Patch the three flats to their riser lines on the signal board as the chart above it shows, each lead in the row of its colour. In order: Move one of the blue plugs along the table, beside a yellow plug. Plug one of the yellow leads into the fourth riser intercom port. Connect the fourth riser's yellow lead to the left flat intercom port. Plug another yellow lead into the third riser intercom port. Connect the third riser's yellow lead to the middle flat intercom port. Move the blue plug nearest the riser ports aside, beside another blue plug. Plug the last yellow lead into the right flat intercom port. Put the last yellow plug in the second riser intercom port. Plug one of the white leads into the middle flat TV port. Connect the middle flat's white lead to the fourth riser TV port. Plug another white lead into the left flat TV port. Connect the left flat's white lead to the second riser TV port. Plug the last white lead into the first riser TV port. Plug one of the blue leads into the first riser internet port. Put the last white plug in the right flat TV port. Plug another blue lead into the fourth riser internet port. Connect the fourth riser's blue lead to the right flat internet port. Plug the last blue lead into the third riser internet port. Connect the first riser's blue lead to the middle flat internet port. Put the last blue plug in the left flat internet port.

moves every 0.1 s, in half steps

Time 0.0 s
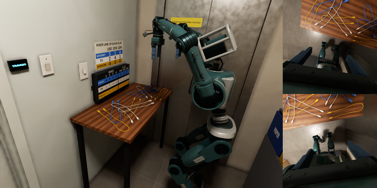C523 R577548565500600500538500592110e636519602 L527543515499600500539500592110e556512449

hold
R500496500 L500496500
R500482500e500482500 L500482500e500482500
R500466500e500464500 L500466500e500464500
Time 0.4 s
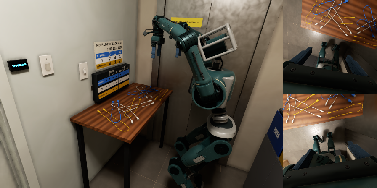C523 R576545565500600500538500592110e636518602 L527540515500600500539500592110e556511450

R500454500e500454500 L500452500e500454500
R500446500e498454498 L500446500e502456504
R500448500e498456498 L500448500e502458504
R500458500e500458500 L500458500e500460500
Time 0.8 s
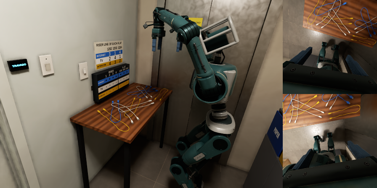C523 R577535565500600500538500592110e635508601 L527529515500600500539500592110e556501450

R500460500e500458500 L500460500e500458500
R500460500e500458500 L500460500e500458498
R500462500e500460502 L500462500e500458498
R500470500e502462504 L500472500e499458494
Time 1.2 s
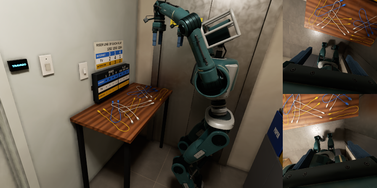C523 R577526565500600500538500592110e635500601 L527521515499600500539500592110e556492450

Re502476504 L500486500e498474496
L500496500
R500500500
hold
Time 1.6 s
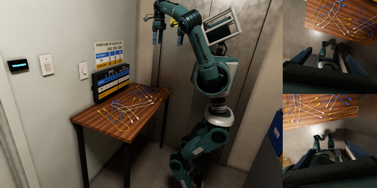C523 R577526565500600500538500592110e636497602 L527520515499600500538500592110e556489449

hold
hold
B505503502
B513509505
B523516509
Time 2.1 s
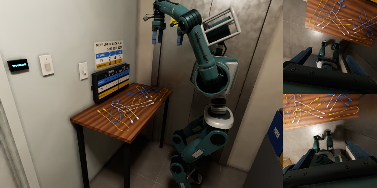C523 R574525564500600500538500593110e632497601 L525519514499600500538500593110e554489449

B533523512
B541528515
B546532518
B549535519
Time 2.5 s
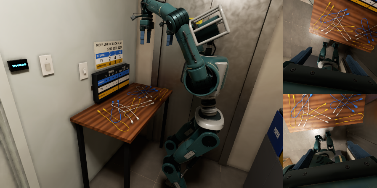C523 R551526557500600500534500594110e609497597 L504520505499600500534500594110e537489441

B551536520
B551535519
B548533518
B542529516
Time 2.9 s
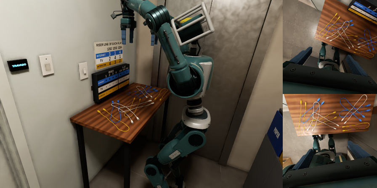C523 R522526547500600500528500596110e577497590 L478520492500600500529500596110e514489430

B534524513
B526518510
B517512507
hold
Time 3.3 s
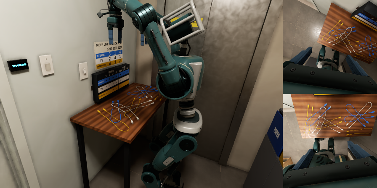C523 R506526540500600500525499597110e560497585 L464520483500600500525500597110e502489423

hold
hold
hold
hold
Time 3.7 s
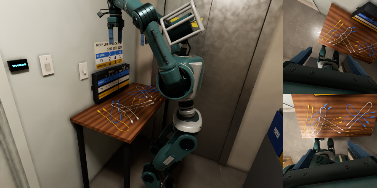C523 R507525540500600500525500597110e560497585 L465520484499600500525500597110e502489423

hold
hold
hold
R500500500500500500460 L495516477500498500500e485510470
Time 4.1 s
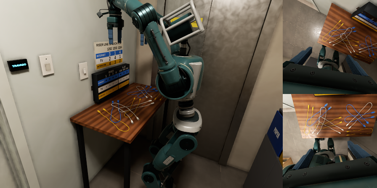C523 R506525540500600500525500597110e560497585 L464520483499600500525500597110e502489423

R500500500500500500460 L488532450500494500500e471524438
R498500498500500500460 L482544427500492500500e471530418
R498500498500500500460 L479550417500490500500e484528414
R500500500500500500460 L480554413500490500500e496528415
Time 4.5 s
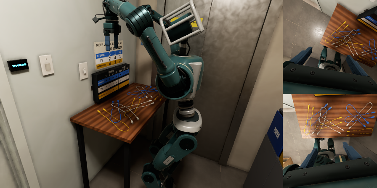C523 R506525540500600500525500597077e560496585 L461528470499600500520500598110e497494407

R502500500500500500460 L480556411500488500500e503530420
R500500500500500500460 L480556411500488500500e497540419
L482556411500486500500e493550421
L486556410498486498500
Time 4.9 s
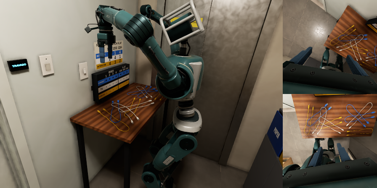C523 R506525540500600500525500597041e560496585 L456540451499600501511499599110e497503389

L490558410498484498500
L496556411500484500500
L502556412500484500500e519566426
L510556413500484500500
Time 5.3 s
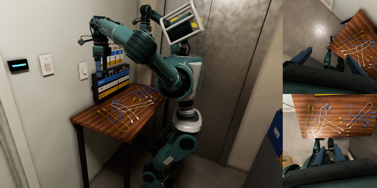C523 R506526540500600500525500597028e560497585 L455552432499600501499499600110e500515373

L516558411498484500500
L522556414498484500500e532584433
L528558415498484500500
R500500500 L534556417500484500500
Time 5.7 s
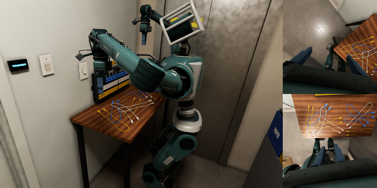C523 R506525540500600500525500597028e560496585 L459565413499600500487500599110e507533359

L539550424500484500500
L530534449
L515518476498494498500
L507508489
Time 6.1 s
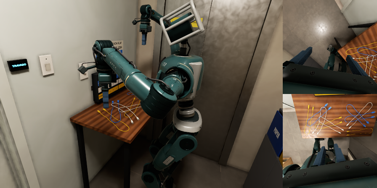C523 R506525540500600500525500597028e560497585 L465573401499600500479499598110e515547352

L507506491
L507506489500498500500
L507506489
L507506491500498500500
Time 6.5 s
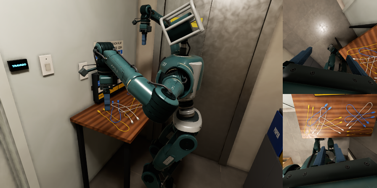C523 R506525540500600500525500597028e560497585 L467574399500600500477500597110e516550352

L507508491500498500500
L507508489500496500500
L507508489
L507508491500498500500
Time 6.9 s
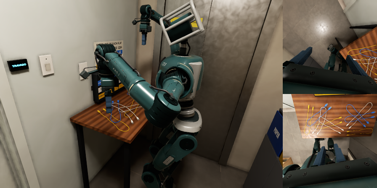C523 R506525540500600500525500597028e560497585 L468576397500600500475500597110e518554351

L507508491
L507508489500498500500e511514495
Re500498502 L512510483500496500500e525502493
L532524464500492500500e556514486
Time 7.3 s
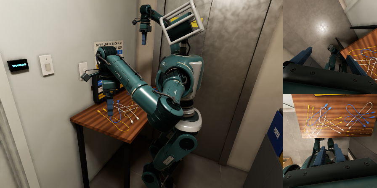C523 R506525540500600500525500597028e560496585 L470578395499600500474499597110e521557350

L556542438498486500500e593534483
L576552420498482500500e627534485
L580550421498482500500e636520494
L572546434500484500500e632498505
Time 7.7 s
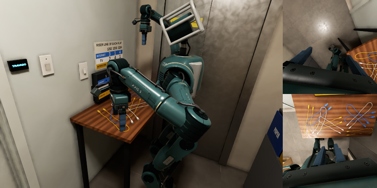C523 R506525540500600500525500597028e560497585 L483587381500600500464500593110e543562347

L568546435500486500500e629482517
L570546436500488500500e626464529
L572546434500488500500e619456536
L572546436500488500500e604472542
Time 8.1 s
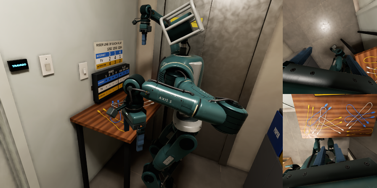C523 R506525540500600500525500597028e560496585 L498597367500600500455500589110e571556353

L568544437500490500500
L554536448500492500500
L541528460498494500500
L523516478
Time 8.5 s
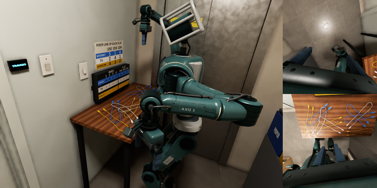C523 R506525540500600500525500597028e560496585 L510605356499600500450500586110e585556360

hold
L500500500
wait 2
R500500498
R497504494496502500500
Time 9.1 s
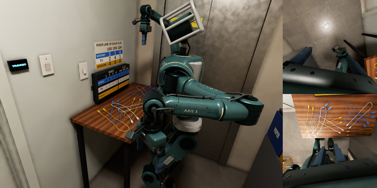C523 R506525540500600500525500597028e560496585 L511606355500600500449500586110e586556361

R494508485492506501500
R492512479488510501500
R491514471486512500500
R488516464480514500500e487514509
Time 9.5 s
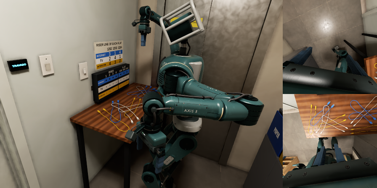C523 R505528535499600492531508595028e559497586 L511606355500600500449500586110e586556361

R487518456476518497500e483518510
R488518448472522495500e482516512
R487518440466526494500e482516514
R488516434463530490500e482520516
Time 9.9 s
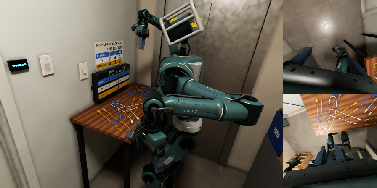C523 R502532525499596473546525585028e555500588 L511606355500600500449500586110e586556361

R490510430459536485500e480524518
R490504426456540479500e480524518
R491500424451542474500e480528520
R489492424449544468500e480532520
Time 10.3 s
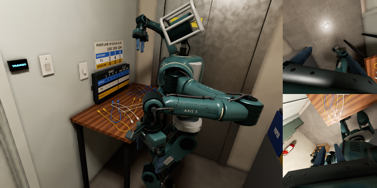C523 R500533509500583444571539558028e550505591 L511606355500600500449500586110e586556361

R488484426447548458500e478534520
R486476430446550449500e477536522
R483468438442552443500e479538522
R478464445441554435500e481540522
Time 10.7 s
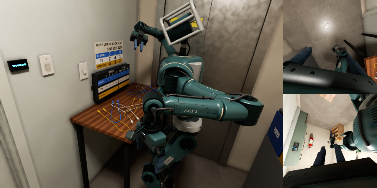C523 R497528494499554416596523513028e546513595 L511606355500600500449500586110e586556361

R471460456440552425500e482542520
R463460470439550418500e484546520
R458464483438548414500e486548520
R454472495438546410500e488548521
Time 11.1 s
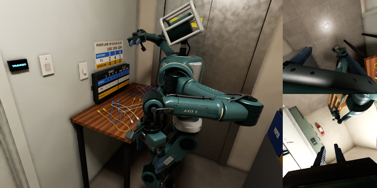C523 R489520487484517403590463479028e542522599 L511606355500600500449500586110e586556361

R451482506438544408500e490544517
R448496516438542408500e492544515
R445510524438540406500
R440524533436540406500e489544511
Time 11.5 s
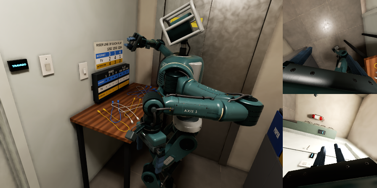C523 R479519489457493410537408489028e540531603 L511606355500600500449500586110e586556361

R431542542436542406500e485540506
R420562549433544404500e478538501
R411584554433546404500e472534497
R411604558434550406500e467530490
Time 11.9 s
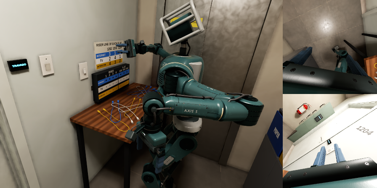C523 R462532499426496432473410535028e536539603 L511606355500600500449500586110e586556361

R416618563436554410500e465530488
R430630564439558416500e463532486
R448638564443562423500e464534484
R469640563446564429500e468532484
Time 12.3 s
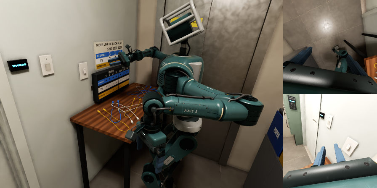C523 R447558513410524464457462582028e528546601 L511606355500600500449500586110e586556361

R487636561451566438500e470530482
R501630561458568445500e470532480
R516626556466568450500e474534485
R528616554471568454500e476534485
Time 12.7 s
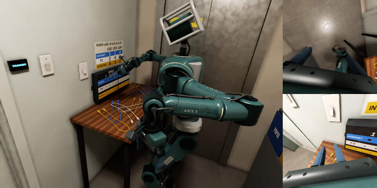C523 R447587526417555495496504600028e522554597 L511606355500600500449500586110e586556361

R539606549476566461500e480534486
R545594546482564468500e480532482
R550582540487560472500e482530482
R552570536493556477500e485526486
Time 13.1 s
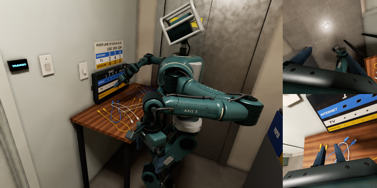C523 R456607535437575520544513589028e518561594 L511606355500600500449500586110e586556361

R553560532496550479500
R551550530500546484500
R545540525502540486500
R542534521503536488500
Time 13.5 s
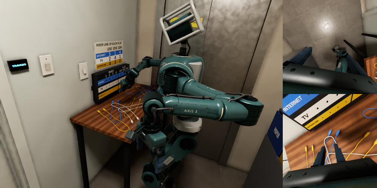C523 R467618542456582538572507569028e516566591 L511606355500600500449500586110e586556361

R536526516503530492500e491514487
R531520514505524495500
R525514511505520495500
R519510508502514496500
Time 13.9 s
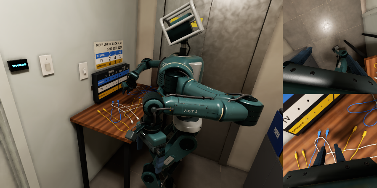C523 R474623545469582548585501553028e515569589 L511606355500600500449500586110e586556361

R511506505502508498500
R508502503502504498500
hold
R500500500
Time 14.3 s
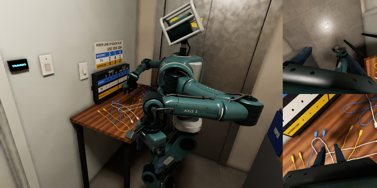C523 R475623546472582550587500550028e515570589 L511606355500600500449500586110e586556361

hold
hold
R479504510500504500500e494486497
R457508521500508500500e491476495
R438510531500516500500e487480490 L500500500
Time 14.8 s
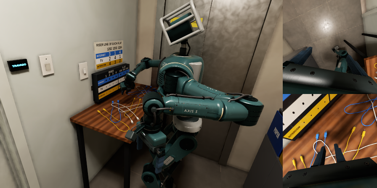C523 R470625549474582551589499546028e514568588 L511606355500600500449500586110e586556361

R425514536500524500500e484494484
R419518541500528500500e479502475
R419522541500528502500
R427532536500522502500
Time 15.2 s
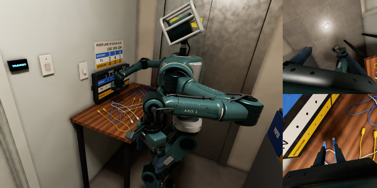C523 R452629557484582555596500527028e509568583 L511606355500600500449500586110e586556361

R440542529498516500500
R462544518
R483540508500502502500
R496526502
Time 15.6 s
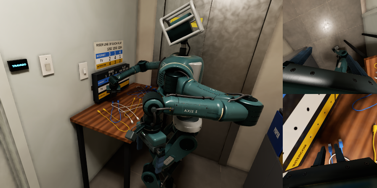C523 R445637561487582556598500522028e507572578 L511606355500600500449500586110e586556361

hold
hold
hold
R498522498500502500500
R495544493500504500500
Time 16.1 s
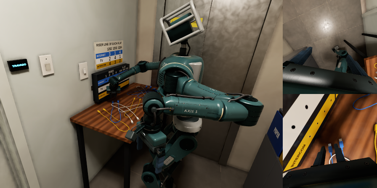C523 R445639561487582556598501522028e507574577 L511606355499600500449500586110e586556361

R495556491502504500500e489524471
R495552491500504500500
R498540496
R500530498500502500500
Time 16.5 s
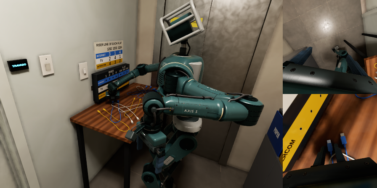C523 R444650559489582556598500519028e505579572 L511606355500600500449500586110e586556361

R500516500
hold
R500506500
R500506500498500500472
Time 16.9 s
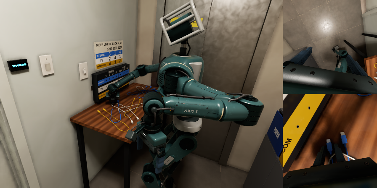C523 R444651559489582557598500518028e505580571 L511606355499600500449500586110e586556361

hold
hold
hold
hold
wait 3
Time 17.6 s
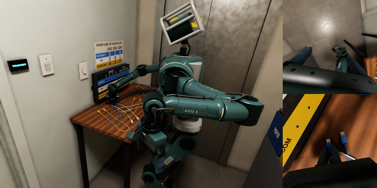C523 R444651559489582557598500518014e505580571 L511606355499600500449500586110e586556361

R497478494500492500500
R494452483500480500500
R487444456500464500500
R481460425500448500500e490474497
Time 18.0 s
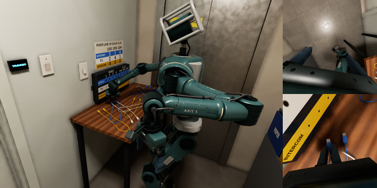C523 R443644555481582554595500532014e505576573 L511606355500600500449500586110e586556361

R476478409500438500500e485478486
R475492406500432500500e487482486
R476498409500430500500
R478498413500430500500
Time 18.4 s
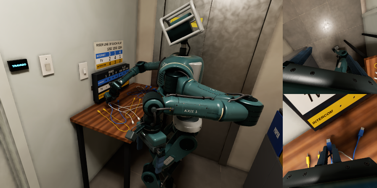C523 R438641535458582540569499573014e502573571 L511606355500600500449500586110e586556361

R478498413500430502500
R478498413498430502500e495490493
R478498413498430500500e493486491
R478498411500430500500e490486485
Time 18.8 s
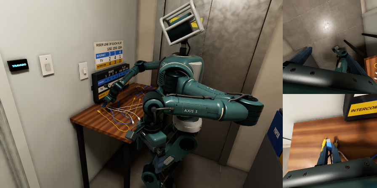C523 R433641517444582514524500597014e501571569 L511606355500600500449500586110e586556361

R477500405500432500500e487494474
R475502402500434502500e486498466
R478518415498444502500e486506462
R485536436498458500500
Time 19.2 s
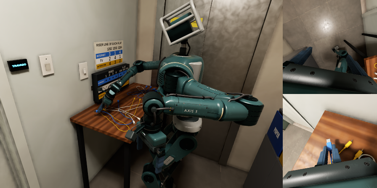C523 R428642497443581487477500597014e498570562 L511606355500600500449500586110e586556361

R492546463500476500500
R496544483
R500528496
hold
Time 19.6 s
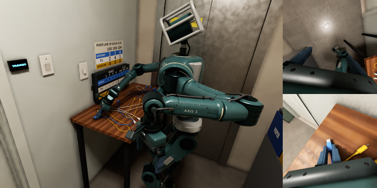C523 R427650492445581481467500594014e498575557 L511606355500600500449500586110e586556361

hold
hold
R500500500500500500514
hold
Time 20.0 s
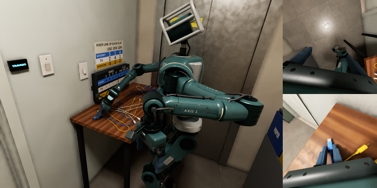C523 R427650492445581481467500594023e498575557 L511606355500600500449500586110e586556361

hold
hold
R500486502
R500458502
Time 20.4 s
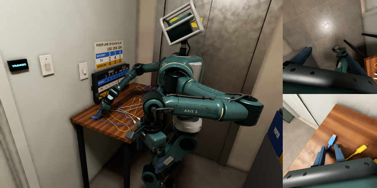C523 R427648492445581481467500594028e498575557 L511606355500600500449500586110e586556361

R508434515500508500500
R526426537500524500500e507452545
R545442564500540498500e516460556
R562470588500554498500e523484559
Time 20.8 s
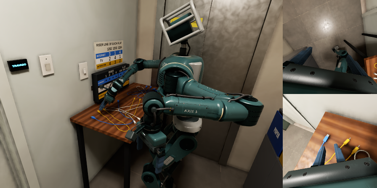C523 R434635502443582492487500599028e499566566 L511606355500600500449500586110e586556361

R571490603500564500500e528498558
R574496605500570500500e528504552
R573496603500572498500e525506541
R571498601500574498500e524510535
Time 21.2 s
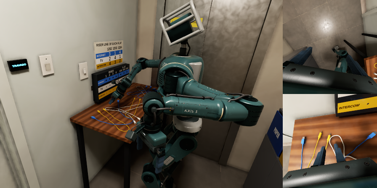C523 R449633523446582521536501593028e505567577 L511606355500600500449500586110e586556361

R569500599502574498500e523510531
R568500594502574498500e523512529
R568498594500576498500e527512531
R569498597500576498500e532512536
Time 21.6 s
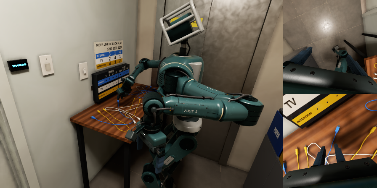C523 R464633543465582545579500561028e510569584 L511606355500600500449500586110e586556361

R571498599500574498500e538512539
R573496601502574498500e545508546
R575496603502572500500e553504548
R573496603500566500500e564500554
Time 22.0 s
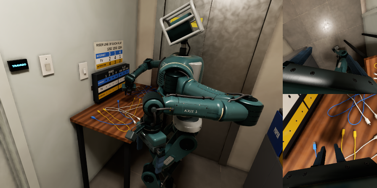C523 R479632565492582557599501513028e520570594 L511606355500600500449500586110e586556361

R571504601500560498500e568498552
R568516592500550498500e567500544
R552528573502534500500e557504533
R529540542e532510516
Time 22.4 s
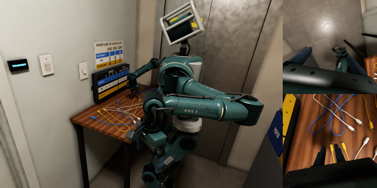C523 R492636582510582557598501481028e534570603 L511606355499600500449500586110e586556361

R512538518
R504520504500500498500
hold
hold
hold
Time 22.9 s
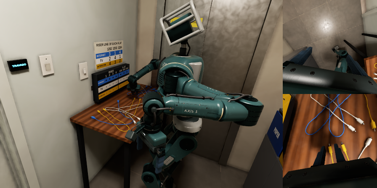C523 R493640583511582557598500481028e536572604 L511606355500600500449500586110e586556361

R496520498
R495540495500498502500
R495546495
R495542495500498500500
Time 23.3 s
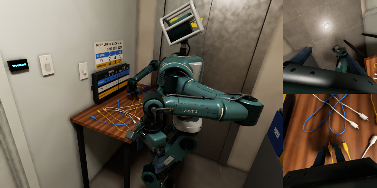C523 R492646582510582557598501482028e534575602 L511606355500600500449500586110e586556361

R496534498
R498526498
R500514500
R502506500
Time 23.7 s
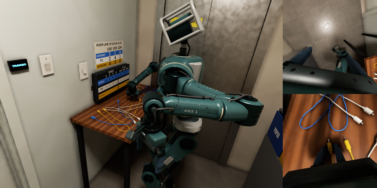C523 R491651582510582557598500482028e533578601 L511606355500600500449500586110e586556361

hold
R500504500498500500472
hold
hold
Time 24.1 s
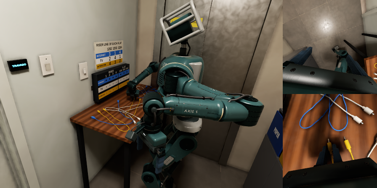C523 R491651582510582556598500482013e533578601 L511606355499600500449500586110e586556361

R502504502500500500500
hold
hold
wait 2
R500476504500492500500
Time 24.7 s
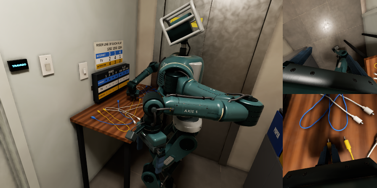C523 R491651582510582557599500483012e533578601 L511606355500600500449500586110e586556361

R495448505500480500500e514466518
R487430507500460500500e523452525
R481434510500442500500e535452528
R468448516500434500500
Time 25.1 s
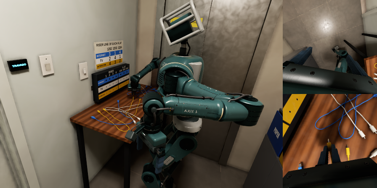C523 R488638584490582556599500516012e538570605 L511606355500600500449500586110e586556361

R459460521500430500500
R455466523500430500500
R453472523502430500500
R449480524502430500500
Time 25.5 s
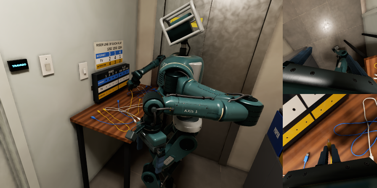C523 R478631588464582545578500563012e550564610 L511606355500600500449500586110e586556361

R444490528500430500500e551478514
R438504531500436500500e529482507
R434514533500446500500
R440520529500468500500
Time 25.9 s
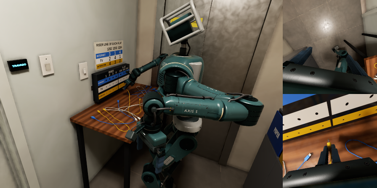C523 R465632595449582526545500589012e556560612 L511606355500600500449500586110e586556361

R453520523
R473514511
hold
R500500500
hold
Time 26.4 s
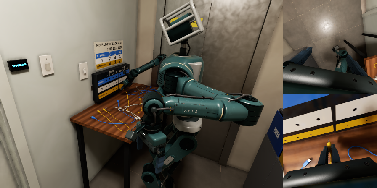C523 R460635597448582525543500590012e552561611 L511606355499600500449500586110e586556361

R498500500
R488500503500498500500
R477498503
R473498505
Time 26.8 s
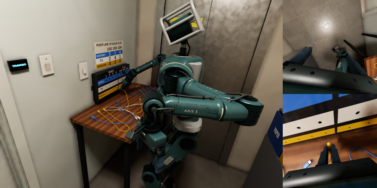C523 R457635598448582524543500590012e550562611 L511606355500600500449500586110e586556361

R473496505
R477498505500498502500
R481498506
R485500508
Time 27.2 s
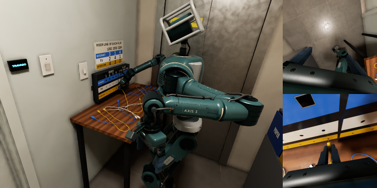C523 R453634599447582524542500591012e547562610 L511606355500600500449500586110e586556361

R487500507
R491500505
hold
hold
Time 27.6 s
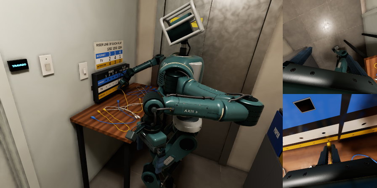C523 R452634599448582524542500591012e546562609 L511606355499600500449500586110e586556361

R489500505502500502500
R483500508
R479498510
R479498510502500502500
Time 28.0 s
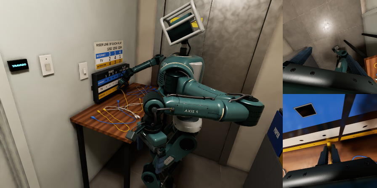C523 R451634600448582524542500591012e545562609 L511606355499600500449500586110e586556361

R479498510
hold
R487498507
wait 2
R483498508501500506500
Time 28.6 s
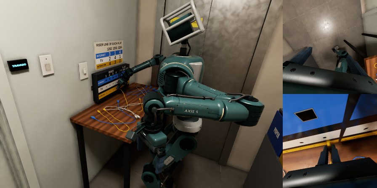C523 R450634601448582524542500591012e544562609 L511606355499600500449500586110e586556361

R481498510
hold
hold
R491498505502500502500
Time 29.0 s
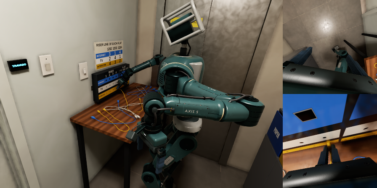C523 R450634601448582524542500591012e544562609 L511606355499600500449500586110e586556361

R500498500
R502498498e504490502
R502498498500500500516e498494500
Re500498500
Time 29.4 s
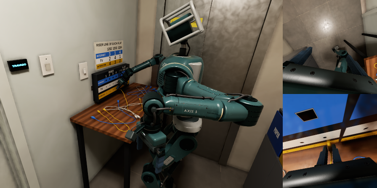C523 R450634600448582524542500591019e544561609 L511606355500600500449500586110e586556361

hold
hold
R502498500
R515480494
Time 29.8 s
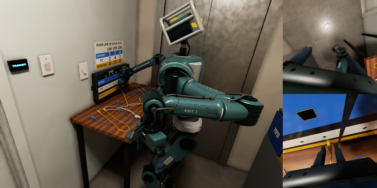C523 R450634600448582524542500591028e544561609 L511606355500600500449500586110e586556361

R532462488500502500500
R555452480500514500500
R574454472500528500500
R590472468500546500500
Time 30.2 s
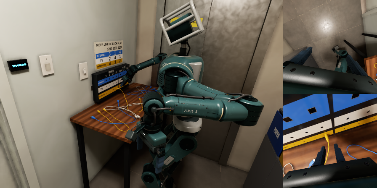C523 R463624595452582531555500584028e552559611 L511606355500600500449500586110e586556361

R598490467500560500500e512500503
R600508469500566500500e490504497
R598518469500568500500e477508493
R600526467500570500500
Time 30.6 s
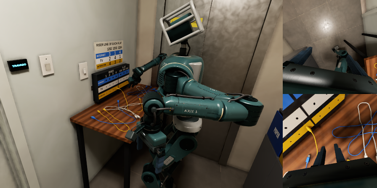C523 R484626588471582550587501549028e552560611 L511606355500600500449500586110e586556361

R600530467500568498500
R594540471500558498500
R581550475500546498500
R556556482500528498500
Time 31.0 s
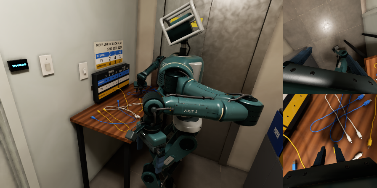C523 R502635583492582557599500513028e548566610 L511606355500600500449500586110e586556361

R529550491
R510530497
hold
hold
hold
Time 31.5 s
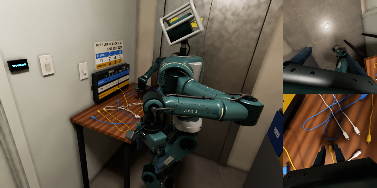C523 R505640582494582557599500511028e547569609 L511606355500600500449500586110e586556361

R498520498e490502497
R496540498
R498546498500498502500
R500542498
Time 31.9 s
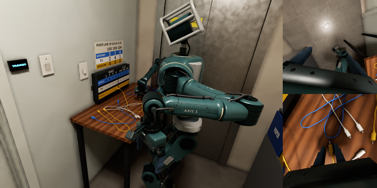C523 R504646582493582557599500511028e545571608 L511606355500600500449500586110e586556361

R500534498
R498526498
R500516500
hold
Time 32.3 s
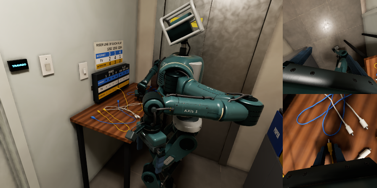C523 R504651582493582557599501512028e544574607 L511606355499600500449500586110e586556361

R500506500498500500472
hold
hold
hold
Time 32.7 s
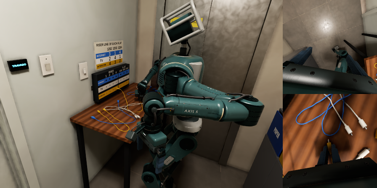C523 R505651582493582557599500511012e544574607 L511606355499600500449500586110e586556361

hold
hold
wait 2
R491474505
R484442512
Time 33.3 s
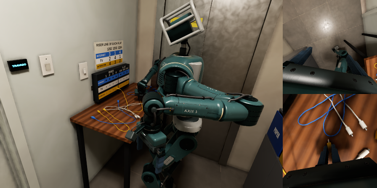C523 R503648582493582557599501512012e545573607 L511606355500600500449500586110e586556361

R470424533e516454514
R454426551500496498500
R438440567502474498500
R433458571502450500500
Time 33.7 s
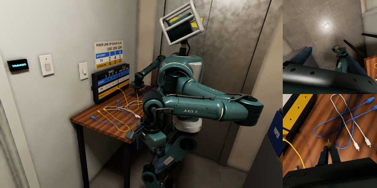C523 R493634593486582556597500524012e550564610 L511606355500600500449500586110e586556361

R438472565502436502500
R445480556502428502500
R444486552502424502500
R442494550502424500500
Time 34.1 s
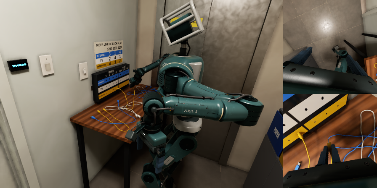C523 R481630605459581542572500569012e565560613 L511606355500600500449500586110e586556361

R436504547500428500500
R432514544500438500500
R435518537502464502500e468498498
R447522526e452500496
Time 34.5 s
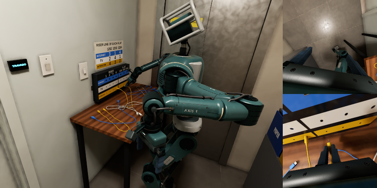C523 R467633614447581525543500590012e565560613 L511606355499600500449500586110e586556361

R468514512500498500500
R489506505
hold
hold
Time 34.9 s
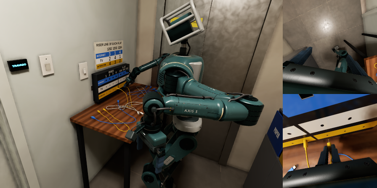C523 R465634615447581525543500590012e561560613 L511606355499600500449500586110e586556361

R494502503
R485502506502498502500
R483500508
R485500506
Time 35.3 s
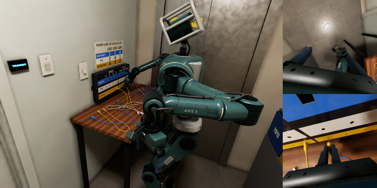C523 R462634617446580525542500591012e559560613 L511606355500600500449500586110e586556361

R487500507
R489500505
R494500503
hold
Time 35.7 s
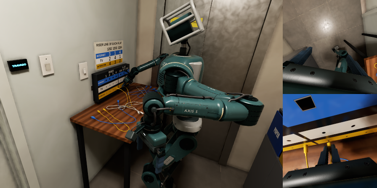C523 R460635617446580525542500591012e557560612 L511606355499600500449500586110e586556361

hold
R489500505500500502500
R483500508
R481500510502500502500
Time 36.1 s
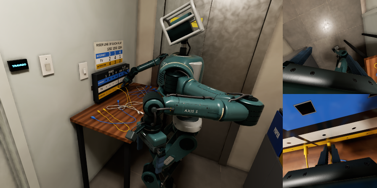C523 R459634618446580525542500591012e556560612 L511606355499600500449500586110e586556361

R479500510
R481500508
hold
R485500506502500504500
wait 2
R483500508
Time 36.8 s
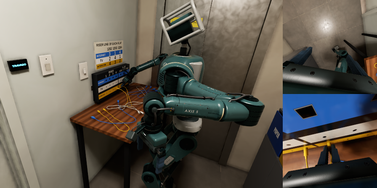C523 R458635618446580525542500591012e555560612 L511606355499600500449500586110e586556361

R481500510
R479500510
hold
hold
R491500505502500504500
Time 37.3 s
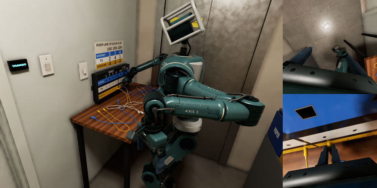C523 R458635618447581525543500591012e555560612 L511606355499600500449500586110e586556361

R500500500500500502500
R502500498
R502500498500500500516
R500500498
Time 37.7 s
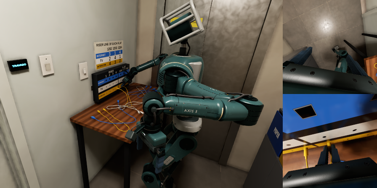C523 R458635618446580525543500590014e556561612 L511606355500600500449500586110e586556361

hold
hold
R504496498
R517478490
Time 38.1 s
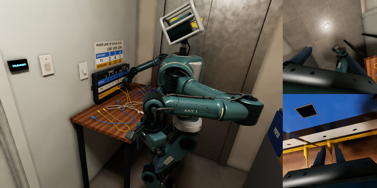C523 R459634618446581525542500591028e556560612 L511606355500600500449500586110e586556361

R533458478
R549450455500502500500
R552452432500506500500
R525470408500510500500e496490502
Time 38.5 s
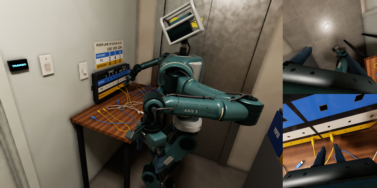C523 R468625609447580526544500590028e566558613 L511606355499600500449500586110e586556361

R491488390500510500500
R466504381498512498500
R453512382498514498500
R449514385498514500500e378512462
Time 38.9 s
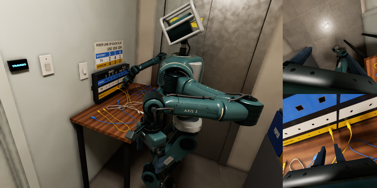C523 R462624585450581531552500585028e548559610 L511606355500600500449500586110e586556361

R449514385498512500500e374510445
R449514385498514498500
R449514383498514498500
R449512385500514500500
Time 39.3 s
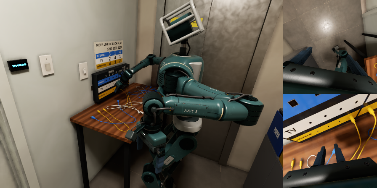C523 R451627561454582535561500580028e523562597 L511606355500600499449500586110e586556361

R449512385500512500500e402516404
R451514386498512500500
R451514388498510500500
R454524392498508500500
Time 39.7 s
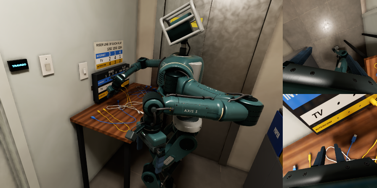C523 R440630538458582539568500573028e504567576 L511606355500600499449500586110e586556361

R461534407500508500500e456528398
R475546437e474524427
R486548466
R495532491
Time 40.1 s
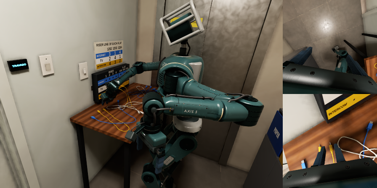C523 R434639523459582541571500571028e498573559 L511606355500600500449500586110e586556361

hold
R500502500
hold
R500504500
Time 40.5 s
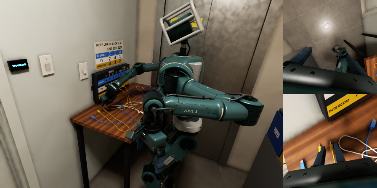C523 R434640523459582541570500571028e498574559 L511606355500600500449500586110e586556361

R500520502
R502536502
R502544500
R502540500
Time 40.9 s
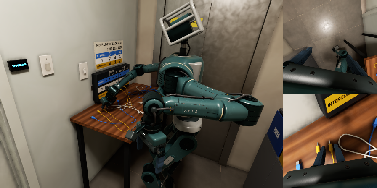C523 R434646523459582541570500571028e498577558 L511606355500600500449500586110e586556361

R502534502
R500524500
R500514500
hold
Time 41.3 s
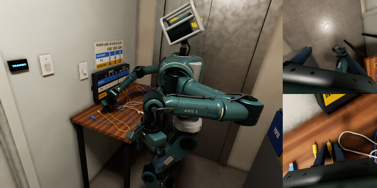C523 R434651523459581541570500571028e499580556 L511606355499600500449500586110e586556361

hold
R500506500498498498472
hold
hold
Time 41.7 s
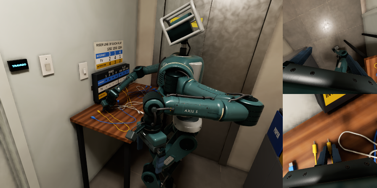C523 R434651523459582540570500571012e499580557 L511606355499600500449500586110e586556361

hold
hold
hold
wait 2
R500476504
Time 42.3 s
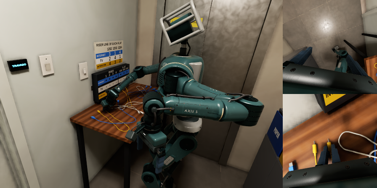C523 R434651523459582540570500572011e499580557 L511606355499600500449500586110e586556361

R505448511500498500500e499464528
R516428536500494500500e507450559
R531434560500490500500e524452587
R540452585500486500500e542462604
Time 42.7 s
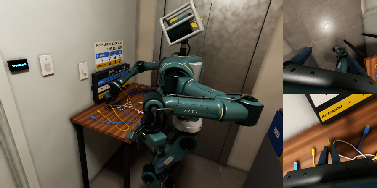C523 R439638532457582537566500575011e501572568 L511606355500600500449500586110e586556361

R549468598500484500500e560468610
R552476603500484500500e572468607
R552480603500482500500e583470600
R552480605502482500500e594472594
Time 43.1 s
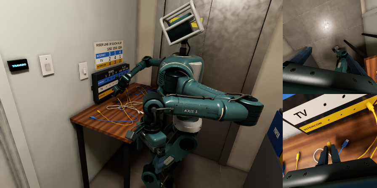C523 R450633554452582531555501583011e516565591 L511606355500600500449500586110e586556361

R552480605502482498500e601476582
R546484604500484498500e605474571
R532490602500486500500
R503504593500490500500
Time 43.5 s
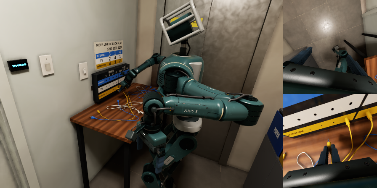C523 R459630575449582526545500589011e538560606 L511606355499600500449500586110e586556361

R475518578500492500500
R459524556
R458522535
R472514515
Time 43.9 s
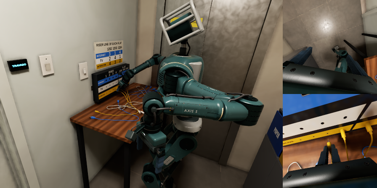C523 R451634586449582524543500590011e540561607 L511606355500600500449500586110e586556361

hold
hold
hold
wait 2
R493498505
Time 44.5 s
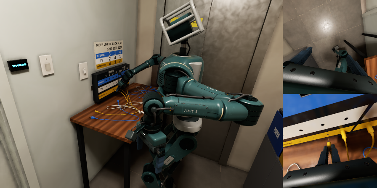C523 R451635586448582524543500590011e539562607 L511606355500600500449500586110e586556361

R485498510502498500500
R481498510
R485500508
R487500507e487492494
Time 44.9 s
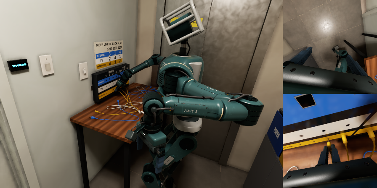C523 R447634588448582525542500591011e537562606 L511606355500600500449500586110e586556361

R487500505e487492494
Re494498497
hold
R496500502
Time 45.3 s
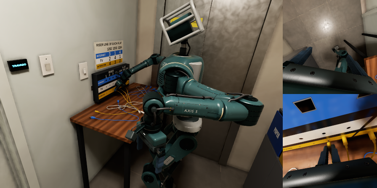C523 R446635588449582525543499590011e536561605 L511606355500600500449500586110e586556361

hold
R496500502
R489500505
R483500508502500502500
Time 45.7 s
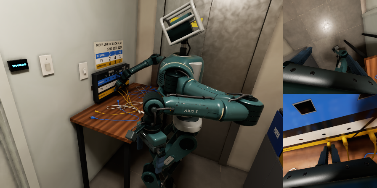C523 R446635589449582524542499591011e536561605 L511606355499600500449500586110e586556361

R479500510502500504500
R472498513
hold
R472498513
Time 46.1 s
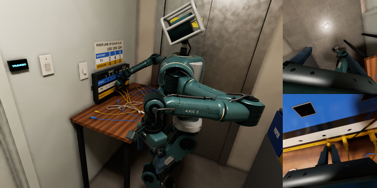C523 R445635589450583524543499590012e535561605 L511606355499600500449500586110e586556361

hold
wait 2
R475498511
R475496511
hold
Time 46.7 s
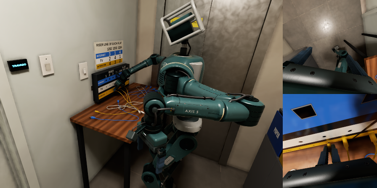C523 R445635589450583524543499590011e535561605 L511606355499600500449500586110e586556361

R477494511
hold
R485498506
R485502506
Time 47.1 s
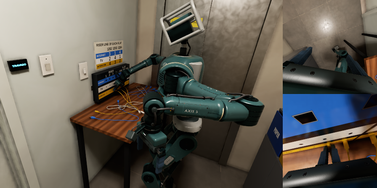C523 R444635590449582525543499590011e534561605 L511606355499600500449500586110e586556361

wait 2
R485500504
hold
R487500507
R487500509
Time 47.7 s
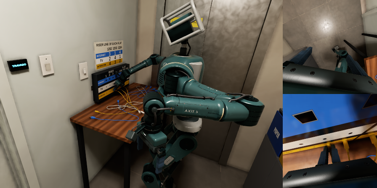C523 R444635590448582525543499590011e534561605 L511606355499600500449500586110e586556361

hold
R487500507
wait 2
R483500508502500504500
R479500510
hold
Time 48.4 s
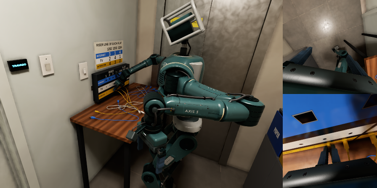C523 R444635590449582525543499590011e534561604 L511606355499600500449500586110e586556361

R479500510503500506500
hold
hold
R491500505500500502500
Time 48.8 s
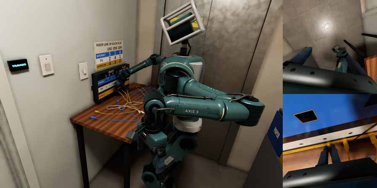C523 R443635590448582525543499590011e534562604 L511606355499600500449500586110e586556361

R500500500498498500500
R502500498
R502500498500500500517
hold
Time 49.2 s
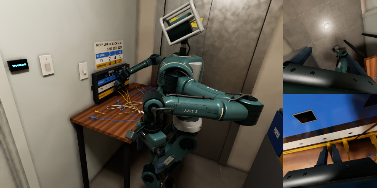C523 R444635590448582525542500591020e535561605 L511606355500600500449500586110e586556361

hold
hold
R502498498
R515480492
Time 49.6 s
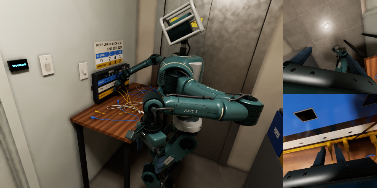C523 R444634589449582525542499591028e535561605 L511606355500600500449500586110e586556361

R529460479
R545450461e528474515
R549454439500498500500
R526470414500496500500
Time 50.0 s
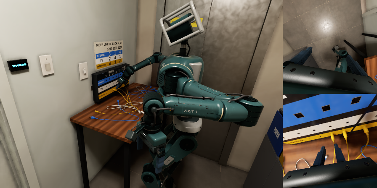C523 R453625579448582524542500591028e540557607 L511606355499600500449500586110e586556361

R494488397
R464504391500496498500e415502454
R448512393500496500500e404506439
R442516393500494500500e407512431
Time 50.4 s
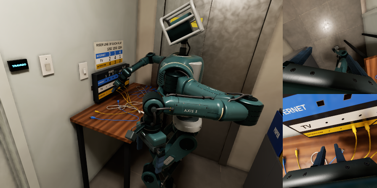C523 R445625557447582523539499592028e524558599 L511606355500600499449500586110e586556361

R442516395498494500500e416516426
R442514397498496500500e426520423
R442514395500496500500e431520415
R444516395500494500500e436520408
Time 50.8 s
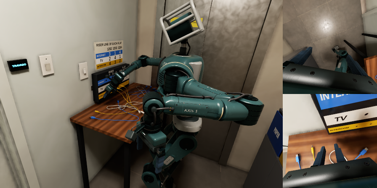C523 R432629534447582521536499593028e508562582 L511606355499600499449500586110e586556361

R443518399e446520407
R448526407500496502500e456526408
R457540418e468532414
R470546448e483528440
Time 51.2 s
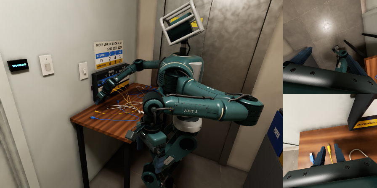C523 R422635516446582520534499594028e498567562 L511606355500600500449500586110e586556361

R485546474
R495530493
R500510500498498500500
hold
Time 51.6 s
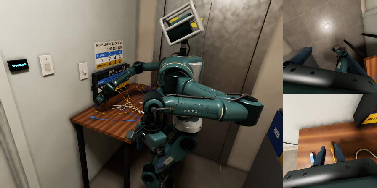C523 R421640514446582519533500594028e497571557 L511606355500600500449500586110e586556361

hold
R500520502
R502540504
R504548504
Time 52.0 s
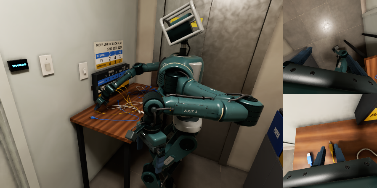C523 R421645515446582519533500594028e497574557 L511606355500600500449500586110e586556361

R502540504
R502534502
R500524500
R500514500500498500500
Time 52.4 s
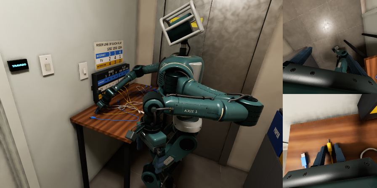C523 R421651515446582519533500595029e498578555 L511606355499600500449500586110e586556361

hold
R500506502500500500500
R500506500500500500471
hold
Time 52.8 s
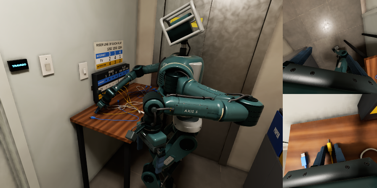C523 R421651515445582519532499595025e498578555 L511606355499600500449500586110e586556361

hold
hold
hold
hold
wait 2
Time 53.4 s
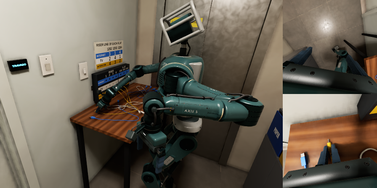C523 R421651515445582519532499595012e498578555 L511606355499600500449500586110e586556361

R502478502e497478510
R509448509
R527432531500502500500
R550440552
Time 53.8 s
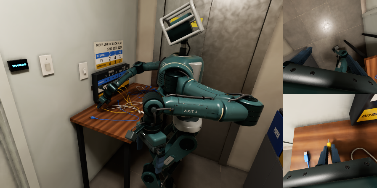C523 R425641519446582519532500595012e498572561 L511606355500600500449500586110e586556361

R568458572500502500500
R579478582500504500500e547472596
R585488584e556474593
R585490586500504498500
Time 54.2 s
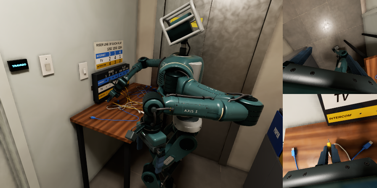C523 R442636536446582519534500594012e508566582 L511606355500600500449500586110e586556361

R584492590500504498500
R578490592502504500500
R573490595502504500500e588478575
R571490599
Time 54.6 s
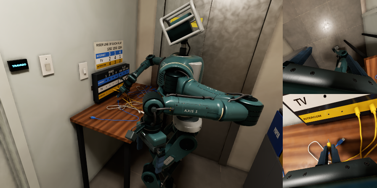C523 R459634555446582521537500593012e525563599 L511606355500600500449500586110e586556361

R565490602500504498500
R560490604
R552488607502504500500e610484541
R548488610502504500500e611484531
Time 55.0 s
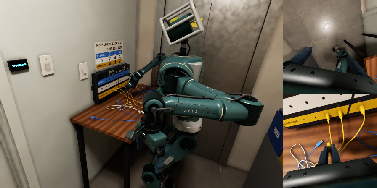C523 R471632577447582523539500592012e549559610 L511606355499600500449500586110e586556361

R541490614500504500500e606488520
R537490617500504500500
R532490619
R529488616502504500500
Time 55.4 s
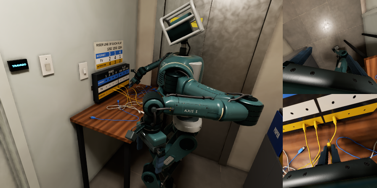C523 R479630602448582523541500591012e571557613 L511606355499600500449500586110e586556361

R519492613
R508500608500502498500
R483512593500502498500
R463522574500502500500
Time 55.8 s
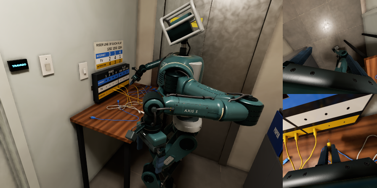C523 R478631623449582525543500590012e577557613 L511606355499600500449500586110e586556361

R452526551
R456522531
R472514513
Re486496500
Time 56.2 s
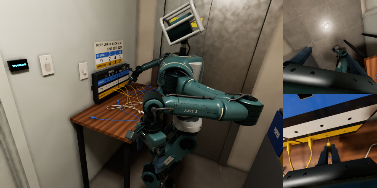C523 R471635629448582525543500590012e567558613 L511606355500600500449500586110e586556361

hold
R500498500
hold
R498500500
R492500503
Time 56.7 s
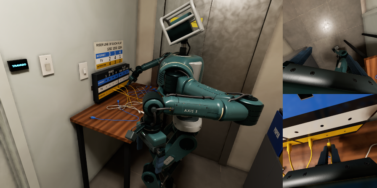C523 R471634629448582525543500590012e567558613 L511606355500600500449500586110e586556361

R483502506500498502500
R481502508
R483500506
R485500506
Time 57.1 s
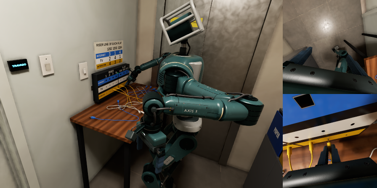C523 R467635630447582524542500591012e564558613 L511606355500600500449500586110e586556361

R487500507
hold
hold
hold
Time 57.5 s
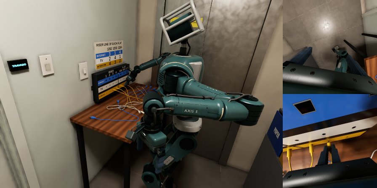C523 R466635631448582524542500591012e562558613 L511606355499600500449500586110e586556361

hold
R489500505502500502500
R481500508
R477500511
R474500513502500504500
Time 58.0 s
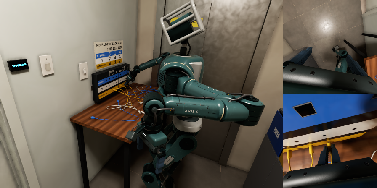C523 R465635631448582524542500591012e561558613 L511606355499600500449500586110e586556361

R474498513
L496500504500500498500
hold
hold
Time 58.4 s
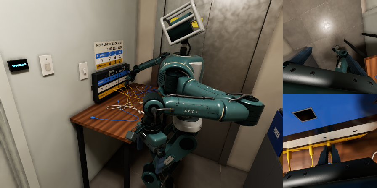C523 R464635632448582524542500591012e560558613 L511606355500600500449500586110e585556361

R492500503502500504500
R500500500502500502500 L498498502
R502500498
R500500498500500502516
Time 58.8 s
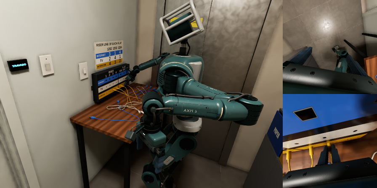C523 R464635632448582525542500591012e561558613 L511606355500600500449500586110e586556361

hold
hold
hold
R504496498
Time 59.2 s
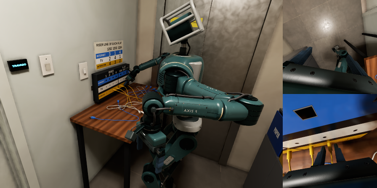C523 R465635632447581524542500591028e561558613 L511606355500600500449500586110e586555361

R517478490
R533458478500504500500
R549452457500520498500
R552456436500542498500
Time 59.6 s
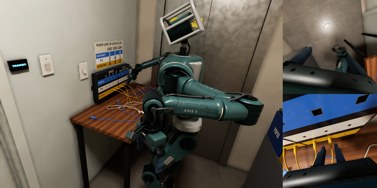C523 R471628627449582527547500588028e569557613 L511606355500600500449500586110e586555361

R528470415500560500500e476490499 Le500500498
R499490403500570500500e412490496
R478506399500576500500e361494480
R467514400500576500500e340500459
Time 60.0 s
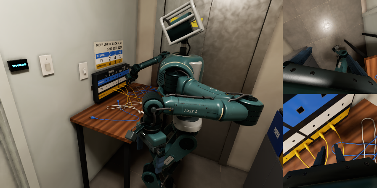C523 R473625608468582548583500556028e554555612 L511606355500600500449500586110e586556361

R460516395500572500500
R458518390498562500500
R455520384498540500500
R455522386e406520429
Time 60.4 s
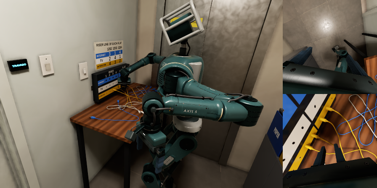C523 R464628585491582557599500516028e524559598 L511606355500600500449500586110e586556361

R460530393e424520431
R465540407e435526432
R475550439
R488550468
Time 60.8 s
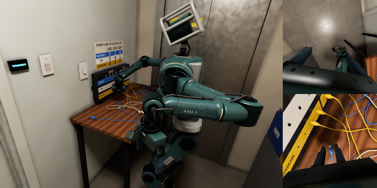C523 R456636566492582557599500515028e510565584 L511606355500600500449500586110e586557361

R497532490
hold
hold
hold
hold
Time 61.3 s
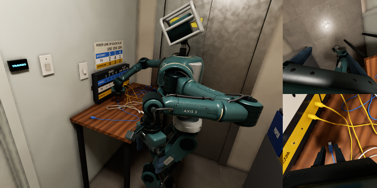C523 R456640565491582557599500515028e509567583 L511606355500600500449500586110e585557361

R498520500
R498538500
R500546500
R500540500
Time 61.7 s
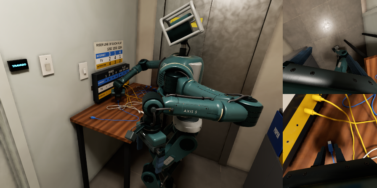C523 R456646565492582557599500515028e509571581 L511606355500600500449500586110e585557361

R500534500
R500526500
hold
R500506500
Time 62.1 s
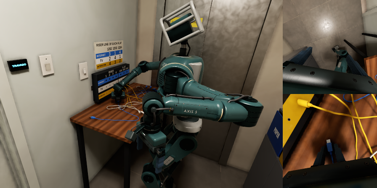C523 R456651565491582557599500515028e508574580 L511606355500600500449500586110e585557361

R500506500498498500472
hold
hold
hold
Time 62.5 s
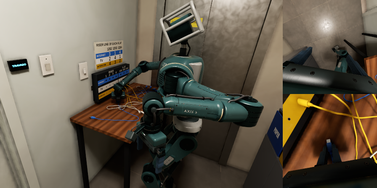C523 R456651565491582557599500516014e509574580 L511606355500600500449500586110e585557361

hold
hold
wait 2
R501476494e494480499
R502446484
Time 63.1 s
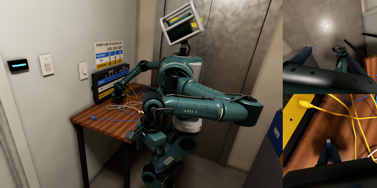C523 R456648564491582556599500516014e508572580 L511606355500600500449500586110e586557361

R503420478
R505414474
R500412470500498500500
R492422463500492500500e489460491
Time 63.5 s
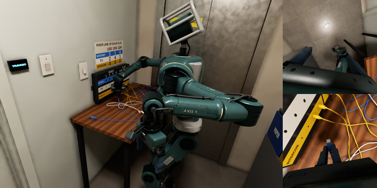C523 R456630558490582556598500518014e508564582 L511606355500600500449500586110e586556361

R473450440500472500500e479470473
R451482420500448500500e472484461
R442504413500434500500e476494463
R439510416500428500500e480496465
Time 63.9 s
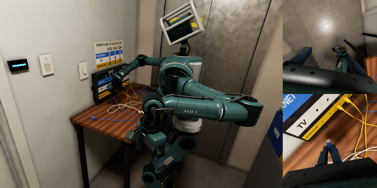C523 R446627542470582548585500553014e503560575 L511606355500600500449500586110e586556361

R443512421500428500500e488498479
R447514423498426502500e492498485
R447514423498426502500
R449514424498428500500
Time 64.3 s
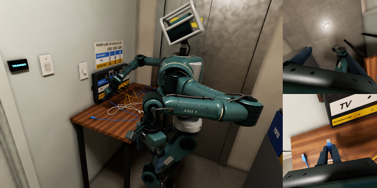C523 R434630525449582526545500589014e500559570 L511606355500600500449500586110e586556361

R453530434500434500500
R464546447500442500500
R478552467498454500500
R491552487498466500500e504524502
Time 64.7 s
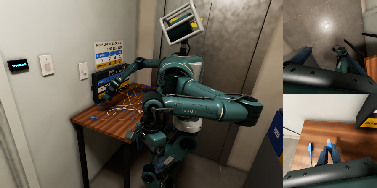C523 R427639515444583504507500600014e500564568 L511606355500600500449500586110e586556361

R498550498500474502500e505516507
R500548500500480502500
R500546500500490500500
R500540500
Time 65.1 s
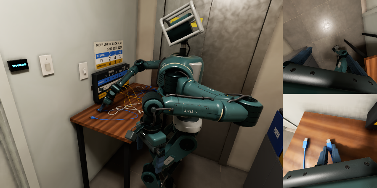C523 R427649515443582497496500600014e500569568 L511606355500600500449500586110e586557361

R502526500
hold
hold
hold
R500498500500500500514
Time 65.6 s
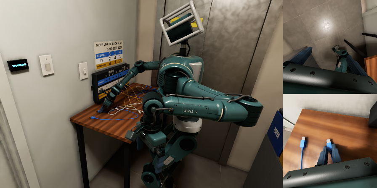C523 R427651515443582498496500600014e501571568 L511606355500600500449500586110e585557361

hold
R500500500
hold
R500496500
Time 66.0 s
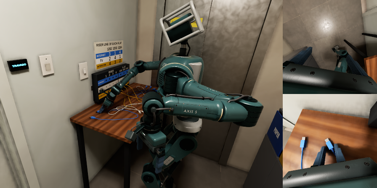C523 R427651515443582498496500600028e501571568 L511606355500600500449500586110e585557361

R500472500
R504446502
R522430517500494500500e513450540
R547432532500486500500e529442564
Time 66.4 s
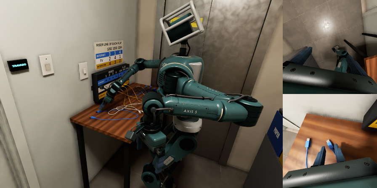C523 R429641517443582497494500600028e502565572 L511606355500600500449500586110e585556361

R571454549500480500500
R590482559500476500500
R597494566500474500500
R599496566500472500500e589480587
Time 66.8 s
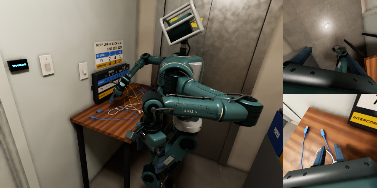C523 R447635528444582487478500598028e515558591 L511606355500600500449500586110e586556361

R601498566500468500500e597474580 Le500498498
R601498566500466500500
R603500566500466498500e619488564
R601498566500466498500e638506558
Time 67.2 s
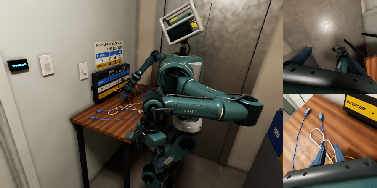C523 R469634542449582474456500590028e538554607 L511606355500600500449500586110e586556361

R601498566502466498500e646516547
R599498566502466500500
R595500563500466500500
R594498561500466500500
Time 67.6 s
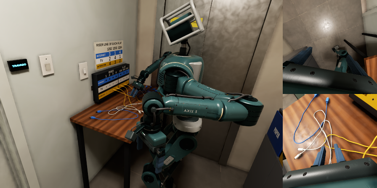C523 R489633555456582463435500576028e569556613 L511606355500600500449500586110e586556361

R598498562500466498500
R601498566500466498500
R603498568500466498500e619512468 Le500500498
R605498569500468498500e601504463
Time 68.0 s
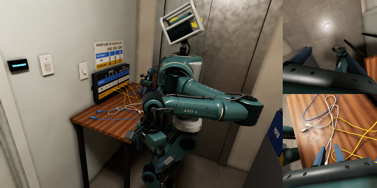C523 R510632568466582453419500558028e597560608 L511606355500600500449500586110e586556361

R607498569500470498500e591502458
R607498569500472498500
R599504564500476498500
R592520559500480498500
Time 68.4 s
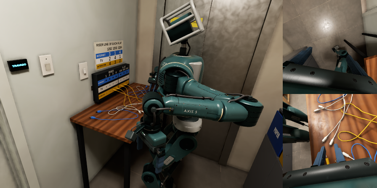C523 R532632581476582447409500541028e614560599 L511606355500600500449500586110e586556361

R569534544500486498500
R539544525
R517536512
Re498504502
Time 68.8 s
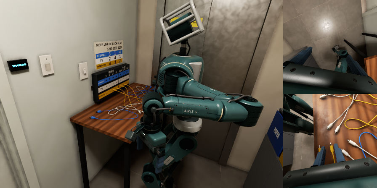C523 R541640587479582446406500535028e616560598 L511606355500600500449500586110e586556361

hold
hold
R498520500
R498540502
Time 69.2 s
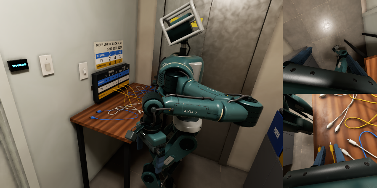C523 R541641587480582446407500536028e616561598 L511606355500600500449500586110e585557361

R498548502
R498542502502502500500
R498534500
R500526500e478492514
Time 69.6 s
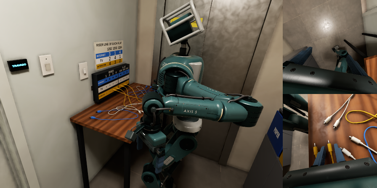C523 R541650587479582447407500536028e611561601 L511606355500600500449500586110e585557361

R502514500
R500504500
R500504500500500500472
hold
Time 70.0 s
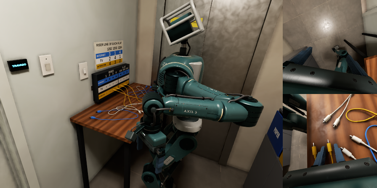C523 R541652588479582447407500536023e609560603 L511606355500600500449500586110e585556361

R502504500
hold
hold
hold
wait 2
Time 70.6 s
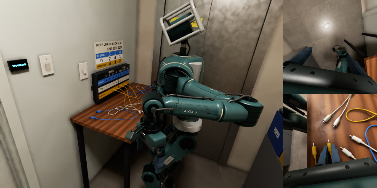C523 R541652588479582447407500536012e609560603 L511606355500600500449500586110e586556361

R502504500500500498510
hold
hold
hold
R492504497
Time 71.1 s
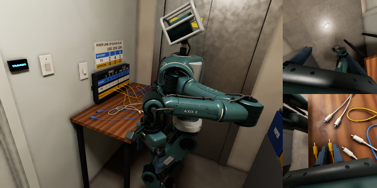C523 R542652587480582446407501536020e609560602 L511606355500600500449500586110e586556361

R489504489
R488504484500500502479
hold
hold
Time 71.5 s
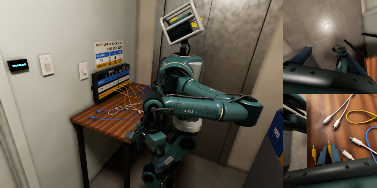C523 R540652586479582447407500536012e609560603 L511606355500600500449500586110e586556361

R501504494
hold
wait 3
R498476500500506500500
R491446507500512498500
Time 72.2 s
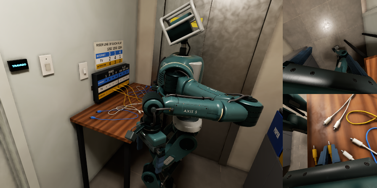C523 R540650586478582447407500538012e610559602 L511606355500600500449500586110e586557361

R468430531500530498500
R445434554500548500500
R429452572502562500500
R420470579502568500500
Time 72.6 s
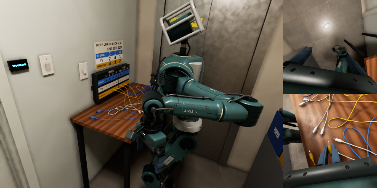C523 R530637596464583457424500565012e614558600 L511606355500600500449500586110e585556361

R418480581502572500500
R422482580502572500500
R425482576502572500500
R425482576502572500500
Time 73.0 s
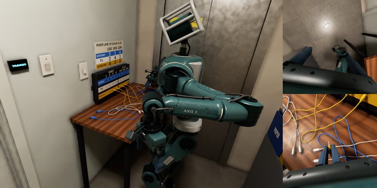C523 R513633613448583481466500594012e607556604 L511606355500600500449500586110e586556361

R423482576500572498500
R421484577500572498500
R417490575500568500500
R417498571500562500500
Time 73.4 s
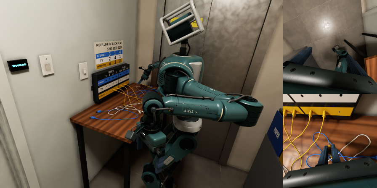C523 R497630629447584509516500599012e594556610 L511606355500600500449500586110e586556361

R420510561500550500500
R426520550500538498500
R437524537500520498500
R451522526
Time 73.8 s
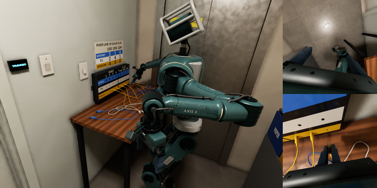C523 R481633640452585523542500591012e575559613 L511606355500600500449500586110e586556361

R474514515
hold
hold
hold
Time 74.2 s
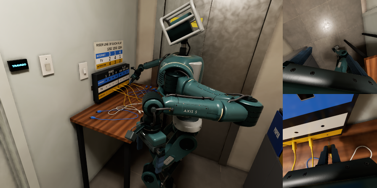C523 R477634642452584523543500590012e571560613 L511606355500600500449500586110e586556361

hold
hold
R502500500
R502502500
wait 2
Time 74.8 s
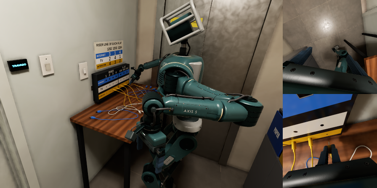C523 R478635642452585523543500590012e571560613 L511606355500600500449500586110e586556361

hold
R489496505500500502500
R481494510502500504500
R479496510
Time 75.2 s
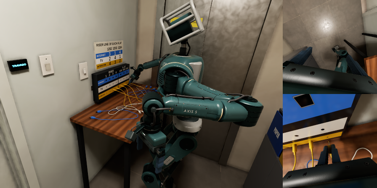C523 R475634644450584523543500590012e570560613 L511606355500600500449500586110e586556361

R481500508
R483500508
R485500506e482496500
hold
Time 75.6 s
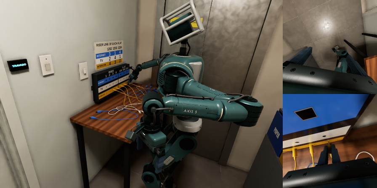C523 R472634645450584523543500590012e566561613 L511606355500600500449500586110e586556361

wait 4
R498498500
hold
hold
R491498505
R483498508502500502500
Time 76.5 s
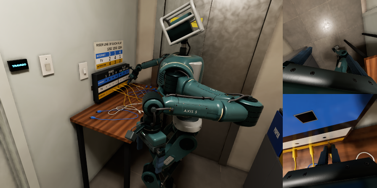C523 R471634645451584523543500591012e565561613 L511606355500600500449500586110e586556361

R479498510
R479498510502502504500
R483498508
R483498508
hold
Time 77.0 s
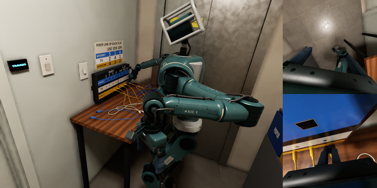C523 R470634646451584523543500590012e563561613 L511606355500600500449500586110e586556361

hold
R481498508
R481498510503500506500
R481498510
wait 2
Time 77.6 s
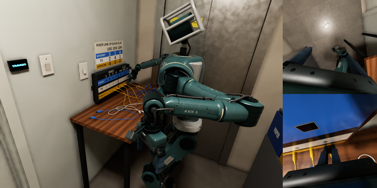C523 R469634646451584524543500590012e563561613 L511606355500600500449500586110e586556361

R494498503502500502500
R500498500500500500500
R502498498
R500498498500500500516
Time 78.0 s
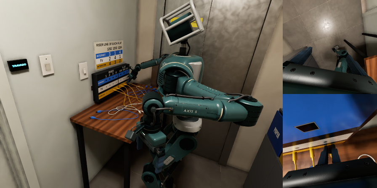C523 R469634646451584524543500590012e563561613 L511606355500600500449500586110e586556361

R500498498
hold
hold
R504498498
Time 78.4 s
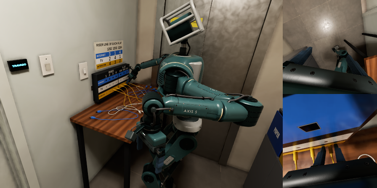C523 R469634646451584524543500590028e563561613 L511606355500600500449500586110e586556361

R517480492
R534462484500498500500
R558458469500488500500
R574464454500476500500
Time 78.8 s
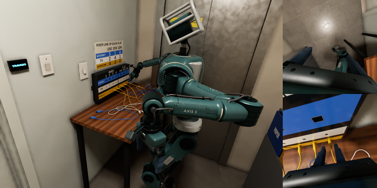C523 R476628642450584522540500592028e573559613 L511606355500600500449500586110e586556361

R585472445500462500500
R592480440500452500500
R594488434500444500500e602494474
R595496431498438500500 Le502496500
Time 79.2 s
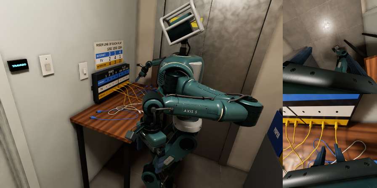C523 R495623629445583505508499600028e595556609 L511606355500600500449500586110e586557361

R597504427498432500500e583506465 Le500494498
R597510425498428502500e573510462
R596516423498426502500e562510465
R596516423498428500500e548506469
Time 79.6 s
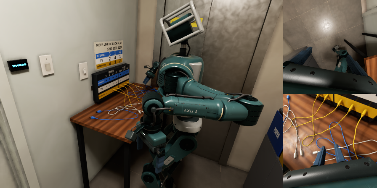C523 R515625614449583478459500591028e611557602 L511606355500600500449500586110e586556361

R598518423498428500500e546506469
R600518423498430500500e540504470
R602518419498432500500e540500468
R598520421498438500500
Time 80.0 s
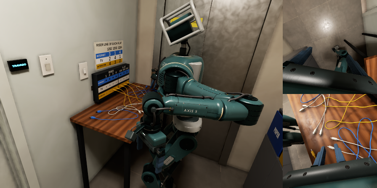C523 R536628597465582455420499561028e620558595 L511606355500600500449500586110e586555361

R591532428498448500500
R577542441498460498500
R551548462498476498500
R526546481
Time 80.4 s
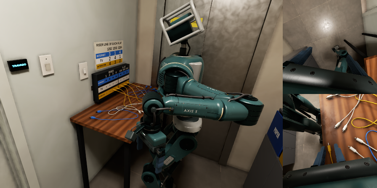C523 R551636584480582446406500535028e625556591 L511606355500600500449500586110e586556361

R509530495
R502510500
R500500500
Re502506496
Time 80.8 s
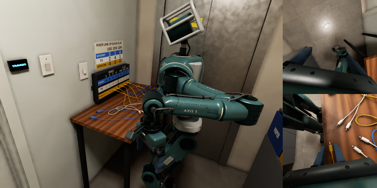C523 R553640583480582446406500534028e624557591 L511606355500600500449500586110e586556361

hold
hold
R500520500
R500540498502502500500
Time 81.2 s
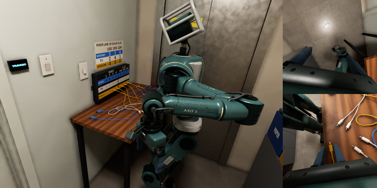C523 R553641583480582446406500534028e624558592 L511606355500600500449500586110e586555361

R500548498
R500544500500502500500
R500534500
R500526500
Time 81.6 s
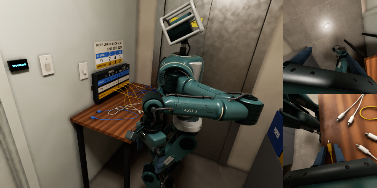C523 R552651583480582446407500536028e620559595 L511606355500600500449500586110e586555361

R500514500
hold
R500506500502500500472
hold
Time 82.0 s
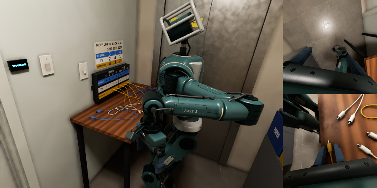C523 R552652583479582447406499535025e620560595 L511606355500600500449500586110e586555361

hold
hold
hold
hold
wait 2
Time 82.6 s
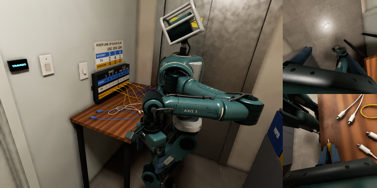C523 R552652583479582447406499535011e620559595 L511606355500600500449500586110e586555361

R494474497
R482444496e518492486
R453432490498500500500e502496500
R419438487
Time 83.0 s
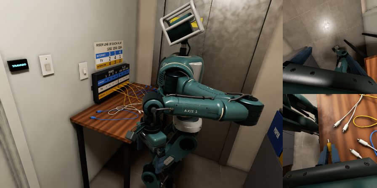C523 R546641582479582447407500536011e621559594 L511606355500600500449500586110e586556361

R391458483
R379476482500504500500
R374484479500516502500
R372484479500530502500
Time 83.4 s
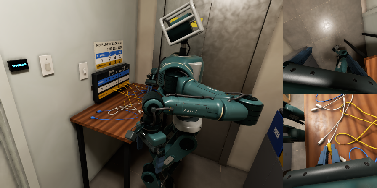C523 R520635578476582448409500542011e604559606 L511606355500600500449500586110e586556361

R380486480502548502500
R387486483502564500500
R405488485502566502500
R421490487500560502500
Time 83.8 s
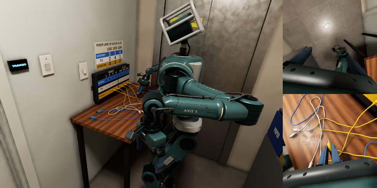C523 R498633574457583464435500576011e590558611 L511606355500600500449500586110e586556361

R431490488500556502500
R433490488500554500500
R435492488500554500500
R435492490500556500500
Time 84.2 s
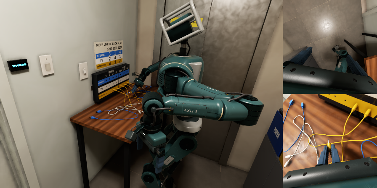C523 R484631572447583483469499595011e578558613 L511606355500600500449500586110e586556361

R427492489500560500500
R417490488498564502500
R404494491498568502500
R398500496500570502500
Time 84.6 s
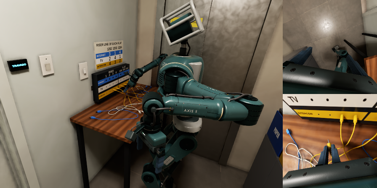C523 R466630570444583508515500599011e555561612 L511606355500600500449500586110e586556361

R401510503500562500500
R410518512498550500500
R427522520498530500500
R443522522
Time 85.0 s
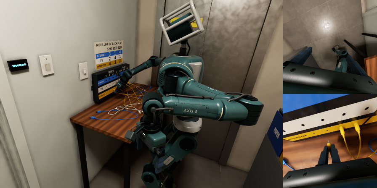C523 R448633573450583525544500590011e533565603 L511606355500600500449500586110e586556361

R468516516
R489506507
hold
hold
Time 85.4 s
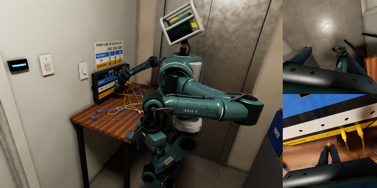C523 R445635575450583524543500590011e531567602 L511606355500600500449500586110e586556361

hold
R491498505
R485496510500498500500
R482498512
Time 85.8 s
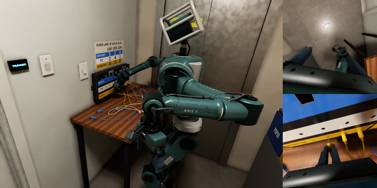C523 R443634576449583524543500590011e531566602 L511606355500600500449500586110e586556361

R485500510
R485500506502500502500
R487500505
R491500505
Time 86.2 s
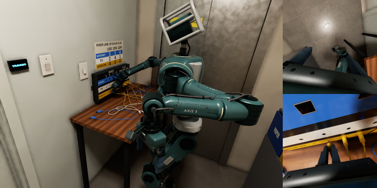C523 R440634577449582524542500591011e529567601 L511606355500600500449500586110e586556361

hold
hold
hold
R491500505
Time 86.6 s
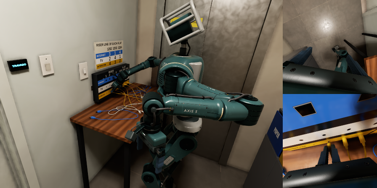C523 R440634578449582524542500591011e529567601 L511606355500600500449500586110e586556361

R483500508
R479500510502500502500
R477500511
R483500510
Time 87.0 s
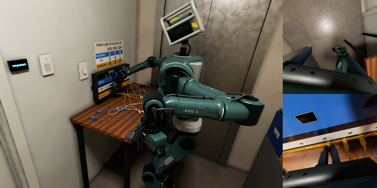C523 R438634578449583524542499591011e528567600 L511606355500600500449500586110e586556361

hold
hold
R493498505
R502498500500500502500
hold
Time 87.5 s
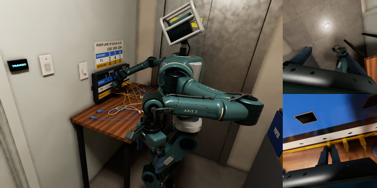C523 R438634578449583524542500591011e528567601 L511606355500600500449500586110e586556361

R502498500500500500517
hold
hold
hold
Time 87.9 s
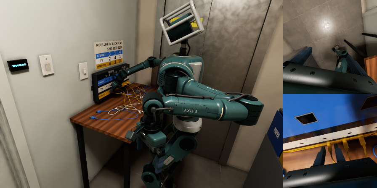C523 R439634578449583524542500591028e529567601 L511606355500600500449500586110e586556361

R504498498
R517480494e511484509
R533460490500496500500e526474519
R558450489500478500500e558472535
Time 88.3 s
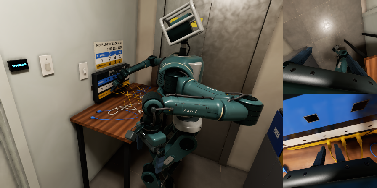C523 R442630577449583524541500591028e531564603 L511606355500600500449500586110e586556361

R577456493500456500500e593472547
R582470502500440500500e610476545
R581486510500432500500e615484536
R573498515500430500500e604486524
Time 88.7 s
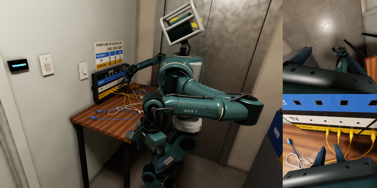C523 R459623577444583502503499600028e553559611 L511606355500600500449500586110e586556361

R564506518500434500500
R556508519500438500500
R554510518500440500500
R554512518500438500500
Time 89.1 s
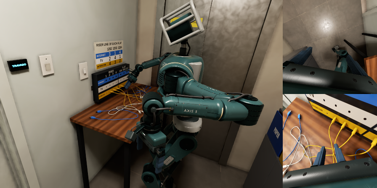C523 R472625580448582477458500591028e569558613 L511606355500600500449500586110e586556361

R556512519500436500500
R556510519500434500500
R560512519500430500500
R564512520500428500500
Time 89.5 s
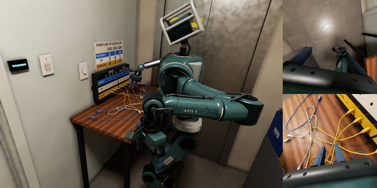C523 R484627585465582456421500562028e574559613 L511606355500600500449500586110e586556361

R570514522500426500500
R574516523498426500500
R576530525498430500500
R572542522500440500500
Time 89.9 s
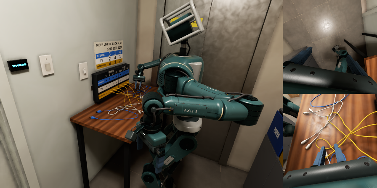C523 R499631590492582443401500514028e573560613 L511606355500600500449500586110e586556361

R550550516502464500500
R525548509502486500500
R508530503
R500510500500500500500
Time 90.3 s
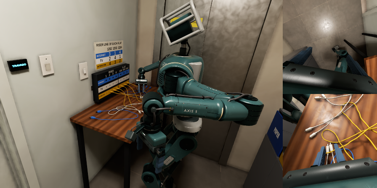C523 R507640592501582443400500497028e572562613 L511606355500600500449500586110e586556361

R500500500
hold
R500500500500502498500
R502502498503504490500
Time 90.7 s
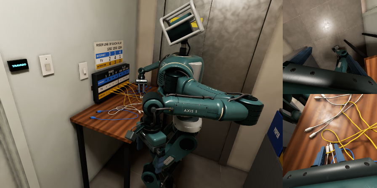C523 R507640592502582443400501498028e572562613 L511606355500600500449500586110e586556361

R508504499506506481500e482492502
R510508499507508473500e476496499
R512508499508510469500e472504499
R517512496506510464500e466506498
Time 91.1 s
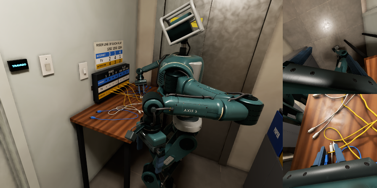C523 R509642592516583447402521505028e567561613 L511606355500600500449500586110e586555361

R516510498506508464500
R514508498506508464500
R514510498504508466500
R510512497503506474500
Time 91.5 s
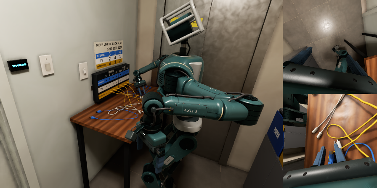C523 R512644591533579448411545512028e559563612 L511606355500600500449500586110e586555361

R506512499502504482500
R502514500
R498516500500500500500
R492514501499500508500
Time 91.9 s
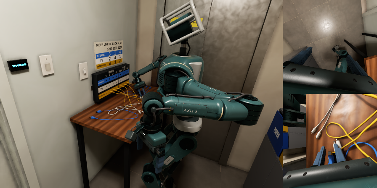C523 R512647591536577448414549513028e555565611 L511606355500600500449500586110e586555361

R490512503498502516500
R487512505499504524500
R485514506498504532500
R487516507498502536500
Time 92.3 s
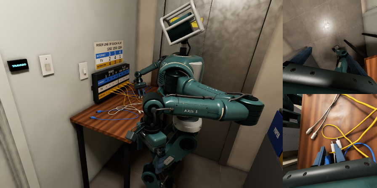C523 R510649592520582446406532514028e560565612 L511606355500600500449500586110e586555361

R496516504498502538500
R500514502498502538500
R504516502496502536500
R504514502497502530500
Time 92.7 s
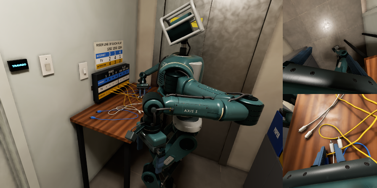C523 R510651592498583444401507515028e571564613 L511606355500600500449500586110e586555361

R502512500499500522500
R502508500
R502506500500500502472
hold
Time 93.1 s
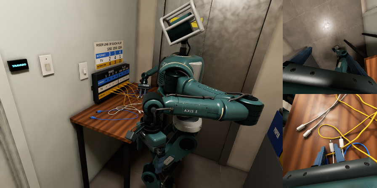C523 R510651592491582443401500515022e574563613 L511606355500600500449500586110e586555361

hold
hold
hold
hold
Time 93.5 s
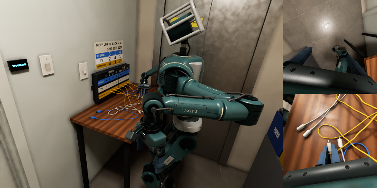C523 R510651592491582443401500515012e574563613 L511606355500600500449500586110e586555361

hold
hold
R500476502500508500500
R497446506502520500500
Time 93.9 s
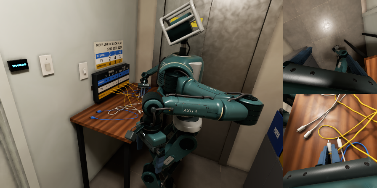C523 R510648593489582444402500519012e576562613 L511606355500600500449500586110e586555361

R486422516502540500500
R474420529502560498500
R465432540502570498500
R460448548504572498500
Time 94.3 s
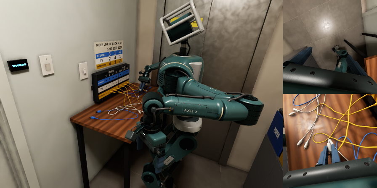C523 R504633599468584455419500559012e588557611 L511606355500600500449500586110e586555361

R458456547504572498500
R460460546502574496500e523498495
R462460546502574496500e516500498
R460460546502574496500e506500501
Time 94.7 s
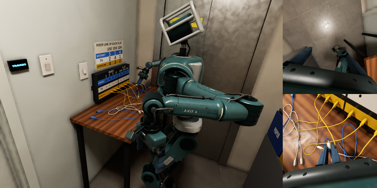C523 R496625609452585479460499591012e593556610 L511606355500600500449500586110e586556361

R460458546500574498500e494498503
R458460545500574498500e481502506
R454466549498574496500
R444472552498572496500
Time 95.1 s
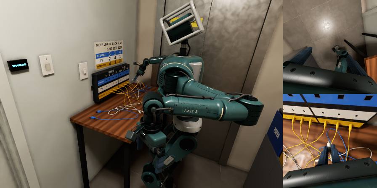C523 R487617619451587506512500599012e589556611 L511606355500600500449500586110e586556361

R433490553498566496500
R428506548500556498500
R435518537500534498500e421508507
R451522526
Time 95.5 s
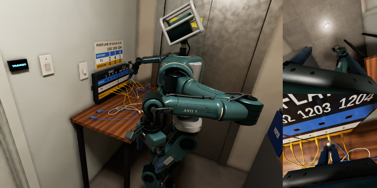C523 R472618629457588521543500590012e572559613 L511606355500600500449500586110e586556361

R472514515
hold
hold
hold
hold
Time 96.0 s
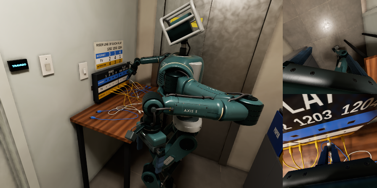C523 R470619630457588521543500590012e568559613 L511606355500600500449500586110e586555361

hold
R500502500
hold
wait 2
R492502501
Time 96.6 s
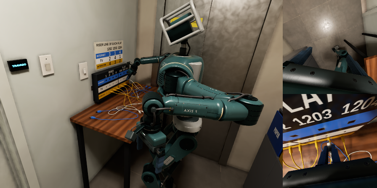C523 R470620630457588521543500590012e568559613 L511606355500600500449500586110e586555361

R481502504498498500500
R479502506
R485500506
R487500507502500502500
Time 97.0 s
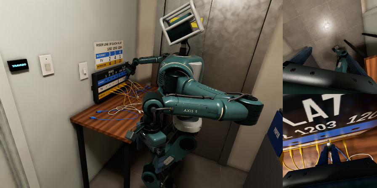C523 R466620631457588520542500591012e564560613 L511606355500600500449500586110e586555361

R487500507
hold
R491500505
hold
hold
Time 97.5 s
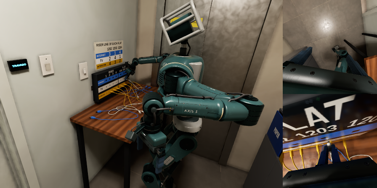C523 R466620631457588520542500591012e563560613 L511606355500600500449500586110e586555361

R489502505
R485500508
R483500510502500502500
R479500510502500504500
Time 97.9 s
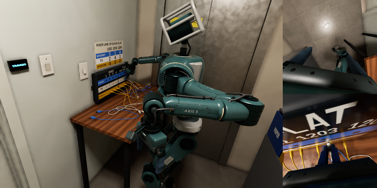C523 R465620632457588520542500591012e562560613 L511606355500600500449500586110e586555361

hold
hold
hold
R483500508
R481500510
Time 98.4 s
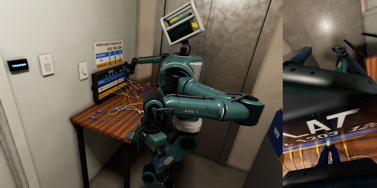C523 R464620632457588520542500591012e561560613 L511606355500600500449500586110e586555361

hold
R481500510503500506500
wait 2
R491500505502500504500
R502500500502500502500
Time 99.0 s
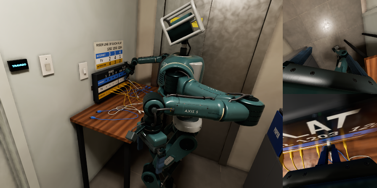C523 R464620632457588520542500591012e561560613 L511606355500600500449500586110e586556361

R502500498
R502500498500500502516
hold
hold
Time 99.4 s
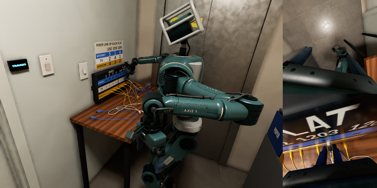C523 R465620632457588520542500591023e562560613 L511606355500600500449500586110e586555361

hold
R502496498
R513478491
R528458485500496500500
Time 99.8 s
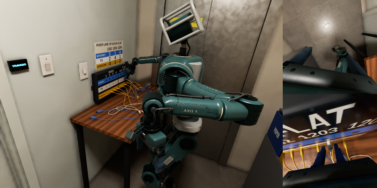C523 R466618631457588520542500591028e564560613 L511606355500600500449500586110e586555361

R542452471500476500500
R551458460500454502500
R549474455502440504500
R545490457502432504500
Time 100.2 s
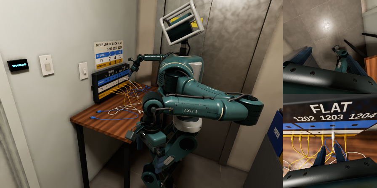C523 R476610623451587508516500599028e577557613 L511606355500600500449500586110e586555361

R539506458500428502500
R535516460498430502500
R530524463498430504500
R526528465500428504500
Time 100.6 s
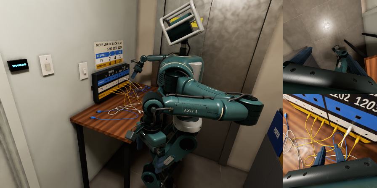C523 R483612615452586482465500594028e583557612 L511606355500600500449500586110e586555361

R526530465500428502500
R524530465498428502500
R524530467498430504500
R526530467498430504500
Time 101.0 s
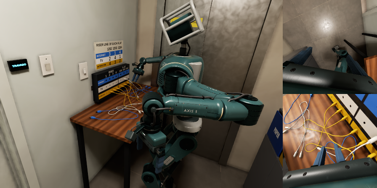C523 R489619608466584459423500564028e579558613 L511606355500600500449500586110e586555361

R526530463498428502500e459508503
R526532463496428500500e453506503
R529534461496430500500
R531538461498430502500
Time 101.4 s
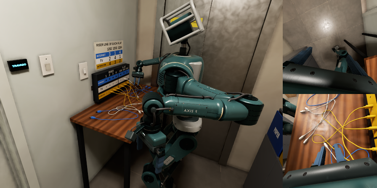C523 R494625600491583445401500517028e570560613 L511606355500600500449500586110e586555361

R531548461498432502500
R526558465498440500500
R517560476498462498500
R507552489
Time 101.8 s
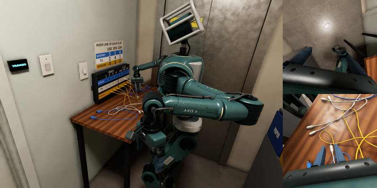C523 R500636593514582444403500476028e561565612 L511606355500600500449500586110e586555361

R502530496
R502510500
hold
R500500500
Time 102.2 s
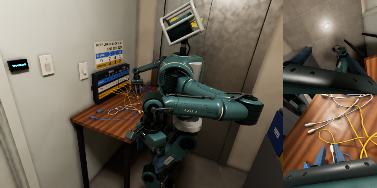C523 R500640592515582444403500475028e560566612 L511606355500600500449500586110e586555361

R500502502
R509508513500504502500
R516516522500508502500
R514528518500508500500
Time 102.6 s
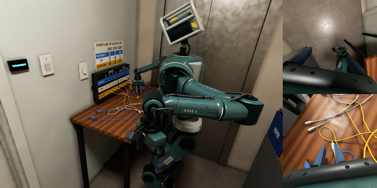C523 R502643595512582444402499479028e562566612 L511606355500600500449500586110e586555361

R505536507e490506499
R495528491
R490514485
R492512485
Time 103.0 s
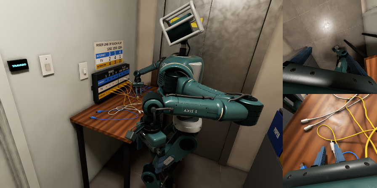C523 R501648593512582444402500479028e560568612 L511606355500600500449500586110e586556361

R493518491
R496522498
R500522500
hold
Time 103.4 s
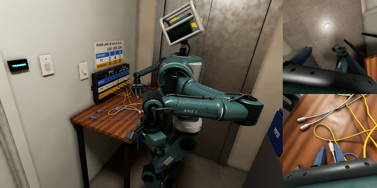C523 R501651593512582444402500479028e558570611 L511606355500600500449500586110e586556361

hold
R500508500500500500472
hold
hold
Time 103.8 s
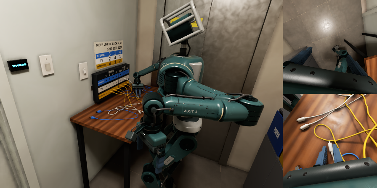C523 R501651593512582444402500480015e558570611 L511606355500600500449500586110e586556361

R500508498
hold
hold
hold
hold
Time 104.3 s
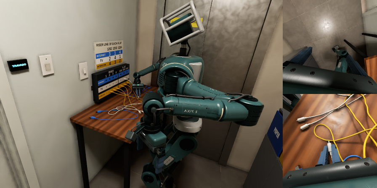C523 R501651593512582444402500480012e558570611 L511606355500600500449500586110e586556361

R500478502500510500500
R498448504500522500500
R493428507500544500500
R485428506500562500500
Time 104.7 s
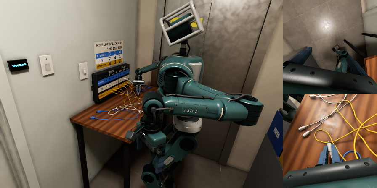C523 R500641594498582443400500503012e565566613 L511606355500600500449500586110e586556361

R471438503500572500500
R460452499498574502500
R454460497498574502500
R454464497498574500500
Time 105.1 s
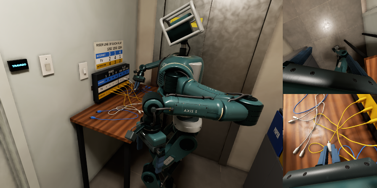C523 R491631594468581451416499554012e577561613 L511606355500600500449500586110e586556361

R456464495498574500500
R456466497500574500500
R458468497500570500500
R462470496498566502500
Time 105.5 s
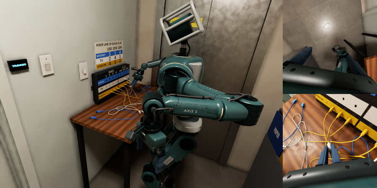C523 R482624593448581473454500589012e582559612 L511606355500600500449500586110e586556361

R462470496498566502500
R462470496500564500500
R456472497500564500500
R447474502500570502500e437504507
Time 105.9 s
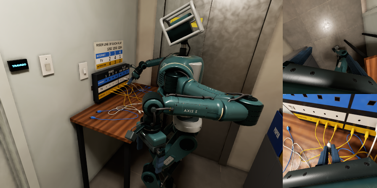C523 R474617592441581499499500600012e578559613 L511606355500600500449500586110e586556361

R439482507498572502500
R430494516500570502500
R429512524500556500500
R437522525500532500500
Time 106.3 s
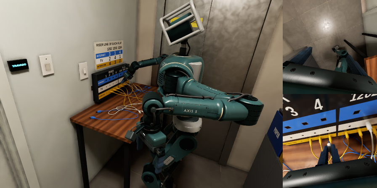C523 R459617596446581525542500591012e558562612 L511606355500600500449500586110e586555361

R455520521
R479512512
hold
hold
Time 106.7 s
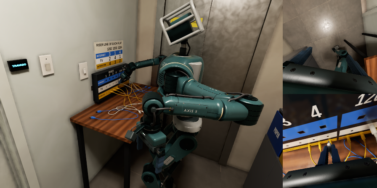C523 R455619598447581526543500590012e553564611 L511606355500600500449500586110e586555361

R491500505500498502500
R483500510
R481500510
R485500508
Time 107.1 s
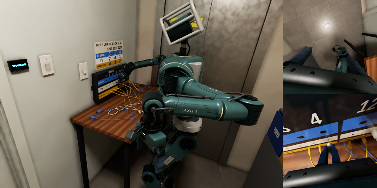C523 R452620599446580525543500591012e551564611 L511606355500600500449500586110e586555361

R485500506
R487500507
R487498505
hold
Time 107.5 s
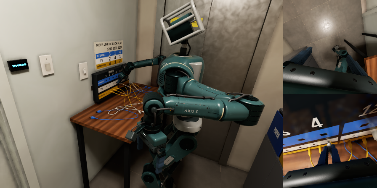C523 R451619600446581525543500590012e550564610 L511606355500600500449500586110e586555361

R489500505
hold
hold
R487500507502500504500
R483500508e492492499
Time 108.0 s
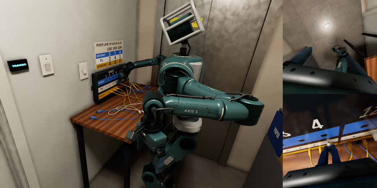C523 R450619600446580525543500591012e550564610 L511606355500600500449500586110e586555361

R479500510e486496496
R475500511502500504500e488498497
R477500511e490502497
hold
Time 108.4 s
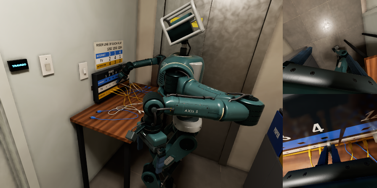C523 R449619601446581525543500590012e548563610 L511606355500600500449500586110e586556361

hold
hold
R492500503502500502500
R502498500
R502498498
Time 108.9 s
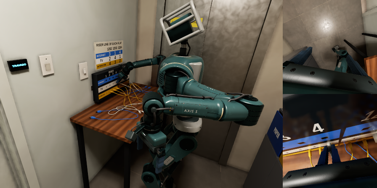C523 R449619601446580526543500590012e549563610 L511606355500600500449500586110e586556361

R502498498500500500516
hold
hold
hold
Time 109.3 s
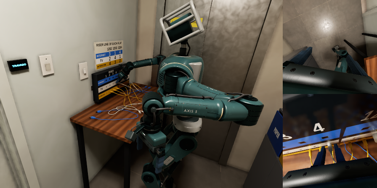C523 R449619600446580525543500590028e549563610 L511606355500600500449500586110e586556361

R504498498
R519480492
R534460486500496502500
R548454483500474502500
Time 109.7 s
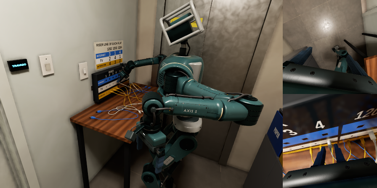C523 R453615599446580525542500591028e553562611 L511606355500600500449500586110e586556361

R557458480500448500500
R558470483500434498500
R556484482500428498500
R550502486500426500500
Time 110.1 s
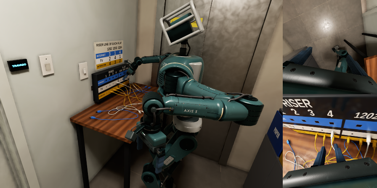C523 R465609595441581500499500600028e570559613 L511606355500600500449500586110e586556361

R544516487500424500500
R539524490500424500500
R537528490500424500500
R540528489500424500500
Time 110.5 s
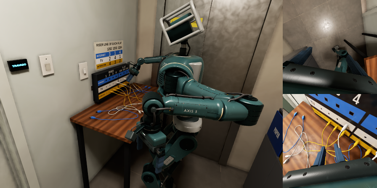C523 R474613593449581469448500585028e576559613 L511606355500600500449500586110e586556361

R538524486500424500500
R538520486502426500500
R538520486502426500500e464504502
R538518484500424500500
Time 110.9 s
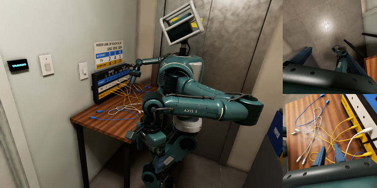C523 R482618590473581448411500546028e571560613 L511606355500600500449500586110e586556361

R536516486500424500500
R538518486502426500500
R538516486502426500500
R538514484502426500500
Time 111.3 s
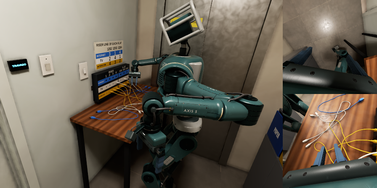C523 R490621587504581442400499492028e561563613 L511606355500600500449500586110e586556361

R538514484500426500500e459504493
R538512484500426500500e459500493
R538512486502428500500
R540512485502426500500
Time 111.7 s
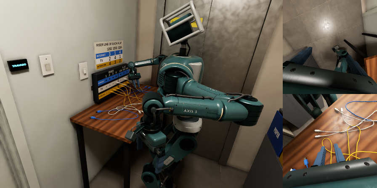C523 R498624584533582453419499442028e553563611 L511606355500600500449500586110e586556361

R542512483500426500500
R542512483500426500500
R542512483500426500500
R544512483500426500500
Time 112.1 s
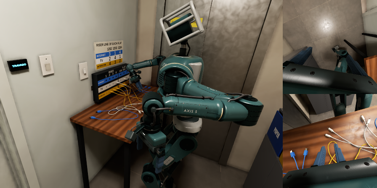C523 R507626580553582477461500408028e549565610 L511606355500600500449500586110e586556361

R546514483500428500500e490498497
R548516481500428502500
R549518480500428502500
R551528480500428500500
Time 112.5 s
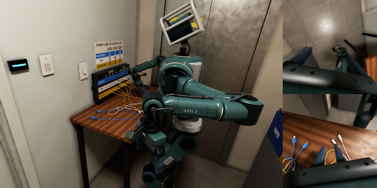C523 R518630576556582508514500401028e548565610 L511606355500600500449500586110e586556361

R549538480500434500500
R536548486500460500500
R519548492500486500500
R506532497
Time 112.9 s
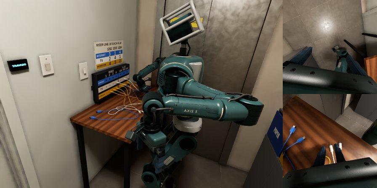C523 R525639573551582526545500411028e547569609 L511606355500600500449500586110e586556361

hold
hold
hold
hold
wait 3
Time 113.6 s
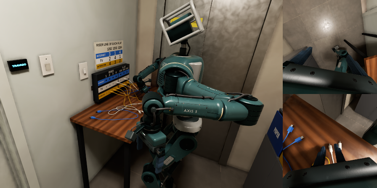C523 R525640573551582525545500410028e547570609 L511606355500600500449500586110e586556361

R498520502
R496538504500498500500
R496544502500496500500
R498540500
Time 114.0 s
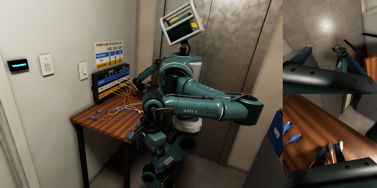C523 R525646574551582526546500411028e546572608 L511606355500600500449500586110e586556361

R500534500
R500526502
R500514500
hold
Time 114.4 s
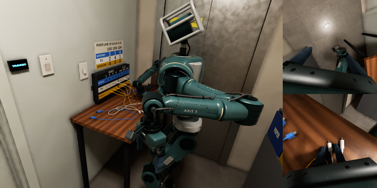C523 R525651574551582526546500411028e545575607 L511606355500600500449500586110e586556361

R498504500500500500472
hold
hold
R502504500500500502500
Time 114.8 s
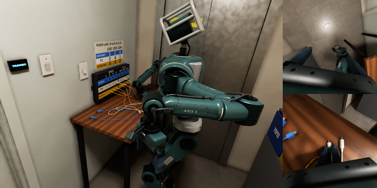C523 R524651574551582527546500411012e544575607 L511606355500600500449500586110e586556361

hold
hold
hold
hold
R500478502500510500500e505482507
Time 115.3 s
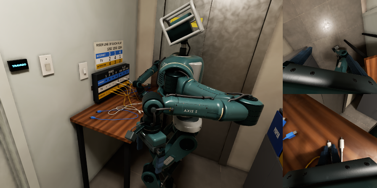C523 R525651573551582527546500411011e544575607 L511606355500600500449500586110e586556361

R496452504500522500500
R487438509498544500500
R480442514498562500500
R469454521500570500500
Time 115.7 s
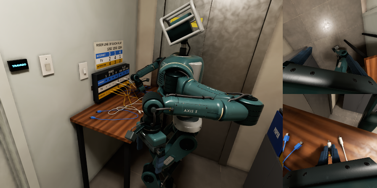C523 R521639576556582506512500401011e549569609 L511606355500600500449500586110e586556361

R463470524500572498500
R461480526500574500500
R461484526500572500500
R463486526500572500500
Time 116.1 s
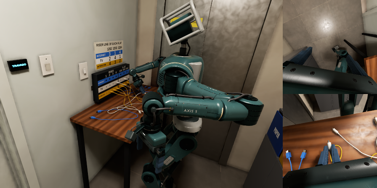C523 R513635581552582476459500409011e553567611 L511606355500600500449500586110e586556361

R463488526500572500500e519488506
R465490524500572500500
R465488522502572500500
R465488522502572500500
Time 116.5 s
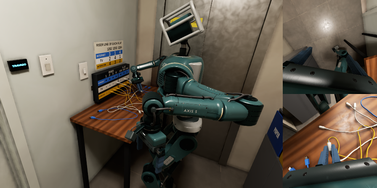C523 R505632586533582453418500443011e558565612 L511606355500600500449500586110e586556361

R467488522500572500500
R467488522500572500500
R467488522500572500500
R467488522500572502500
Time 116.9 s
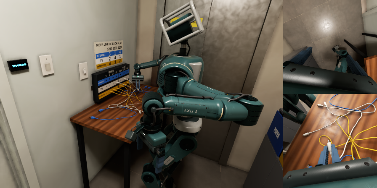C523 R498630591504582443400500493011e566564613 L511606355500600500449500586110e586556361

R469486523500572500500
R469484523500572500500
R469486525500572500500
R469484525500572500500
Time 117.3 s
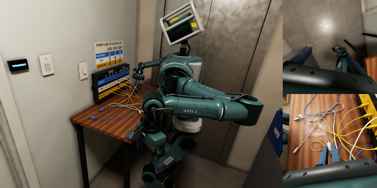C523 R492627596474582448410500544011e575561613 L511606355500600500449500586110e586556361

R469482525500572500500
R469480525500572500500
R469480525500574500500
R471476525500574500500
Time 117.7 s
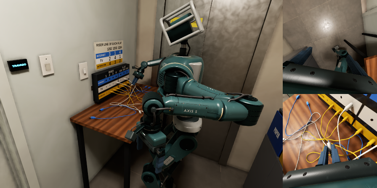C523 R485622601452582469446500584011e583558612 L511606355500600500449500586110e586556361

R473474527500572500500
R475468527500572500500
R473468527500574500500
R466474530500574502500
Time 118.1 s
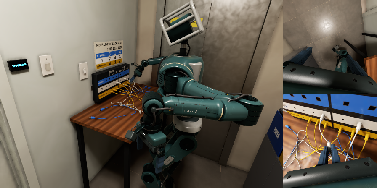C523 R479616607442582498496500600011e585557612 L511606355500600500449500586110e586556361

R460484534500574502500
R452500535500570500500e437512509
R444514532500562500500e419512507
R444522530500538500500
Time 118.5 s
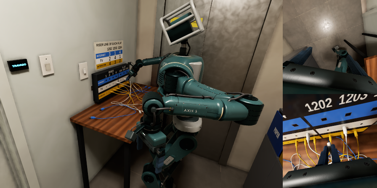C523 R468617613447582524541500591011e572560613 L511606355500600500449500586110e586555361

R453524525500514500500
R474516515
hold
hold
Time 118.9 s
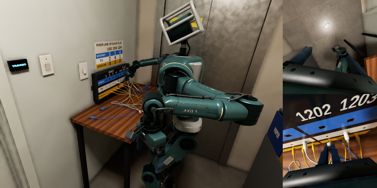C523 R464619616448582525543500590011e565562613 L511606355500600500449500586110e586556361

hold
R492500503
R483500506
R481500506
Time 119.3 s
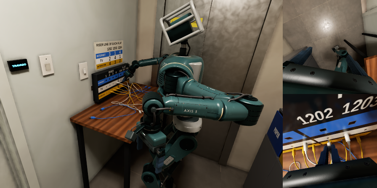C523 R461619617448582525543500590011e564562613 L511606355500600500449500586110e586556361

R483498508
R485498506502500502500
R487500507
hold
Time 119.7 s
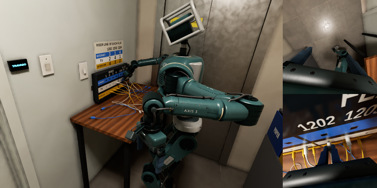C523 R459619618448581525543500590011e561562613 L511606355500600500449500586110e586556361

hold
hold
R489500507
R483500508
R481500510502500504500
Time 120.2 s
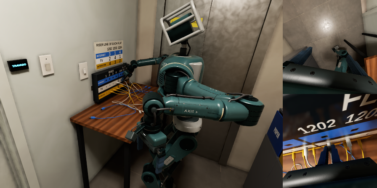C523 R458619618448582525543500590011e560563612 L511606355500600500449500586110e586556361

R481500510
R481500510
hold
hold
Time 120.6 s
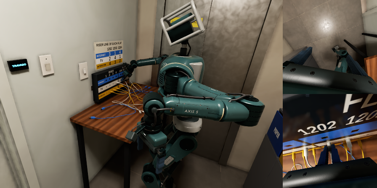C523 R458619618448582525543500590011e559563612 L511606355500600500449500586110e586556361

R494500503502500504500
R502500500500500502500
R502498498
R502500498500500500517
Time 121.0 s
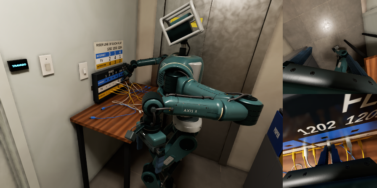C523 R458619618448582525543500590011e560563613 L511606355500600500449500586110e586556361

hold
hold
hold
R504496498
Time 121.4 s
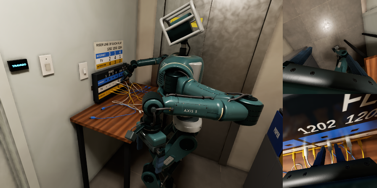C523 R458619618448582525543500590028e560563613 L511606355500600500449500586110e586556361

R517478490
R532458482500496500500
R546450469500472500500
R553456458500448500500
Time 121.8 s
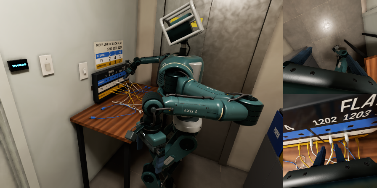C523 R466611613445582518530500595028e568560613 L511606355500600500449500586110e586556361

R553472456500432500500
R549490455500426500500
R541510458500424500500
R537526460498424500500
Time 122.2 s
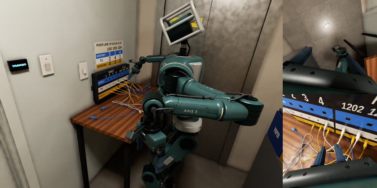C523 R476610604444582487478500597028e581558613 L511606355500600500449500586110e586556361

R532532464498424500500
R532530466500424500500
R534526466500424500500
R536524468500424500500
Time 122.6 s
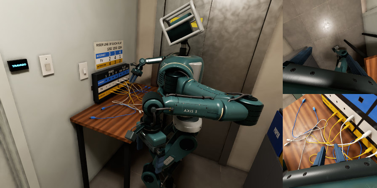C523 R483616597459582459430500571028e580558613 L511606355500600500449500586110e586556361

R536520468500424500500
R538518470500424500500
R538516470500424500500e464508502
R537516472500424500500e458504501
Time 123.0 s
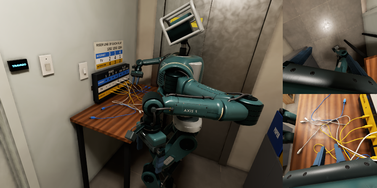C523 R491620590486581444403500524028e573561613 L511606355500600500449500586110e586556361

R537514472500426500500
R539514472502426500500
R539514472502426500500
R539514472500426500500
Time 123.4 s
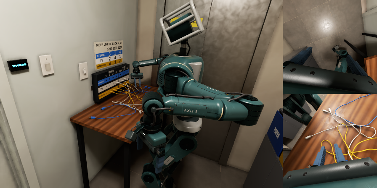C523 R500623584517582445405500469028e564563613 L511606355500600500449500586110e586556361

R542514471500424500500
R544512471500424500500
R544512471500426500500
R544512471500426500500e470502495
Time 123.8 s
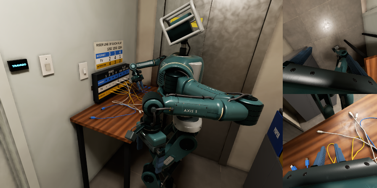C523 R509626578544582463435500424028e557565612 L511606355500600500449500586110e586556361

R546514469500426500500e474500495
R546512469500426500500
R550514468500426500500
R553518464500426500500
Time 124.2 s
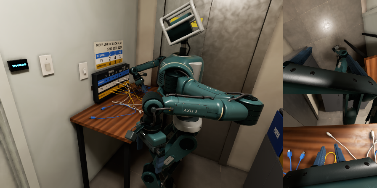C523 R519629572556582492485500401028e552566611 L511606355500600500449500586110e586555361

R557528462500428500500
R555538464500432500500
R537548476500458500500
R520550486
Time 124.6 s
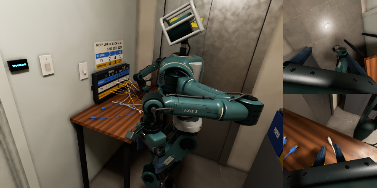C523 R529637565555582515525501403028e548571609 L511606355500600500449500586110e586555361

R509534495
hold
hold
hold
R508508503498492500500e502496502
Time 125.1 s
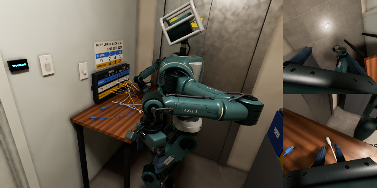C523 R529640565555582514524500403028e548572608 L511606355500600500449500586110e586555361

R517518508498484500500e504496502
R525526511500478500500
R529532511500476500500
R525534511500480500500
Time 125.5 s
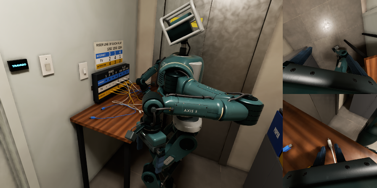C523 R534645567553582521538500407028e549573609 L511606355500600500449500586110e586555361

R517532508500484500500
R509528505
R504524502500496500500
R502514500
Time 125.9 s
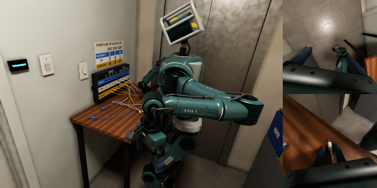C523 R536651568551582525545500411028e549575608 L511606355500600500449500586110e586555361

hold
R500504500500500500471
hold
hold
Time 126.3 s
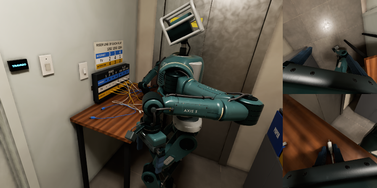C523 R536651568552582526545500411018e549575608 L511606355500600500449500586110e586555361

hold
hold
hold
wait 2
R500476500500510500500
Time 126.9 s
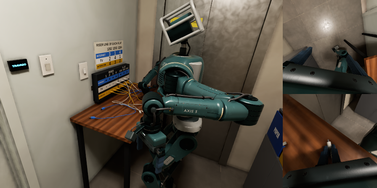C523 R536651568551582526545500411012e549576608 L511606355500600500449500586110e586555361

R494448501500524500500
R480432502500544500500
R466434500500562500500
R452450500500570500500
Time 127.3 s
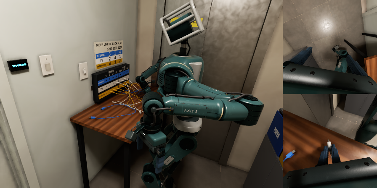C523 R533639568556582510517500401012e554570610 L511606355500600500449500586110e586555361

R443468501500572500500
R441478501498572498500
R442480499500572500500
R444482499500572500500e508488503
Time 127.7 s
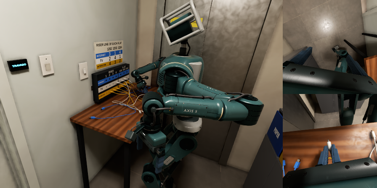C523 R520633568554582479465500406012e555568611 L511606355500600500449500586110e586555361

R448484500500572500500e517484506
R449484502500572500500
R449484502500572500500
R452484500500572500500
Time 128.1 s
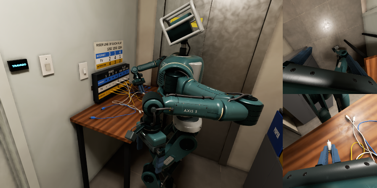C523 R509630568536582455422500438012e559565612 L511606355500600500449500586110e586556361

R452484500500572500500
R452484500500572500500
R452484500500572500500
R454484501500572500500
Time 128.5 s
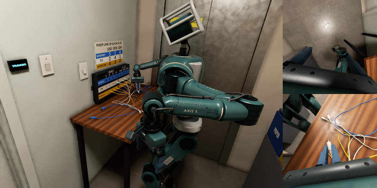C523 R499626568508581443401500486012e566564613 L511606355500600500449500586110e586556361

R454484501500574500500
R452484500500574500500
R452484500500572500500
R452484500500572500500
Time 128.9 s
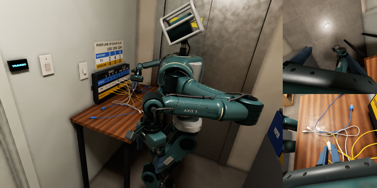C523 R489623568478581446408500539012e572562613 L511606355500600500449500586110e586556361

R449482502500572500500
R450482500500572500500
R450482500500574500500e486496500
R450484500500572500500e474496501
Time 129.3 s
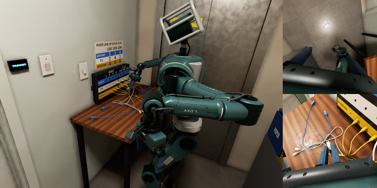C523 R478619569454582466440500580012e572561613 L511606355500600500449500586110e586555361

R448482500498570500500
R446482500498572500500
R441482501500574500500
R435486505500576502500
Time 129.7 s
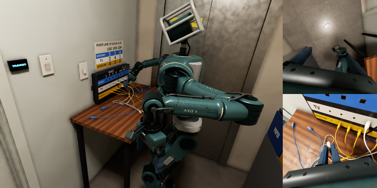C523 R467616569443582493487500599012e561562613 L511606355500600500449500586110e586555361

R432494510500574502500
R429506518500570500500e395516468
R427518524500562500500
R435522525500540500500
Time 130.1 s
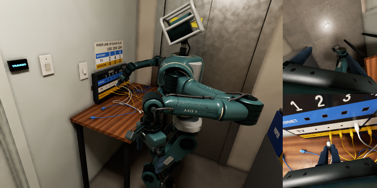C523 R451616572446581522537500593012e540566606 L511606355500600500449500586110e586555361

R449524522
R470514515
R489506505
hold
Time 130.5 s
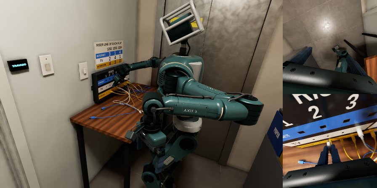C523 R444619575447581525543500590012e534568604 L511606355500600500449500586110e586555361

hold
hold
hold
R493500505
R485500510
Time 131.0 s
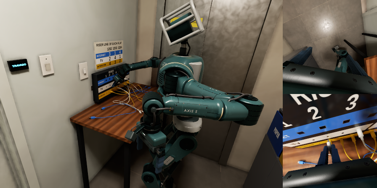C523 R443619576447581525543500590012e534568604 L511606355500600500449500586110e586555361

R483500510
R485498508502500500500
R487498507
R487498507
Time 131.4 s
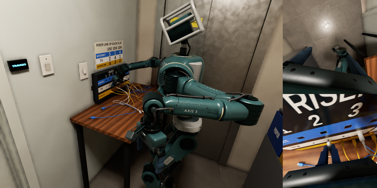C523 R441619577448582525543499590012e533568603 L511606355500600500449500586110e586555361

R485500508
R487500509
hold
hold
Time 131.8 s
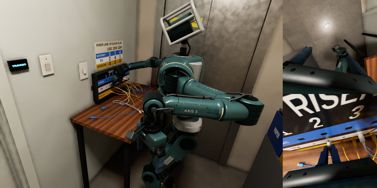C523 R441619577448582525543499590012e532568602 L511606355500600500449500586110e586555361

hold
R487500509502500504500
R481500510
R476500513
R472498515501500506500
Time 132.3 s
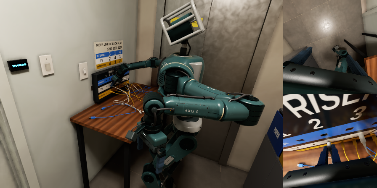C523 R440620578449582525543499590012e532569602 L511606355500600500449500586110e586555361

hold
hold
hold
R476496513
hold
R476494513
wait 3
R476496513
R476498513
hold
hold
R475498511
R475496511
R476496513
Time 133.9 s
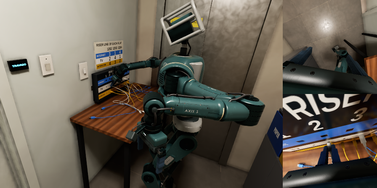C523 R439620578449582525543499590012e531569602 L511606355500600500449500586110e586555361

R478496516
R476496515
R476496513
hold
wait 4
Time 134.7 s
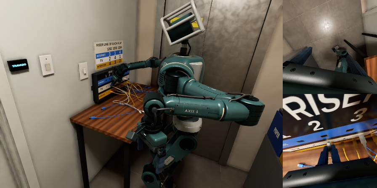C523 R439620578449582524543500590012e531569602 L511606355500600500449500586110e586555361

R483496510500502500500
R487496507497500492500
R491496507495500489500e487488494
R491498505495500493500e492490497
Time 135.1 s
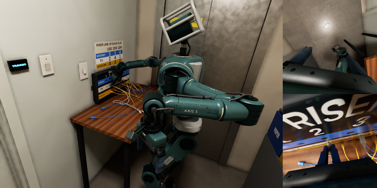C523 R439619578455587521543500590012e530568601 L511606355500600500449500586110e586556361

R485500508e494494497
R479500512502500504500
R479500512
R481500510
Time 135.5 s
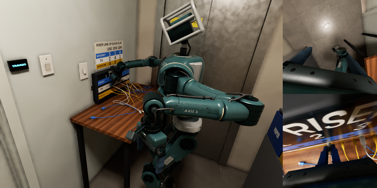C523 R439619578456587521543500590012e529567601 L511606355500600500449500586110e586556361

hold
hold
R493500505502500502500
R500500502
R502500500500500502500
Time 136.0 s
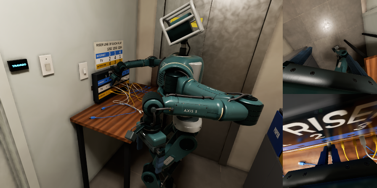C523 R439619578456587521542500591012e529567601 L511606355500600500449500586110e586556361

R502500500500500500516
hold
hold
hold
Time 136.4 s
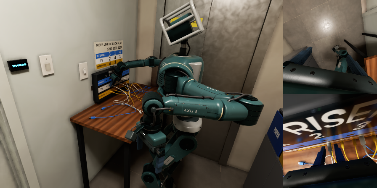C523 R439619578456587521542500591028e529567601 L511606355500600500449500586110e586556361

R502496498
R513478491
R528458483500498500500
R546450467500478502500
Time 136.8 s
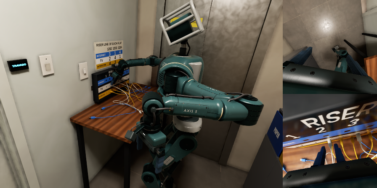C523 R443613576455587520540499592028e531565602 L511606355500600500449500586110e586556361

R558456452500456502500
R561476445500442502500
R559498442500434502500
R551522446500428502500e552500520
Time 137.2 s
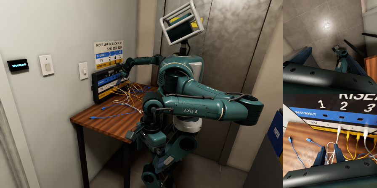C523 R456610564450586499498500600028e542563608 L511606355500600500449500586110e586556361

R544534451500428502500e545504515
R541536456500430502500e535504510
R543532459498430502500
R547526459498428502500
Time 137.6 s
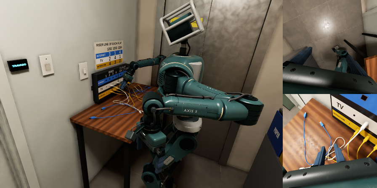C523 R465617554456586473448500586028e550564610 L511606355500600500449500586110e586555361

R549522461498428502500
R547520463498428502500
R548520465498430502500
R550516466498428502500
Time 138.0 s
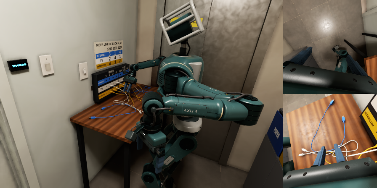C523 R475621547474585453413500549028e553566611 L511606355500600500449500586110e586555361

R550516466498428502500
R551516464498428502500
R553514462498428502500e471508491
R553514464498430500500e467506490
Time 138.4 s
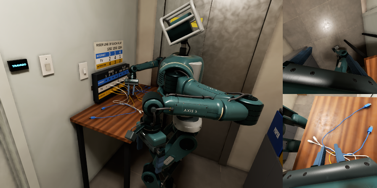C523 R486624539501584445400500498028e549568609 L511606355500600500449500586110e586555361

R555514464498430500500
R557514462498428500500
R559514461498430500500
R563516459498430500500
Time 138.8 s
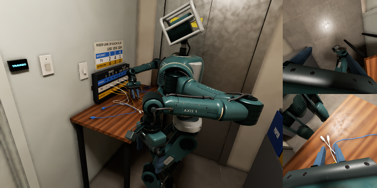C523 R499628531529583452414500449028e541572606 L511606355500600500449500586110e586556361

R567520458498430500500
R570532454498434498500e448522466
R563544457498442498500e452526464
R544550471500464500500e469526472
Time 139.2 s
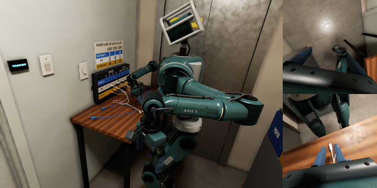C523 R512635522548582469446500416028e530577599 L511606355500600500449500586110e586555361

R524546485500488500500
R509528495
R502510498
hold
R500500500
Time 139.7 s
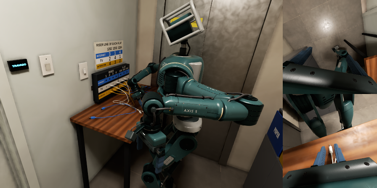C523 R514640521549582470447500415028e529580597 L511606355500600500449500586110e586556361

R500504502
R499520506
R501536510
R501544510500502500500
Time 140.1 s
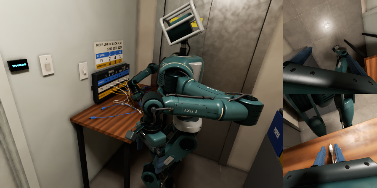C523 R514644522549582469447500415028e530581597 L511606355500600500449500586110e586556361

R501542508
R499534506
R500526502
R500514500
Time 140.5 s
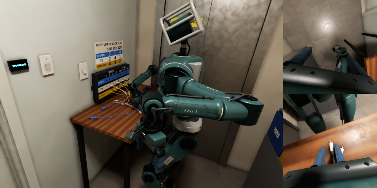C523 R514651523548582469446500416028e531585597 L511606355500600500449500586110e586556361

hold
R500506500502500500472
hold
hold
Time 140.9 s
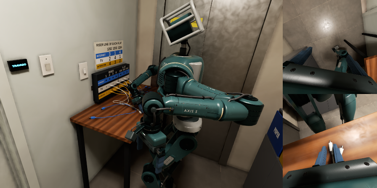C523 R514652523548582469446500416017e531585596 L511606355500600500449500586110e586556361

R502506502500500500500
hold
hold
hold
hold
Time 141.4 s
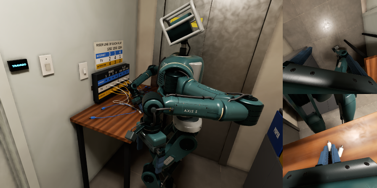C523 R514652523549582469446500416012e531585596 L511606355500600500449500586110e586556361

R498474504500508500500
R489446507500522500500
R470430517500544500500e534458536
R453436527500562500500e546456540
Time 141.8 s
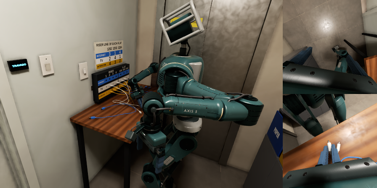C523 R510641525540582459429500430012e535580601 L511606355500600500449500586110e586556361

R440452533500570500500
R436470535498574498500
R436482535498574498500
R438484533500574500500
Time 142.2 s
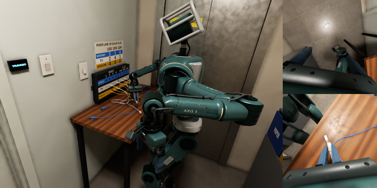C523 R496634533514581444403500477012e546574607 L511606355500600500449500586110e586556361

R440484531500572502500
R444486530500574500500e537480514
R444486530500574500500e531480512
R444484530500574500500e525484509
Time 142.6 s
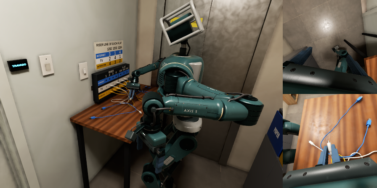C523 R484631539482581445405500531012e554571610 L511606355500600500449500586110e586556361

R446484528500574500500e517488506
R446484530500574500500
R446482530500574500500
R446480530498574500500
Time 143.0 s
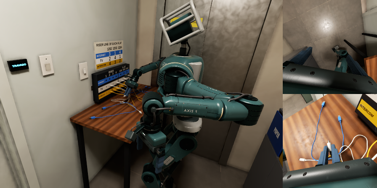C523 R473628545456581462434500575012e556569611 L511606355500600500449500586110e586555361

R446478530498574500500
R444476530500576502500
R444472532500576502500
R446466532500576500500
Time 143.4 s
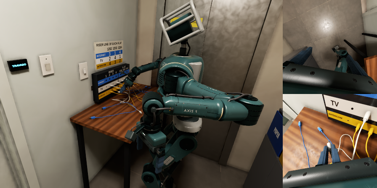C523 R461622552442581490483500598012e549572609 L511606355500600500449500586110e586556361

R446458534500576500500e432502476
R443456536500574500500
R435480539500568500500
R429506538500558500500
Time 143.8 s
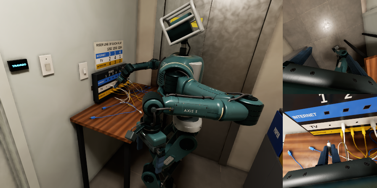C523 R448616560444581520534500594012e534573602 L511606355500600500449500586110e586555361

R434522535500536500500
R449524526
R472516515
hold
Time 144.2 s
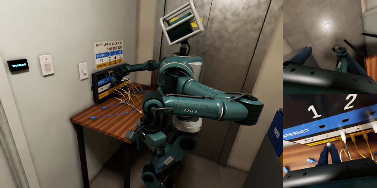C523 R439619564447581526544500590012e526575597 L511606355500600500449500586110e586555361

hold
hold
hold
hold
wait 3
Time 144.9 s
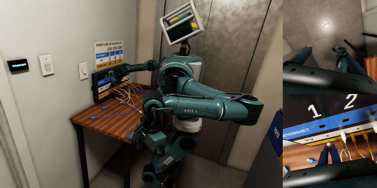C523 R439619564447581526543500590012e526575597 L511606355500600500449500586110e586555361

R491500505
R483500508502498502500
R479498510
R483500508
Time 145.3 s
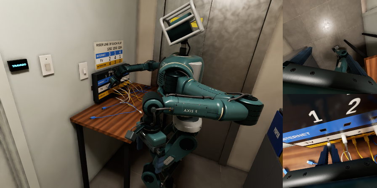C523 R436619566446580526542500591012e526575597 L511606355500600500449500586110e586555361

R485500506
R487500505
R487498505
Re496492500
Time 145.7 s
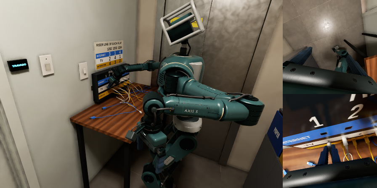C523 R435619566447581525542500591012e525575596 L511606355500600500449500586110e586555361

hold
R494502503502500502500
hold
hold
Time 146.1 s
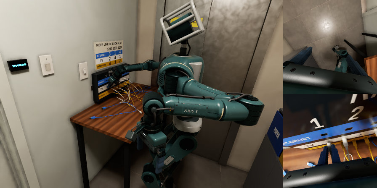C523 R434619566446580526543499590012e524574596 L511606355500600500449500586110e586555361

R487502507
R483502508
R479502512502500504500
R474502513
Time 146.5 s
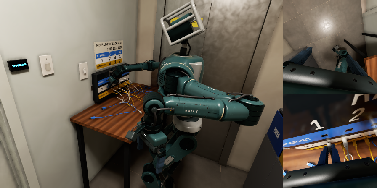C523 R434619567446580526543499590012e524574595 L511606355500600500449500586110e586555361

hold
hold
hold
R493502505
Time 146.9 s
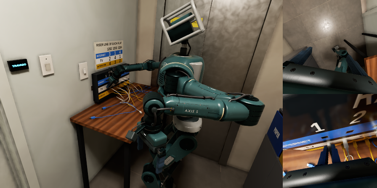C523 R433619567446580526543499590012e524574595 L511606355500600500449500586110e586555361

R502500500500500502500
R502500498
R502500498500500500516
hold
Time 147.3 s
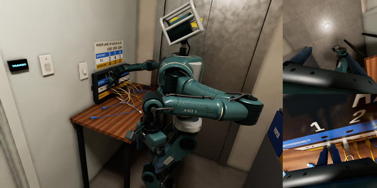C523 R433619567446580526543499590018e524574596 L511606355500600500449500586110e586555361

hold
hold
R504498500
R517480490
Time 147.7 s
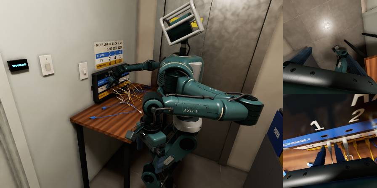C523 R434619567446580526543499590028e524574596 L511606355500600500449500586110e586555361

R533458478500496500500
R546448453500480500500
R550454431498458500500
R524482414498440498500e513490512
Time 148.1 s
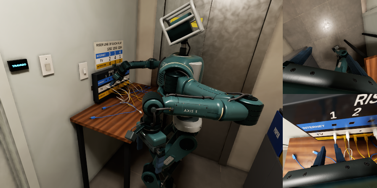C523 R443609555442580514523500597028e528571599 L511606355500600500449500586110e586555361

R491512406500430498500e491496495
R465532407500426498500
R457540416498426498500
R460558429498426498500
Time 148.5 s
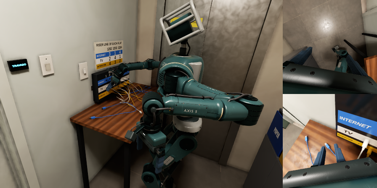C523 R436616537445581483470500595028e524572596 L511606355500600500449500586110e586555361

R467574442500430500500
R476586461500440500500
R488588480500452500500
R497578494500472500500
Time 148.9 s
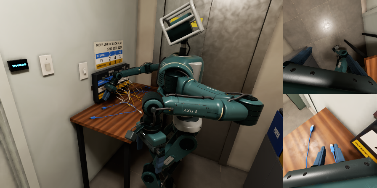C523 R432634530456582463435500576028e519579590 L511606355500600500449500586110e586555361

R500564498
R500538500
hold
hold
hold
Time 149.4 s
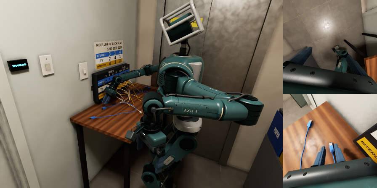C523 R432640530457582462434500575028e519583588 L511606355500600500449500586110e586555361

hold
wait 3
R500518502500498500500
R500538504500496500500e497510492
R500546502
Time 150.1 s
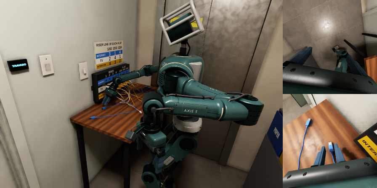C523 R432644530457582461433500574028e519585587 L511606355500600500449500586110e586555361

R498540502500498500500
R500534500
R500526500
R502514500
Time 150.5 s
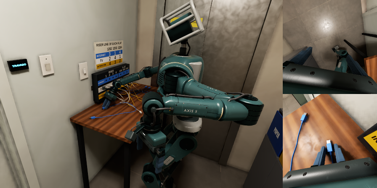C523 R432651530458582461432500573027e519588585 L511606355500600500449500586110e586555361

hold
hold
R500506500500500498472
hold
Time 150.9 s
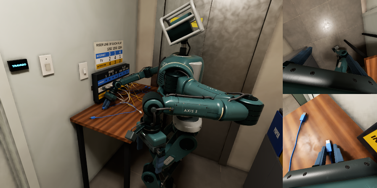C523 R431651531457582461432499573019e519588585 L511606355500600500449500586110e586555361

hold
hold
R504506496
hold
hold
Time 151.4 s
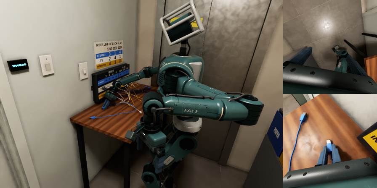C523 R431651531457582461432499573014e519588585 L511606355500600500449500586110e586555361

R502474496498504498500
R502440498498512498500
R502408504500528500500
R509400511500544500500
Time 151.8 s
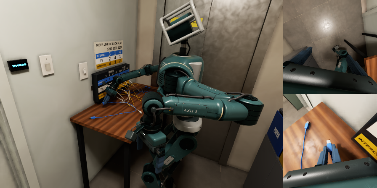C523 R432638531453582467443500582014e520583589 L511606355500600500449500586110e586555361

R517396526500558502500
R529398542500568502500e520458535
R542408555500574502500
R549414564498576502500
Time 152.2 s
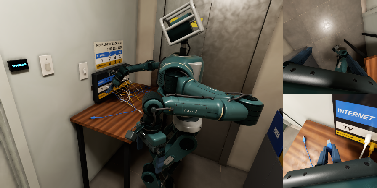C523 R440617540441581494489500599014e524575596 L511606355500600500449500586110e586556361

R552418573498574500500
R547420578500572500500
R519442581502562500500
R487470579500546500500
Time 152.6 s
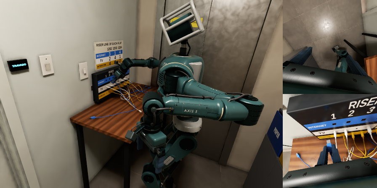C523 R446603557444580522536500593014e527570599 L511606355500600500449500586110e586555361

R465498562500526498500e492490497
R457514539e489498493
R472514517e491502493
R489506505e496498498
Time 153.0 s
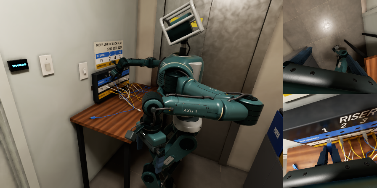C523 R439604564446580526543500590014e525569598 L511606355500600500449500586110e586555361

Re500500500
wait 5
R500500498
hold
hold
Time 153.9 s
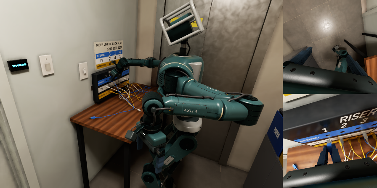C523 R439604564446580526543500590014e525569598 L511606355500600500449500586110e586556361

hold
R491502505502500500500
R483502510
R481500510502498500500
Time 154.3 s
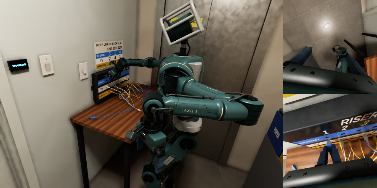C523 R437605565446580527543499590014e525569598 L511606355500600500449500586110e586556361

R483498508
R485500508502500502500
R487500507
R492502503
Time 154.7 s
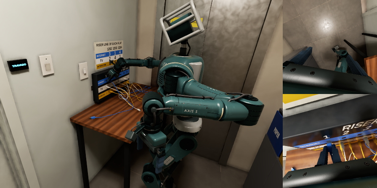C523 R435604566445579527543498590014e524569597 L511606355500600500449500586110e586555361

hold
hold
hold
R491500505
R485500506
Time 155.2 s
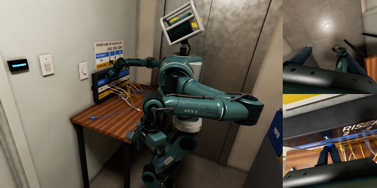C523 R434604567445579527542498591014e523569597 L511606355500600500449500586110e586556361

R481502510
R479502512502500504500
R481502510
hold
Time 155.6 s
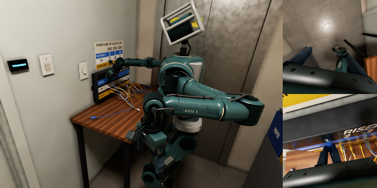C523 R433604567446579527543498590014e523569596 L511606355500600500449500586110e586556361

hold
R483502508
R481502510
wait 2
R491500505500500502500
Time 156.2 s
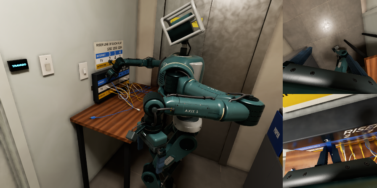C523 R433604567446580527542498591014e522569596 L511606355500600500449500586110e586556361

R500500500
R502500498
R502500498500500500514
hold
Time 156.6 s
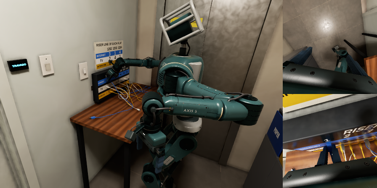C523 R433604567445579527542498591014e523569596 L511606355500600500449500586110e586556361

hold
hold
R504498500
R517480492
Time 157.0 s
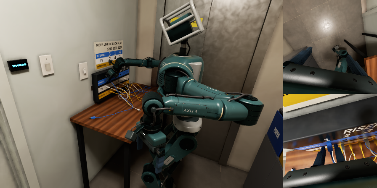C523 R433604567446579527542498591028e523569596 L511606355500600500449500586110e586556361

R532460482500496500500
R552450470500476500500e533476528
R567458463498454500500e556474541
R571484462498440500500
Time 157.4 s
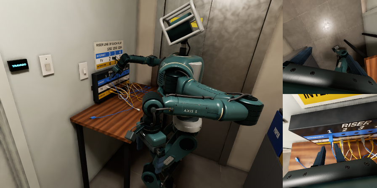C523 R444595561442580518527498596028e530565602 L511606355500600500449500586110e586555361

R565514463500432500500
R554538468500428498500
R545548473500426498500
R541550475498426500500
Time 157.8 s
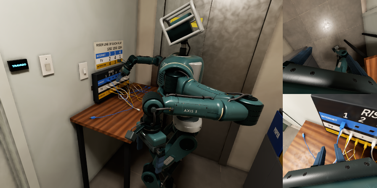C523 R456601554442580487476498597028e545566609 L511606355500600500449500586110e586556361

R541546475498428500500
R543542475500428500500
R545540475502428500500
R545536475502428500500
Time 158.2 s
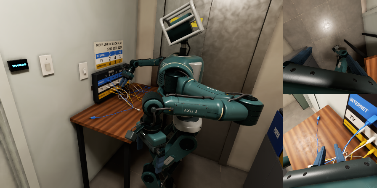C523 R465611549456580459431499572028e552568610 L511606355500600500449500586110e586556361

R547534473500426498500
R550530472500426498500e485510494
R550530472502428500500e477510491
R552528472502428500500e471514489
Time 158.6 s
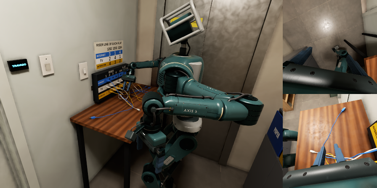C523 R475617543483581444404499527028e550571609 L511606355500600500449500586110e586555361

R554530470500428500500e467518486
R556528470500428500500
R558530469502428500500
R562532467502428500500
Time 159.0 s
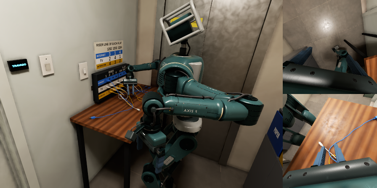C523 R487624537515581444403499474028e543575606 L511606355500600500449500586110e586556361

R562536465502428500500
R564546465502430500500
R560556469500440500500e465524474
R543558479500462500500
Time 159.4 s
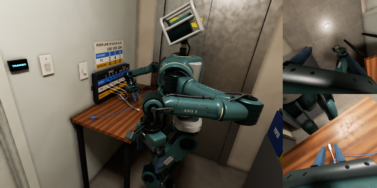C523 R500633530540582458428500431028e535580601 L511606355500600500449500586110e586556361

R521550488
R509532495
hold
hold
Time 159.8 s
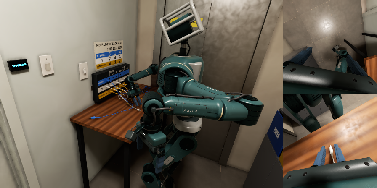C523 R503640528542582461432500427028e534583599 L511606355500600500449500586110e586556361

hold
hold
hold
R498498502
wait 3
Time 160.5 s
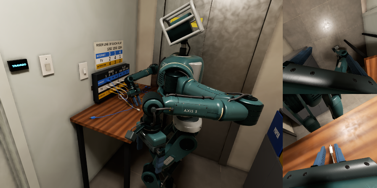C523 R503640528542582461432500427028e534583599 L511606355500600500449500586110e586556361

R498520504500502500500
R497540506500504500500
R497548506500504500500
R497542506
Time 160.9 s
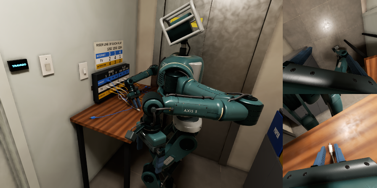C523 R502647529541582460430500428028e535586599 L511606355500600500449500586110e586556361

R498534504500502500500
R498526502
R500514500
R500506500
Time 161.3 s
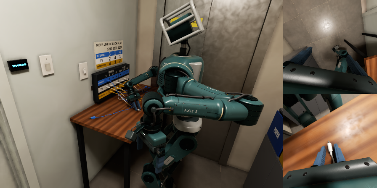C523 R502651530541582459430500429028e535588598 L511606355500600500449500586110e586556361

R500506500502500502472
hold
hold
hold
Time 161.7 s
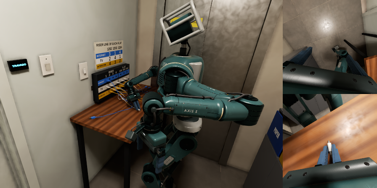C523 R502651530541582460430500429012e535587598 L511606355500600500449500586110e586556361

hold
hold
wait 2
R498476502500506500500
R497446512500516500500
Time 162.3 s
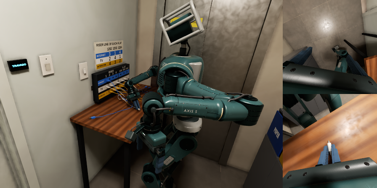C523 R502648530539582459428500431011e536587598 L511606355500600500449500586110e586556361

R495428540500532500500
R494430568498548500500e573446551
R489446591498560500500e595442551
R488462605500568500500e606444543
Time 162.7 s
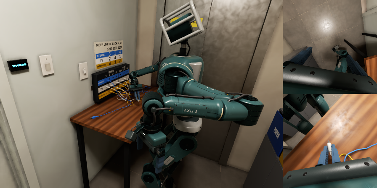C523 R500635546521582447407499462011e550577608 L511606355500600500449500586110e586556361

R490472606500572498500
R488474601500572500500
R489476597500572500500
R491478596500572500500
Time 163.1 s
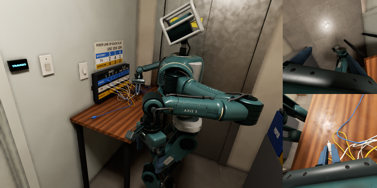C523 R498630567491582443401500515011e571566613 L511606355500600500449500586110e586556361

R491478592500572500500
R490478589500572500500
R490478589500572500500
R490478589500572500500
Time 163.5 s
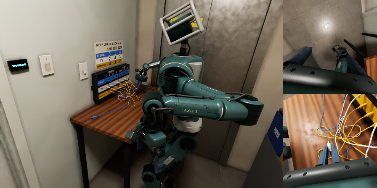C523 R496625586463581455423500564011e585557612 L511606355500600500449500586110e586556361

R490478589502572500500
R492478590502572500500
R491476592500574500500
R489476595500574500500
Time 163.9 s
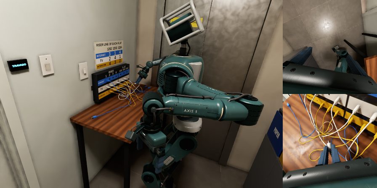C523 R494620605445582481467500594011e593551610 L511606355500600500449500586110e586556361

R488476599500572500500
R486476603500572500500
R482478607500572500500
R472486605500568500500
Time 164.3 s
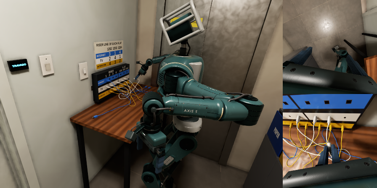C523 R490615627443582511518500598011e593550609 L511606355500600500449500586110e586556361

R455502593500558500500
R445516574500544500500
R444522552500526500500
R452522533
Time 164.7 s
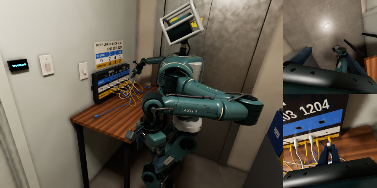C523 R479618642448582525543500590011e581559612 L511606355500600500449500586110e586556361

R472514515
hold
hold
R500500500
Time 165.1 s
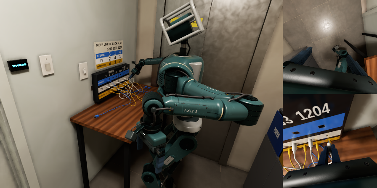C523 R477619643448582525543500590011e577562613 L511606355500600500449500586110e586556361

hold
R498500500
R490500503
R481500506500498500500
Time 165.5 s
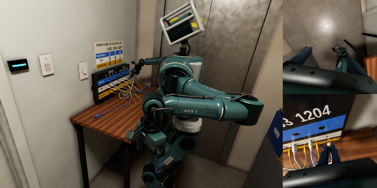C523 R475619643448582525543500590011e577563613 L511606355500600500449500586110e586556361

R479500508e480502502
R483500508502498502500e486502500
R485498506e488504501
R487502505
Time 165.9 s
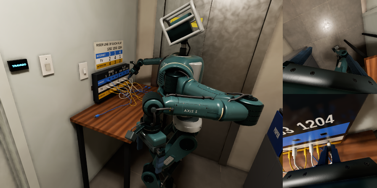C523 R472619645447581525542500591011e573564613 L511606355500600500449500586110e586556361

R489500505
hold
hold
R489500507
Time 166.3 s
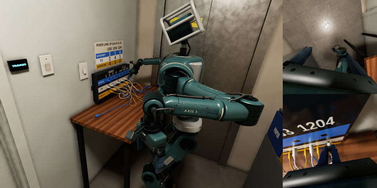C523 R472619645447581524542500591011e572564613 L511606355500600500449500586110e586556361

R483500508
R479500510502502504500
R477502511
R479502512
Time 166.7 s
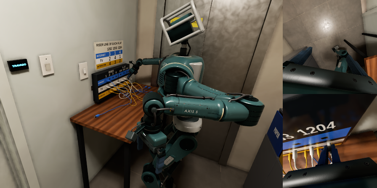C523 R471619646448582524542500591011e571565613 L511606355500600500449500586110e586556361

hold
hold
R494500503502500502500
R502500500
R502500498
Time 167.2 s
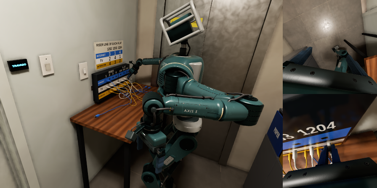C523 R471619646447581525542500591011e571565613 L511606355500600500449500586110e586556361

R502500498500500500517
hold
hold
hold
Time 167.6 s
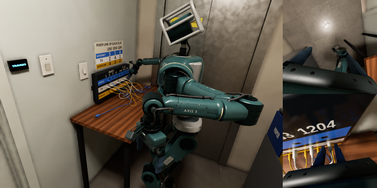C523 R471619645447581525542500591028e571565613 L511606355500600500449500586110e586556361

R502498498
R515480492
R532460484500496500500
R547452477500476500500
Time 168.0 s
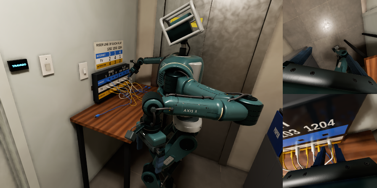C523 R474615644447581524542500591028e576562613 L511606355500600500449500586110e586556361

R554458470500454500500
R554472468500438500500
R552486468500430500500
R550500470500428500500
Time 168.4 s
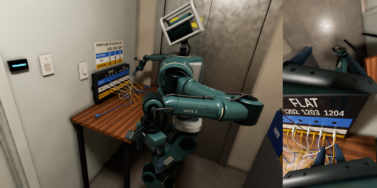C523 R486609637442581502502499600028e587555611 L511606355500600500449500586110e586556361

R546510471500428500500
R541520473500428500500
R539524474500428500500
R535524476500428500500
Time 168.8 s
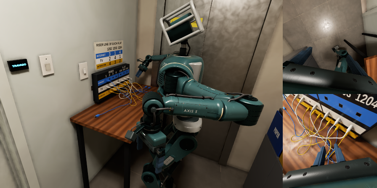C523 R495612631449581473452499588028e588555611 L511606355500600500449500586110e586556361

R535524476500428500500
R535524476500428500500
R537524478500428498500
R537524478500430498500
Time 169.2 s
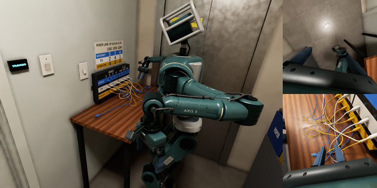C523 R503617626470582450414500551028e580560613 L511606355500600500449500586110e586556361

R535524476500430500500
R537524476500428500500
R537524476500428500500e466514500
R537524474500430500500e474510499
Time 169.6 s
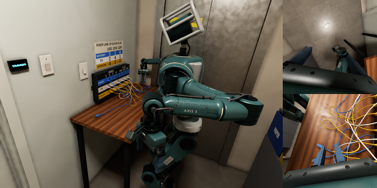C523 R510622621499581442400500501028e573564613 L511606355500600500449500586110e586556361

R539524474502430500500e482506500
R543528473502428500500
R545530473500430500500
R543542473500432500500
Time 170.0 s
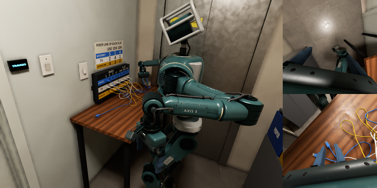C523 R519628616528582450413500452028e570566613 L511606355500600500449500586110e586556361

R539552476500440500500
R526556483500462500500
R513550491500486500500
R504530498
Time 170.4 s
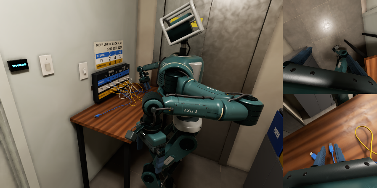C523 R525639612541582460431500428028e569569612 L511606355500600500449500586110e586556361

R502512500
hold
hold
R498518502504500502500
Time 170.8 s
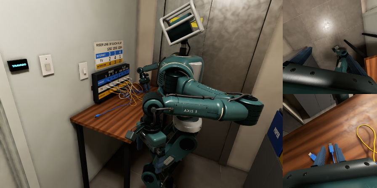C523 R525641612541582460430500428028e569569612 L511606355500600500449500586110e586556361

R496538504507498507500
R496546502507496507500
R498542502505498505500
R498534502
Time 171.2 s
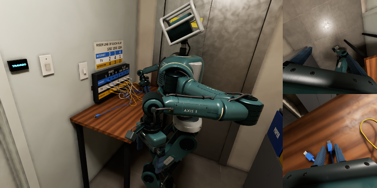C523 R524649612538585464432500427028e568571612 L511606355500600500449500586110e586556361

R500526500
R500514500
hold
R500506500500500500472
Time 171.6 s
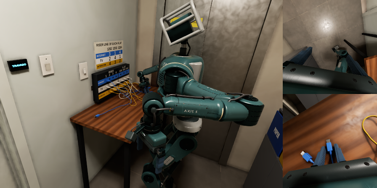C523 R524651612538585464431500427028e568572612 L511606355500600500449500586110e586555361

hold
hold
hold
hold
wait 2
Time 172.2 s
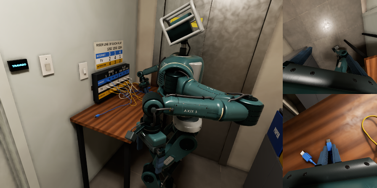C523 R524651612538585464431500427014e567572612 L511606355500600500449500586110e586556361

hold
R500478500502506500500
R494448497500518500500
R481426494500540500500
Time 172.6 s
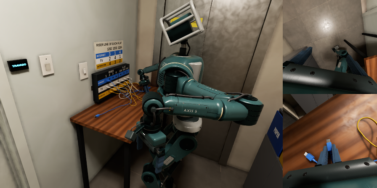C523 R523645612534586461425500434014e570570612 L511606355500600500449500586110e586556361

R469422488498558500500
R456432483498568500500
R448446480498570500500
R446456480498570500500
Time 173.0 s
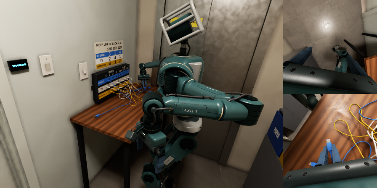C523 R514631608512585449403500477014e575565613 L511606355500600500449500586110e586556361

R448460480498570500500
R450462480498570500500
R452462482498570500500
R452462482498570502500
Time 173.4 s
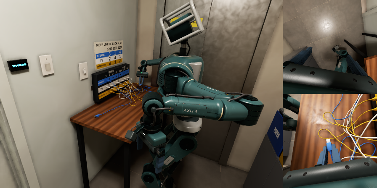C523 R503623604485584449404500529014e581560612 L511606355500600500449500586110e586556361

R452464482498570502500
R454466483498570502500
R454464483498570500500
R454464483498572500500
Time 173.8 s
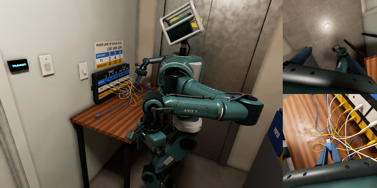C523 R493616600461584462431500572014e587555611 L511606355500600500449500586110e586556361

R452464482500572502500
R452462482500570502500
R450462480498570502500
R448462478498570502500
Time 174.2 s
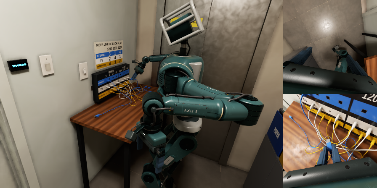C523 R483608596446583486475500597014e587554611 L511606355500600500449500586110e586556361

R444462477498572502500
R435464484500572502500e416542510
R428472492500570502500e393544504
R421488503500564502500e386542497
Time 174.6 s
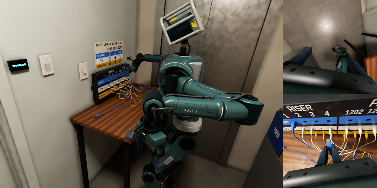C523 R469601593445582514525500597014e571562613 L511606355500600500449500586110e586555361

R422508513500554502500
R433518520500532500500
R451520520
R474514513
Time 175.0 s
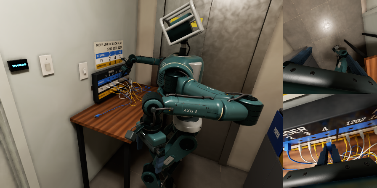C523 R456604597449582525544500590014e554569611 L511606355500600500449500586110e586556361

hold
hold
hold
R491500505500498502500
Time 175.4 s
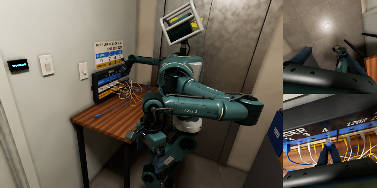C523 R455604597449582525543500590014e553569610 L511606355500600500449500586110e586556361

R485502510
R483502510502500502500
R485500508502500502500
R487498507
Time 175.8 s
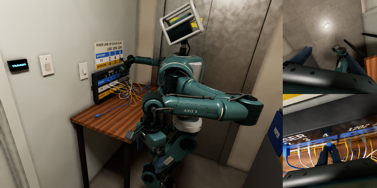C523 R452605599447581525542500591014e551570610 L511606355500600500449500586110e586556361

R487498505
R491500505
hold
R498500502
hold
R496500502
R491500505
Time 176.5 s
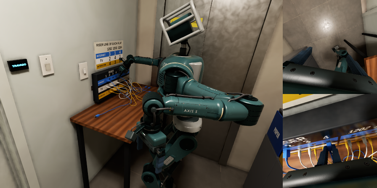C523 R451605600447581525542500591014e550570609 L511606355500600500449500586110e586556361

R485500508502500502500
R479500512
R477500511502500504500
R481500510
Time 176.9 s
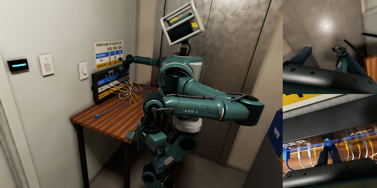C523 R450604600448582525542500591014e549571609 L511606355500600500449500586110e586556361

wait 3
R480500512
hold
R479500512
hold
hold
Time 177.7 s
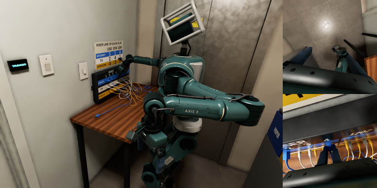C523 R450604600448582524542500591014e548571609 L511606355500600500449500586110e586556361

R491500507501500506500
R500500502502500504500
R502500500
R500500500500500500514
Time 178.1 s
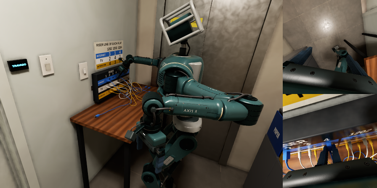C523 R450604600447581525542500591014e549571609 L511606355500600500449500586110e586556361

R500500500500500500500
hold
hold
R504496498
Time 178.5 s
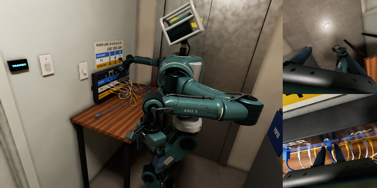C523 R450604600447581525542500591028e549571609 L511606355500600500449500586110e586556361

R519478494
R540456489500504500500
R570450490500524500500
R591458495500546500500
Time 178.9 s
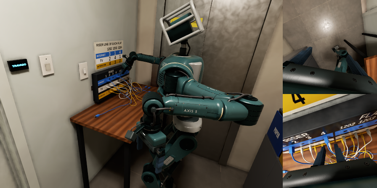C523 R461596598450581531552500585028e554568611 L511606355500600500449500586110e586556361

R600488510500562500500
R598516524498572498500
R589536533498578498500e514502502
R578544535500578498500e506504501
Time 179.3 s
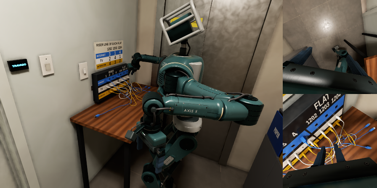C523 R480599603472581551588501548028e560567612 L511606355500600500449500586110e586555361

R572546535500578498500
R572546535500578498500
R569544532500576500500
R567542532500574500500
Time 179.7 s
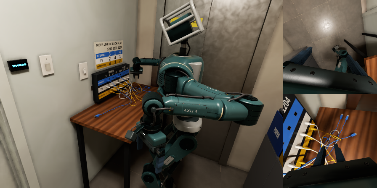C523 R495609611503582558600501494028e560569612 L511606355500600500449500586110e586556361

R569542532500576500500e510504501
R571544532500576498500e512492503
R570542534500576500500e516494502
R572544535500576500500e522494503
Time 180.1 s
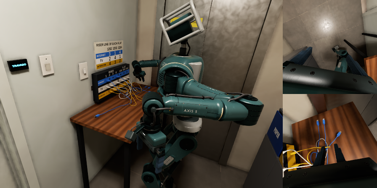C523 R510618618534582547581500441028e563569612 L511606355500600500449500586110e586556361

R576548537500576500500
R578552537500574500500
R578562537500568500500
R571570532500558500500
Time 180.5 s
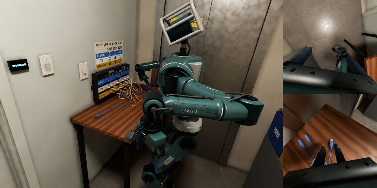C523 R526631625553582523541500409028e570568612 L511606355500600500449500586110e586556361

R546566521500534500500
R523556511
R508534503500502502500
hold
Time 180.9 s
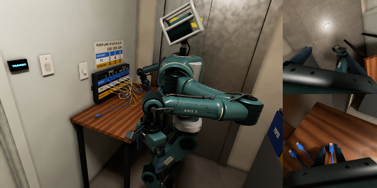C523 R531640628554582517530500405028e571570612 L511606355500600500449500586110e586556361

hold
R498500500500498500500
hold
R498508500497502506500
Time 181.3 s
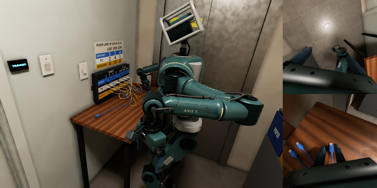C523 R531641628554582517531500405028e571570612 L511606355500600500449500586110e586556361

R498518500496506514500
R496526498495510522500
R494530497493510525500
R496532498493510521500
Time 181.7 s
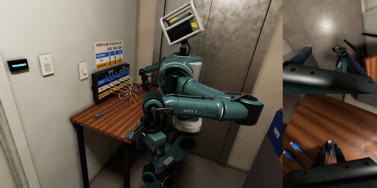C523 R530646627542590510524500403028e575568612 L511606355500600500449500586110e586556361

R496534500496508518500
R498532500499504512500
R500526500499502506500
R500516498
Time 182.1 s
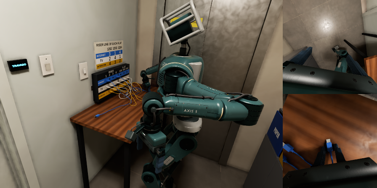C523 R530652627536593508521500402028e577568612 L511606355500600500449500586110e586556361

hold
R500506500500500500472
hold
R498506502500500500500
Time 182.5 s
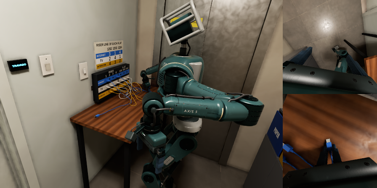C523 R530652627536593508521500402015e577568612 L511606355500600500449500586110e586556361

R500506502
hold
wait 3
R500506502500500500510
R500506502500500500508
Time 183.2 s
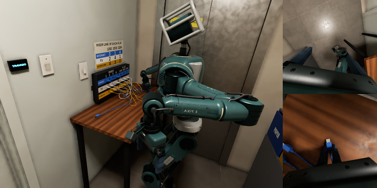C523 R530652627536593508521500402014e576568612 L511606355500600500449500586110e586556361

hold
hold
R505508507
R517510510
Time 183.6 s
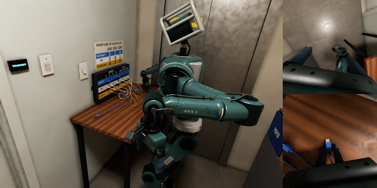C523 R530652626535593507521500402021e577568612 L511606355500600500449500586110e586556361

R523512511502500500479
hold
R517512508500500496500
hold
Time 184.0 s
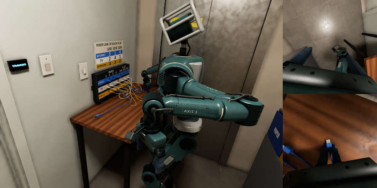C523 R532652627534594507521500402014e578566612 L511606355500600500449500586110e586556361

hold
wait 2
R509480505501490494500
R505448507503478494500
R483422506502456496500
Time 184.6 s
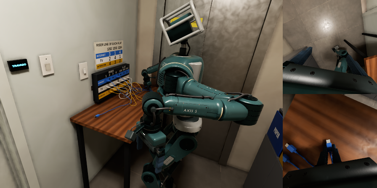C523 R533647628535593511528500404014e580564612 L511606355500600500449500586110e586556361

R469416504503438492500
R459428507505428491500
R453440509505426493500
R451448508505426495500
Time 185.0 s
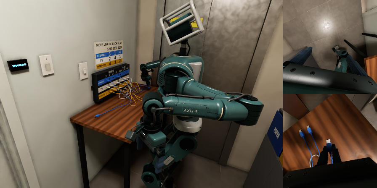C523 R525632629530590530571500429014e580562612 L511606355500600500449500586110e586556361

R451452508507426495500
R452454511508426497500
R455454509508428497500
R455454509508426497500
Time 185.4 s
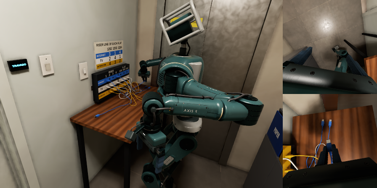C523 R515622631511587547597500476014e581560612 L511606355500600500449500586110e586555361

R455456509508426499500
R455454509508426501500
R455452509508426503500
R452452511508426503500
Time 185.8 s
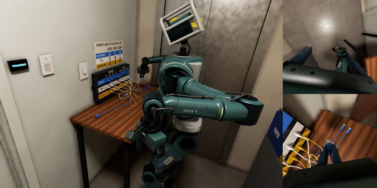C523 R505612633484584551595500530014e587554611 L511606355500600500449500586110e586556361

R450452510508426503500
R444454514505426505500
R438460517505426507500
R427478524505432507500
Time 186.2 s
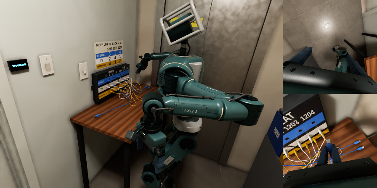C523 R493602636456581538566500575014e591550610 L511606355500600500449500586110e586556361

R420498529505442507500
R428516528504464502500
R445522524502486500500
R470516513
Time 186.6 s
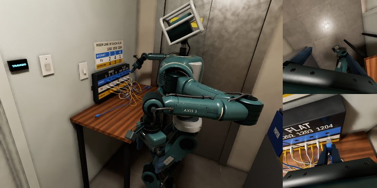C523 R478604642445579526543500590014e582558612 L511606355500600500449500586110e586556361

hold
hold
hold
R500502500
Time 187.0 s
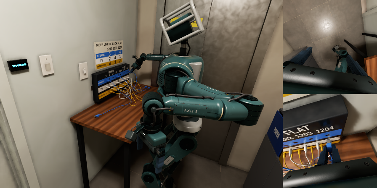C523 R477604642445579526543500590014e581559613 L511606355500600500449500586110e586556361

hold
R498504502498500496500
R496508504495500489500
R492514503492500483500e461518504
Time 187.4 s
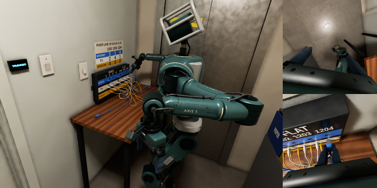C523 R477606643449582525543500590014e579561613 L511606355500600500449500586110e586556361

R487520505489500477500e445522502
R485522504487500474500e434522500
R487524505487500472500
R489520505489500477500
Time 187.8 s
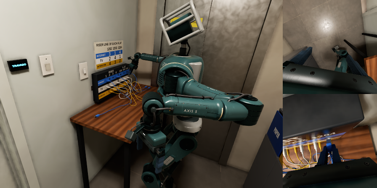C523 R474610644465592516542500591014e566565613 L511606355500600500449500586110e586556361

R492516503492500481500
R496510502495500487500
hold
hold
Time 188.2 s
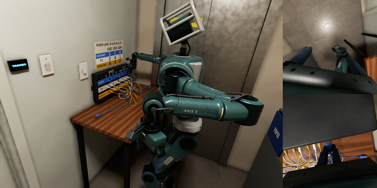C523 R473612644473595513542500591014e558567612 L511606355500600500449500586110e586556361

R496502502
hold
R498498502502500504500
R500494502505500511500
R502486500510500519500
R506480499513500526500
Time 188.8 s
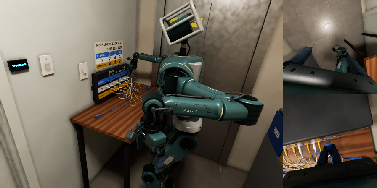C523 R473611644466593516542499591014e563566612 L511606355500600500449500586110e586556361

R510478497513500528500
R510480497513500528500
R508482497511498523500
R506486497508498519500
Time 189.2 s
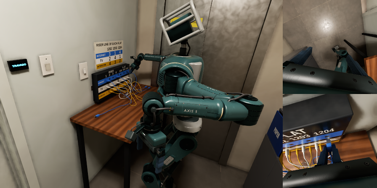C523 R475607643450583525542499591014e576562613 L511606355500600500449500586110e586556361

R504492498505500513500
hold
hold
hold
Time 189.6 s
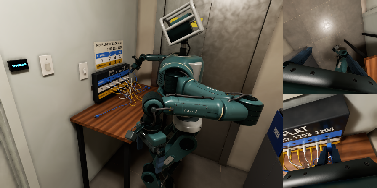C523 R476606643445579526542499591014e579560613 L511606355500600500449500586110e586556361

R494500503
R485502504
R483502506
R485500506
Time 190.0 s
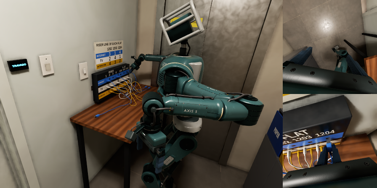C523 R474606644445579526542499591014e577561613 L511606355500600500449500586110e586556361

R489500507
R489500505500500502500
R491500505
hold
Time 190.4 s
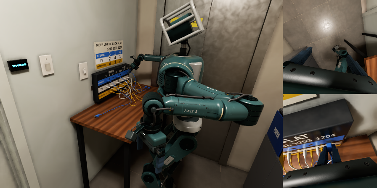C523 R472606645445579526542500591014e575562613 L511606355500600500449500586110e586556361

hold
hold
R491500505
R485500508
R481500510502500502500
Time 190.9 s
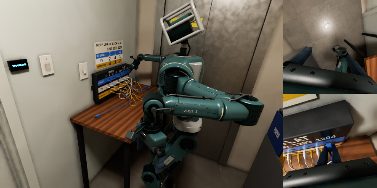C523 R471606645445580526542500591014e573563613 L511606355500600500449500586110e586556361

R479500510
R483500508
hold
hold
R483502510
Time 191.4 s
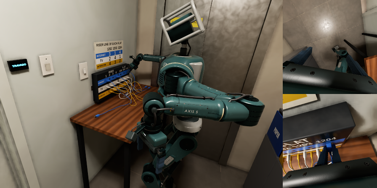C523 R470606646446580526542499591014e572564613 L511606355500600500449500586110e586556361

R479502510501500506500
hold
hold
R489500505502500504500
R500500500500500502500
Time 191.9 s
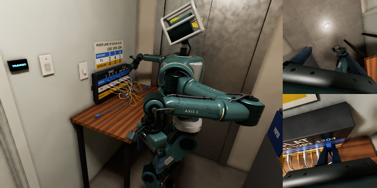C523 R470606646445580526542500591014e572564613 L511606355500600500449500586110e586556361

R502500500
R500500498500500500514
hold
hold
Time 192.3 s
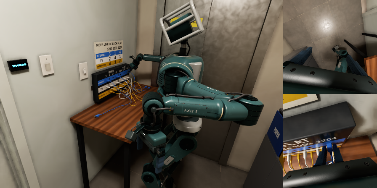C523 R470606645445580526542500591025e573563613 L511606355500600500449500586110e586556361

hold
R504496500
R519480494
R537460490500504500500
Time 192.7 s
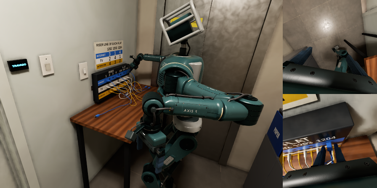C523 R472604645445580526542500591028e574562613 L511606355500600500449500586110e586556361

R564450489500520500500
R585458494500540500500
R594490507500556500500
R592524519498566498500
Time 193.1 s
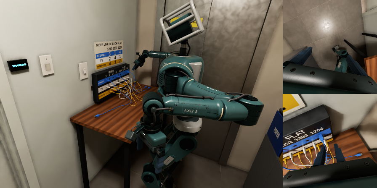C523 R488597644454580539564500577028e588554611 L511606355500600500449500586110e586556361

R582546526498572498500
R571556528498574500500
R563558530498574500500
R563558530498574500500
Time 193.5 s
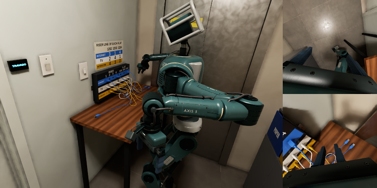C523 R504608650480580556594500534028e589553611 L511606355500600500449500586110e586556361

R563560530498574500500
R563560528498572500500
R567562530498572500500
R571566530498572500500
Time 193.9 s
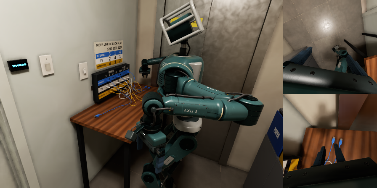C523 R518620656511581557598500481028e583558612 L511606355500600500449500586110e586556361

R565576528498566500500
R556580525500554502500
R538572517500532500500
R519556508
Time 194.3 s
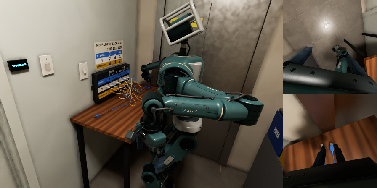C523 R529636662531582548584500445028e578565612 L511606355500600500449500586110e586556361

R506530501
R502510500
R498500500
hold
hold
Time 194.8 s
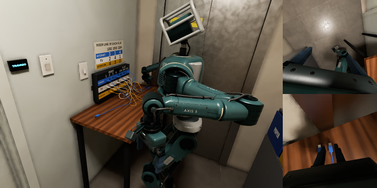C523 R530640662532582548584500445028e578566612 L511606355500600500449500586110e586556361

hold
R498518500500502500500
R496538500500506500500
R496546500500506500500e474522499
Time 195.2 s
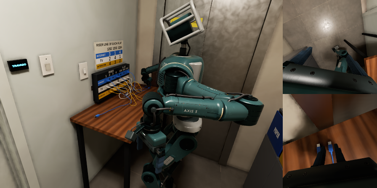C523 R529645662533582547582500443028e576569612 L511606355500600500449500586110e586556361

R498540500500504500500
R498532500
R500526500
R500516500
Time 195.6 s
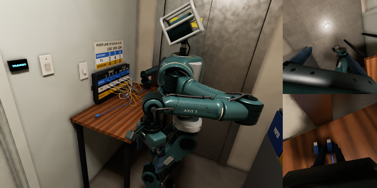C523 R529651662533582547581500442027e572572612 L511606355500600500449500586110e586555361

hold
R500506500500500500472
hold
hold
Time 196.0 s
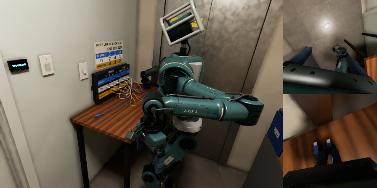C523 R529651662533582547581500442014e572572612 L511606355500600500449500586110e586555361

hold
hold
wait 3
R500474502
R500440500
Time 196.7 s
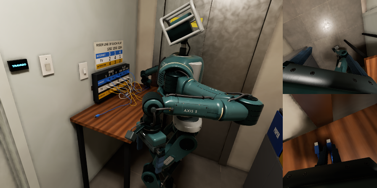C523 R529648662533582547581500442014e573571612 L511606355500600500449500586110e586555361

R496410496
R486400484
R468410462
R449426438
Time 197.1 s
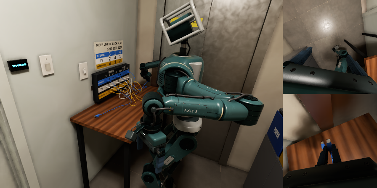C523 R525629656533582547581500442014e577564613 L511606355500600500449500586110e586555361

R435446418498498500500
R428456409498490500500
R425464405500472500500
R425464405500452500500e472508499
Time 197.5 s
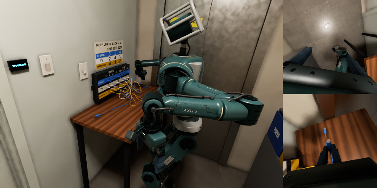C523 R509619637526582551589500454014e570567613 L511606355500600500449500586110e586555361

R425464405500438500500e476502499
R424464407500430500500e478500499
R426468409500426500500e482500500
R430468413500424500500
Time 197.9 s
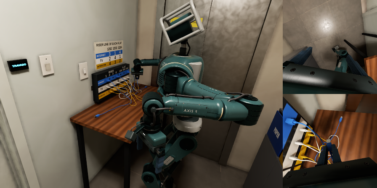C523 R494612617497582558600500505014e566568612 L511606355500600500449500586110e586555361

R432468413500424500500
R431466415500426502500
R432466413500426502500
R428466411498424500500
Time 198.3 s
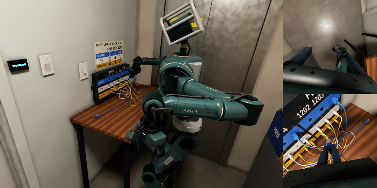C523 R479604599467581548583500557014e561568612 L511606355500600500449500586110e586556361

R422468412500426500500
R415474418500432502500
R410492445500446502500
R408508475500458500500e451508486
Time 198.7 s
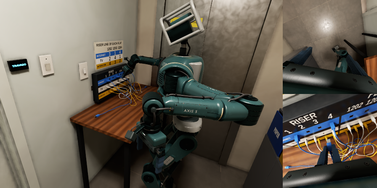C523 R461601584449581529549500587014e551570610 L511606355500600500449500586110e586556361

R424520499500476500500
R442522513
R468516514
hold
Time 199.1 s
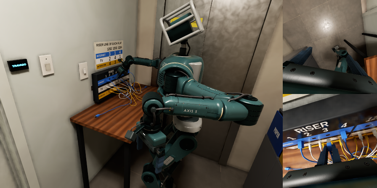C523 R450604586447581525543500590014e544572607 L511606355500600500449500586110e586556361

hold
hold
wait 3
R502502500
hold
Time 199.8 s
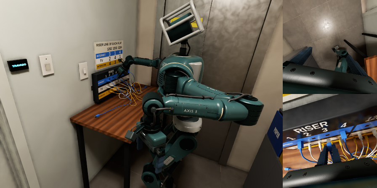C523 R451604586447581525543500590014e545572607 L511606355500600500449500586110e586556361

hold
hold
R489500505
R483500510500498500500
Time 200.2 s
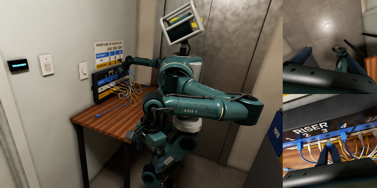C523 R449604587447581525543500590014e544572607 L511606355500600500449500586110e586556361

R481500510
R483498508
R485498508500500502500
R487500507
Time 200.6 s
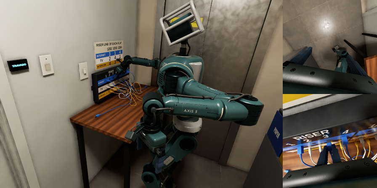C523 R446604588447581524542501591014e542572606 L511606355500600500449500586110e586556361

R491500505
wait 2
R496500504
R496500504502500502500
R489500507
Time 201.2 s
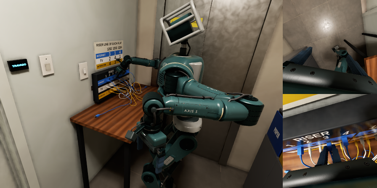C523 R446604589447581524542500591014e542573606 L511606355500600500449500586110e586556361

R483500510
R479500512
R474500513502500504500
R476500513
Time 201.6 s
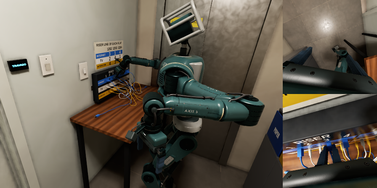C523 R444604589447581524542500591014e540573605 L511606355500600500449500586110e586556361

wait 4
R480500512503500506500
hold
hold
R491500505502500504500
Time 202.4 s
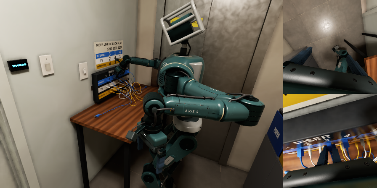C523 R444604589447582524542500591014e540573605 L511606355500600500449500586110e586556361

R502500500
R502500498502500502500
R502500498500500500514
hold
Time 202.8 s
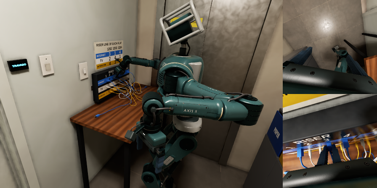C523 R444604589447581525542500591017e541573606 L511606355500600500449500586110e586556361

hold
hold
R504496500
R515480492
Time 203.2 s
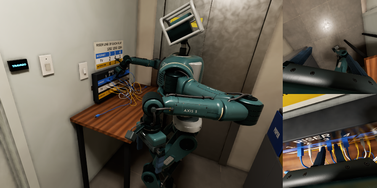C523 R445604589447581524542500591028e541573606 L511606355500600500449500586110e586556361

R531460479500498500500
R545450461500488500500
R553454440500474500500
R544480417500456500500e525484511
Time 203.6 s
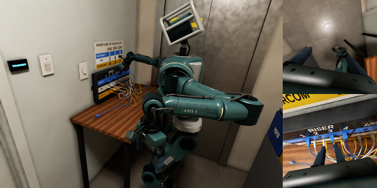C523 R453595581445581520533500594028e546570608 L511606355500600500449500586110e586556361

R528508397500444500500
R509530388498436500500
R497542387498432498500
R491548390500430498500
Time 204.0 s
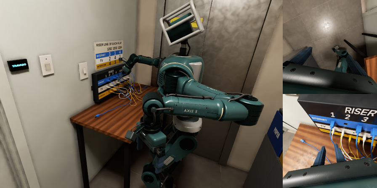C523 R457600558442581494489500599028e545571608 L511606355500600500449500586110e586556361

R486548394500430500500
R478550395498432500500
R472552394500434500500
R462550397500440500500
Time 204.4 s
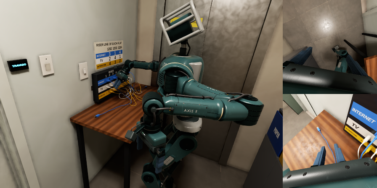C523 R452610536453582467442500582028e535578601 L511606355500600500449500586110e586556361

R455550402500450500500e426524443
R446550407500468500500e425520435
R441550415500486500500
R437548418
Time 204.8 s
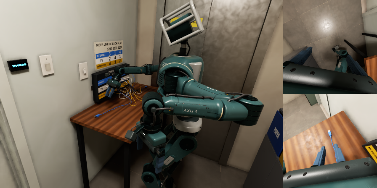C523 R441621516464582456423501564028e519583587 L511606355500600500449500586110e586556361

R437552422
R444558431
R454562444
R470560466
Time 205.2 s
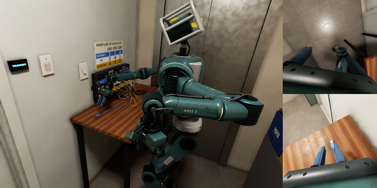C523 R429633501464582455423501564028e508588571 L511606355500600500449500586110e586556361

R484550486
R494530497
R500510500
hold
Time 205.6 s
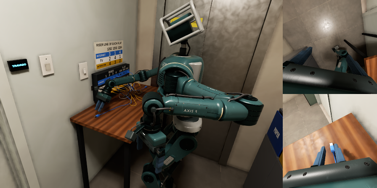C523 R427640499463582456423501564028e508591567 L511606355500600500449500586110e586556361

hold
R498520504500496500500
R497540506502494500500
R497548506502494500500
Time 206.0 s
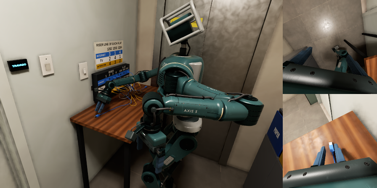C523 R427644499464582455422500563028e508593565 L511606355500600500449500586110e586556361

R498542504500496502500
R500534502
R502526502
R500514500
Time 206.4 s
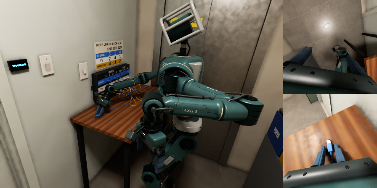C523 R426651500464582454421500561028e509596564 L511606355500600500449500586110e586556361

hold
hold
R500508500500500498472
hold
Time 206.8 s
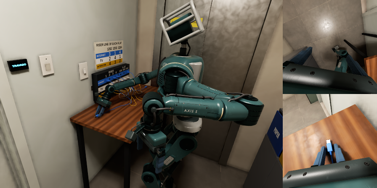C523 R426651500464581455421499561023e509596563 L511606355500600500449500586110e586556361

hold
hold
hold
hold
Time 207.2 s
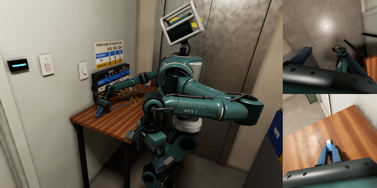C523 R426651500464581455421499561014e509596563 L511606355500600500449500586110e586556361

R508476499e496484514
R515444506
R533422528
R557426547
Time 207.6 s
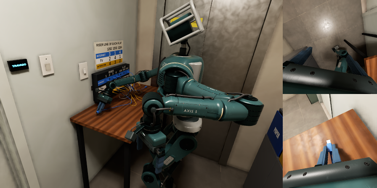C523 R430642502465582455421500561014e510592570 L511606355500600500449500586110e586556361

R577440563
R588456573
R594466575
R598466578500500500500
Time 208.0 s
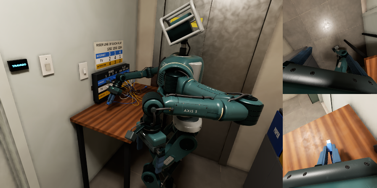C523 R448631517464582455421500561014e524588590 L511606355500600500449500586110e586556361

R598466578500506500500e595466582
R593466581500514500500e602458574
R589466585500526498500
R582466590500534498500
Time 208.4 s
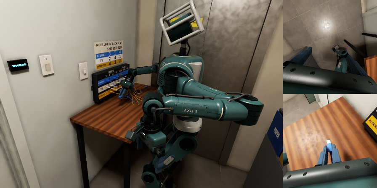C523 R468624533460582459428500570014e546581605 L511606355500600500449500586110e586555361

R573464599500540500500
R564462608500544500500
R551462615500548500500
R538462619500550500500
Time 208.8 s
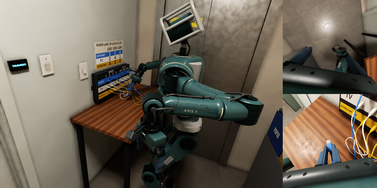C523 R481616556448581473454500589014e571567613 L511606355500600500449500586110e586555361

R526462624500552500500
R515464627500554500500
R507464630500554502500
R501464631500552502500
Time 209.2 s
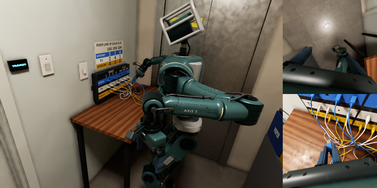C523 R485608582442581495491500600014e587555611 L511606355500600500449500586110e586555361

R497464631502550500500
R495466630502548500500
R489470626500544500500
R480478618500540500500
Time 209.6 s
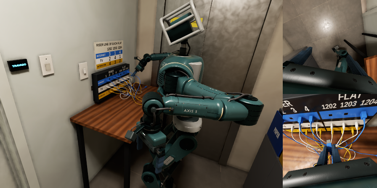C523 R484601609443581515526500597014e590552611 L511606355500600500449500586110e586555361

R462496598502532500500
R447512578502524502500
R443522554
R452524535500504500500
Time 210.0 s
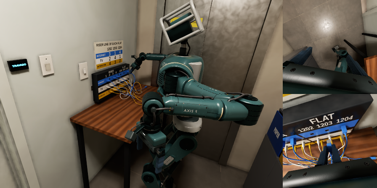C523 R475602627446581525543501590014e579560613 L511606355500600500449500586110e586555361

R470516515
R488506503
hold
hold
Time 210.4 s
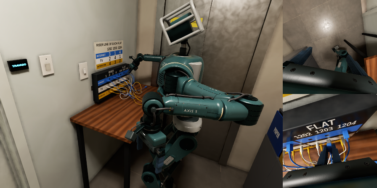C523 R471604629446581525543500590014e575562613 L511606355500600500449500586110e586555361

hold
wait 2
R491500505502498500500e492498501
R481500508e484504500
R477500507502498500500e482508500
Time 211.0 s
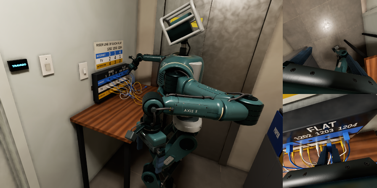C523 R469604630446580525542500591014e573563613 L511606355500600500449500586110e586555361

R481502506e484506500
R485500508
R487498507
R491500505
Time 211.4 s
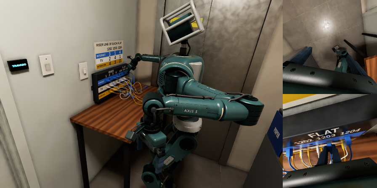C523 R466604631446581525542499591014e570564613 L511606355500600500449500586110e586556361

hold
hold
hold
R489500505502500502500
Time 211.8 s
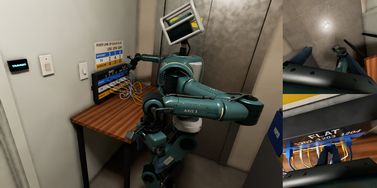C523 R466604631446580525542499591014e570564613 L511606355500600500449500586110e586555361

R483500508
R479500512502500504500
R474500513
R476500513
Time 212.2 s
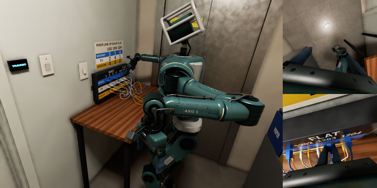C523 R464604632446580525542499591014e568565613 L511606355500600500449500586110e586555361

R483500510
hold
hold
R493500505502500504500
R502500500502500502500
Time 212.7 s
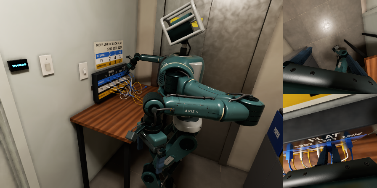C523 R464604632447581525542499591014e568565613 L511606355500600500449500586110e586556361

R502500500
R502500498500500502514
hold
R502500500500500500500
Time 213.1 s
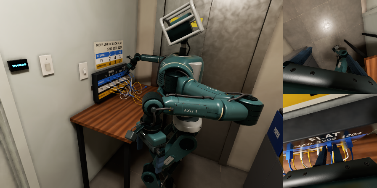C523 R464604632446580525542500591025e569564613 L511606355500600500449500586110e586555361

hold
R502496500
R515480494
R533460490500502500500
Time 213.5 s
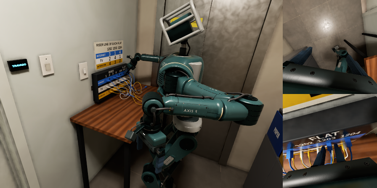C523 R466603632446580526542499591028e570564613 L511606355500600500449500586110e586555361

R558452489500514500500
R579456495500528500500
R590480519500544500500
R596508543498556500500
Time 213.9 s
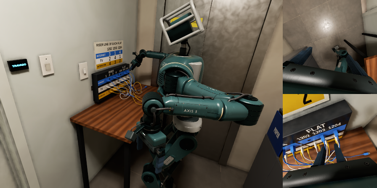C523 R481595632452580536559499581028e582557612 L511606355500600500449500586110e586555361

R588530559498564498500
R577542565498568498500
R567546566500568500500
R567546566500568500500
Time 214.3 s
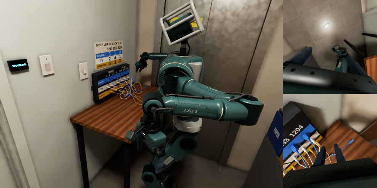C523 R498602645474581553590500544028e587554611 L511606355500600500449500586110e586555361

R565546566498568500500
R565546566498570500500
R565552564498568500500
R565558562500566500500
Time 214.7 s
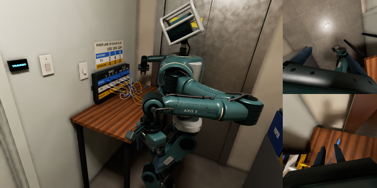C523 R512613659503582558600500495028e583558612 L511606355500600500449500586110e586555361

R554568551500560500500
R540576537500552500500
R524580521500542500500
R513578512500532500500
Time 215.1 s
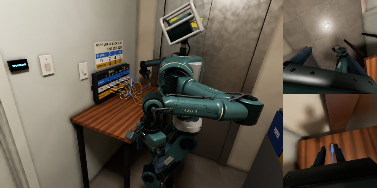C523 R521628667524582552590500457028e575565613 L511606355500600500449500586110e586556361

R505570505500518500500
R502556500e480518498
R500532498e492504499
hold
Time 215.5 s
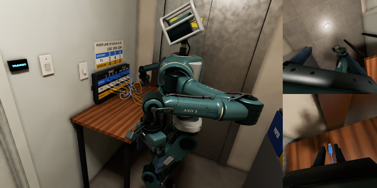C523 R522640668529582550587500450028e570570612 L511606355500600500449500586110e586555361

hold
hold
hold
hold
R496520500500502500500
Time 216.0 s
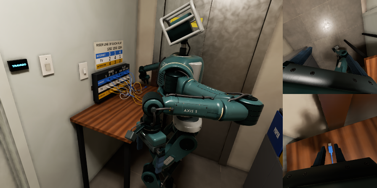C523 R522640668528582550587500450028e570570612 L511606355500600500449500586110e586556361

R494540497500504500500
R492548497500504498500
R496542500500504500500
R498534498
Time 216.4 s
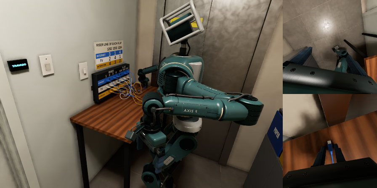C523 R520648668530582549585500448028e566574611 L511606355500600500449500586110e586556361

R500526498
R500514500
hold
hold
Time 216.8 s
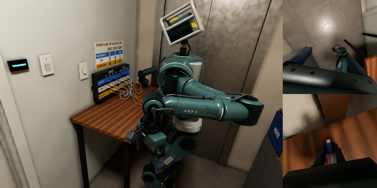C523 R520651668530582549585500447028e565576611 L511606355500600500449500586110e586556361

R498506500498500500472
hold
hold
hold
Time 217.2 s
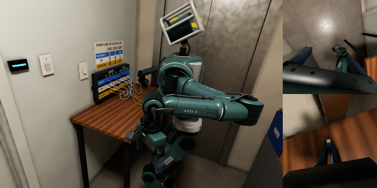C523 R520651668530582549585500447014e565576611 L511606355500600500449500586110e586556361

hold
hold
R503476494500496498500
R501444488500490500500
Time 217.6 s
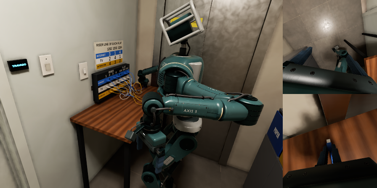C523 R520648667529582550586500449014e566575611 L511606355500600500449500586110e586556361

R502416468500478500500
R505412442500464500500
R510426417500454500500
R510438400498448500500
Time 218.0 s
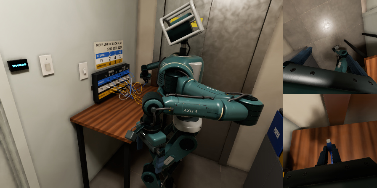C523 R521632653514582556597501475014e581562612 L511606355500600500449500586110e586556361

R503442392498442500500
R492440392500438500500
R470438396500434500500
R447438403498430498500
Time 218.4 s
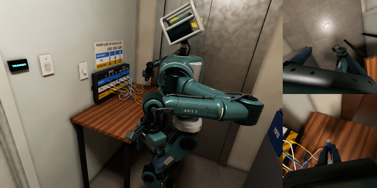C523 R518619631488582557598500520014e593549609 L511606355500600500449500586110e586556361

R421438416498428498500
R404440428500428500500
R392444441500430502500
R387448453500434502500
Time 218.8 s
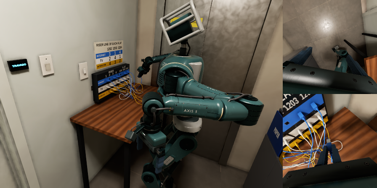C523 R498606616462582543575500566014e592550610 L511606355500600500449500586110e586556361

R383456464500440502500
R386468473500448500500
R394488490500458500500
R405508505500470500500e425542503
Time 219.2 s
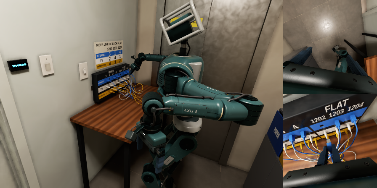C523 R474601612449582527547500588014e577561613 L511606355500600500449500586110e586556361

R423518517500484502500
R445520520
R472516513
R489506505
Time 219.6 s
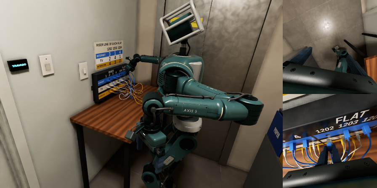C523 R464604615448582525543500590014e567567613 L511606355500600500449500586110e586555361

R500502502
hold
R500500502
R493498505500498500500
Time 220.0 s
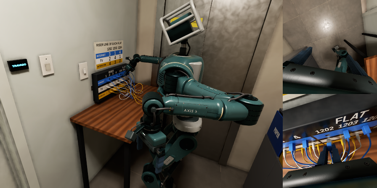C523 R464604615448581525543500590014e567567612 L511606355500600500449500586110e586555361

R485498510
R483500510500498500500
R483500508
R485500506
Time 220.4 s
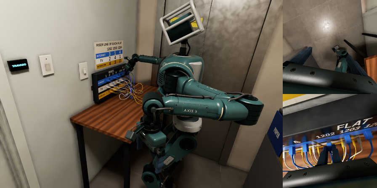C523 R460604617447582524542500591014e564568612 L511606355500600500449500586110e586555361

R487498507502500502500
R491500507
R493500505
hold
hold
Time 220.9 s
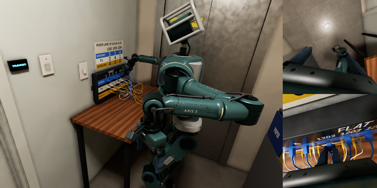C523 R459604618447581524542500591014e562569612 L511606355500600500449500586110e586555361

R491500507
R483500510
R479500512
R474502513502502504500
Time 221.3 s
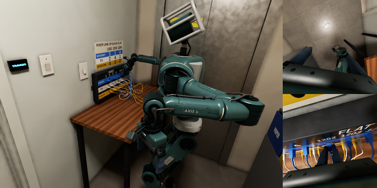C523 R458604618448582524542500591014e561569612 L511606355500600500449500586110e586555361

R478502514
R482502512503500506500
hold
hold
R493500505502500504500
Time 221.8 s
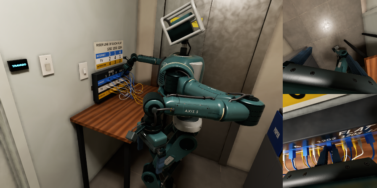C523 R458604618448582524542500591014e560570611 L511606355500600500449500586110e586555361

R502500502502500502500
R502500500
R502500500500500502514
hold
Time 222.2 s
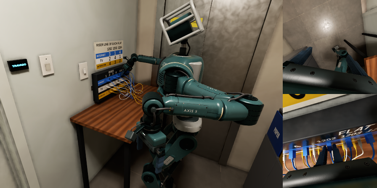C523 R458604619447581524542500591023e561569612 L511606355500600500449500586110e586555361

hold
hold
R502498498
R513482493
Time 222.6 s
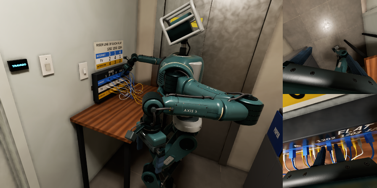C523 R459604618447581524542500591028e562569612 L511606355500600500449500586110e586555361

R524462485500500500505
R531446475500500498500
R534440466499500494511
R537436460495500491500
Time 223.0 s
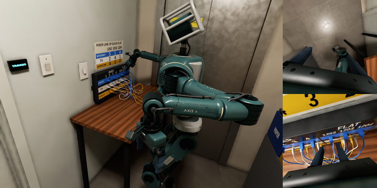C523 R466592612449583524542500591039e565566613 L511606355500600500449500586110e586555361

R537436456493502489506
R538436454495502487500
R536440454495500487503
R529448461495500491500
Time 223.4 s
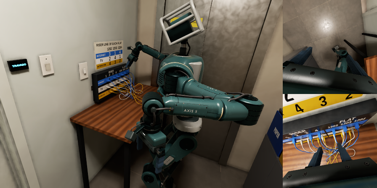C523 R474579603456587521543500590048e563563613 L511606355500600500449500586110e586555361

R521460472497500494500
R512478485
R505494495
hold
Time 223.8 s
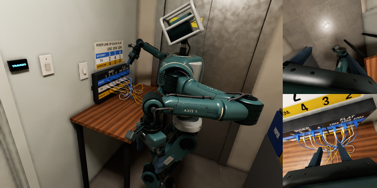C523 R476575600458588521543499590048e561562613 L511606355500600500449500586110e586555361

hold
hold
hold
hold
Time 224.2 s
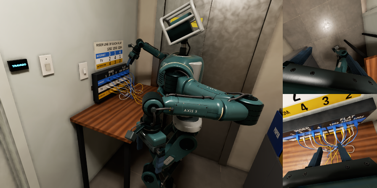C523 R476575600458588521543499590048e561562613 L511606355500600500449500586110e586555361

hold
hold
hold
hold
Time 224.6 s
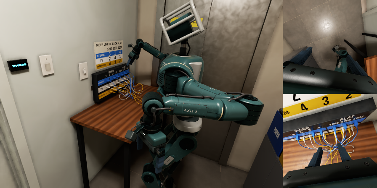C523 R476575600458588521543499590048e561562613 L511606355500600500449500586110e586555361

done
